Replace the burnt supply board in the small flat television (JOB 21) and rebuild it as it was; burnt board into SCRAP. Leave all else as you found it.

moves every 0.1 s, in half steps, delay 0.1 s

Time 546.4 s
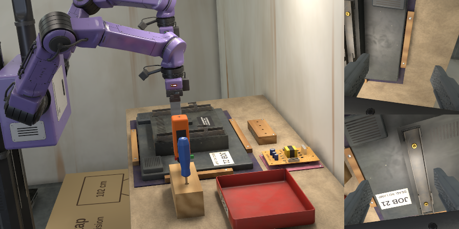C519 R492648661500600500498500600094e418570627 L487628768500600500498500600094e413571807

hold
R500496500 L500496500
R500484500e500484500 L500484500e500484500
R500466500e500466500 L500468500e500466500
R500450500e500452500 L500450500e500452500
R498438501e498446501 L498438501e499446498
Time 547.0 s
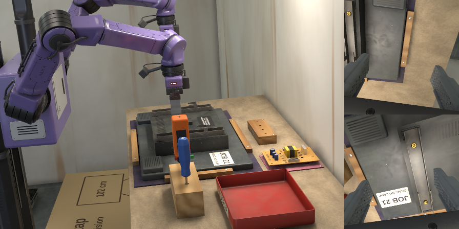C519 R492646661500600500498500600094e418568628 L487625768500600500498500600094e413568807

R500438500e496446501 L498438501e497446499
R500444500e498448501 L500444500e499448498
R500450500e500450500 L500448500e499450498
R500452500e500450500 L500452500e500450500
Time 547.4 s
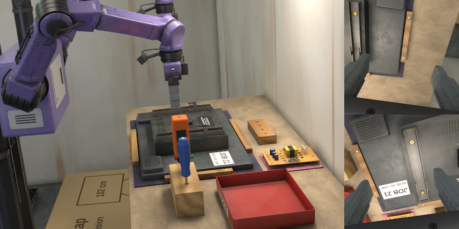C519 R492635661500600500498500600094e418558628 L487615768500600500498500600094e413559807

R500450500e500450500 L500450500e500450500
R500450500e500450500 L500450500e500450500
R500452500e500450500 L500452500e500450500
R500460500e504452499 L500460500e501452504
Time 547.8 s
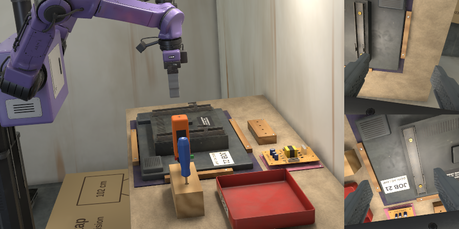C519 R492626661500600500498500600094e418549628 L487606768500600500498500600094e413550807

R500476500e504464499 L500476500e501464504
Le501482504
R500498500
hold
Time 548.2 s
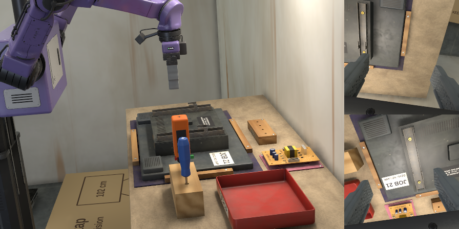C519 R492621661500600500498500600094e419543628 L487601768500600500498500600094e413543807

hold
hold
B500500499
B500500490
B500500476
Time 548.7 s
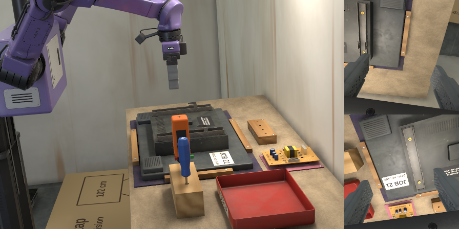C519 R492621661500600500498500600094e419543628 L487601768500600500498500600094e413543808

R499500496 L501498496 B500500458
B500500445
R497500492 B500500435
B500500429
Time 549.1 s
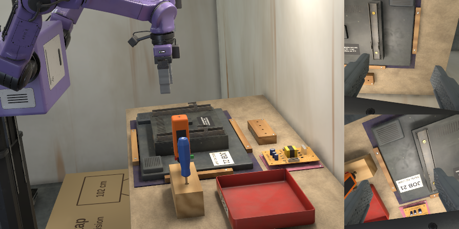C519 R485621648500600500508500600094e409543622 L492601755500600500508500600094e423543801

B500500427
L500500500 B500500430
B500500438
L500500500 B500500448
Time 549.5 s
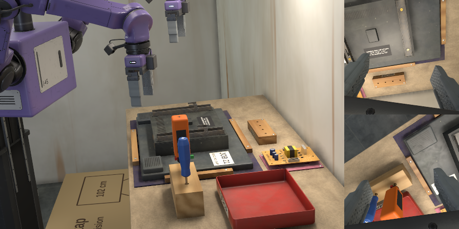C519 R468621623500600500529500596094e388543614 L498601726500600500529500596094e439543786

L499500503 B500500461
L499500504 B500500477
R501498504 L500500506 B502500494
R504500505 B511500511
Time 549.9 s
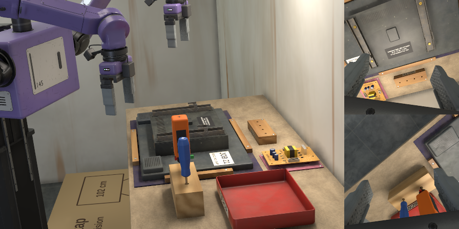C519 R456621610500600500540500592094e376543611 L498601709500600500540500591094e448543776

B525501528
R509504501 L509504501 B539502543
R515506499 L515506501 B550502554
L511506502 B558503561
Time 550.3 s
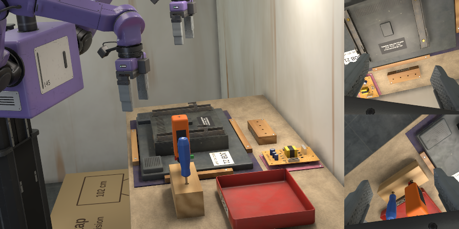C519 R471620614501600500534500594094e392543609 L505600716501600500534500594094e451543779

R505500502 B562504566
B561504566
L498498505 B556503560
B548503551
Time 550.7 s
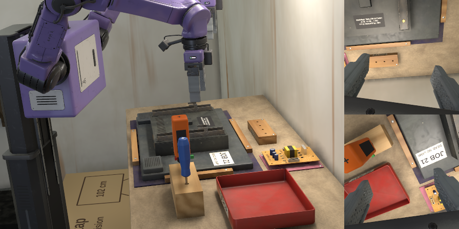C519 R514621629500600500515500599094e435543609 L528601735500600500515500599094e462543787

B538502540
L493496498 B524501524
L492496496 B509501508
R490496495
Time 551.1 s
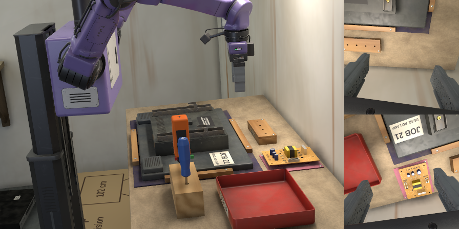C519 R540621643499600500503500600094e463543613 L541601750500600500503500600094e467543793

hold
hold
hold
L507504502
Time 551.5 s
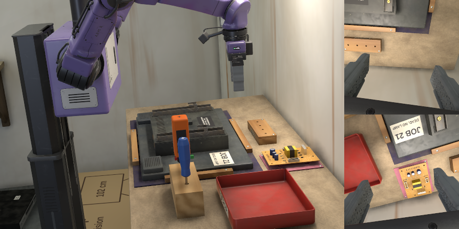C519 R537620642500600500503500600094e463543613 L539600749500600500503500600094e468543793

hold
hold
hold
hold
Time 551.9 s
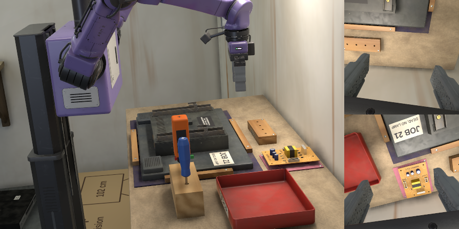C519 R538621643500600500503500600094e463543613 L540601750500600500503500600094e468543793

hold
R478504484500498500470 L481518517500498500462 B500500500
R450504466 L455536534
R421506449500496500500 L431554551500496500500
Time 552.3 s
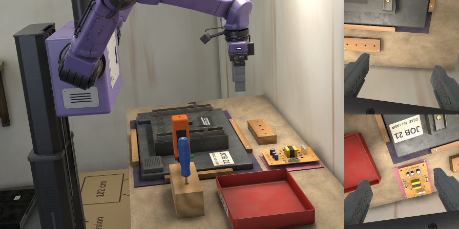C519 R538621642500600500503500600082e463542613 L539601750500600500503500600085e467543794

R408506441500496500500 L418560558500494500500e442522579
R413508443500494500500 L422562556500494500500e449540587
R423510448e428520432 L433556550500494500500e460556588
R429510452499496503500e442572391 L440552548501496502500e468570587
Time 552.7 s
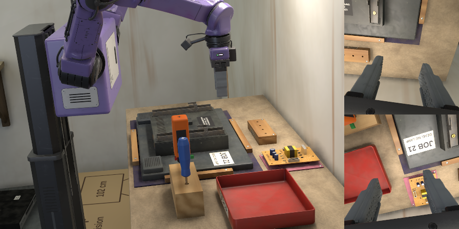C519 R523622632501600500500500600064e449541603 L526612760501600500500500600056e457547807

R429510452499496504500e450634354 L440552548501496502500e468584585
R428508449501496502500e455682350 L438554547501496502500e465600584
R422508440500496500500e455712376 L430556549501494502500e459624584
R415508436498496501500 L423562558501494502500e452660582
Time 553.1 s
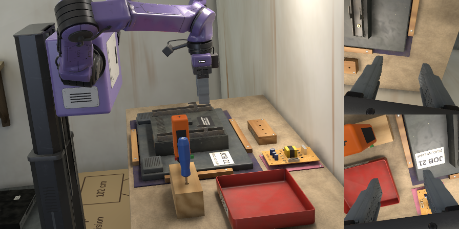C519 R510624624499600501497499600064e439561581 L515621769500600500497500600056e451561823

R408510434498496501500 L418568564501494502500e442690571
R406510435498494501500e447706482 L417572566503494501500e433712546
R415510438e439646502 L425566559502494499500e425690517
R430510444496498501500e436578509 L438554549503494501500
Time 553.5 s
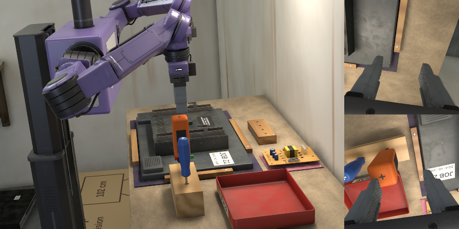C519 R495625614500600502494498600064e430602569 L501633779500600499494501600056e441594836

R452506459e449532507 L456536538
R476504479e472506503 L476518523
L493508511503498501500
hold
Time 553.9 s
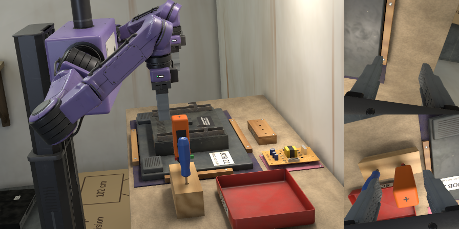C519 R485627606501600501493499600064e421613570 L492640786500600499491501600056e431614836

hold
hold
R513526502e504508501
R531556504500502500500e507512502
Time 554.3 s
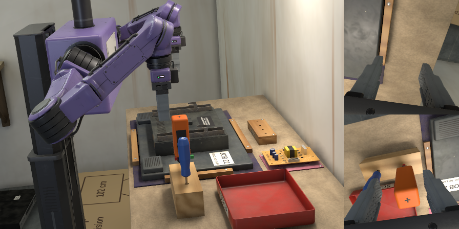C519 R485627606500600500493500600064e420612570 L492641786500600500491500600056e431614836

R548586505e511514502
R554594503e515502501
R547586503e512492498
R537566502
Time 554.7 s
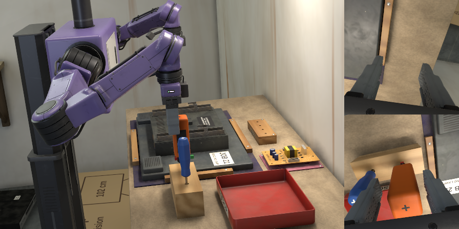C519 R491639606499600500494500600064e422614570 L492641786500600500491500600056e431614836

R522540501
R511522501
hold
hold
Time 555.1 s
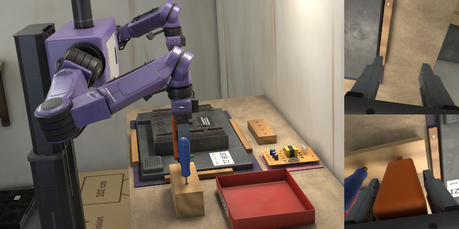C519 R496648607499600500494500600064e424612570 L492641786500600500491500600056e431614836

hold
R485472499
R468442498
R453414497
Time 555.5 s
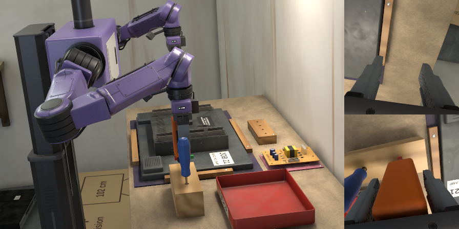C519 R496648607500600500494500600064e423613570 L492641786500600500491500600056e431614836

R446404497
R454410497
R465428497
R480458498
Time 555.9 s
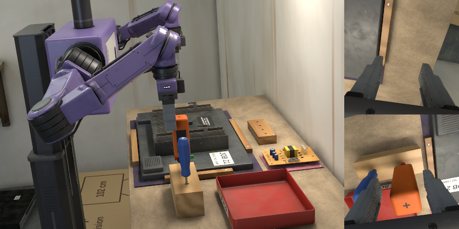C519 R487632606501600500494500600064e420611570 L492641786500600500491500600056e431614836

hold
R498496501
hold
hold
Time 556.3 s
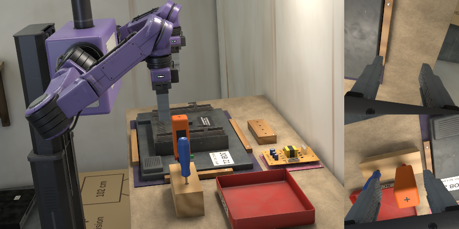C519 R485627606500600500494500600064e419609570 L492641786500600500491500600056e431614836

R515528501500504500500
R528558501500506500500
R545586502e509512501
R551594502
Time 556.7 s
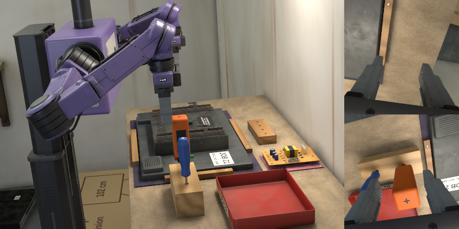C519 R487631606500600500496500600064e420610570 L492641786500600500491500600056e431614836

R547584501
R536564500
R522540501
R511522501
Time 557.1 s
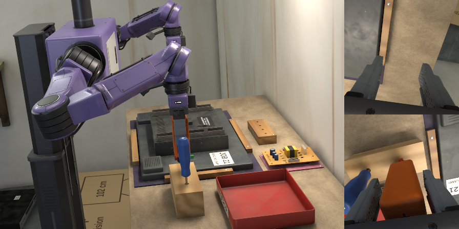C519 R495646606499600500497500600064e423610569 L492641786500600500491500600056e431614836

hold
hold
hold
R485472499
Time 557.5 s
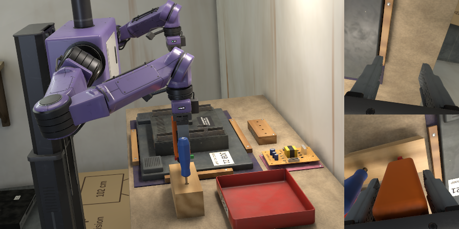C519 R496648607500600500497500600064e423610569 L492641786500600500491500600056e431614836

R468444498
R453414499
R447404499 L498498501
R453410499
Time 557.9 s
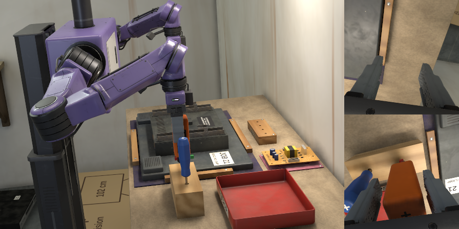C519 R492640606500600500497500600064e421611570 L492641786500600500491500600056e431614836

R466430499
R481458500
hold
hold
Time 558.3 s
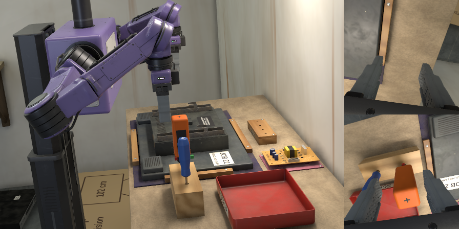C519 R485627606501600500497500600064e419608570 L492640786500600500491500600056e431614836

hold
R513528500
R527560499500502500500
R542586500
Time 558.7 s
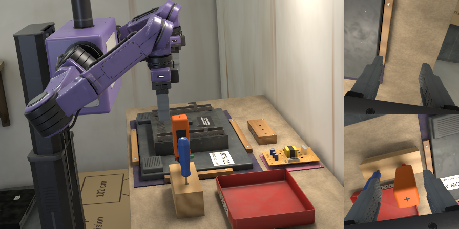C519 R486628606500600500497500600064e419608570 L492640786500600500491500600056e431614836

R551594500
R547582501e519510500
R538564500499500498500
R522540501
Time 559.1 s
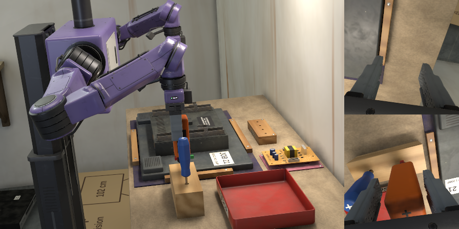C519 R493643606499600500498500600064e422610570 L492640786500600500491500600056e431614836

R511522501
R503508501
hold
hold
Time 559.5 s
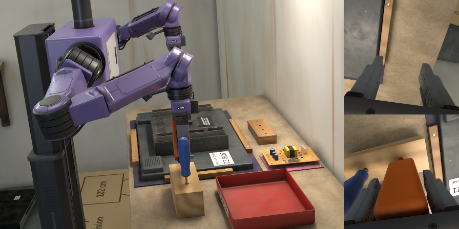C519 R496648606500600500498500600064e423610570 L492640786500600500491500600056e431614836

R500500500500500500460
R500500500500500500460
R500500500500500500460
R499500498500500500490
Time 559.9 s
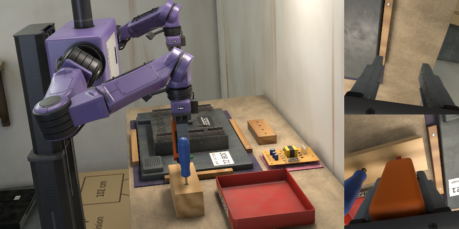C519 R496649607500600500498500600046e423611570 L492640786500600500491500600056e431614836

R500498500500500500490
R500488500498500501490
R500474500
R500452500
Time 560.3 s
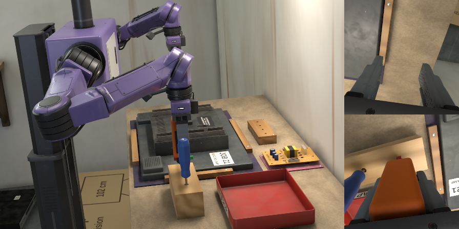C519 R496648606500600500498500600046e423610569 L492640786500600500491500600056e431614836

R500434500
R500420500
R501414504
R508416525
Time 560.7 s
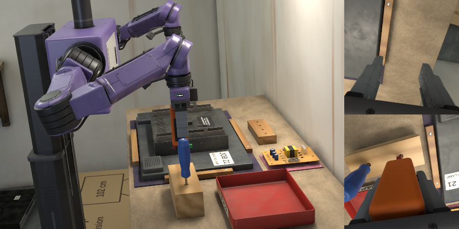C519 R496638606500600500498500600046e425606569 L492640786500600500491500600056e431614836

R519424549500502500500
R531448578
R540470598500504500500
R544484610
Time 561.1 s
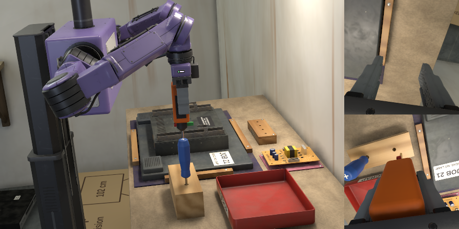C519 R499625613500600499499501600046e433595569 L492640786500600500491500600056e431614836

R546488611502504499500
R544490612
R544490612501504497500
R545490614501504497500
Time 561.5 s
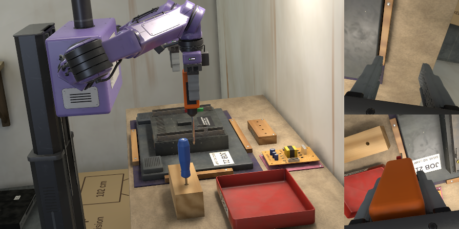C519 R507623633499600499501501600046e448577575 L492640786500600500491500600056e431614836

R545490614e583442571
R547490613502504499500e581452576
R546492611e578462581
R545498607502504499500e573468585
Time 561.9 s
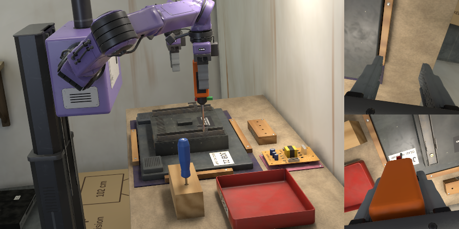C519 R515621653499600499503501600046e463565588 L492640786500600500491500600056e431614836

R541508600e565480579
R528526571
R515540537
R506534511
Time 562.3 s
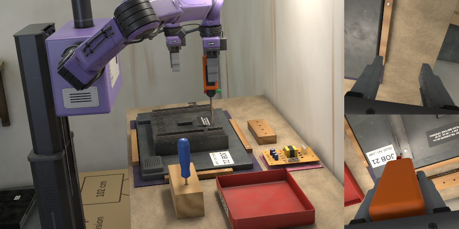C519 R522622670499600499504501600046e475560602 L492640786500600500491500600056e431614836

hold
hold
hold
hold
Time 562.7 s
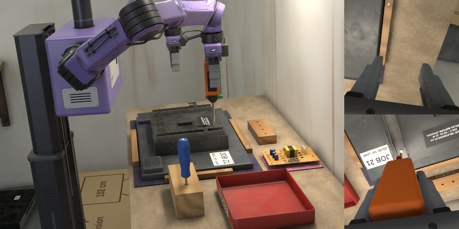C519 R523627672500600500505500600046e476562603 L492640786500600500491500600056e431614836

R500510500
R499530498
R499542498
R498534501
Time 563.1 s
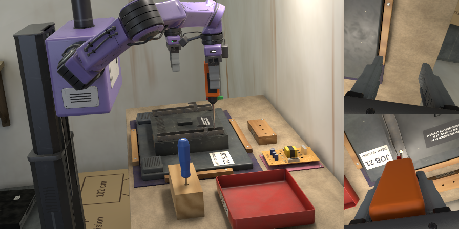C519 R523629672500600500505500600046e477562603 L492640786500600500491500600056e431614836

R500526500
R500520500
R503516497
R503514497
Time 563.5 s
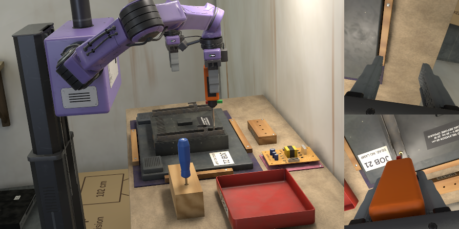C519 R522631672500600499505501600046e477563603 L492640786500600500491500600056e431614836

hold
hold
hold
R501512497
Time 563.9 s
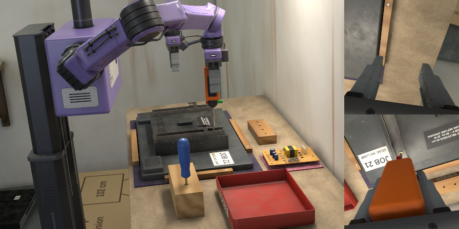C519 R523631672500600500505500600046e477563603 L492640786500600500491500600056e431614836

hold
hold
hold
hold
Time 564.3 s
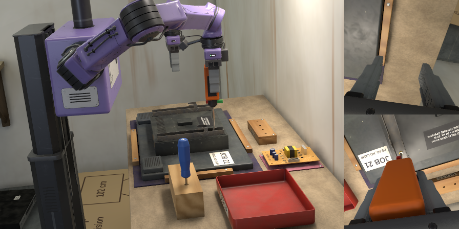C519 R523631672499600500505500600046e477563603 L492640786500600500491500600056e431614836

R502516499
R502518499
R502520499
R501522497
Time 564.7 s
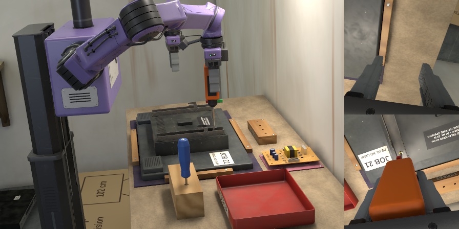C519 R523631672500600500505500600046e477563603 L492640786500600500491500600056e431614836

R501522497
hold
R503522497
hold
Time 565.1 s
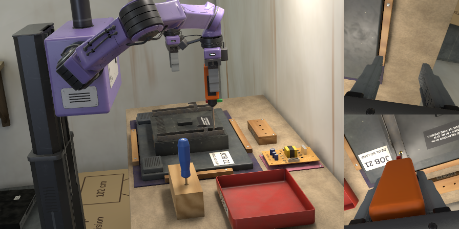C519 R522630672500600500505500600046e477562603 L492640786500600500491500600056e431614836

hold
hold
hold
R501522497
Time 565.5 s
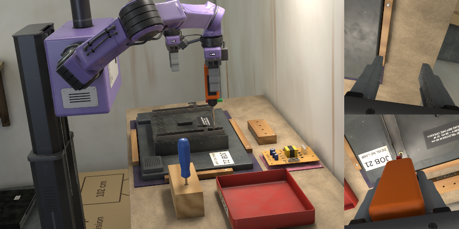C519 R523630672500600500505500600046e477562603 L492640786500600500491500600056e431614836

hold
R501522497
hold
R501520497
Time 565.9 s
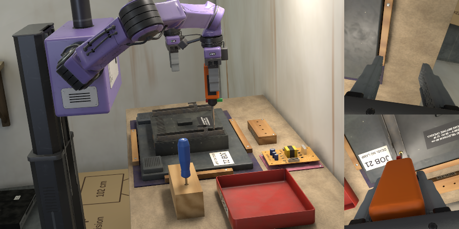C519 R523630672500600500505500600046e477562603 L492640786500600500491500600056e431614836

hold
hold
hold
hold
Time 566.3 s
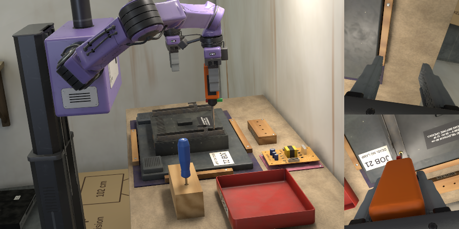C519 R523630672500600500505500600046e477562603 L492640786500600500491500600056e431614836

R502514499
R502504499
R502494499
R497482497
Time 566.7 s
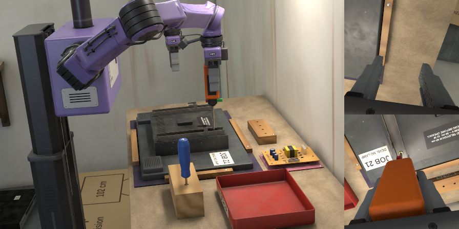C519 R523630672500600500505501600046e477562603 L492640786500600500491500600056e431614836

R469476496
R437476494e468488473
R402486491e457490460
R382496489e448492454
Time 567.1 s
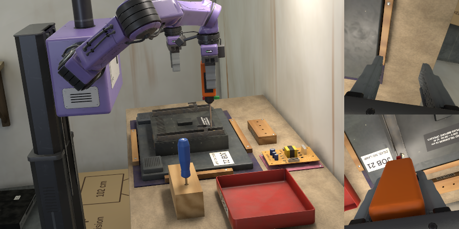C519 R518627671500600500505500600046e474560601 L492640786500600500491500600056e431614836

R371500487e445492455
R371502487e443494458
R389502489e452496466
R413502494e464498476
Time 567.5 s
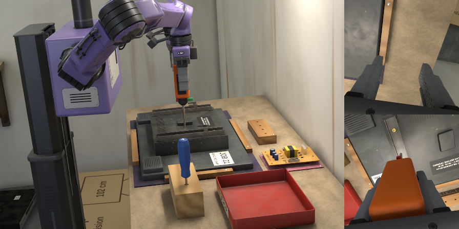C519 R497627669500600500504500600046e464559593 L492640786500600500491500600056e431614836

R448502497
hold
R496498499500502500500
R500498500
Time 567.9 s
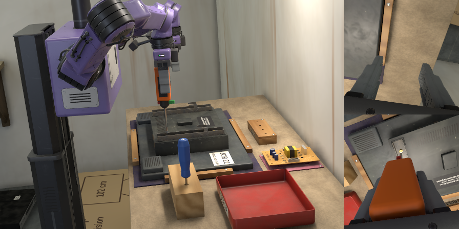C519 R485627669500600500505500600046e459559590 L492640786500600500491500600056e431614836

hold
R498500501
R498514501
R498528501
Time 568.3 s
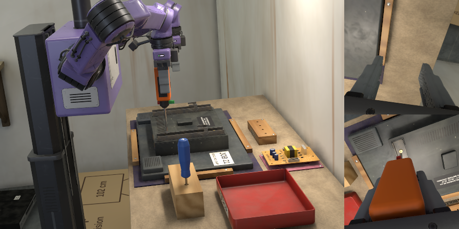C519 R485627669500600500505500600046e459559590 L492640786500600500491500600056e431614836

R498530501
R497522499
R500516500
hold
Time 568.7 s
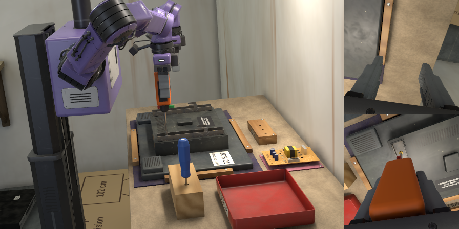C519 R485631669500600500505500600046e460559590 L492640786500600500491500600056e431614836

R502510499
hold
R499510498
hold
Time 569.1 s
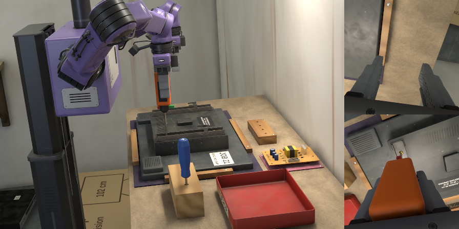C519 R485631669500600500505500600046e461559590 L492640786500600500491500600056e431614836

hold
hold
hold
hold
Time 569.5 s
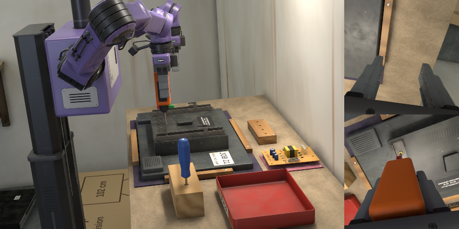C519 R485631669501600500506500600046e460559590 L492640786500600500491500600056e431614836

hold
R499516498
hold
hold
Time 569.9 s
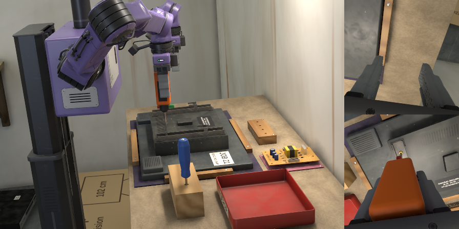C519 R485631669501600500505500600046e460559590 L492640786500600500491500600056e431614836

hold
hold
hold
R499518498
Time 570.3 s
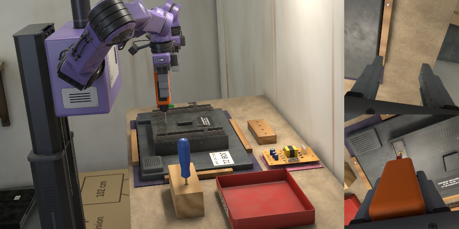C519 R485630669500600500506500600046e460559590 L492640786500600500491500600056e431614836

R499516498
hold
hold
hold
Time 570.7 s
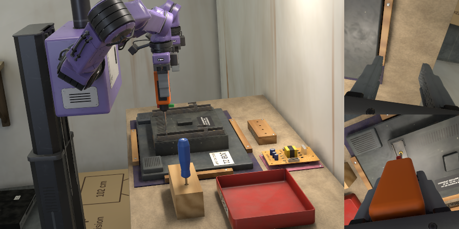C519 R485630669501600500506500600046e460559590 L492640786500600500491500600056e431614836

hold
R502516499
hold
hold
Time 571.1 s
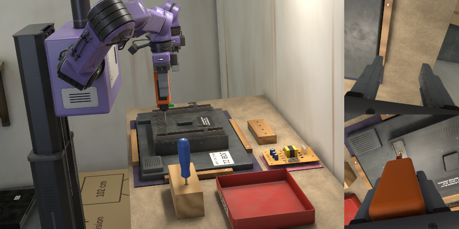C519 R485630669501600500506500600046e460559590 L492640786500600500491500600056e431614836

R499518498
hold
hold
hold
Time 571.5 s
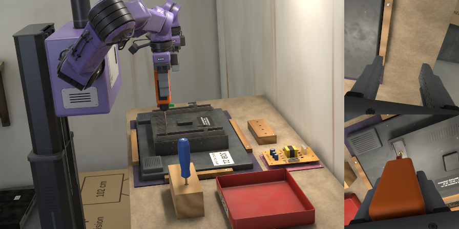C519 R485630669500600499506501600046e460559590 L492640786500600500491500600056e431614836

hold
R501510497
R499502498
R499490498
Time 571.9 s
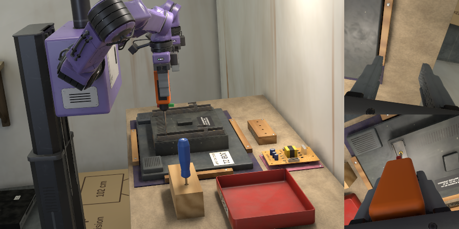C519 R485630669500600500506500600046e460559590 L492640786500600500491500600056e431614836

R499478503
R498468524
R495468548
R494478580e539456571
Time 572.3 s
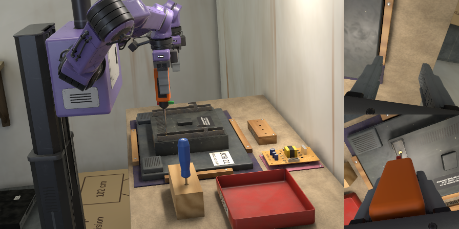C519 R485627669500600500505500600046e459557591 L492640786500600500491500600056e431614836

R493488604e553456592
R489496618e556460608
R488500620e550466614
R488500618e539472615
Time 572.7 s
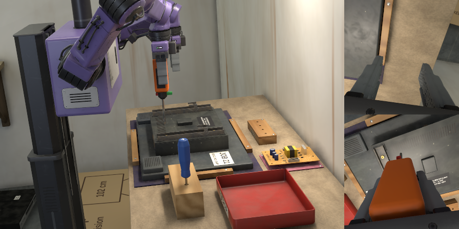C519 R484625686500600499505501600046e467549606 L492640786500600500491500600056e431613836

R488500618e533480616
R488498620e527486616
R488498620e520494616
R488498620e513500614
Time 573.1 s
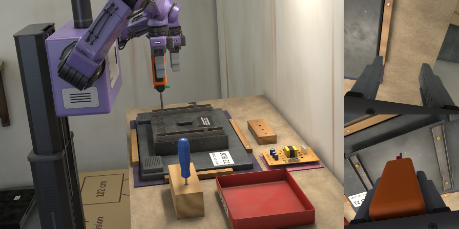C519 R482625707500600499505501600046e473545628 L492640786500600500491500600056e431614836

R489500611e509504607
R491508590
R493514561
R498512530
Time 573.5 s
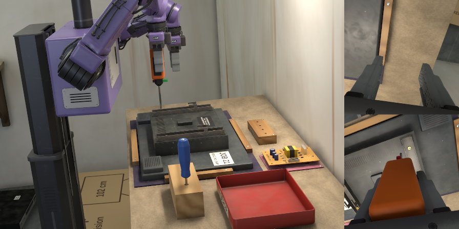C519 R480625727500600499505501600046e475545647 L492640786500600500491500600056e431613836

hold
hold
hold
R500500500
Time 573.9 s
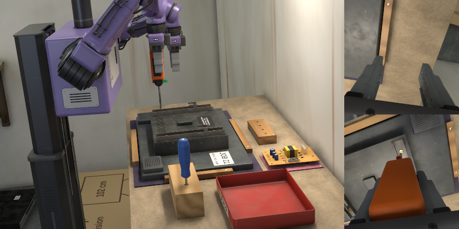C519 R480627731500600500505500600046e476546651 L492640786500600500491500600056e431614836

R498502501
R498516501
R498528501
R498532501
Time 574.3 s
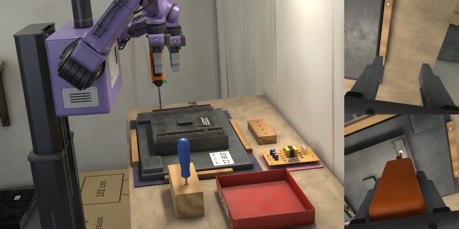C519 R480628731500600500505500600046e476546651 L492640786500600500491500600056e431614836

R498522501
R500516500
R500516500
R500514500
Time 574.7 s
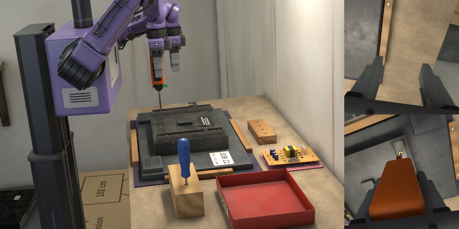C519 R479631731501600500506500600046e476546653 L492640786500600500491500600056e431614836

R500512500
hold
R500510500
hold
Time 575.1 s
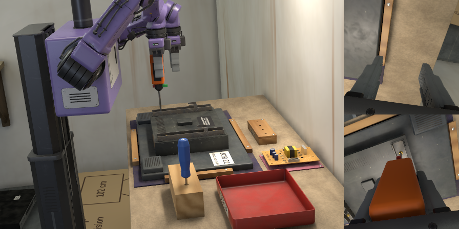C519 R479631731500600500505500600046e476546653 L492640786500600500491500600056e431614836

hold
hold
hold
R500514500
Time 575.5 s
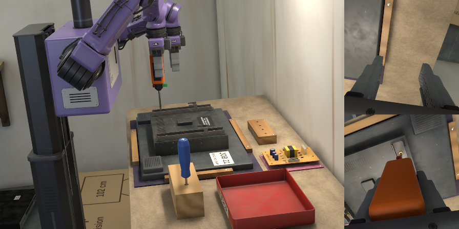C519 R479631731500600500505500600046e476546653 L492640786500600500491500600056e431614836

R500516500
R500518500
R500518500
R500518500
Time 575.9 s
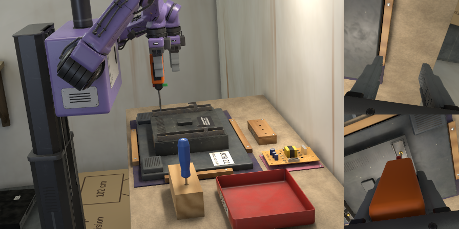C519 R479631731500600500505500600046e476546653 L492640786500600500491500600056e431614836

hold
hold
hold
R500518500
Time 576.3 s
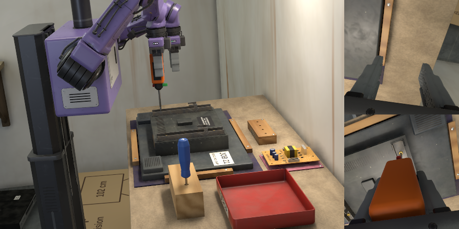C519 R479630731500600500505500600046e476546653 L492640786500600500491500600056e431614836

hold
R500518500
hold
R500518500
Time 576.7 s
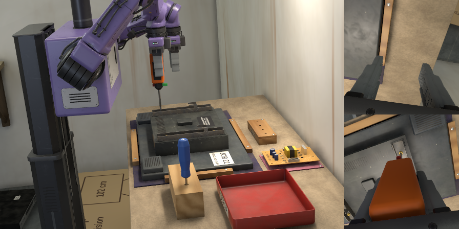C519 R479630731500600500506500600046e476546653 L492640786500600500491500600056e431614836

hold
R500518500
hold
hold
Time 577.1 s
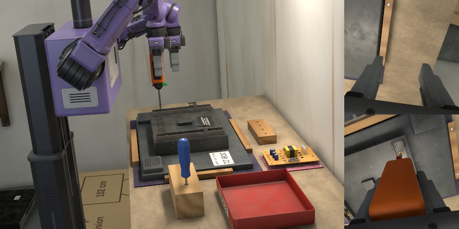C519 R479630731500600500506500600046e476546653 L492640786500600500491500600056e431614836

hold
hold
hold
R500516500
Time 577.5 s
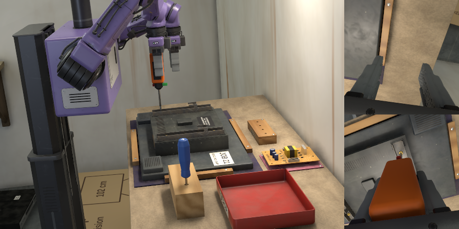C519 R479630731500600500506500600046e476546653 L492640786500600500491500600056e431614836

hold
hold
hold
R500510500
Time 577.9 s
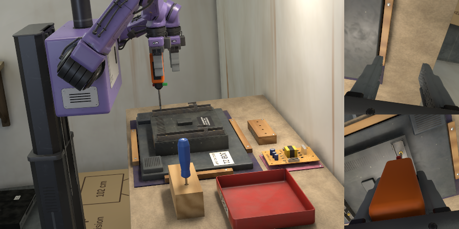C519 R479630731500600500506500600046e476546653 L492640786500600500491500600056e431614836

R500500500500498500500
R500490500
R504478501
R530472502
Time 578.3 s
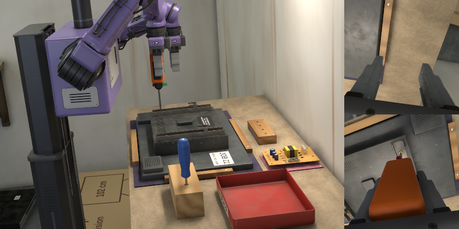C519 R479630731500600500505500600046e475546652 L492640786500600500491500600056e431614836

R561476505e516514497
R596488508e531530504
R620498510e537540510
R630502510e536544519
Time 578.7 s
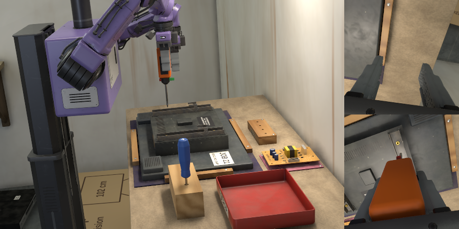C519 R488626732500600500504500600046e478548652 L492640786500600500491500600056e431614836

R628502511e534546524
R609502509
R584502505
R549500502
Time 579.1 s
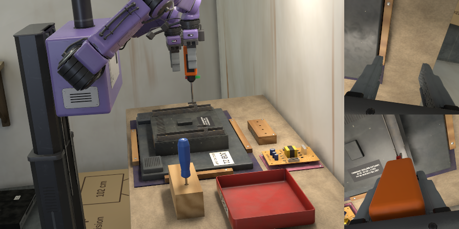C519 R511626734500600499505501600046e484556656 L492640786500600500491500600056e431614836

R523498500
hold
hold
hold
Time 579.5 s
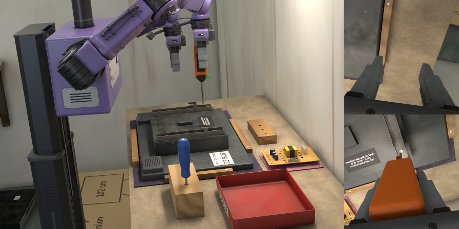C519 R517627734500600500505500600046e485558658 L492640786500600500491500600056e431614836

R498502501
R496516501
R494530502
R496532501
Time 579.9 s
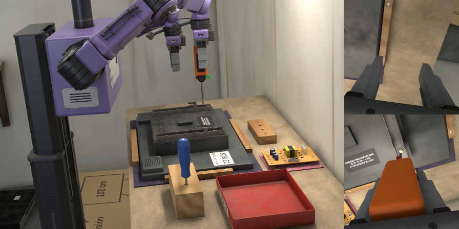C519 R517628734500600500505500600046e485558658 L492640786500600500491500600056e431614836

R498524501
R498516501
hold
R500516500
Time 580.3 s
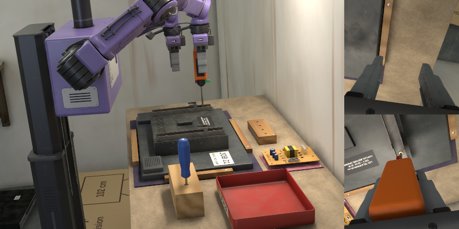C519 R517631734501600500505500600046e485559659 L492640786500600500491500600056e431614836

R500514500
hold
hold
R500512500
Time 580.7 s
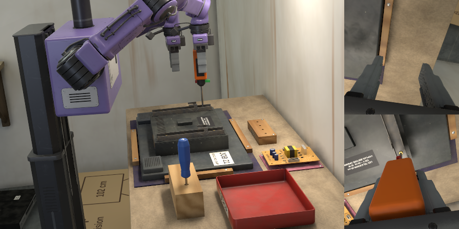C519 R517631734501600500505500600046e485559658 L492640786500600500491500600056e431614836

hold
hold
hold
R500516500
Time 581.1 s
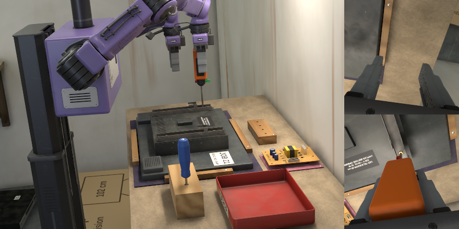C519 R517631734501600500505500600046e485559658 L492640786500600500491500600056e431614836

R500518500
hold
R500520500
hold
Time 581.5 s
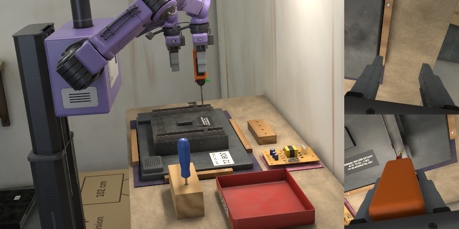C519 R517630734501600500505500600046e485559659 L492640786500600500491500600056e431614836

hold
hold
hold
R500520500
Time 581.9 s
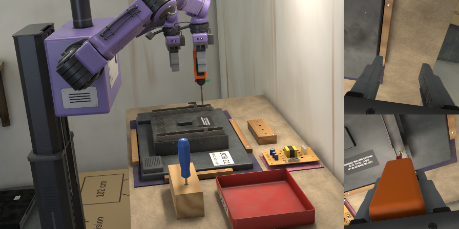C519 R517630734501600500505500600046e485559658 L492640786500600500491500600056e431614836

hold
hold
hold
R500520500
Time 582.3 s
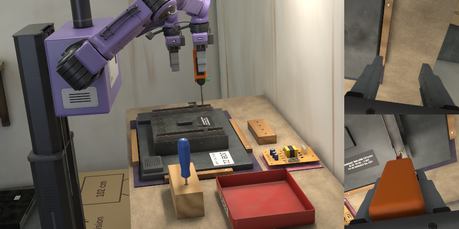C519 R517630734501600500505500600046e485559658 L492640786500600500491500600056e431614836

hold
hold
hold
R500520500
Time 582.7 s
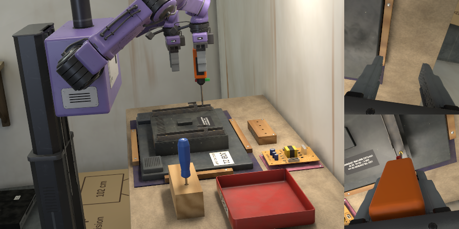C519 R516630734501600500505500600046e485559658 L492640786500600500491500600056e431614836

hold
hold
hold
R500512500
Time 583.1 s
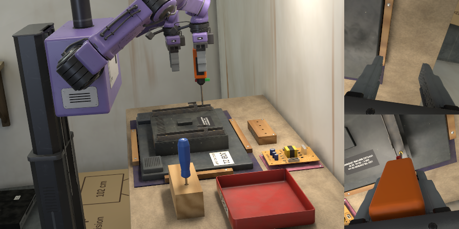C519 R516630734501600500505500600046e485559658 L492640786500600500491500600056e431614836

R500504500
R500492500
R499476498
R496450482
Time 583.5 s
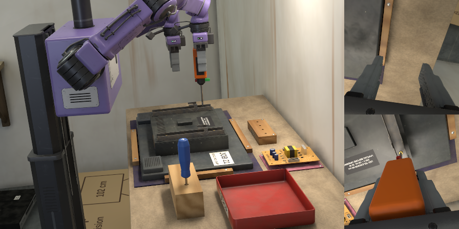C519 R517630734501600500505500600046e485558658 L492640786500600500491500600056e431614836

R492434458e488470458
R486448422e490466421
R484474391501498502500e489470394
R481492371e486474378
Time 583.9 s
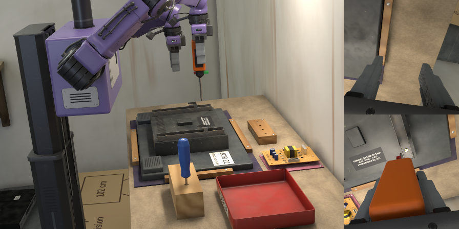C519 R515621728501600500505500600046e483554652 L492640786500600500491500600056e431614836

R479498364e478482374
R477498364498498501500e472490374
R478500366e464498377 L498502494
R478500366498496501500e459506379 L504506467e519462506
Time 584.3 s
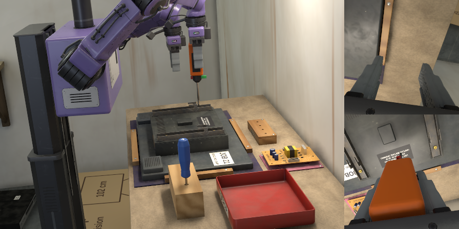C519 R512620705500600501504499600046e479550629 L492640786500600500491500600056e431614836

R479500365e450514380 L509512434e546424510
R479500364e443522382 L516518399
R479502364e436530387 L517520378
R479502364498498501500e431538390 L510522368
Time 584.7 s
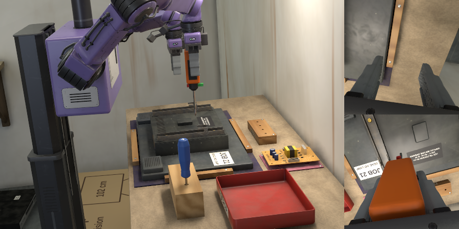C519 R509620682501600500502500600046e471552607 L494642777500600500490500600056e438602837

R479502364e426548394 L500522365
R478504366498496501500e421558400 L486524365497502499500
R478506366e420570407 L478524366
R478508366e417582416 L480524367
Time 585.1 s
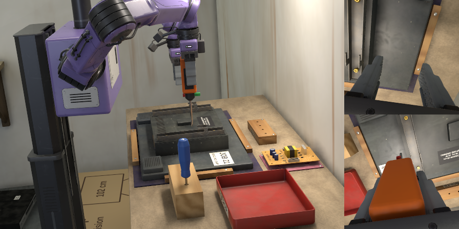C519 R505621658501600500501500600046e458560588 L494646753500600502491498600056e459574827

R478510366499498503500 L486522367
R478512368 L493522367
R480512367 L496522364e588472362
R480510367498498501500 L497524366e577488362
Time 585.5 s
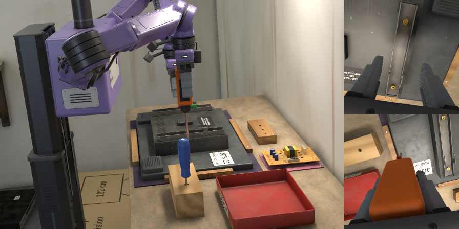C519 R501623634500600501499499600046e443576574 L492650730500600501491499600056e478561805

R480512374 L495524368e564500366
R484518398498498501500 L496520389e545504390
R488524428e463570496 L496514413e530508414
R493518460e478534499 L498508450
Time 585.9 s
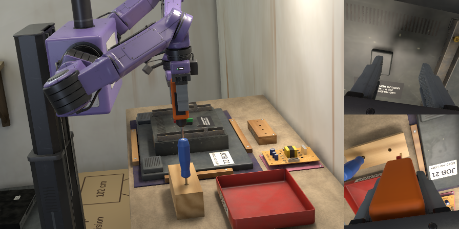C519 R498625612500600501498499600046e431597569 L491654707500600501491499600056e490559781

L499504477
L501500496
hold
hold
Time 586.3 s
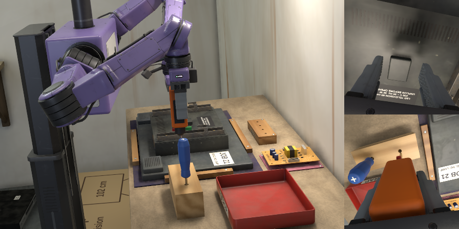C519 R497628607500600500498500600046e428602569 L491656701500600500491500600056e492560774

R499508496 L513514502
R498520494 L527528504
R497530497 L534540505
R499536498 L531544504
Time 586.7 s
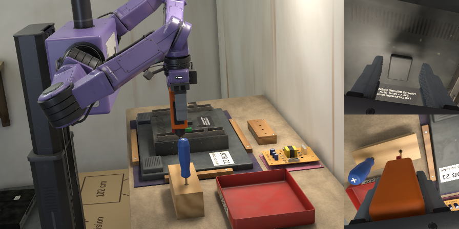C519 R497629607500600500498500600046e428603569 L493657701500600500491500600056e492562774

R500548500 L522542503
R500560500 L511538501e514526493
R498566501 L503528501
R498582501 L501522497
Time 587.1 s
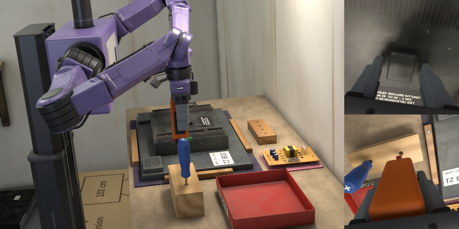C519 R497635606500600500498500600046e426606569 L497665702500600500491500600056e495566773

R508504493501500502500 L506502494
hold
L500494500
hold
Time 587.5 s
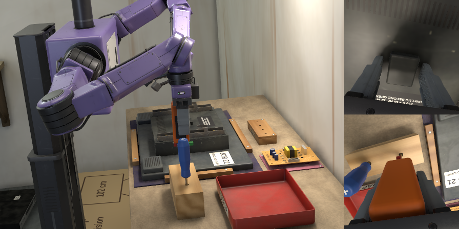C519 R498637605499600500499500600046e426606569 L498667701500600501491499600056e495567773

hold
hold
hold
hold
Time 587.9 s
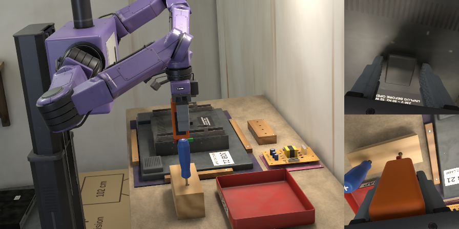C519 R497636606500600499499501600046e426605569 L497666702500600500491500600056e495567773

R500498500501498497500 L499502503
R500504500 L501504502
R500512500 L500506500
R502522499 L500508500
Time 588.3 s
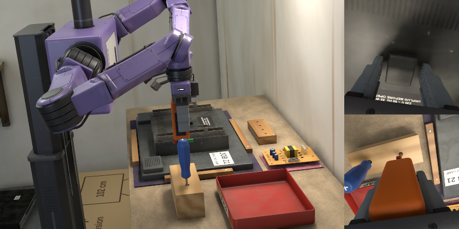C519 R497636606500600499498501600046e426606569 L497666702500600500491500600056e496567773

R502530499 L500508500
R500534500 L501508502
R501536502
R501534502
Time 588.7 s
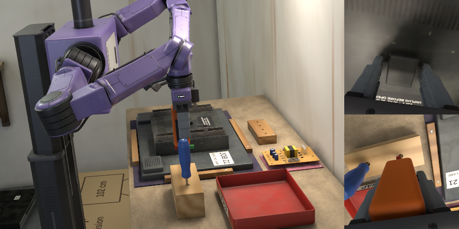C519 R497641606501600500498500600046e425608569 L497667701500600500491500600056e496567772

R503528501
R502522499
R502514499
R500508500
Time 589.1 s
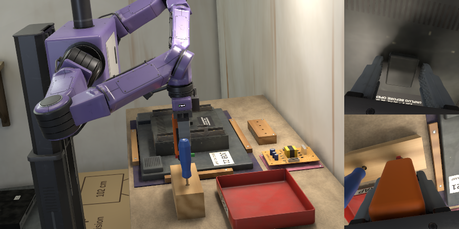C519 R497647606501600500498501600046e424610569 L497667701500600500491500600056e496567772

hold
hold
R503498501
hold
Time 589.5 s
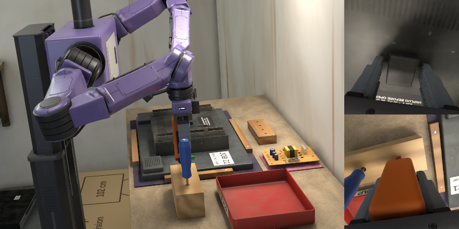C519 R497648606501600500498500600046e423611570 L497667701500600500491500600056e496567772

hold
hold
hold
R500500500502500499518 L501510502500500500460
L501510502500500500460
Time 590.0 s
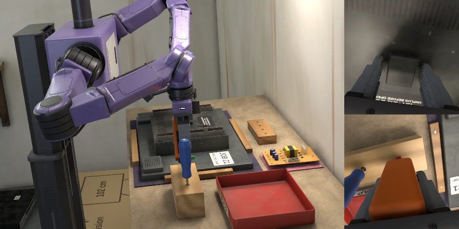C519 R497648606501600500498500600046e423611570 L497667701500600500491500600056e496567772

L500510500500500500460
R503500501 L501510502500500500490
R496488499 L501504502500500500490
R484466497 L501496502500500500490
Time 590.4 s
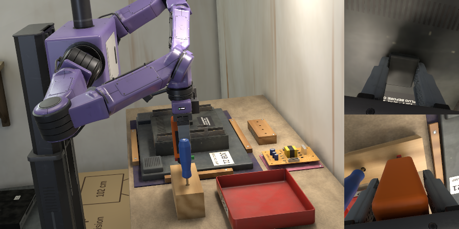C519 R497648606501600500498500600064e423611570 L497667701500600500491500600039e496567772

R471440495 L501488502
R458420495 L500480500
R456420496 L500478500
R459434497
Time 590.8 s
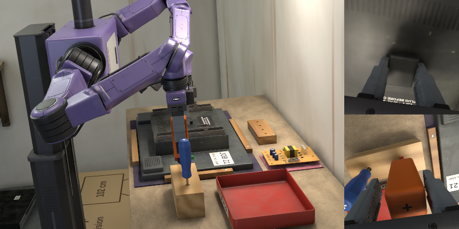C519 R493640605501600501498499600064e421612570 L497666702499600500491500600039e495566773

R470458500 L498486501
R485478499499500503500
hold
R498498501
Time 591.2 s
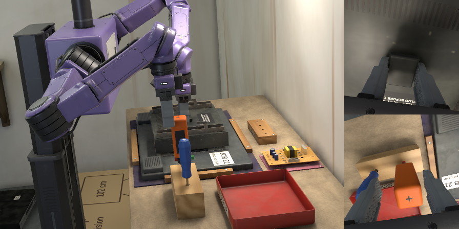C519 R488630605501600500498500600064e419611570 L497664702500600500491500600039e495565773

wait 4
R498500501
hold
hold
R498500501500500500485 L499480498
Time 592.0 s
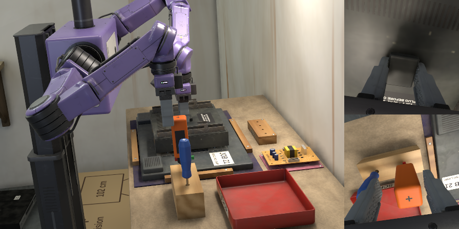C519 R487630605501600500498500600064e419610570 L497664702500600500491500600039e494565773

L500462500e493490511
L500444500
L499436503
R498498501 L498438513500506500500
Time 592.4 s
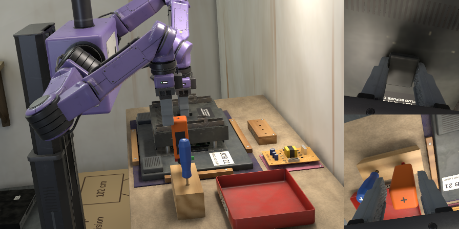C519 R487630605500600500498500600049e419610570 L498658702500600500491500600039e493563775

L500444530500512500500
L501464559500524500500e480502572
L503480583500534500500e479520594
L503494601500540500500
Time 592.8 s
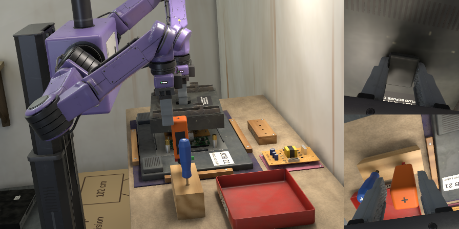C519 R487630604501600500498500600049e419610570 L498649708500600500501500600039e490560782

L502498605500540500500
L502498605500540500500
L501498603502540499500e446540603
L501498603502542499500
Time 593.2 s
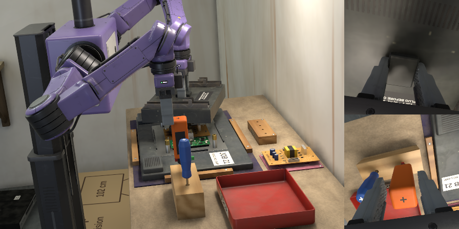C519 R487630605501600500498500600049e419610570 L498649726500600499527501596039e484565802

L500498606502542499500
L501498608500542500500
R496496501 L500498606500540500500
R483480512 L502498605502540499500
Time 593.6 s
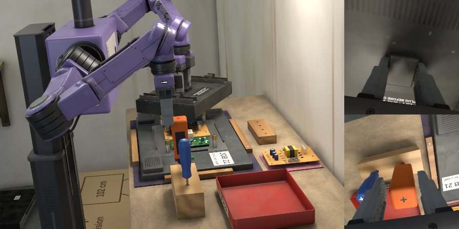C519 R487630605500600500498500600049e419610570 L499650745500600499552501585039e471574820

R474464528 L501498603502542499500
R478468565 L501498603502542499500
R489484599 L500498599500542500500
R503504621 L502500592500540500500
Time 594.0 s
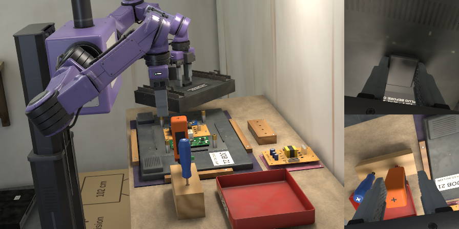C519 R484625612501600500498500600049e420607569 L499650763500600500573500568039e455586832

R514514626 L504504585502540499500
R522526626502498499500 L504510592502540499500
R524534625 L501516603502540499500
R518542627502496499500 L500524610500538500500e416566501
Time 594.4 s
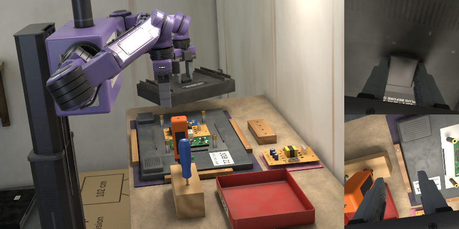C519 R487628634500600499497501600049e434593569 L500651779500600500588500547039e440599836

R510546628502496499500 L500532610500538500500e426560494
R496550626504496499500 L500536606503540501500
R488550620504496499500 L501536595503540501500
R485550617504496499500 L498544575502532499500
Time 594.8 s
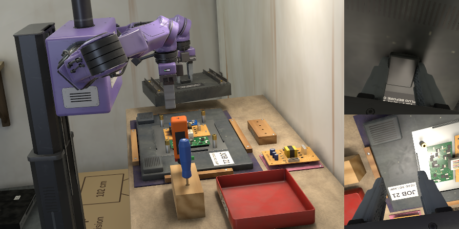C519 R488636657500600499495501600049e454577577 L500657799500600500597500522039e426610836

R489550616 L499550553500522500500
R496550618502496499500e607474609 L498556530500512500500
R501550620502496499500e601490618 L501552515
R505550619504496499500e591502623 L499544503
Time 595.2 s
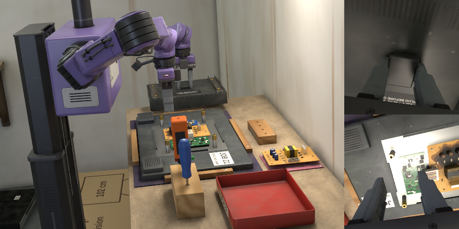C519 R486645677500600499493501600049e474568594 L500667808500600500600500509039e421616834

R504548617504496499500e576506624 L499530498
R502540599e557512605 L499518498
R501530578e540514579 L499508498
R503518546
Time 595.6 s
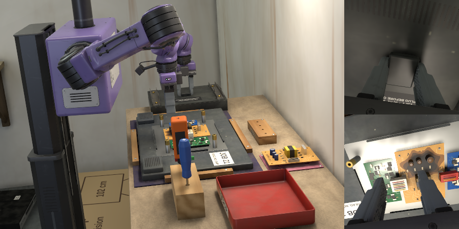C519 R487653697500600499491501600049e488569616 L500673808500600500600500509039e420618834

hold
hold
hold
hold
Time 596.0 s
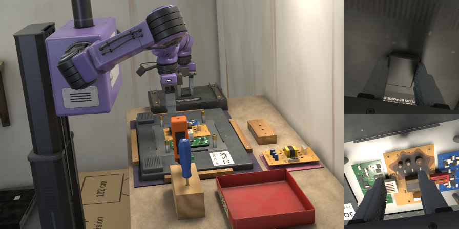C519 R487655701500600500491500600049e491570622 L500673808500600500600500509039e420618834

hold
hold
hold
R501498497
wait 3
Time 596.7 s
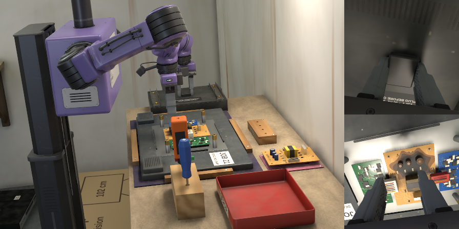C519 R487655701501600500491500600049e491570622 L500673808500600500600500509039e420618834

L500496500500500500500
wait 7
L499494498500500500517
L499500498
hold
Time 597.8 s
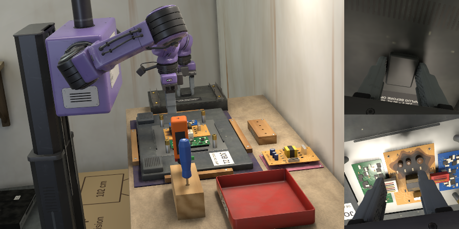C519 R487655701501600500491500600049e491570622 L500673808501600500600499509056e420618834

hold
hold
L500496500
L498490501
L498480501
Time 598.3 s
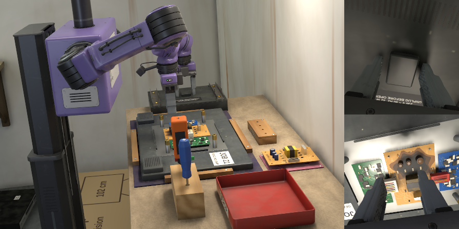C519 R487655701501600500491500600049e491570622 L500673808500600500600500509056e420618834

L500470500
L500468481496500501500
L496472453492500501500
L494482415487500500500
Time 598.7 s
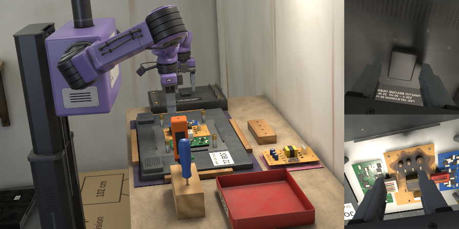C519 R487655701501600500491500600049e491570622 L500669807500600500600500509056e420617834

L492490389485500499500
L490496372480500498500
L490500366478500499500
R510508518 L490500366478500499500
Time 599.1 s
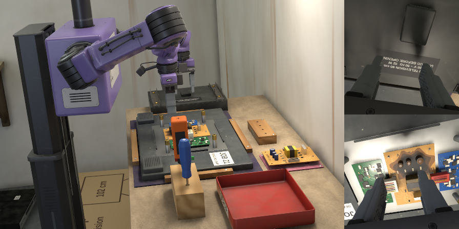C519 R487655701501600500491500600049e491570622 L499667790501600491600500509056e425613835

R524520545 L490498366478500499500
R538532574e528530575 L490498366478500497500
R547540596e530542593 L493500367478500497500
R544550591 L492506372478500497500
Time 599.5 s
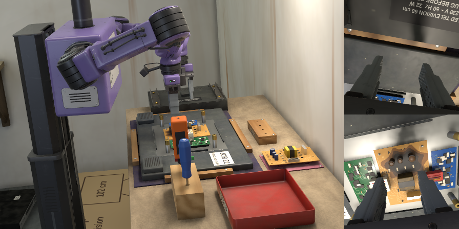C519 R491657707500600500491500600049e494572629 L497666766501598479600500509056e437603837

R533562567 L492518376478500499500
R519562536 L492536403483500499500
R507552514502498499500e509536520 L495552441
R502536506 L498554475
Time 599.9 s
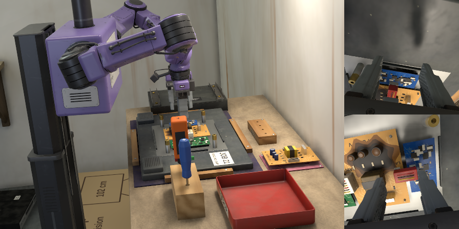C519 R497667720500600499491501600049e497580642 L495669745502595468600501509056e457588831

R501526502 L498542494
R501516502 L500526500
R500510500 L500514500
L502508499499500498500
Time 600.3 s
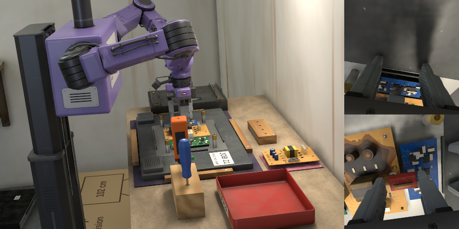C519 R497673720500600500490500600049e498584644 L495677742502594466600501509056e463588829

hold
R502502499
hold
hold
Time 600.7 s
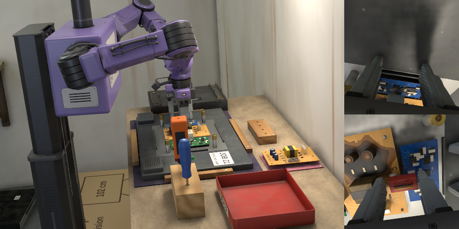C519 R497673720500600500490500600049e498584644 L495677742503594466600500509056e463588829

hold
L502512499
L502516499
L502518499
L502520499
hold
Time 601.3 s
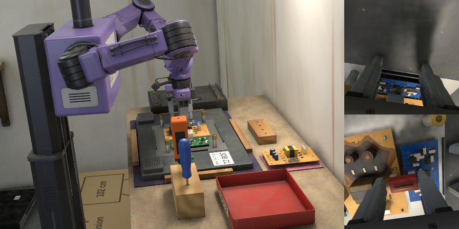C519 R497673720501600500490500600049e498584644 L495677742503594466600500509056e463588829

hold
R503500501500500500460
R503500501500500500460 L502522499
R502500499500500500460
R503500497500500500490
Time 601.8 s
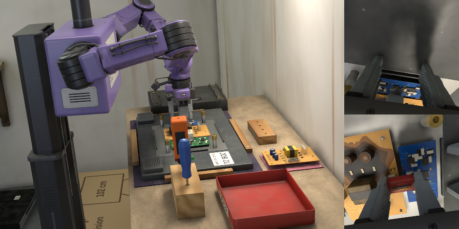C519 R497673721501600501491500600038e498584644 L495677742503594466600500509056e463588829

R503500497498500501490
R503496497498500501490 L501520502
R503492497
R503488497
R503484497
R503480497
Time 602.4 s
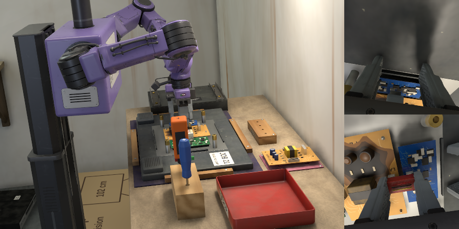C519 R497673721500600500491500600038e498584644 L495677742503594466600500509056e463588829

R503476497
R503476497
R503490501
L501522502
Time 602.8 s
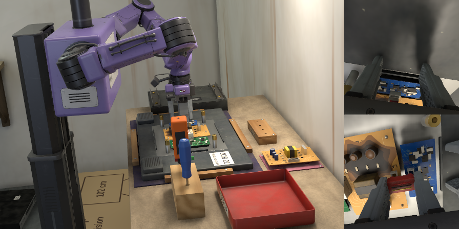C519 R497670720501600500491500600038e498582643 L495677742503594466600500509056e463588829

R503498501
hold
hold
hold
hold
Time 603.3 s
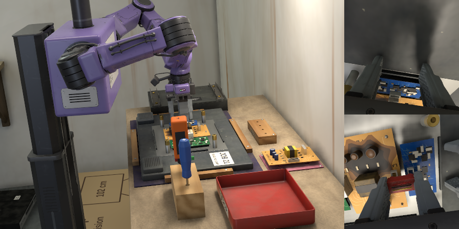C519 R497669720501600500491500600038e497581643 L495677742503594466600500509056e463588829

hold
R505504502
Re503510497
hold
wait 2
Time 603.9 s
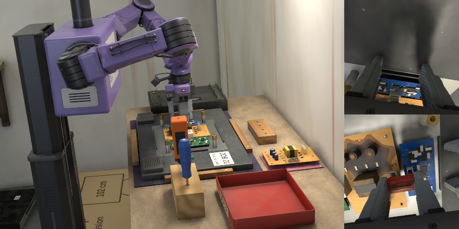C519 R497670720500600500491500600038e498582643 L495677742503594466600500509056e463588829

R504496499
R505474490
R510454473
R520456440e489472432
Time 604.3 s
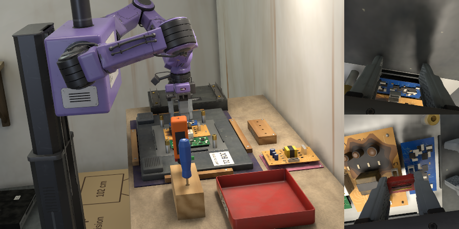C519 R497667719501600500491500600038e498581642 L495677742503594466600500509056e463588829

R526474409e487486405
R531490388e482496390
R533498381e474500386
R535500380e468506386
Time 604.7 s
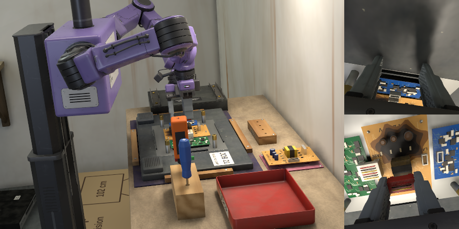C519 R502662703501600501491499600038e495578628 L495677742503594466600500509056e463588829

R535502378
R535502378
R535504378e444512399
R535504380e439518402
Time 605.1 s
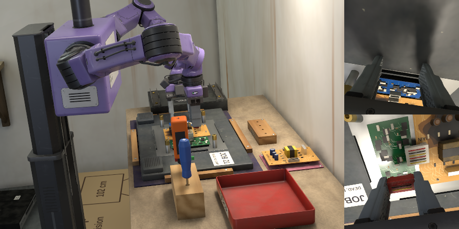C519 R507662682501600501491499600038e488579608 L495677742503594466600500509056e463588829

R533506381e435522408
R533518385e440528423
R528534397e450534441
R521554432
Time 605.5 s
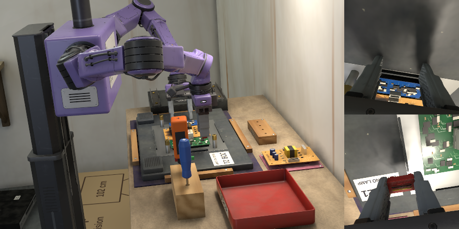C519 R512664661500600501491499600038e477583591 L495677742503594466600500509056e463588829

R511562465
R507554489
R504540499
R503526501
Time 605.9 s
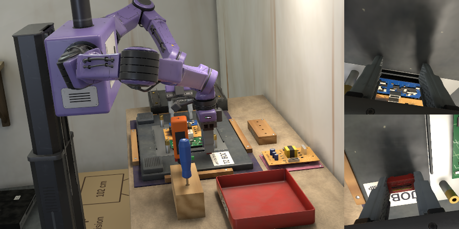C519 R514673654500600500491500600038e474588587 L495677742503594466600500509056e463588829

R503518501
R503510501
R503506501
hold
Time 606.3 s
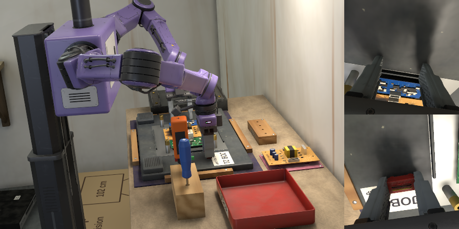C519 R514676654500600500491500600038e475589587 L495677742503594466600500509056e463588829

hold
hold
R503502501501502502511
hold
hold
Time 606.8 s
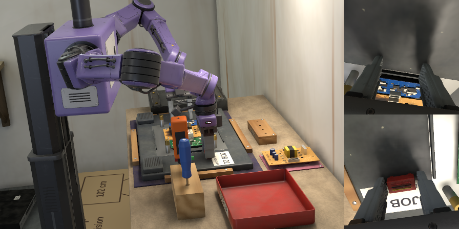C519 R514676654500600500491500600049e475589587 L495677742503594466600500509056e463588829

R504500501500500500500
R504498501
R503490501
R503482503
R503474503
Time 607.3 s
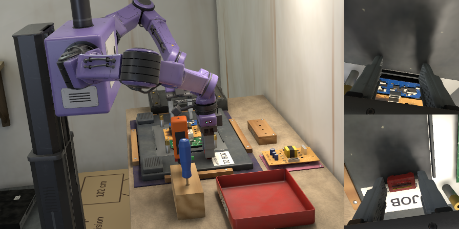C519 R514675654500600500491500600049e475589587 L495677742503594466600500509056e463588829

R501462508e496490499
R494448521
R486448545
R473466577
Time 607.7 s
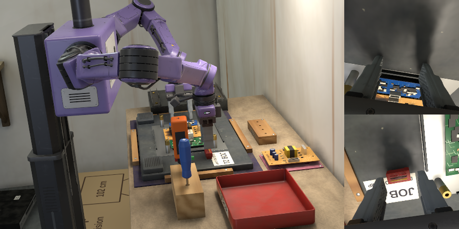C519 R513668656500600500491500600049e474587587 L495677742503594466600500509056e463588829

R465486601e553476562
R458496614e560480577
R457500616e559486581
R457502614e556486589
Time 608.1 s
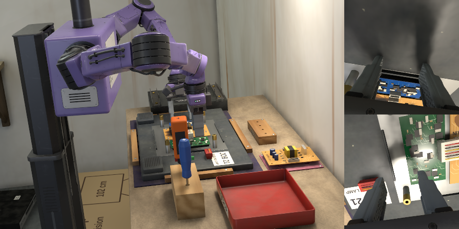C519 R507664673500600500491500600049e482582597 L495677742503594466600500509056e463588829

R463510601e548492585
R474524579e538502574
R485536549e526516546
R495538523
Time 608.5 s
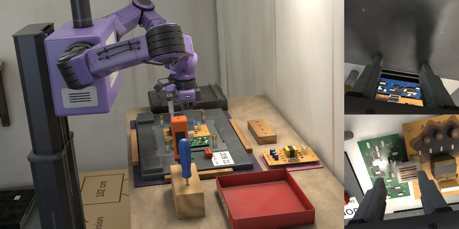C519 R500667690500600499491501600049e491580612 L495677742503594466600500509056e463588829

R501534508
R503526501
R503520501
R503512501
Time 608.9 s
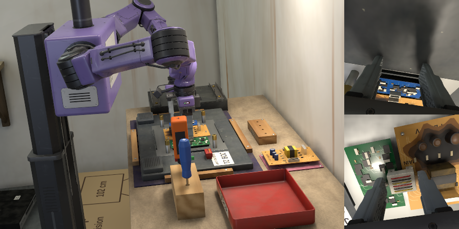C519 R500672692500600500491500600049e493583615 L495677742503594466600500509056e463588829

R503508501
hold
hold
hold
R503500501500502500460
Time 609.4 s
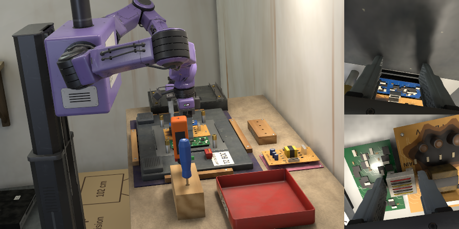C519 R499673692500600500491500600049e493584616 L495677742503594466600500509056e463588829

R504500501500502500460
R504500501500500500460
R504502499501500502490
R504500499500500500490
R504498499500500500490
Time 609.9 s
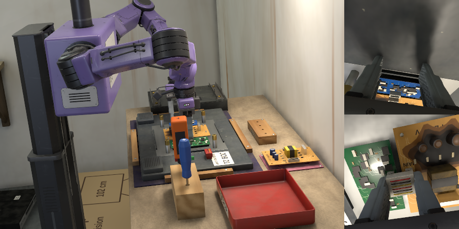C519 R499673692500600500492500600038e493584616 L495677742503594466600500509056e463588829

R504494499
R504490499
R504486499
R504482499 L501522502
R504478499
R502480499
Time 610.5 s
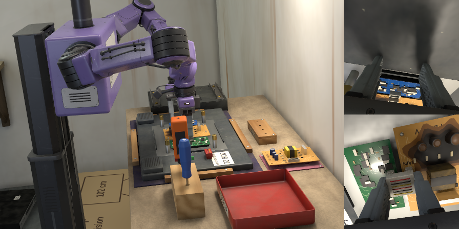C519 R500671692500600500492500600038e493583615 L495677742503594466600500509056e463588829

R503490501
hold
hold
hold
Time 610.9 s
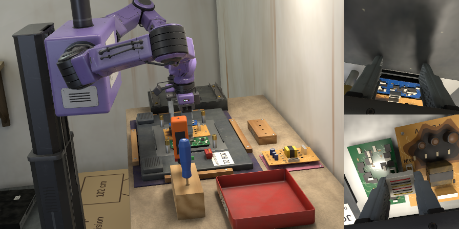C519 R499669691500600500492500600038e492581615 L495677742503594466600500509056e463588829

R504486482e490502476 L501512502
R505474458 L501502502
R508474423 L501488502
R506486399e445502407 L501468504
R507496384e432508399 L504438511
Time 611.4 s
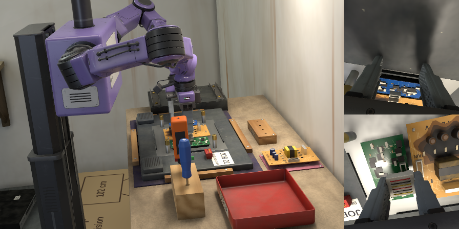C519 R500666685500600501492499600038e489580608 L495677742503594466600500509056e462588829

R505502378e424520401 L507420525
R505508378e415524404 L505430564509500501500
R506514386e417530418 L503454602516500503500
R504534418496500501500e447532449 L502478630520500504500
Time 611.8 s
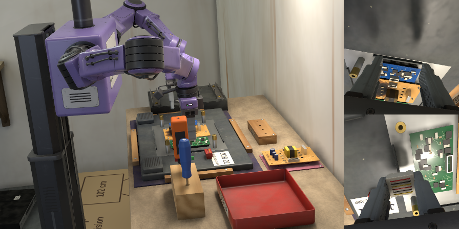C519 R502666664500600501492499600038e475583589 L496665746503594467600500509056e452590833

R501548453 L505492640520500504500
R500550481 L507498644522500503500
R502538495 L509500645522500503500
R502526499 L507500645522500503500
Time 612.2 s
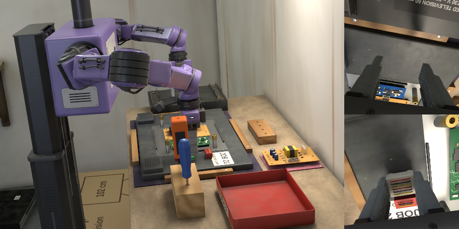C519 R502672653500600500492500600038e468588582 L497662770502598478600500509056e432609836

R499518498 L507500645522500503500
R499510498 L505500646522500503500
R500506500 L506498642522500503500
L506498623520500502500
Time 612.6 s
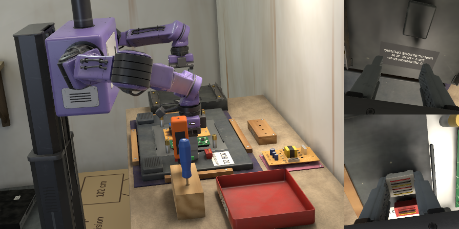C519 R502676653500600500492500600038e469589583 L498662795500599490600500509056e422617834

R500502500 L505498595515500501500
L503500558511500501500
hold
hold
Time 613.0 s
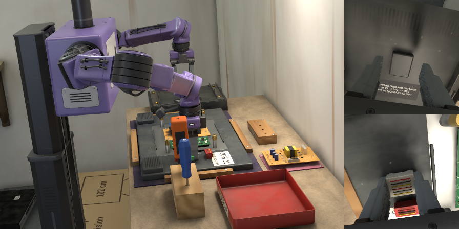C519 R502676653500600500492500600038e469589583 L499661813500600499600500509056e419618833

hold
hold
R500502500500500500510
R500502500500500500508
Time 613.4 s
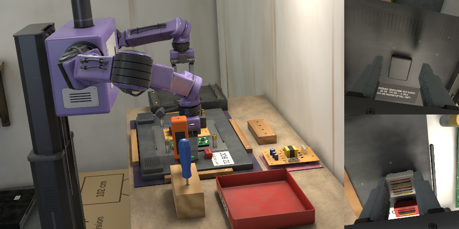C519 R502676653500600500492500600038e469589583 L499661814500600500600500509056e419618833

hold
hold
R500496500
R500490500
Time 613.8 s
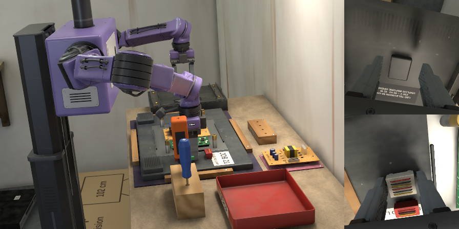C519 R502677653500600500492500600046e469589583 L499661814500600500600500509056e419618833

R500480500
R500472500
R498458507
R499444522
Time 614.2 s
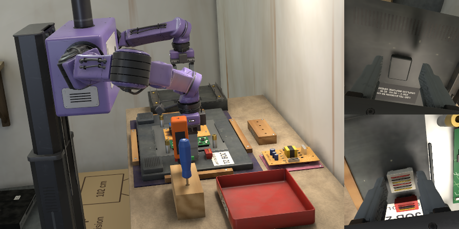C519 R502673653500600500492500600046e469588583 L499661814500600500600500509056e419618833

R498444549e526470527
R495462584e556468553
R493484610e580474580
R491496623e587476599
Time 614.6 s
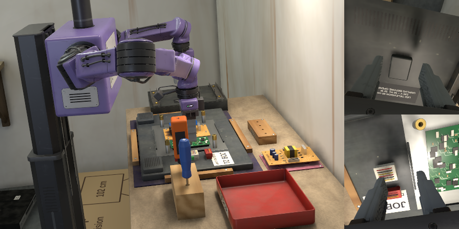C519 R502664663500600500492500600046e472583587 L499661814500600500600500509056e419618833

R492500625e580480610
R490500626e570488611
R490500626e560494615
R490500626e551496618
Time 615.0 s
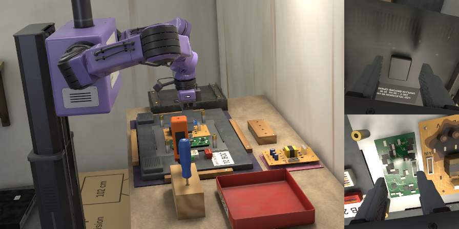C519 R500664685500600499492501600046e487579606 L499661814500600500600500509056e419618833

R492510613e541504607
R494528589e531518585
R496542556
R498546526
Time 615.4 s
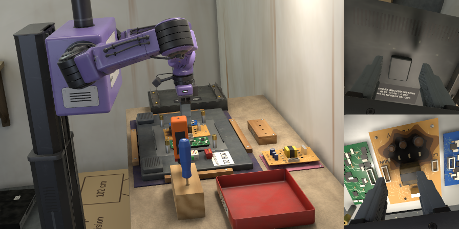C519 R499667704500600499492501600046e495579625 L499662814500600500600500509056e419618833

R501538508
R502530499502498499500
R500520500
R500514500
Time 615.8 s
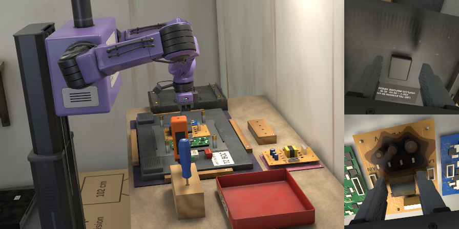C519 R499673706500600500491500600046e497583630 L499661814500600500600500509056e419618833

hold
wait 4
R499500498
R497498497
hold
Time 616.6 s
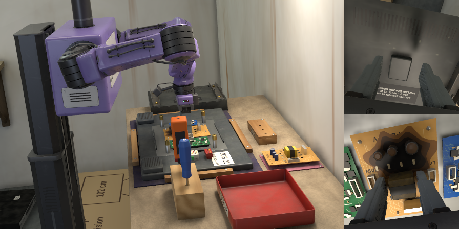C519 R499675706500600500491500600046e497584630 L499661814500600500600500509056e419618833

hold
R500500500
hold
hold
R500500500500500500460
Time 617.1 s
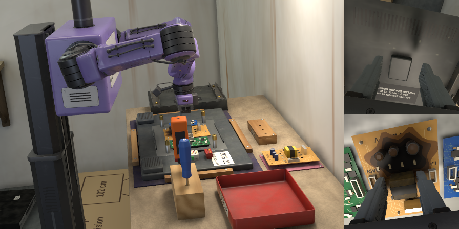C519 R498674706500600500491500600046e497584630 L499661814500600500600500509056e419618833

R500500500500500500460
R499502496500500500467
hold
R499498498
R499494498
R499484498e497496492
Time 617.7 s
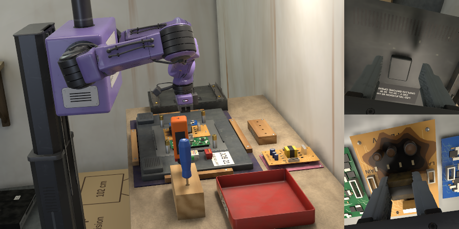C519 R498674706500600500491500600033e497583630 L499662814500600500600500509056e419618833

R499472498e496490493
R503456490e492480482
R510436480e485468469
R520436453e477466445
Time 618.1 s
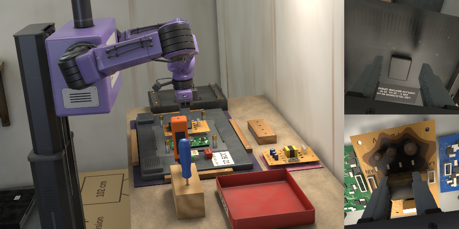C519 R499669705500600500491500600033e496582628 L499661814500600500600500509056e419618833

R532456419e470480419
R540480393e463500398
R545494379e456508395
R547500376e450516397
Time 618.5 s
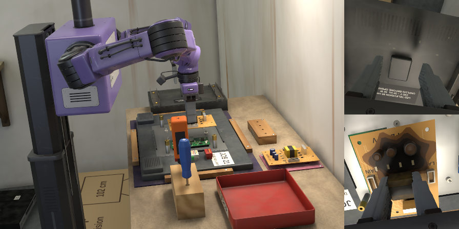C519 R504661691500600501491499600033e491578615 L499662814500600500600500509056e419618833

R548500376e444514405
R547500376e443522414
R547502376e439520419
R547502376e440524430
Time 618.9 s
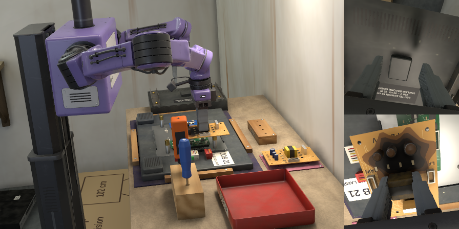C519 R513661669500600501491499600033e482581597 L499661814500600500600500509056e419618833

R548502376e441522440
R548500376e441522444
R548500376e447522455
R548500376e451520462
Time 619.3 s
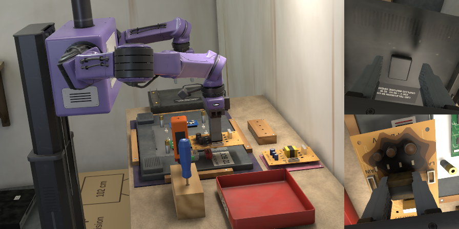C519 R521662647500600501491499600033e471585585 L499661814500600500600500509056e419618833

R548500376e458516470
R548500376e464514476
R547500378e473516482
R547500378
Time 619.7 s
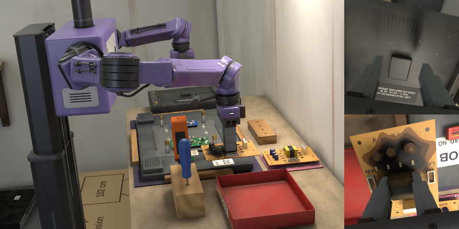C519 R530662625499600501491499600033e463588579 L499661814500600500600500509056e419618833

R547500378
R547500376
R547500378
R542502393497502499500
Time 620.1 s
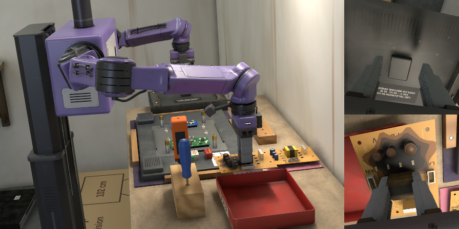C519 R538662603499600501491499600033e460590577 L499661814500600500600500509056e419618833

R533510417
R521512449e510514503
R511510475e507512502
hold
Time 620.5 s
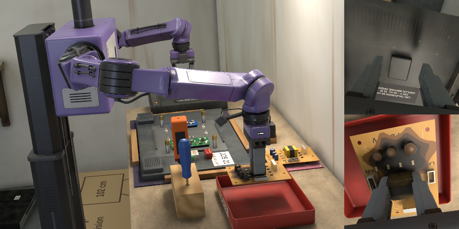C519 R543663589499600500491500600033e462591578 L499661814500600500600500509056e419618833

hold
hold
hold
hold
R501530502
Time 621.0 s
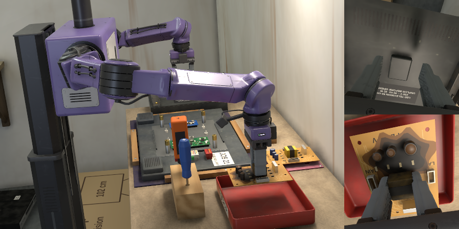C519 R543664589500600500491500600033e462592578 L499661814500600500600500509056e419618833

R501560504
R501582502
R500576500
R500560500
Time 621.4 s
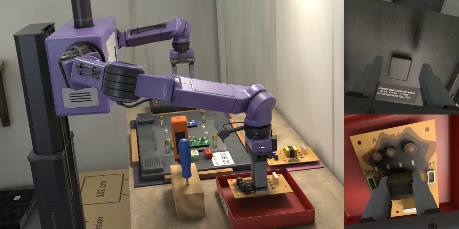C519 R544674589499600500491500600033e464594579 L499661814500600500600500509056e419618833

R498540501
R498524501
R500512500
hold
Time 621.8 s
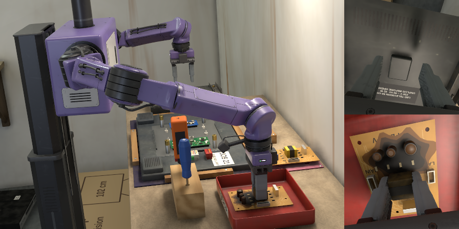C519 R543681589500600500491500600033e466597580 L499661814500600500600500509056e419618833

hold
hold
R500502500502498499515
hold
hold
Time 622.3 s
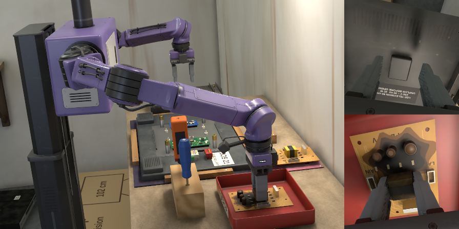C519 R544682589500600500491500600048e466597580 L499661814500600500600500509056e419618833

hold
R498494501
R498486501
R500474500
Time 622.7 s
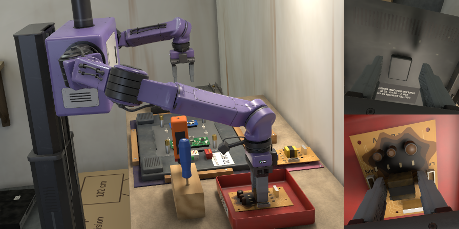C519 R544682589500600500491500600048e466597580 L499661814500600500600500509056e419618833

R500462500
R504446507e492486496
R509432520e500484500
R522436547e517484511
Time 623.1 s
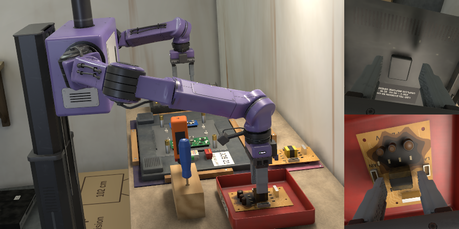C519 R544674590500600500491500600048e464595579 L499661814500600500600500509056e419618833

R535458579500502500500
R545480601
R551494612
R551498613501502502500e569492561
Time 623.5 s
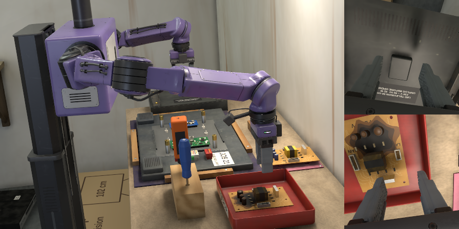C519 R550667604500600500492500600048e469592583 L499661814500600500600500509056e419618833

R552500615500502500500e569502565
R550500616
R552500615500502500500
R551498613
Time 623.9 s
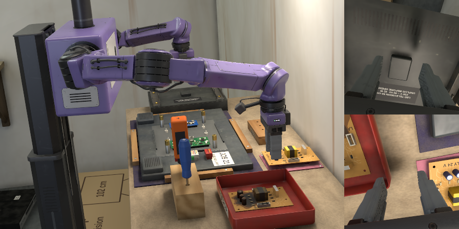C519 R559667624500600500493500600048e482591594 L499661814500600500600500509056e419618833

R551498613502502499500
R546498603501502497500e545510582
R537500584e535516571
R523500555
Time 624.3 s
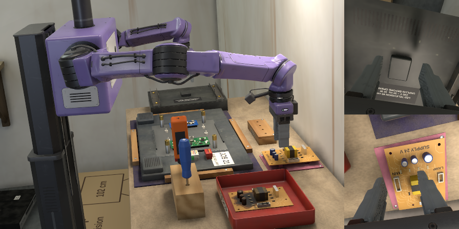C519 R568667644500600500494500600048e492592610 L499662814500600500600500509056e419618833

R512500528
hold
hold
hold
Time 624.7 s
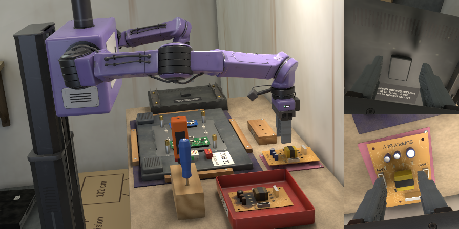C519 R571667649500600500494500600048e495593616 L499661814500600500600500509056e419618833

R515514499
R528530501
R528544501
R520548502
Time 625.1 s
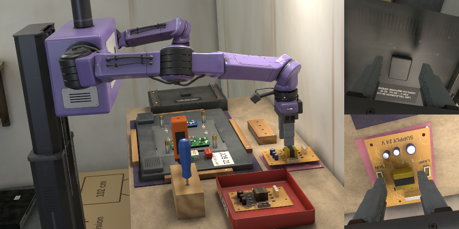C519 R573670649500600501494499600048e496595619 L499661814500600500600500509056e419618833

R509544501
R504536499
R500526500
R502514499
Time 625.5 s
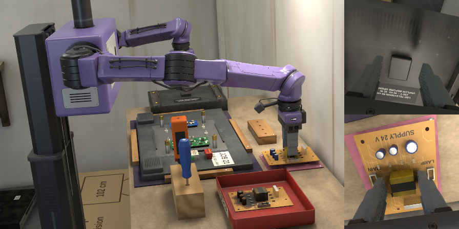C519 R575677649500600501494499600048e498601624 L499661814500600500600500509056e419618833

R500508500
hold
hold
hold
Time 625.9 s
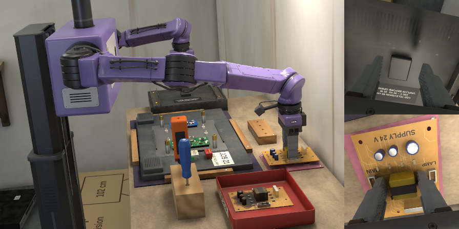C519 R575679649500600501494500600048e498602625 L499661814500600500600500509056e419618833

R500498500500500500460
R500498500500500500460
R500500500500500500467
hold
R500498500
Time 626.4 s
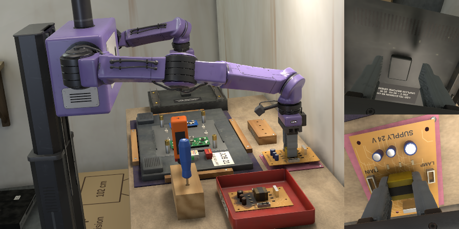C519 R575679649500600501494499600033e498602625 L499661814500600500600500509056e419618833

R500494500
R500486500
R500474500
R498460501
R492436503e495466479
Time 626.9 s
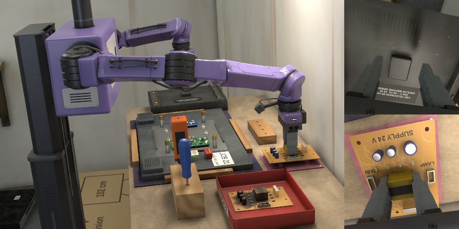C519 R575676649500600500494500600033e498601624 L499661814500600500600500509056e419618833

R481420513e492458469
R456424532
R427446552
R407470568
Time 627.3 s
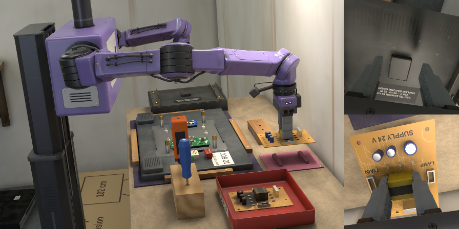C519 R571664652501600500494500600033e496594619 L500662814500600500600500509056e419618833

R398488573
R395496576499498503500e484466478
R393500577e489476485
R394500579
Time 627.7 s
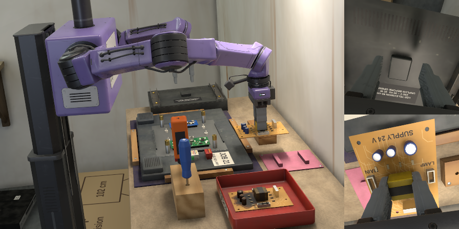C519 R553661665501600500493500600033e492585612 L499661814500600500600500509056e419618833

R396500578
R396500578
R396500578501498502500e501480516
R393502577
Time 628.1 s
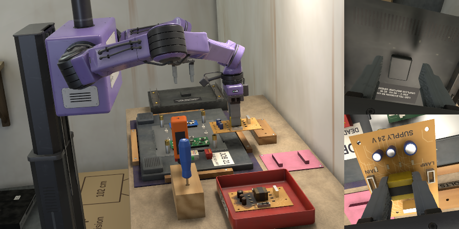C519 R535661679501600499493501600033e491580612 L499661814500600500600500509056e419618833

R395500576
R395500576e507476540
R395500576e508478548
R395500576501498502500e510482554
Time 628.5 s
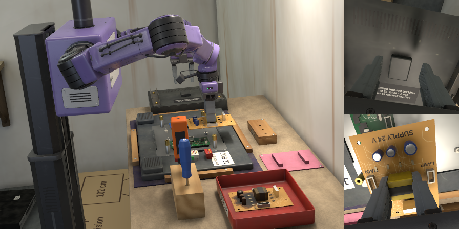C519 R516661693500600499492501600033e492576618 L499661814500600500600500509056e419618833

R402504573
R424520556
R451540536
R476546517
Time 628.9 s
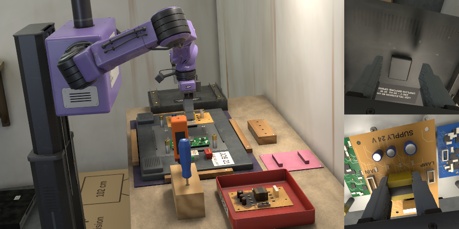C519 R500663705500600499491501600033e494572628 L499661814500600500600500509056e419618833

R493538504e510524511
R500524500
R499514498
R500506500
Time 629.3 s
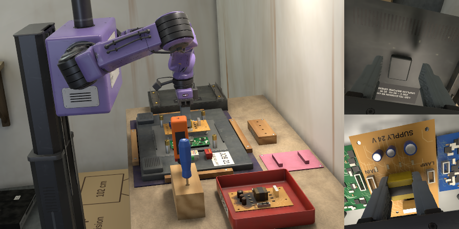C519 R499670706500600500491500600033e495576631 L500661814500600500600500509056e419618833

hold
R500500500
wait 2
R498504501
R498508501
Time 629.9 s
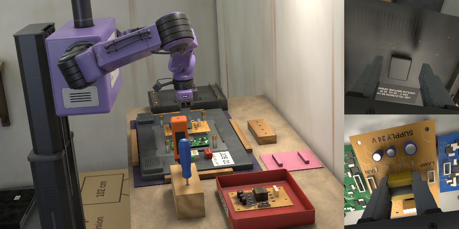C519 R499671706500600500491500600033e496577632 L499661814500600500600500509056e419618833

R498512501
R498514501
R500512500
R500510500
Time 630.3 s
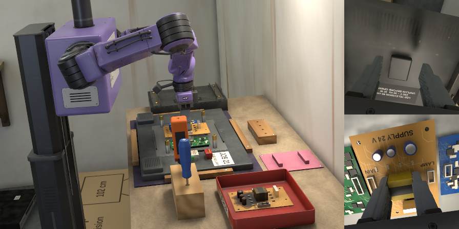C519 R498673706500600500491500600033e496577632 L499661814500600500600500509056e419618833

R500508500
hold
hold
hold
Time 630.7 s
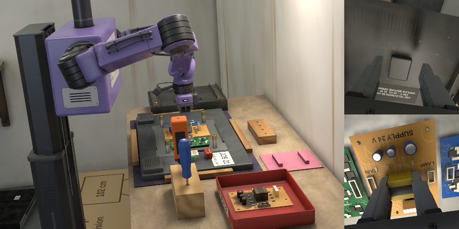C519 R498674706500600500491500600033e496578633 L499661814500600500600500509056e419618833

R500502500500500500513
hold
R500500500
R499494498
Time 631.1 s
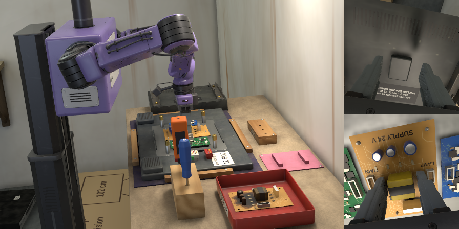C519 R498675706500600500491500600046e496578633 L499661814500600500600500509056e419618833

R499486498
R499478498
R501468497e494486487
R500456481e488480470
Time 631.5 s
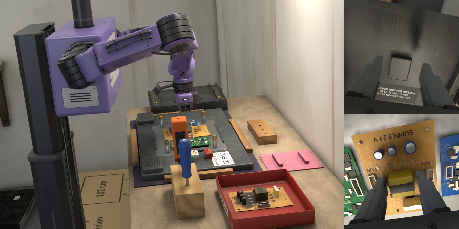C519 R498673706500600500491500600046e496577632 L499661814500600500600500509056e419618833

R499448460e481472450
R499460424e472476419
R500480394e464488396
R500496377e456500382
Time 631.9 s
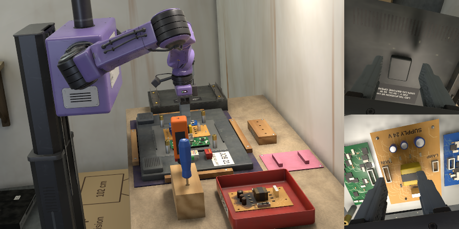C519 R498665700500600500491500600046e493573624 L499662814500600500600500509056e419618833

R500500371e444506380
R498502372e434512381
R498502372e422516383
R499502374e413524388
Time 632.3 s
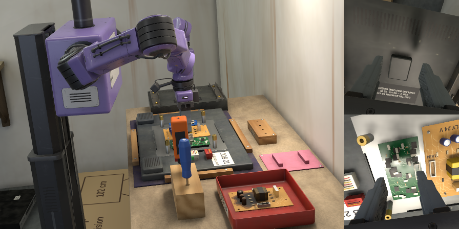C519 R498664678500600501491499600046e483573603 L499662814500600500600500509056e419618833

R498504378e409530400
R499514403
R499524435
R500522468
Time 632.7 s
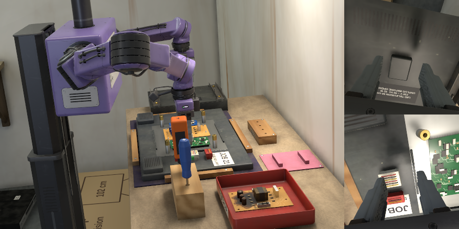C519 R498665657500600501491499600046e468578584 L499661814500600500600500509056e419618833

hold
R501504497
hold
R499500498
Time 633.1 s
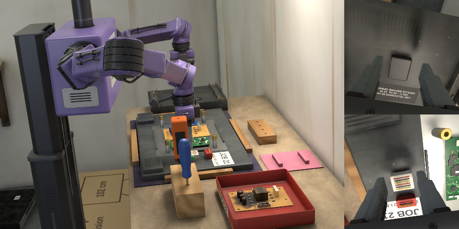C519 R498667653500600500491500600046e465580582 L499662814500600500600500509056e419618833

R502502499500500500503
R514516497
R527534497
R524544496
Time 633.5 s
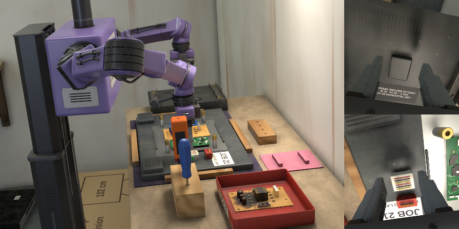C519 R499668652500600500491500600049e466581583 L499661814500600500600500509056e419618833

R516542497
R506530498501498497500
R500518500
hold
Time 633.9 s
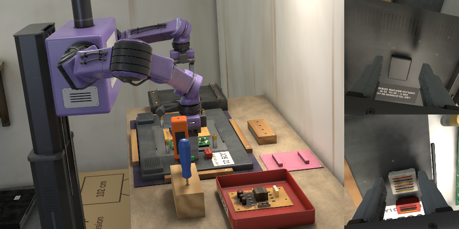C519 R502675652500600500491500600049e470583584 L500662814500600500600500509056e419618833

R500502500500500500500
hold
R500500500
Re499506498
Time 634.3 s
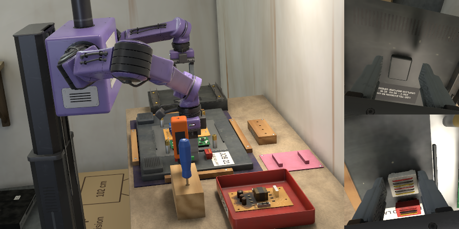C519 R502676652500600500490500600049e470583584 L499661814500600500600500509056e419618833

hold
hold
hold
R500500500500500500460
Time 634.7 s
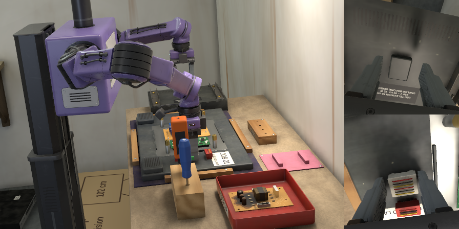C519 R502676652500600500490500600049e470584584 L499661814500600500600500509056e419618833

R500500500500500500460
R500500500500500500460
R500500500500500500490
R500498500500500500490
R500494500500500500490
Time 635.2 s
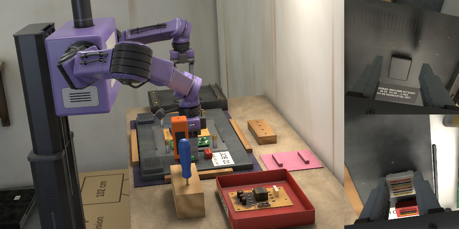C519 R502676652500600500490500600038e470584584 L499661814500600500600500509056e419618833

R500488500
R500478500
R501468502
R499454515
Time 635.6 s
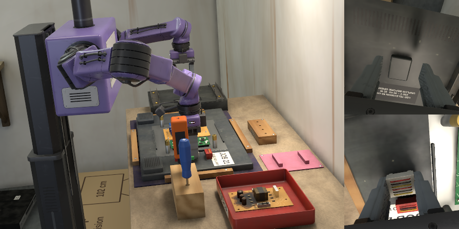C519 R502674652500600500490500600038e469583584 L499661814500600500600500509056e419618833

R496446533
R495458565e538468542
R492478594e564472569
R492494613e579476589
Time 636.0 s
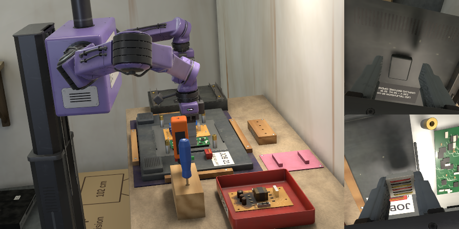C519 R502666659500600500490500600038e470578587 L499661814500600500600500509056e419618833

R492498619e576480599
R491500617502502499500e569486603
R492502613e558492603
R493510591e546500584
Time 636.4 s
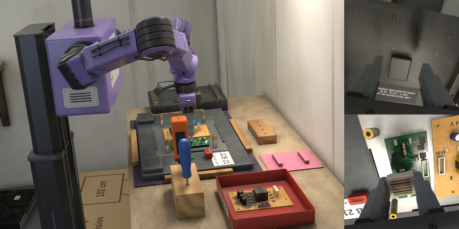C519 R500666680500600499491501600038e484574604 L499661814500600500600500509056e419618833

R494520563e531510561
R496524533
R500524513
R501518502
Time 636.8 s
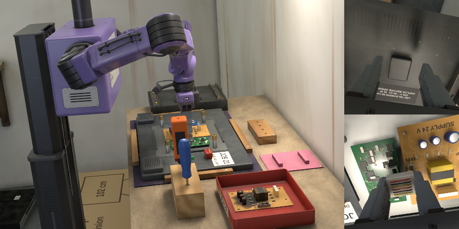C519 R499669691500600500491500600038e491575616 L499662814500600500600500509056e419618833

R500512500
R500506500
hold
hold
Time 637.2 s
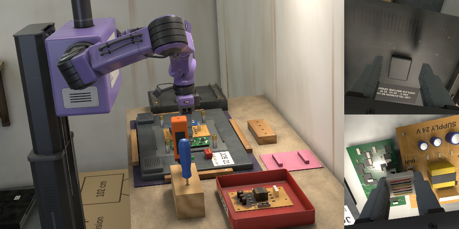C519 R499671691500600500491500600038e492576617 L499661814500600500600500509056e419618833

hold
R501502502
R499506504
R499508504
R499510503
R500508500
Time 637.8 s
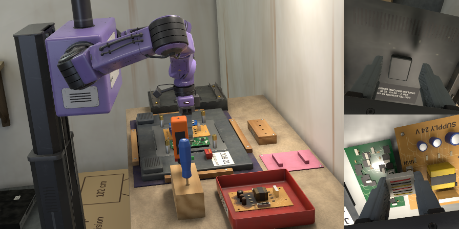C519 R499672691500600500491500600038e492576618 L499661814500600500600500509056e419618833

R500508500
hold
hold
hold
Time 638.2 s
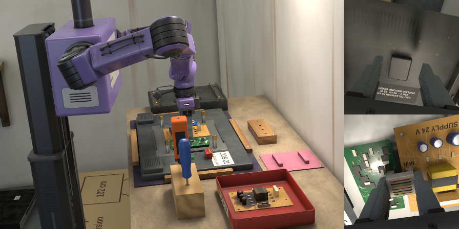C519 R499673692500600500491500600038e493577619 L499661814500600500600500509056e419618833

R500506500
R500512500
R500520500
R499526498499500503500
hold
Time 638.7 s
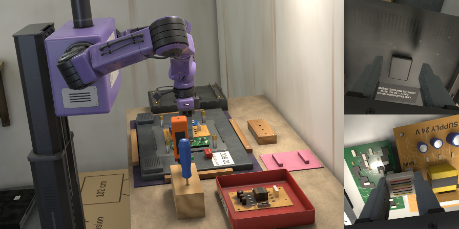C519 R499673692501600500491500600038e493577619 L499661814500600500600500509056e419618833

hold
R500516500e504516501
R500508500
R500500500
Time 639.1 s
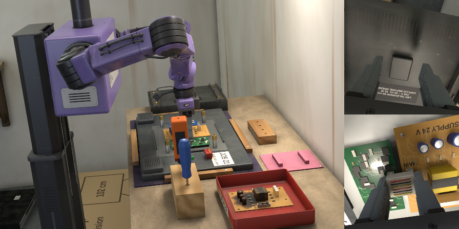C519 R499674691501600500491500600038e493577619 L499661814500600500600500509056e419618833

R500494500
R500496500
R500498500
hold
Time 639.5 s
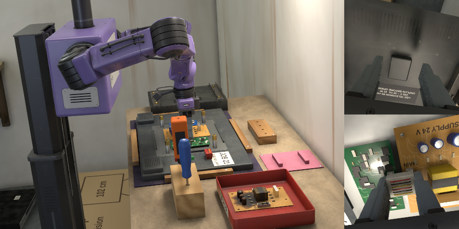C519 R499674691501600500491500600038e493577618 L499661814500600500600500509056e419618833

hold
hold
R500500500500500500500
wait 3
R500500500500500500511
hold
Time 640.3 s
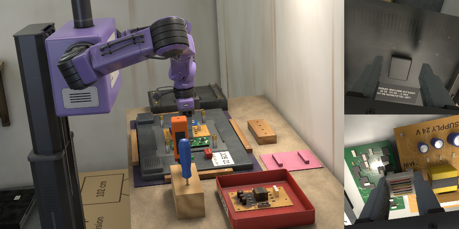C519 R499674691501600500491500600038e493577619 L499661814500600500600500509056e419618833

hold
hold
R500498500
R500492500
R500484500499500503500
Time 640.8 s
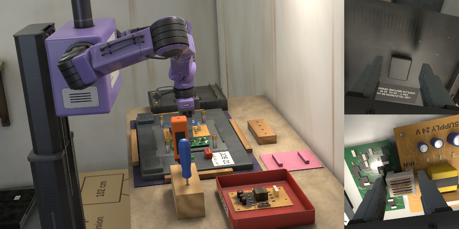C519 R499674692501600500491500600049e493577619 L499661814500600500600500509056e419618833

R498474501
R502466493
R506458475
R515458451e470486443
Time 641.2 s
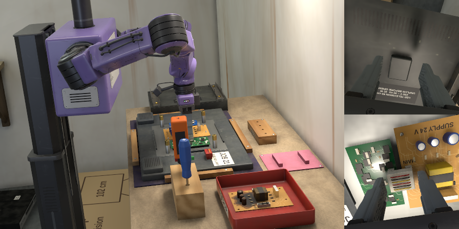C519 R499669691500600500491500600049e492575618 L499662814500600500600500509056e419618833

R523472420e460498421
R531488399e453512404
R535498387500500500500e444516403
R535500385e439522409
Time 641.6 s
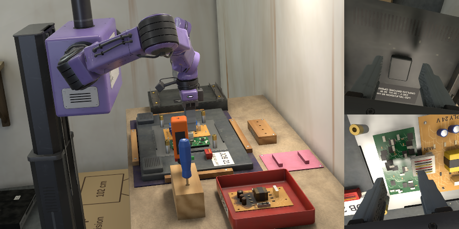C519 R503664679500600500491500600049e485574605 L499661814500600500600500509056e419618833

R533502385e435522414
R530506397e442526429
R523518425
R514524453
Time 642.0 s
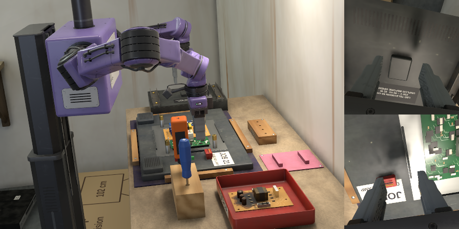C519 R509664660500600501491499600049e474578590 L499661814500600500600500509056e419618833

R507520478
hold
hold
hold
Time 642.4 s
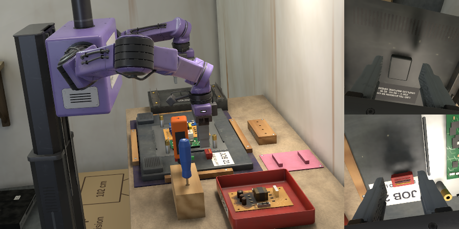C519 R511667653500600500491500600049e471580587 L499661814500600500600500509056e419618833

R510518499
R522534497
R520546497
R515542499
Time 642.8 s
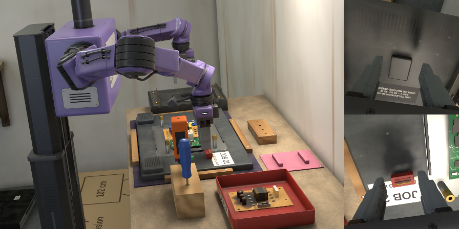C519 R512670653500600500491500600049e473581588 L499661814500600500600500509056e419618833

R504530499
R500518500
hold
R500502500
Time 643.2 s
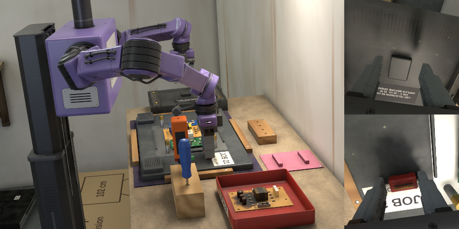C519 R514676653500600500491500600049e475583589 L499661814500600500600500509056e419618833

hold
hold
R500500500500500500460
R500500500500500500460
R500500500500500500460
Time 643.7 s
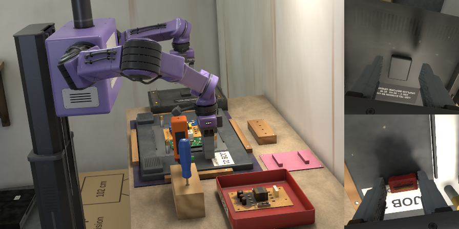C519 R514676653500600500491500600040e475583589 L499661814500600500600500509056e419618833

hold
R500498500
R500492500
R500484500e494500494
R500472500
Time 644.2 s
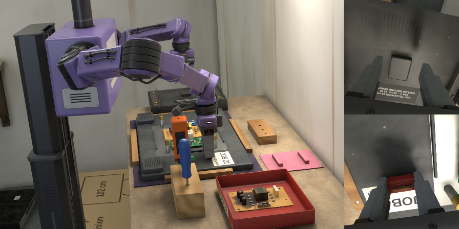C519 R514676653500600500491500600038e475583589 L499661814500600500600500509056e419618833

R498456505
R496438514
R490436537
R480450572e526464538
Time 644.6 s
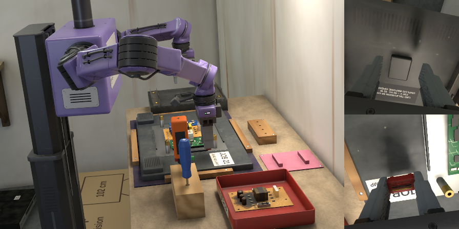C519 R514667654500600500491500600038e473581588 L499661814500600500600500509056e419618833

R473472600e549470562
R471488613e558476577
R470498618e559482587
R469500618e555486593
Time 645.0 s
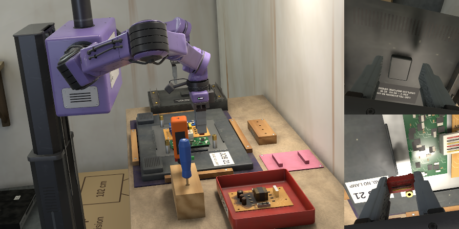C519 R509662671500600499491501600038e480575598 L499661814500600500600500509056e419618833

R469500618e549486600
R469500618e542488604
R469502618e536492606
R469500620e530498608
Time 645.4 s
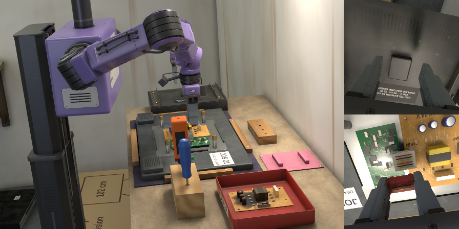C519 R504662692500600499491501600038e489572616 L499661814500600500600500509056e419618833

R470500618e524502608 L501508491
R470504618e517506606 L503522478
R474516598e513516593 L504536467
R483534567 L505544465
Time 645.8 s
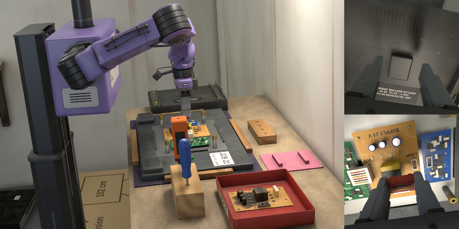C519 R498663713500600499491501600038e494572635 L500664812500600500600500509056e419618834

R492542532 L503544472
R499538511 L502538482
R501526502 L501530491
R502516499 L499520498
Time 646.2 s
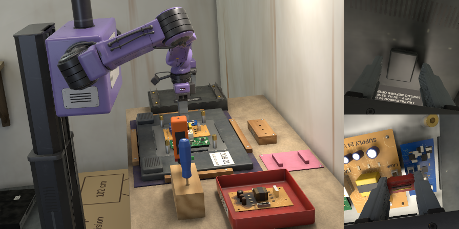C519 R497669720500600500491500600038e496575645 L500671807499600500600501509056e421618834

R500510500 L500510500
hold
hold
L499500498
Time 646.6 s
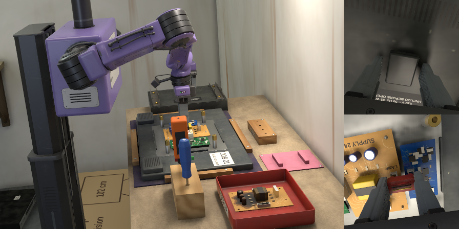C519 R497671720500600500491500600038e496576646 L500673807500600500600500509056e421618834

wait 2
R500502500
R501504502 L500500500
R501508502
R500510500
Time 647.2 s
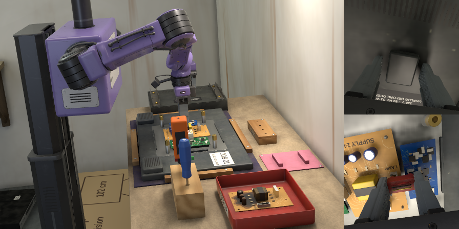C519 R497671720500600500491500600038e496577646 L500673807500600500600500509056e421618834

R500508500
R500508500
hold
hold
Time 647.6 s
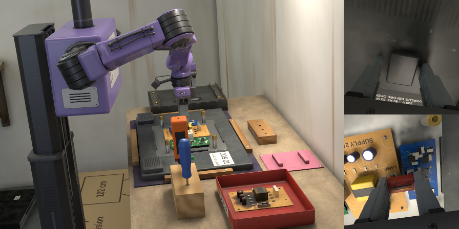C519 R497672720500600499491501600038e496577646 L500673807500600500600500509056e421618834

R499500498
R499494498
hold
R500494500
hold
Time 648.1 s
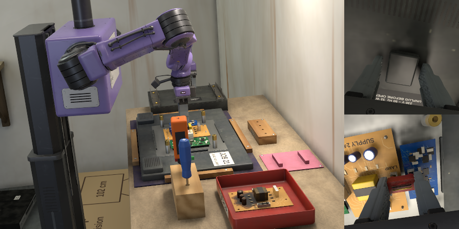C519 R497671720500600500491500600038e496576646 L500673807500600500600500509056e421618834

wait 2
R501500502
R499504504e503508501
R499506504e503508501
R499510503e503508501
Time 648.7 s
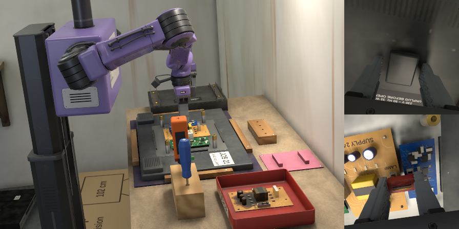C519 R497671720500600500491500600038e496577646 L500673807500600500600500509056e421618834

R500508500e503508501
R499508498
hold
R500502500
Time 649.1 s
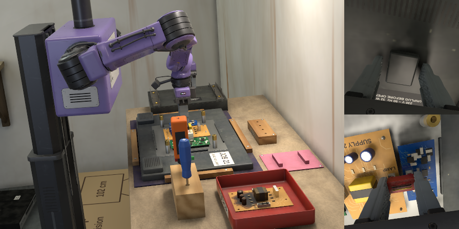C519 R497673720500600500491500600038e496578647 L500673807500600500600500509056e421618834

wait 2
R500506500
R500514500
R500520500
R500524500
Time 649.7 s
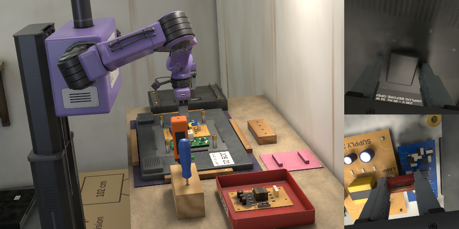C519 R497673721500600500491500600038e497578647 L500673807500600500600500509056e421618834

R500526500
R500524500
R500516500
R500508500
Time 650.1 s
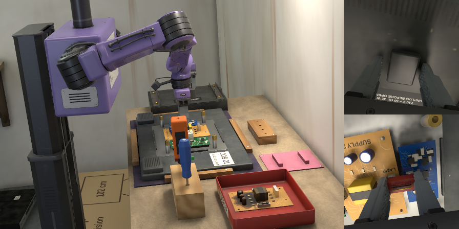C519 R497673720500600500491500600038e497578647 L500673807500600500600500509056e421618834

R500500500
R500494500
hold
R500498500
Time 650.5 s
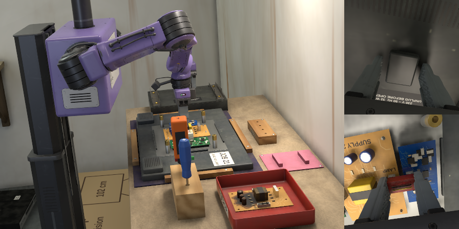C519 R497673720500600500491500600038e496578647 L500673807500600500600500509056e421618834

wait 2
R500498500500500500511 L500500500500500500460
L500500500500500500460
R500500500 L500500500500500500460
hold
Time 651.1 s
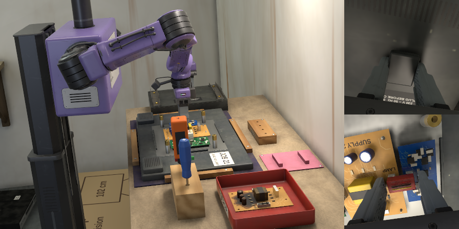C519 R497673720500600500491500600049e496578647 L500673807500600500600500509039e421618834

R500500500
R500494500 L500494500
R500488500e500498494 L500486500
R500478500e499492490 L500470500
R499466496e496486489 L499450496
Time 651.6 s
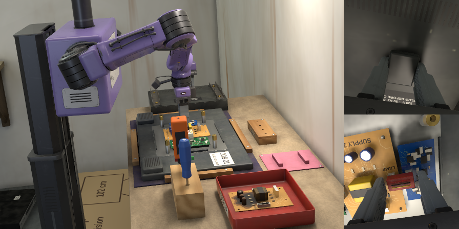C519 R497672721500600500491500600049e496577647 L500673807499600500600501509039e421618834

R497444491e490470478 L499434485502496499500
R494426477e486458465 L499424471502490499500
R493422448e480450435 L499430448499478498500
R491430417500502500500e475452407 L500442426499468498500
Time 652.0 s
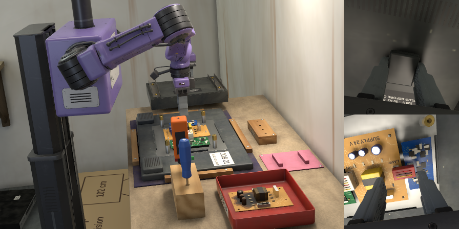C519 R497662719500600500491500600049e495573643 L500662805499600501599501514039e422616835

R488442392e468460386 L500452407500462500500
R486450380500502500500e459468379 L499456397500460500500
R485456376500502500500e449476376 L497460387500460500500
R485456376e438484375 L496466383499460498500
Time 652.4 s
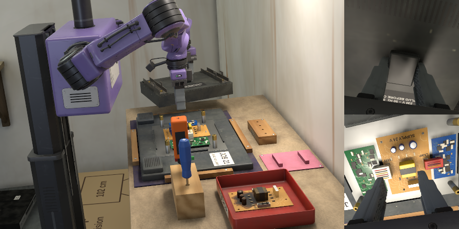C519 R495651700500600501492499600049e489565625 L500654789500600501593500538039e431607837

R483456377498502501500e430494376 L497472393500460500500
R483458377498502501500e418502378 L498480408498460501500
R485458376e409514381 L497486412498460501500
R485458376498502501500e400526386 L496492408499458498500
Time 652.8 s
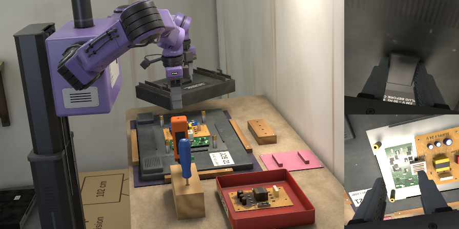C519 R492643678501600501493499600049e477564602 L500650770499600501580500561039e445594835

R485456376e392538393 L498492401499458498500
R483458377498502501500e387552403 L498494395499458498500
R485458376e384566415 L497494393498460501500
R485458376499504503500e389582430 L497494393500460500500
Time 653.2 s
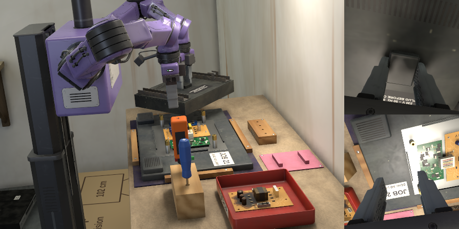C519 R490635657501600501495499600049e458570582 L499650753500600501560500580039e461581828

R485460376 L499494392499458498500
R483462377 L499494392499458498500
R485470374496502501500 L497494393497458499500
R484476372 L497494393497458499500e558456398
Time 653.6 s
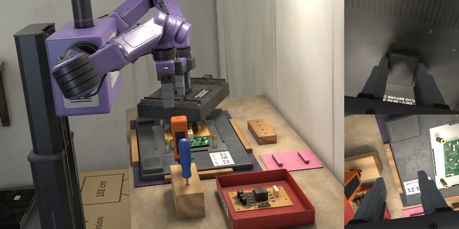C519 R487628635500600502496498600049e438587570 L499650734499600501536499593039e476569812

R486484372 L499494392497458499500e550464394
R487490375498502501500e430582505 L499494392499458498500e543468390
R488496392e437550507 L499494392499458498500
R487498413e445522506 L499496397499460498500
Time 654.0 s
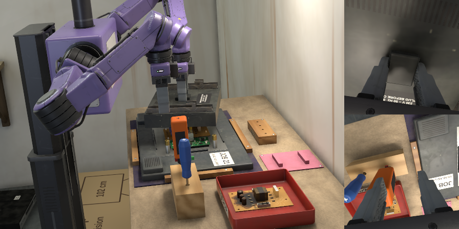C519 R485625613501600501497499600049e425606569 L498650715499600501510499600039e486562793

R491498448 L499510418497470499500
L500530445497480499500
L503544472497490499500
L503548490
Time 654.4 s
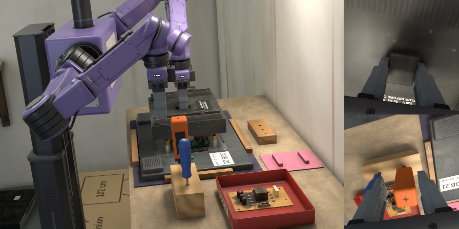C519 R483625604500600501498499600049e417609570 L497654701500600501491499600039e490559776

L504540499
L502530499e512520492
L500518500e509516497
L500508500e506510498
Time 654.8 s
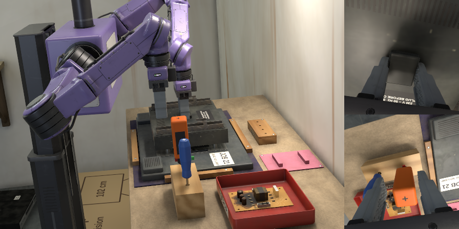C519 R484625604500600500498500600049e418609570 L498662701500600500490500600039e493562772

Le501502502
L500498500
hold
hold
R511528496500502500515 L500498500500498500500
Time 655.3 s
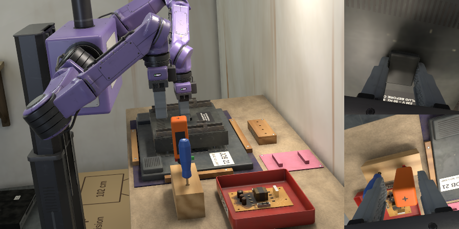C519 R484625604500600500498500600049e418609570 L498663701500600500490500600039e494564772

R525558493500504500500e499518503 L503502501
R540586495500504500500 L503504501
R548594498 L502504499
R546582499 L500502500
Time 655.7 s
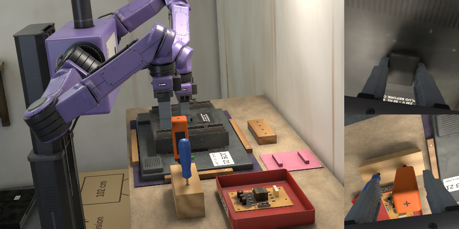C519 R487633604499600500500500600064e418612570 L498664701500600500490500599039e494564772

R536564500
R519538500 L498498501
R507520502 L498498501
L498500501
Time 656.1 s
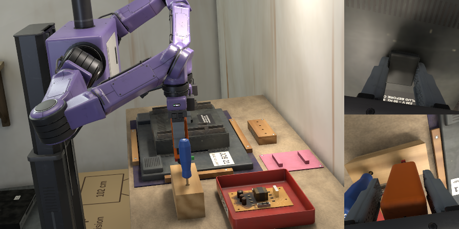C519 R494646604499600500500500600064e420613570 L498665701500600500490500599039e494565772

hold
R500500500 L500500500
hold
L500500500
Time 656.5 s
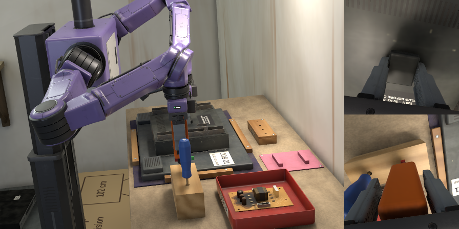C519 R494647604500600500500500600064e420613570 L498665701500600500490500599039e495565771

L500500500500498500500
L500504500
L500506500
L500506500
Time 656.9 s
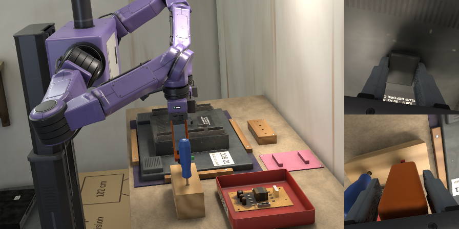C519 R494647604500600500500500600064e420613570 L498666701499600500490500599039e495565771

hold
hold
L500496500500500500500
hold
hold
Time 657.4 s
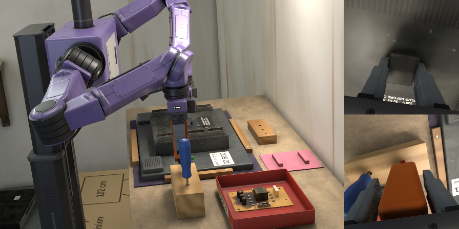C519 R494647604500600500500500600064e420613570 L498667701500600500490500599039e495565771

hold
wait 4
R500500500500500500460 L500496500500500500540
R500500500500500500460 L500500500
R500500500500500500460
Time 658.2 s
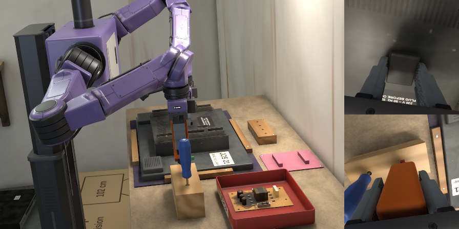C519 R494647604500600500500500600047e420613570 L498667701500600500490500600057e495565771

R499500498500500500490 L498502501
R499500498500500500490
R500492500498500501490 L500498500
R500482500 L500494500500498500500
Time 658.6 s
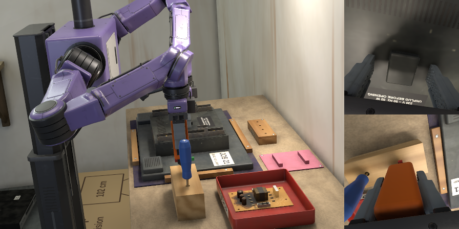C519 R494647604500600501500499600046e420614570 L498667701500600500490500600079e495565771

R500460500 L500482500
R498442501 L501468502
R498422501499500498500 L504446499
R498414501 L509422497e479470520
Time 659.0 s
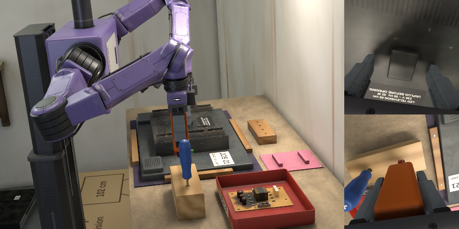C519 R494640604500600500500500600046e422611570 L498663701500600500489500599079e494564771

R505410513 L514422493497506497500e481476524
R512414534 L516444492492514490500e486488528
R524430564500502500500 L516470490486524484500
R535456590 L516484492481530481500
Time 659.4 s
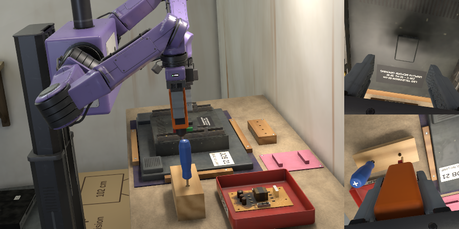C519 R495625607500600500500500600046e426603569 L501651699503600497494503600079e491559776

R539476609500502500500 L516488490480532479500
R541488615500502500500 L516488490480532477500
R542490617 L515488489480532477500
R543490614501504497500 L515486489478534478500e498524549
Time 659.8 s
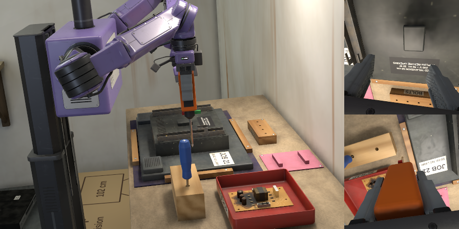C519 R502620625499600499501501600046e439586571 L504649697514598483515515598079e490560782

R544490616 L517486488478534478500e500530551
R544490616 L519486487478534478500e500534549
R542490617502502499500 L520486485478534478500e498534545
R541490615502502499500 L520484485478532478500e497536546
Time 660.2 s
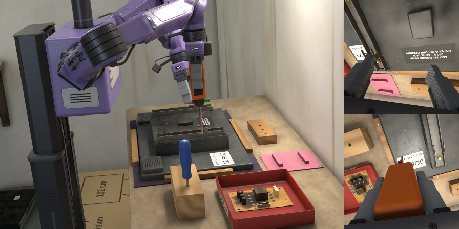C519 R510619646500600499503501600046e455572580 L507646695522592466538524590079e489565791

R543492612502504499500 L518484485480532477500e496538544
R543496612 L518484485479532475500
R534510592e562484570 L516484486477534476500
R522530558 L516484486478534478500
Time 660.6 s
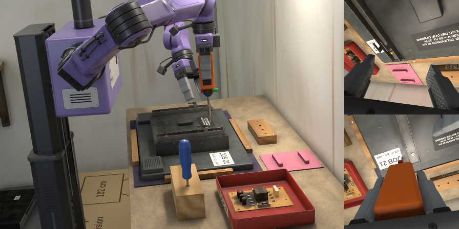C519 R517618666499600500505500600046e469563594 L510644692526583450558528576079e489571798

R510534524 L516482486478534478500
R503524503 L517482482480532477500
L516482484480532477500
L516482486480532477500
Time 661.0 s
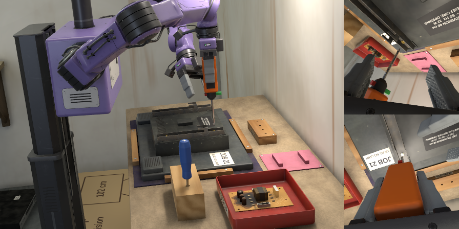C519 R519623671500600500505500600046e475563600 L513641689524572435576527558079e487578805

L515482489478534478500
L515484489478534478500
L514484487477534476500
L514482487477532476500
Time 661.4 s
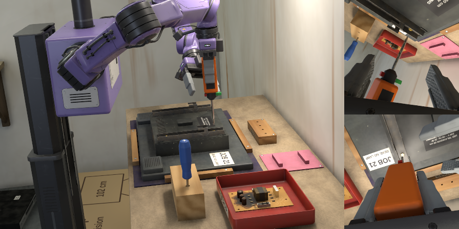C519 R519623671500600500505500600046e475563600 L516638687518559421590523538079e486584809

L513482487479532475500
L513482489480534477500
L511484490480534477500
L511484490478534478500
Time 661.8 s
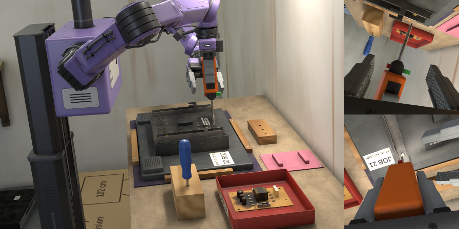C519 R519623671500600500505500600046e475563600 L519635685508547412598513516079e486595811

L509484490480530479500
L508486491483526482500
L504490494487516487500
hold
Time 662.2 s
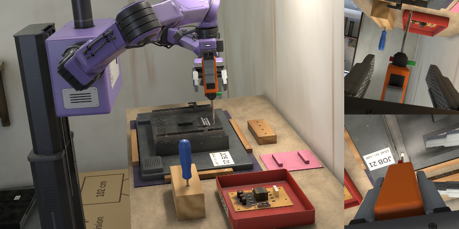C519 R519623671500600500505500600046e475563600 L520632683497536407600502497079e486609811

L500498500497502497500
hold
hold
L499500496
L498508475
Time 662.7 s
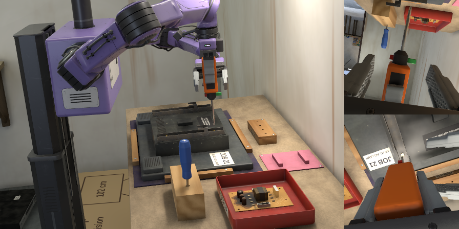C519 R519623671500600500505500600046e475563600 L521632683496534406600500495079e486612810

L496516453e526508464
L494522434e534508450
L495522430502500499500e534508446
L487518443e528500457
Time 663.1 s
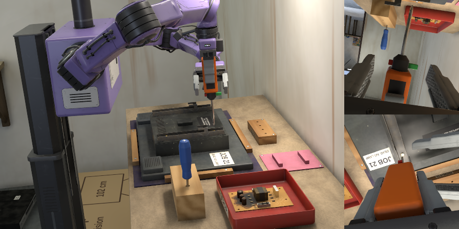C519 R519623671500600500505500600046e475563600 L520634677495534406600500495079e489613805

L481514462e517494475
L473506482
L471500495
L479498501
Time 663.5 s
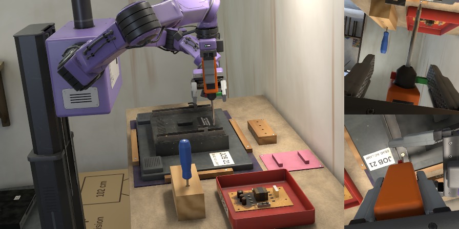C519 R519623671500600500505500600046e475563600 L517637668496535406600500495079e493612799

L491498503
L512492521
L524484545
L530474570
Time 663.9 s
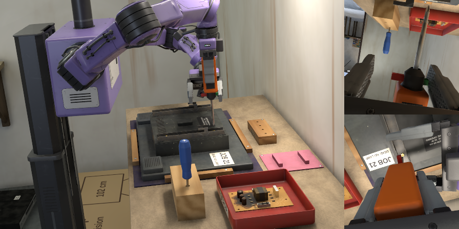C519 R519623671500600500505500600046e475563600 L515637669496535406600500495079e493611801

L525468585
L516470577
L508476561
L501486534
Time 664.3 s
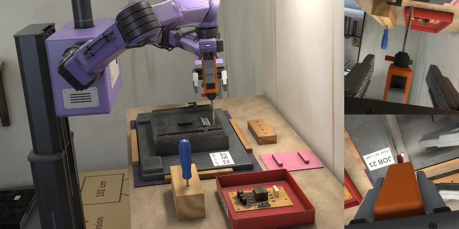C519 R519623671500600500505500600046e475563600 L520632682496535406600500496079e486611810

L501494515
hold
hold
hold
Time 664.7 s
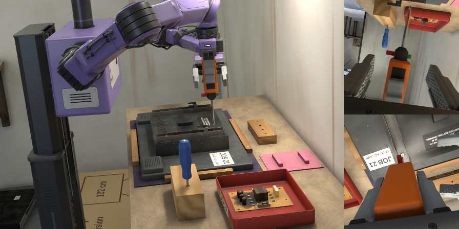C519 R519623671500600500505500600046e475563600 L521630687496535406600500495079e484610813

R498500501
R499518503
R499534503
R499536503
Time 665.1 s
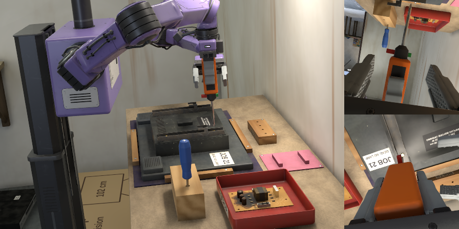C519 R519625671500600500505500600046e475564600 L521630687496535406600500495079e484610813

R500524500
R498514501
R500514500
hold
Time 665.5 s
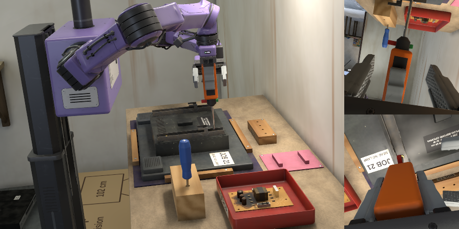C519 R519628671501600500505500600046e476565600 L520630687496535406600500495079e484610813

R502512499
hold
hold
hold
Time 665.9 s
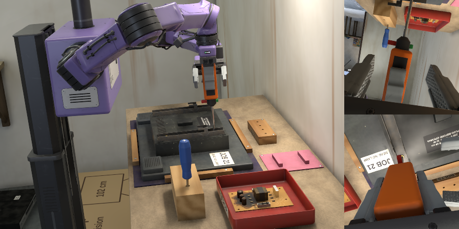C519 R519628671500600500505500600046e476565600 L520630687496535406600500495079e484610813

hold
hold
R502512499
R502514499
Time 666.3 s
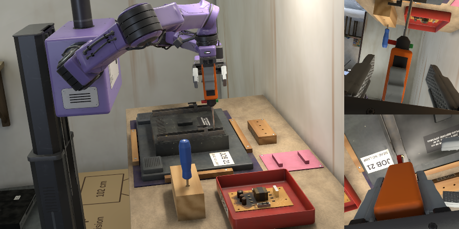C519 R519628671500600500505500600046e476565600 L520630687496535406600500495079e484610813

R502516499
R502518499
hold
R501518497
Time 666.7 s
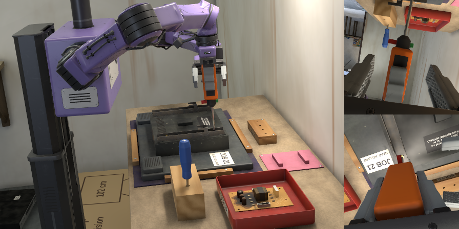C519 R519629671501600500505500600046e476565600 L520630687496535406600500495079e484610813

hold
hold
R502518499
R502518499
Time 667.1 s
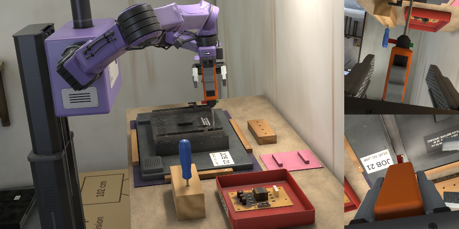C519 R519629671501600500505500600046e476565600 L520630687496535406600500495079e484610813

R502518499
hold
R502520499
hold
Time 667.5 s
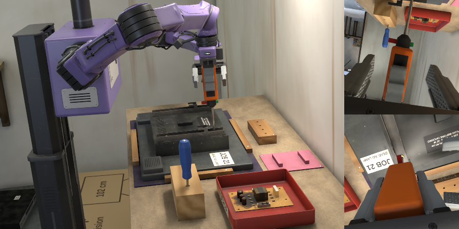C519 R519629671501600500505500600046e476565600 L520630687496535406600500495079e484610813

hold
hold
hold
R501518497
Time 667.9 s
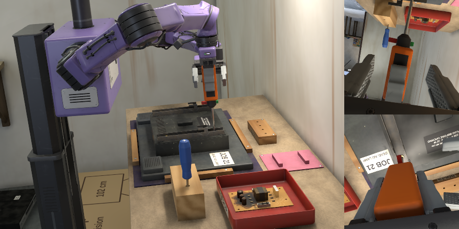C519 R519629671501600500505500600046e476565600 L520630687496535406600500495079e484610813

hold
hold
hold
R501518497
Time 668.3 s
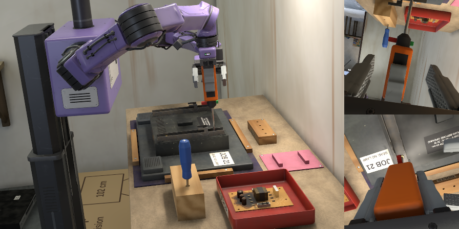C519 R519630672501600500503500600046e476565600 L520630687496535406600500495079e484610813

hold
hold
hold
R501510497501500502500
R501502497501496502500
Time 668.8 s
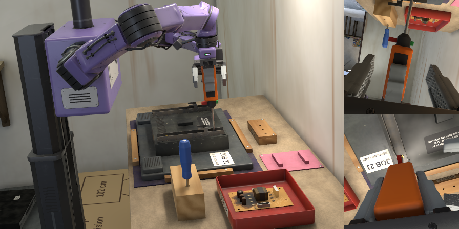C519 R519630671501600500503500600046e476565600 L520630687496535406600500495079e484610813

R501492497
R497478499
R474464498498504501500
R444454496497508499500e467476484
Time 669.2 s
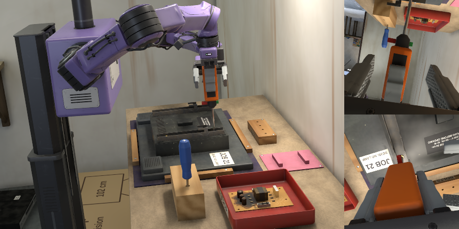C519 R519629671500600501501499600046e476565599 L521630687496535406600500495079e484610813

R407470494e456482469
R382486489500504500500e447490457
R369498488e443492456
R367502488e443496458
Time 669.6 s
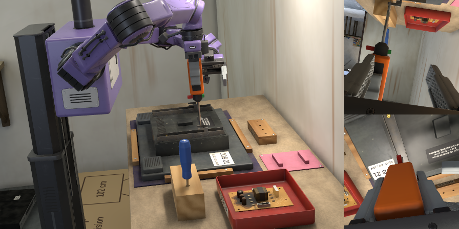C519 R506623670501600500505500600046e469562595 L521630687496535406600500495079e484610813

R385502491
R409502493
R446502495
hold
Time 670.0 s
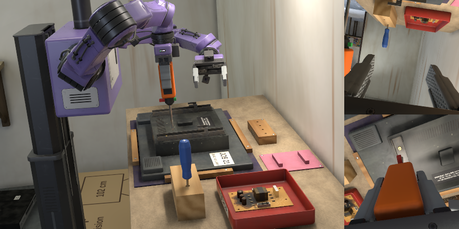C519 R485624668501600500505500600046e460561589 L520630687496535406600500495079e484610813

hold
R500498500
hold
L498500501
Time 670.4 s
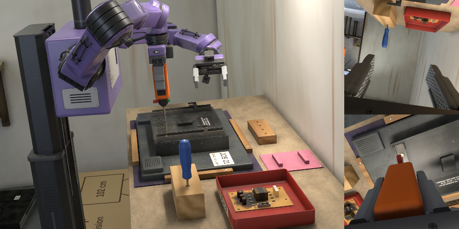C519 R482624668500600500505500600046e458561588 L521630687496535406600500495079e484610813

hold
R498506501
R498520501
R496526501
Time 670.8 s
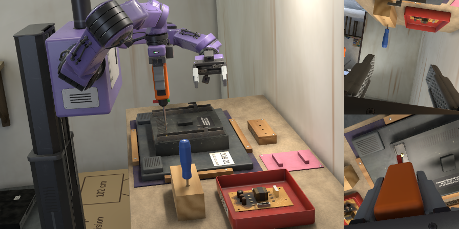C519 R482625668500600500505500600046e458561588 L521630687496535406600500495079e484610813

R498520501
R498512501
R500508500
R498508501
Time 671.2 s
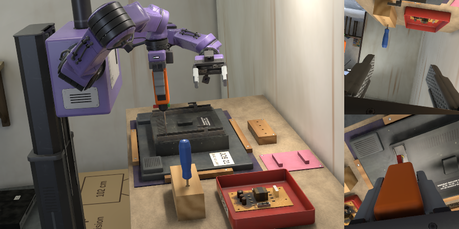C519 R482628668500600500505500600046e459561588 L521630687496535406600500495079e484610813

R500508500
R500510500
hold
hold
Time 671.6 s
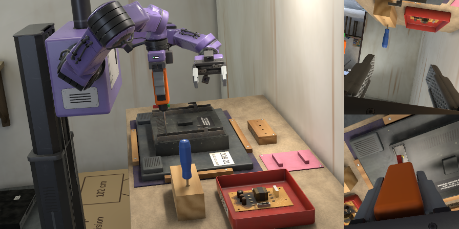C519 R482628668501600499505501600046e460561588 L520630687496535406600500495079e484610813

hold
hold
hold
R500510500
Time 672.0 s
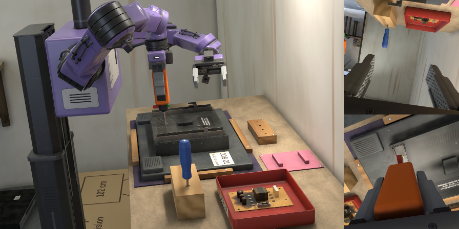C519 R482629668501600499505501600046e460561588 L520630687496535406600500495079e484610813

R500512500
R500514500
hold
R499514498
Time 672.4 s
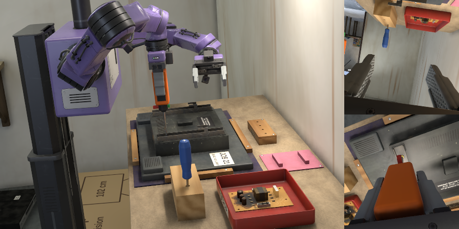C519 R482629668501600499505501600046e460561589 L520630687496535406600500495079e484610813

R499514498
hold
R500514500
hold
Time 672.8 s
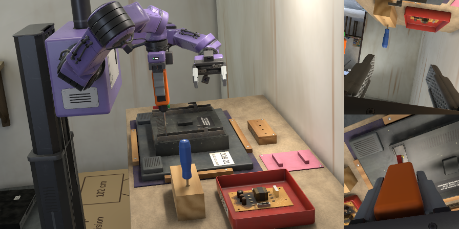C519 R482629668501600499505500600046e460562588 L520630687496535406600500495079e484610813

hold
hold
R499514498
R499514498
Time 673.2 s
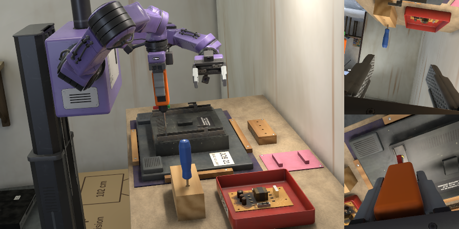C519 R482629668501600499505501600046e460561589 L520630687496535406600500495079e484610813

R499516498
hold
hold
hold
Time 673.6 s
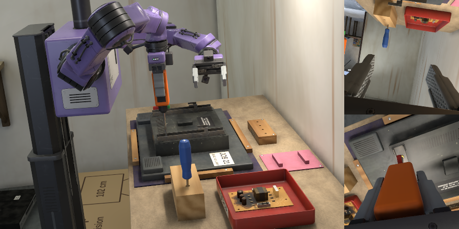C519 R482630668501600499505500600046e460562588 L520630687496535406600500495079e484610813

R500516500
hold
hold
R499508498503500501500 L498502532
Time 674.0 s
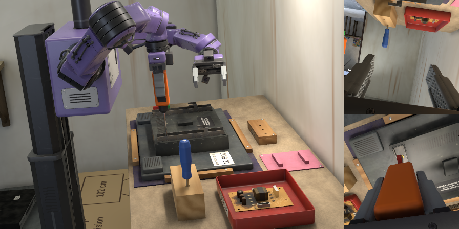C519 R482630668501600499504501600046e460561589 L520630687496535406600500495079e484610813

R499500498503494501500 L496502569
R499488498 L492502606e423508566
R499476503 L487502623
R498456518498504501500 L486502632
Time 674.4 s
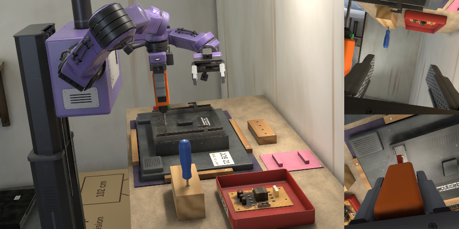C519 R482629668500600500501500600046e460562588 L520630699496535406600500496079e477611819

R495450540498508501500 L485500634
R493462572500508500500e529448566 L485502636498502501500
R492480600e547448589 L485502636
R491494617e556452608 L487502635
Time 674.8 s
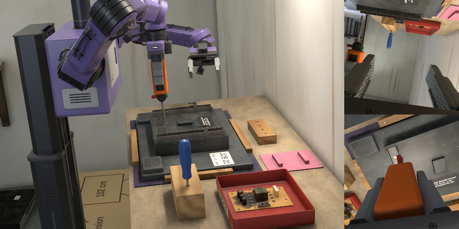C519 R481622676500600499505501600046e461555594 L517630723496535406600500496079e460608830

R489498622e551456618 L488502631
R487500623e545466620 L488502614
R487498623e537472621 L490502588
R489498622e529480621 L494500551
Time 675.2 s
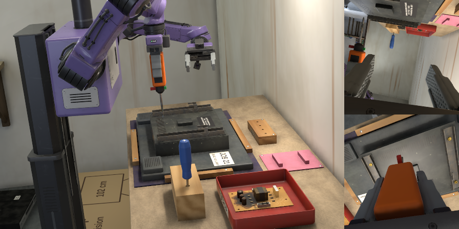C519 R479622698500600499505501600046e470547614 L515631745496534406600500496079e445602836

R489500622e522488621
R488500620e515496619 L499500504
R489500616e509502613
R492508594e506506591
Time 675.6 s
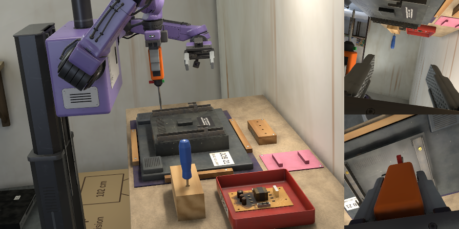C519 R477622719500600499505501600046e475544636 L515631750495534406600500495079e442601836

R495514565e505510564
R496512533
R499506511
hold
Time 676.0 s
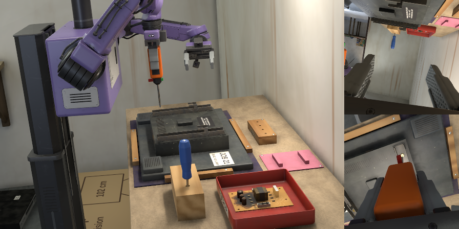C519 R476624731500600500505500600046e475546649 L515631750495534406600500495079e442601836

hold
hold
R500500500
R502514499
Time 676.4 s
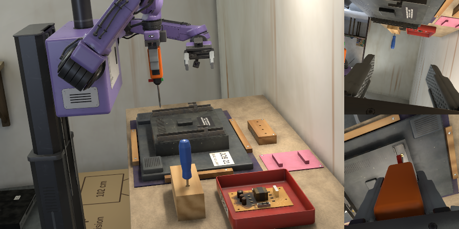C519 R476624730500600500505500600046e476546650 L515631750495534406600500495079e442601836

R501526497
R499526498
R499518498
R500514500
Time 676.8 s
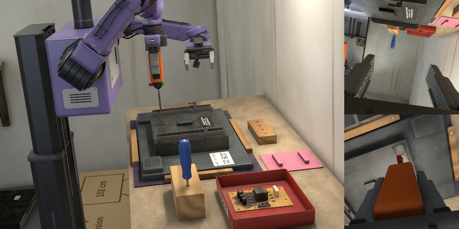C519 R476628730500600500505500600046e476546650 L515631750495534406600500495079e442601836

R500514500
hold
hold
R502512499 L503502501
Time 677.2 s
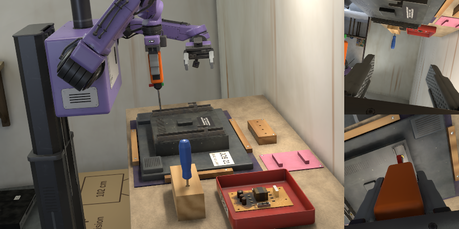C519 R476628730500600500505500600046e476546651 L514630749495534406600500495079e442601836

hold
hold
hold
hold
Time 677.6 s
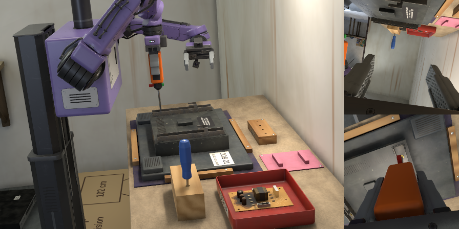C519 R476628730500600500505500600046e476547651 L514631749495534406600500495079e442601836

hold
R500512500
R500514500
R500516500
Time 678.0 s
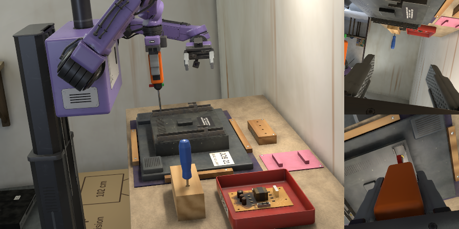C519 R476629730500600500505500600046e476547651 L514631750495534406600500495079e442601836

hold
R502518499
hold
hold
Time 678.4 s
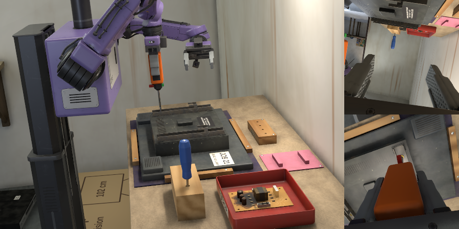C519 R476629730500600500505500600046e476547651 L514631749495534406600500495079e442601836

hold
hold
hold
hold
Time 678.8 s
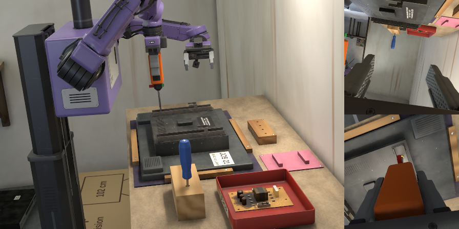C519 R476629730500600500505500600046e476547651 L514631749495534406600500495079e442601836

R500516500
R500518500
hold
hold
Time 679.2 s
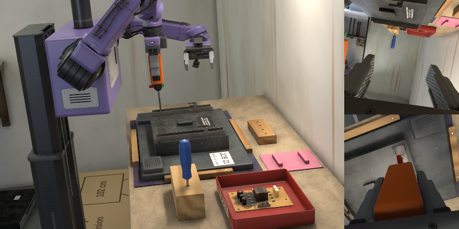C519 R476629730500600500505500600046e476547651 L514631749495534406600500495079e442601836

hold
hold
hold
R502518499
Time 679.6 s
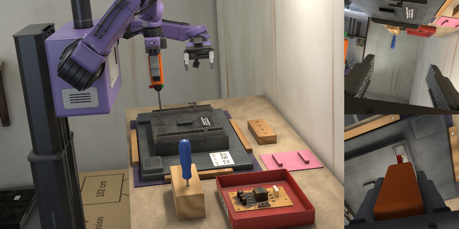C519 R476630730500600500505500600046e476547651 L514631750495534406600500495079e442601836

hold
hold
hold
hold
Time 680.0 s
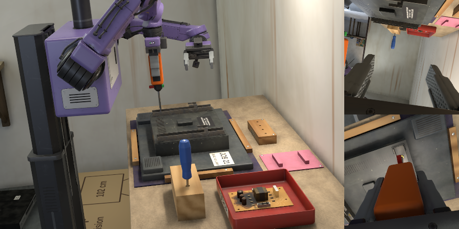C519 R476630730500600500504500600046e477547651 L514631750495534406600500495079e442601836

hold
hold
hold
R501510497500500500500
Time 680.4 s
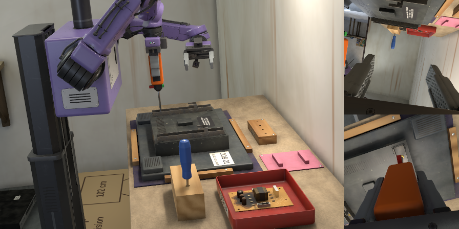C519 R476630730500600500504500600046e477547651 L514631749495534406600500495079e442601836

R502502499500494500500
R500490500
R504478499
R526462502500504500500
R552458503500508500500e504500494
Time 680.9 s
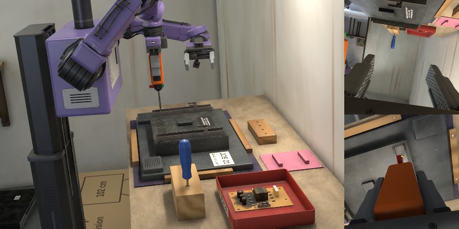C519 R477629730500600500501500600046e476547651 L515631750495534406600500495079e442601836

R589470508500508500500e519518500
R616488511e530532509
R633500512e536542517
R633504512e533544523
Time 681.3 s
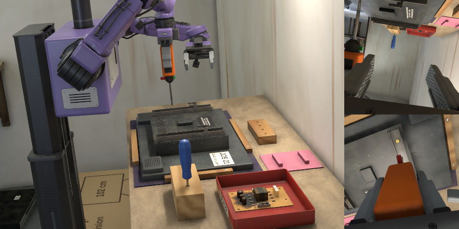C519 R490623732499600500505500600046e479549651 L514631750495534406600500495079e442601836

R613502510501500497500e527540524
R587500508
R550500504
hold
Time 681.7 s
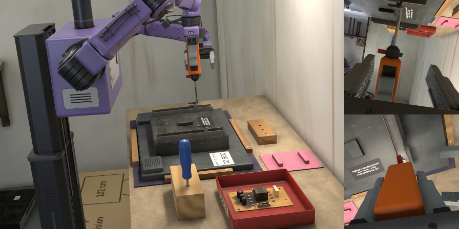C519 R511624733499600500505500600046e484556655 L515631750495534406600500495079e442601836

R504500501
R500498500
hold
R500500500
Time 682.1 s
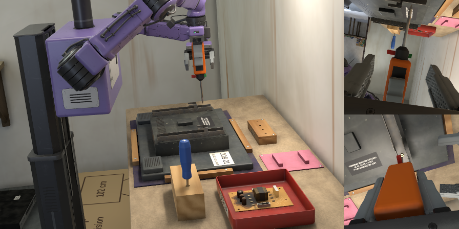C519 R514624734500600500505500600046e485557656 L515631750495534406600500495079e442601836

R498516501
R497530499
R497534499
R499522498
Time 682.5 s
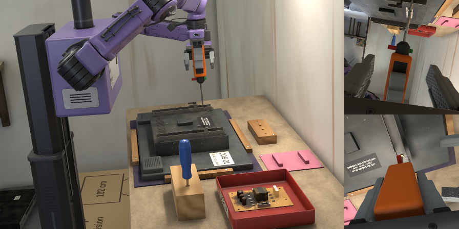C519 R514628734500600500505500600046e485558656 L515631750495534406600500495079e442601836

R499514498
hold
hold
hold
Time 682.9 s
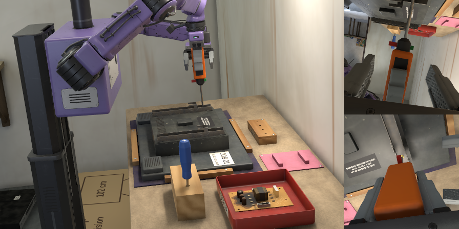C519 R513628734501600500505500600046e485558656 L514631749495534406600500495079e442601836

R502512499
R500512500
hold
hold
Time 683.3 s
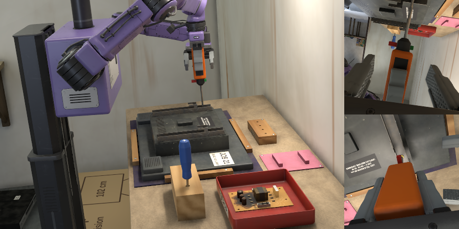C519 R513628734501600500505500600046e485558656 L514631750495534406600500495079e442601836

hold
R500512500
R500514500
R500516500
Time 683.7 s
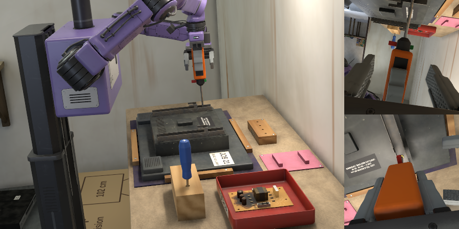C519 R513629734501600500505500600046e485558656 L514631750495534406600500495079e442601836

R502518499
R502518499
R502518499
hold
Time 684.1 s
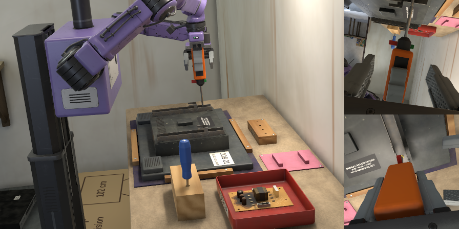C519 R513629734501600500505500600046e485558656 L514631749495534406600500495079e442601836

hold
R502518499
hold
R500518500
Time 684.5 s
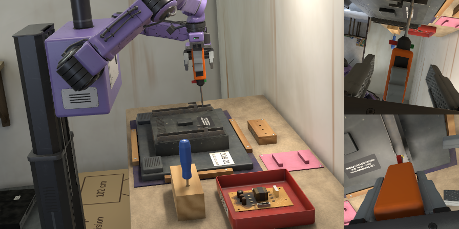C519 R513629734501600500505500600046e485559656 L514631749495534406600500495079e442601836

R500518500
R502518499
R502520499
hold
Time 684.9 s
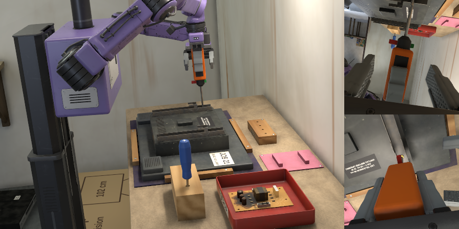C519 R513629734501600500505500600046e485559656 L514631749495534406600500495079e442601836

hold
hold
hold
hold
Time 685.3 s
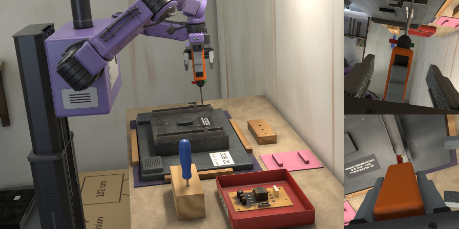C519 R513630734501600500505500600046e485559656 L514631749495534406600500495079e442601836

hold
R502518499
hold
R501518497
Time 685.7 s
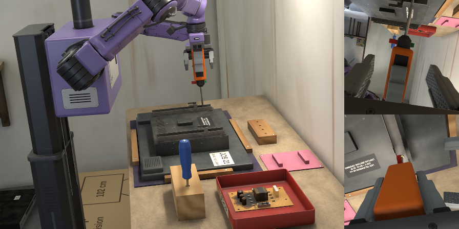C519 R513630734501600499503501600046e486559656 L514631750495534406600500495079e442601836

hold
hold
R502510499501500502500
R502502499501494502500
R502490499
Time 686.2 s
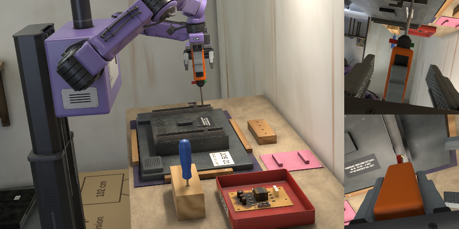C519 R513630734501600500503500600046e486559656 L514631750495534406600500495079e442601836

R500478500 L501502497
R500466500500504500500 L498508475
R497462499500508500500 L495518447
R497474499500508500500 L495526424
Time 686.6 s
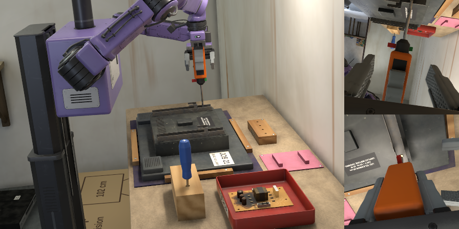C519 R514627734500600500502500600046e485558656 L515631749495534406600500495079e442601836

L497530417
L503528427
L508520444
L518512466
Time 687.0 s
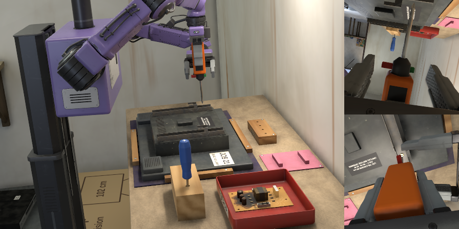C519 R514624734500600500505500600046e484556656 L514636735495534406600500495079e449605835

L524506483
L520502495
hold
L502500499
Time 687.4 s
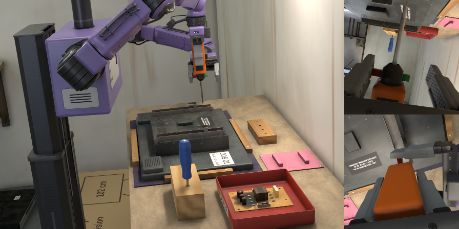C519 R514624734500600500505500600046e484556656 L518638731495534406600500495079e454607833

hold
hold
hold
R497476480 L501490521
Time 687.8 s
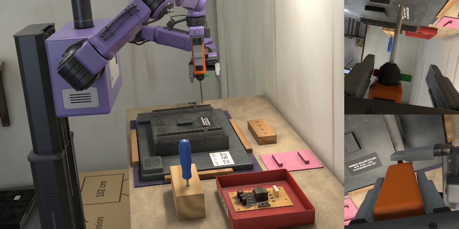C519 R514624734500600500505500600046e484556656 L518638731495534406600500495079e454607833

R494456458e493478456 L502478542
R487456420e491470418 L503466564
R482476390e489474394 L501460571
R479492370498498501500e483478377 L503464564
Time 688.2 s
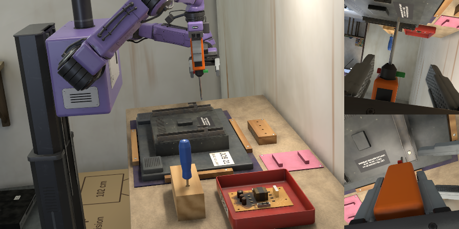C519 R512618725500600501505499600046e483553649 L518634739495534406600500495079e451605834

R479500364e476488373 L502472550
R479500364498498501500e469494373 L501484527
R479500364e461502374 L500494513
R479498364498498501500e454510376
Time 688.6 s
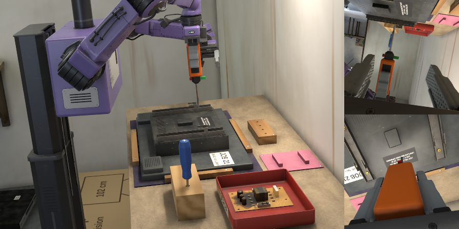C519 R509618701500600501504499600046e479550627 L519629747495534406600500495079e446602835

R477500364e446518379
R477500364498498501500e441528383
R477500364e433536385
R479502364498498501500e426546390
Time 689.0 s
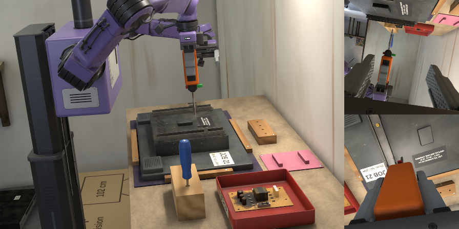C519 R505618677500600500503500600046e470553605 L519629747495534406600500495079e446602835

R479502365e423554397
R479504365e419564405
R478506366498498501500e415574413
R477508364e414588422
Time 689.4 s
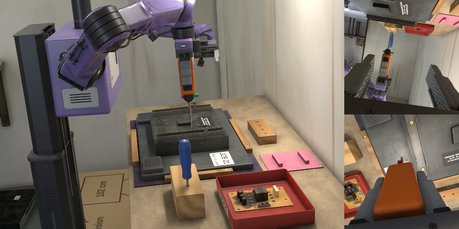C519 R501619654500600501502499600046e456563585 L519629747495534406600500495079e446602835

R478510366
R479510365498498501500
R479512365
R480512367
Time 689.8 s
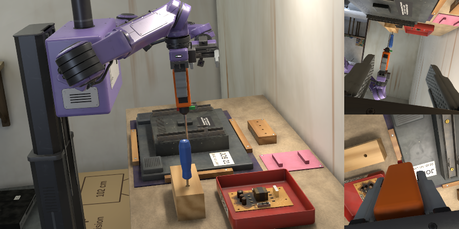C519 R497621630501600501501499600046e441580572 L519629747495534406600500495079e446602835

R479512372
R483518396498498501500e451586493
R489522425
R493518460
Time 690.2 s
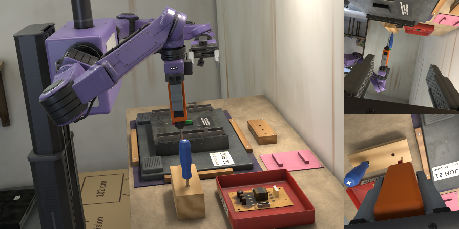C519 R494624609501600501500499600046e429601569 L519629747495534406600500495079e446602835

hold
R499500496
hold
hold
R502504495
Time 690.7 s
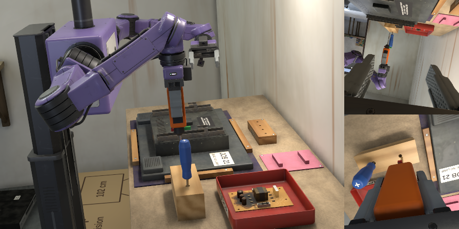C519 R494626605500600500500500600046e426604569 L519629747495534406600500495079e446602835

R506510492
R506516492
R502518495
R499518498
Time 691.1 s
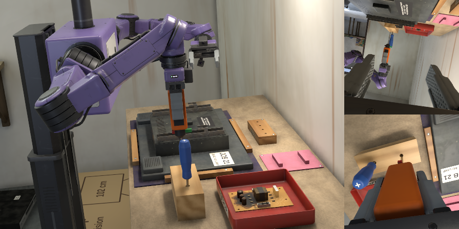C519 R494627604500600500500500600046e425605569 L519629747495534406600500495079e446602835

R500520500
R499524503
R501530502
R500534500
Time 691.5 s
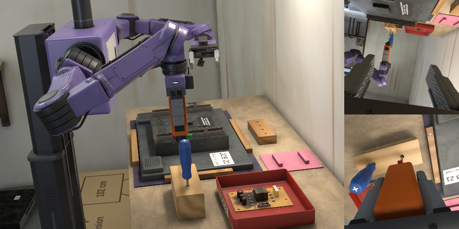C519 R494631604500600500500500600046e424607569 L519629747495534406600500495079e446602835

R500538500
R498540501
R498542501
R500538500
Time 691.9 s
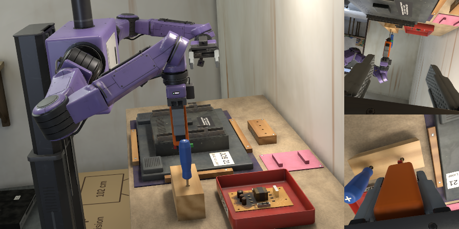C519 R494638604500600500500500600046e423611570 L519629747495534406600500495079e446602835

R500534500
R500526500
R498520501
R500512500
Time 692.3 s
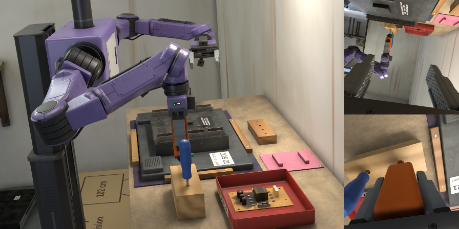C519 R494645604500600500500500600046e421614570 L519629747495534406600500495079e446602835

R500506500
hold
hold
R500500500500500500518
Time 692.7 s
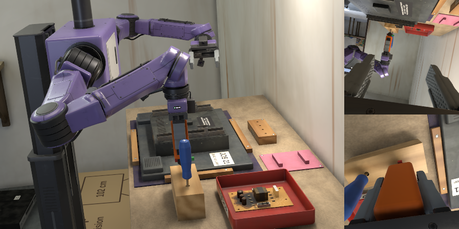C519 R494647604500600500500500600046e421615570 L519629747495534406600500495079e446602835

hold
hold
hold
R498496501
R493474498
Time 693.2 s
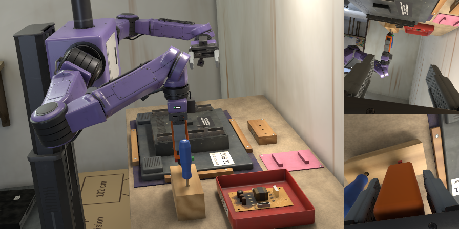C519 R494647604500600500500500600064e421615570 L519629747495534406600500495079e446602835

R487448498
R476422498
R466406499
R457402498
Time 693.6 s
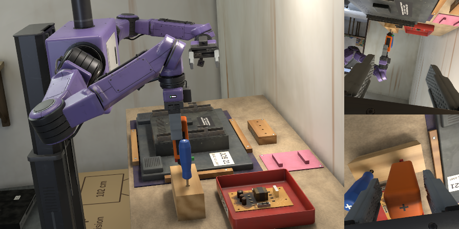C519 R492637604500600500500500600064e420613570 L519629747495534406600500495079e446602835

R453404499
R460420501
R471440501
R484466501
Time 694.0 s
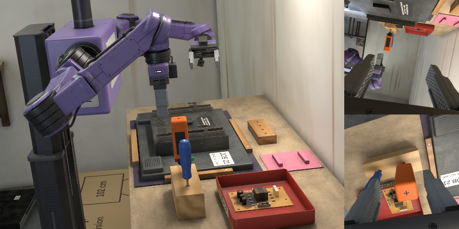C519 R484621603501600500500500600064e418607569 L519629747495534406600500495079e446602835

hold
hold
hold
hold
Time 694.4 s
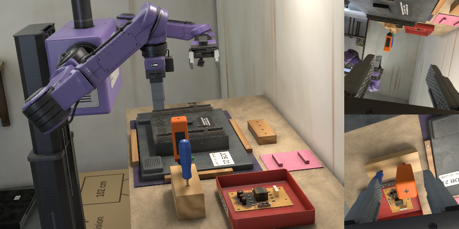C519 R483618604500600500500500600064e418605569 L519629747495534406600500495079e446602835

hold
hold
hold
hold
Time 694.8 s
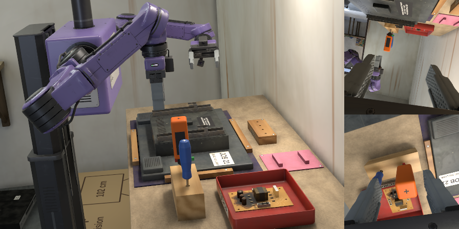C519 R483618604500600500500500600064e418605569 L519629747495534406600500495079e446602835

hold
hold
hold
hold
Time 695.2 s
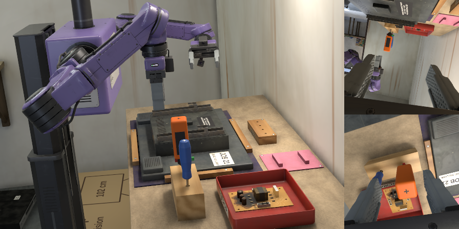C519 R483619604500600500500500600064e418605569 L519629747495534406600500495079e446602835

done
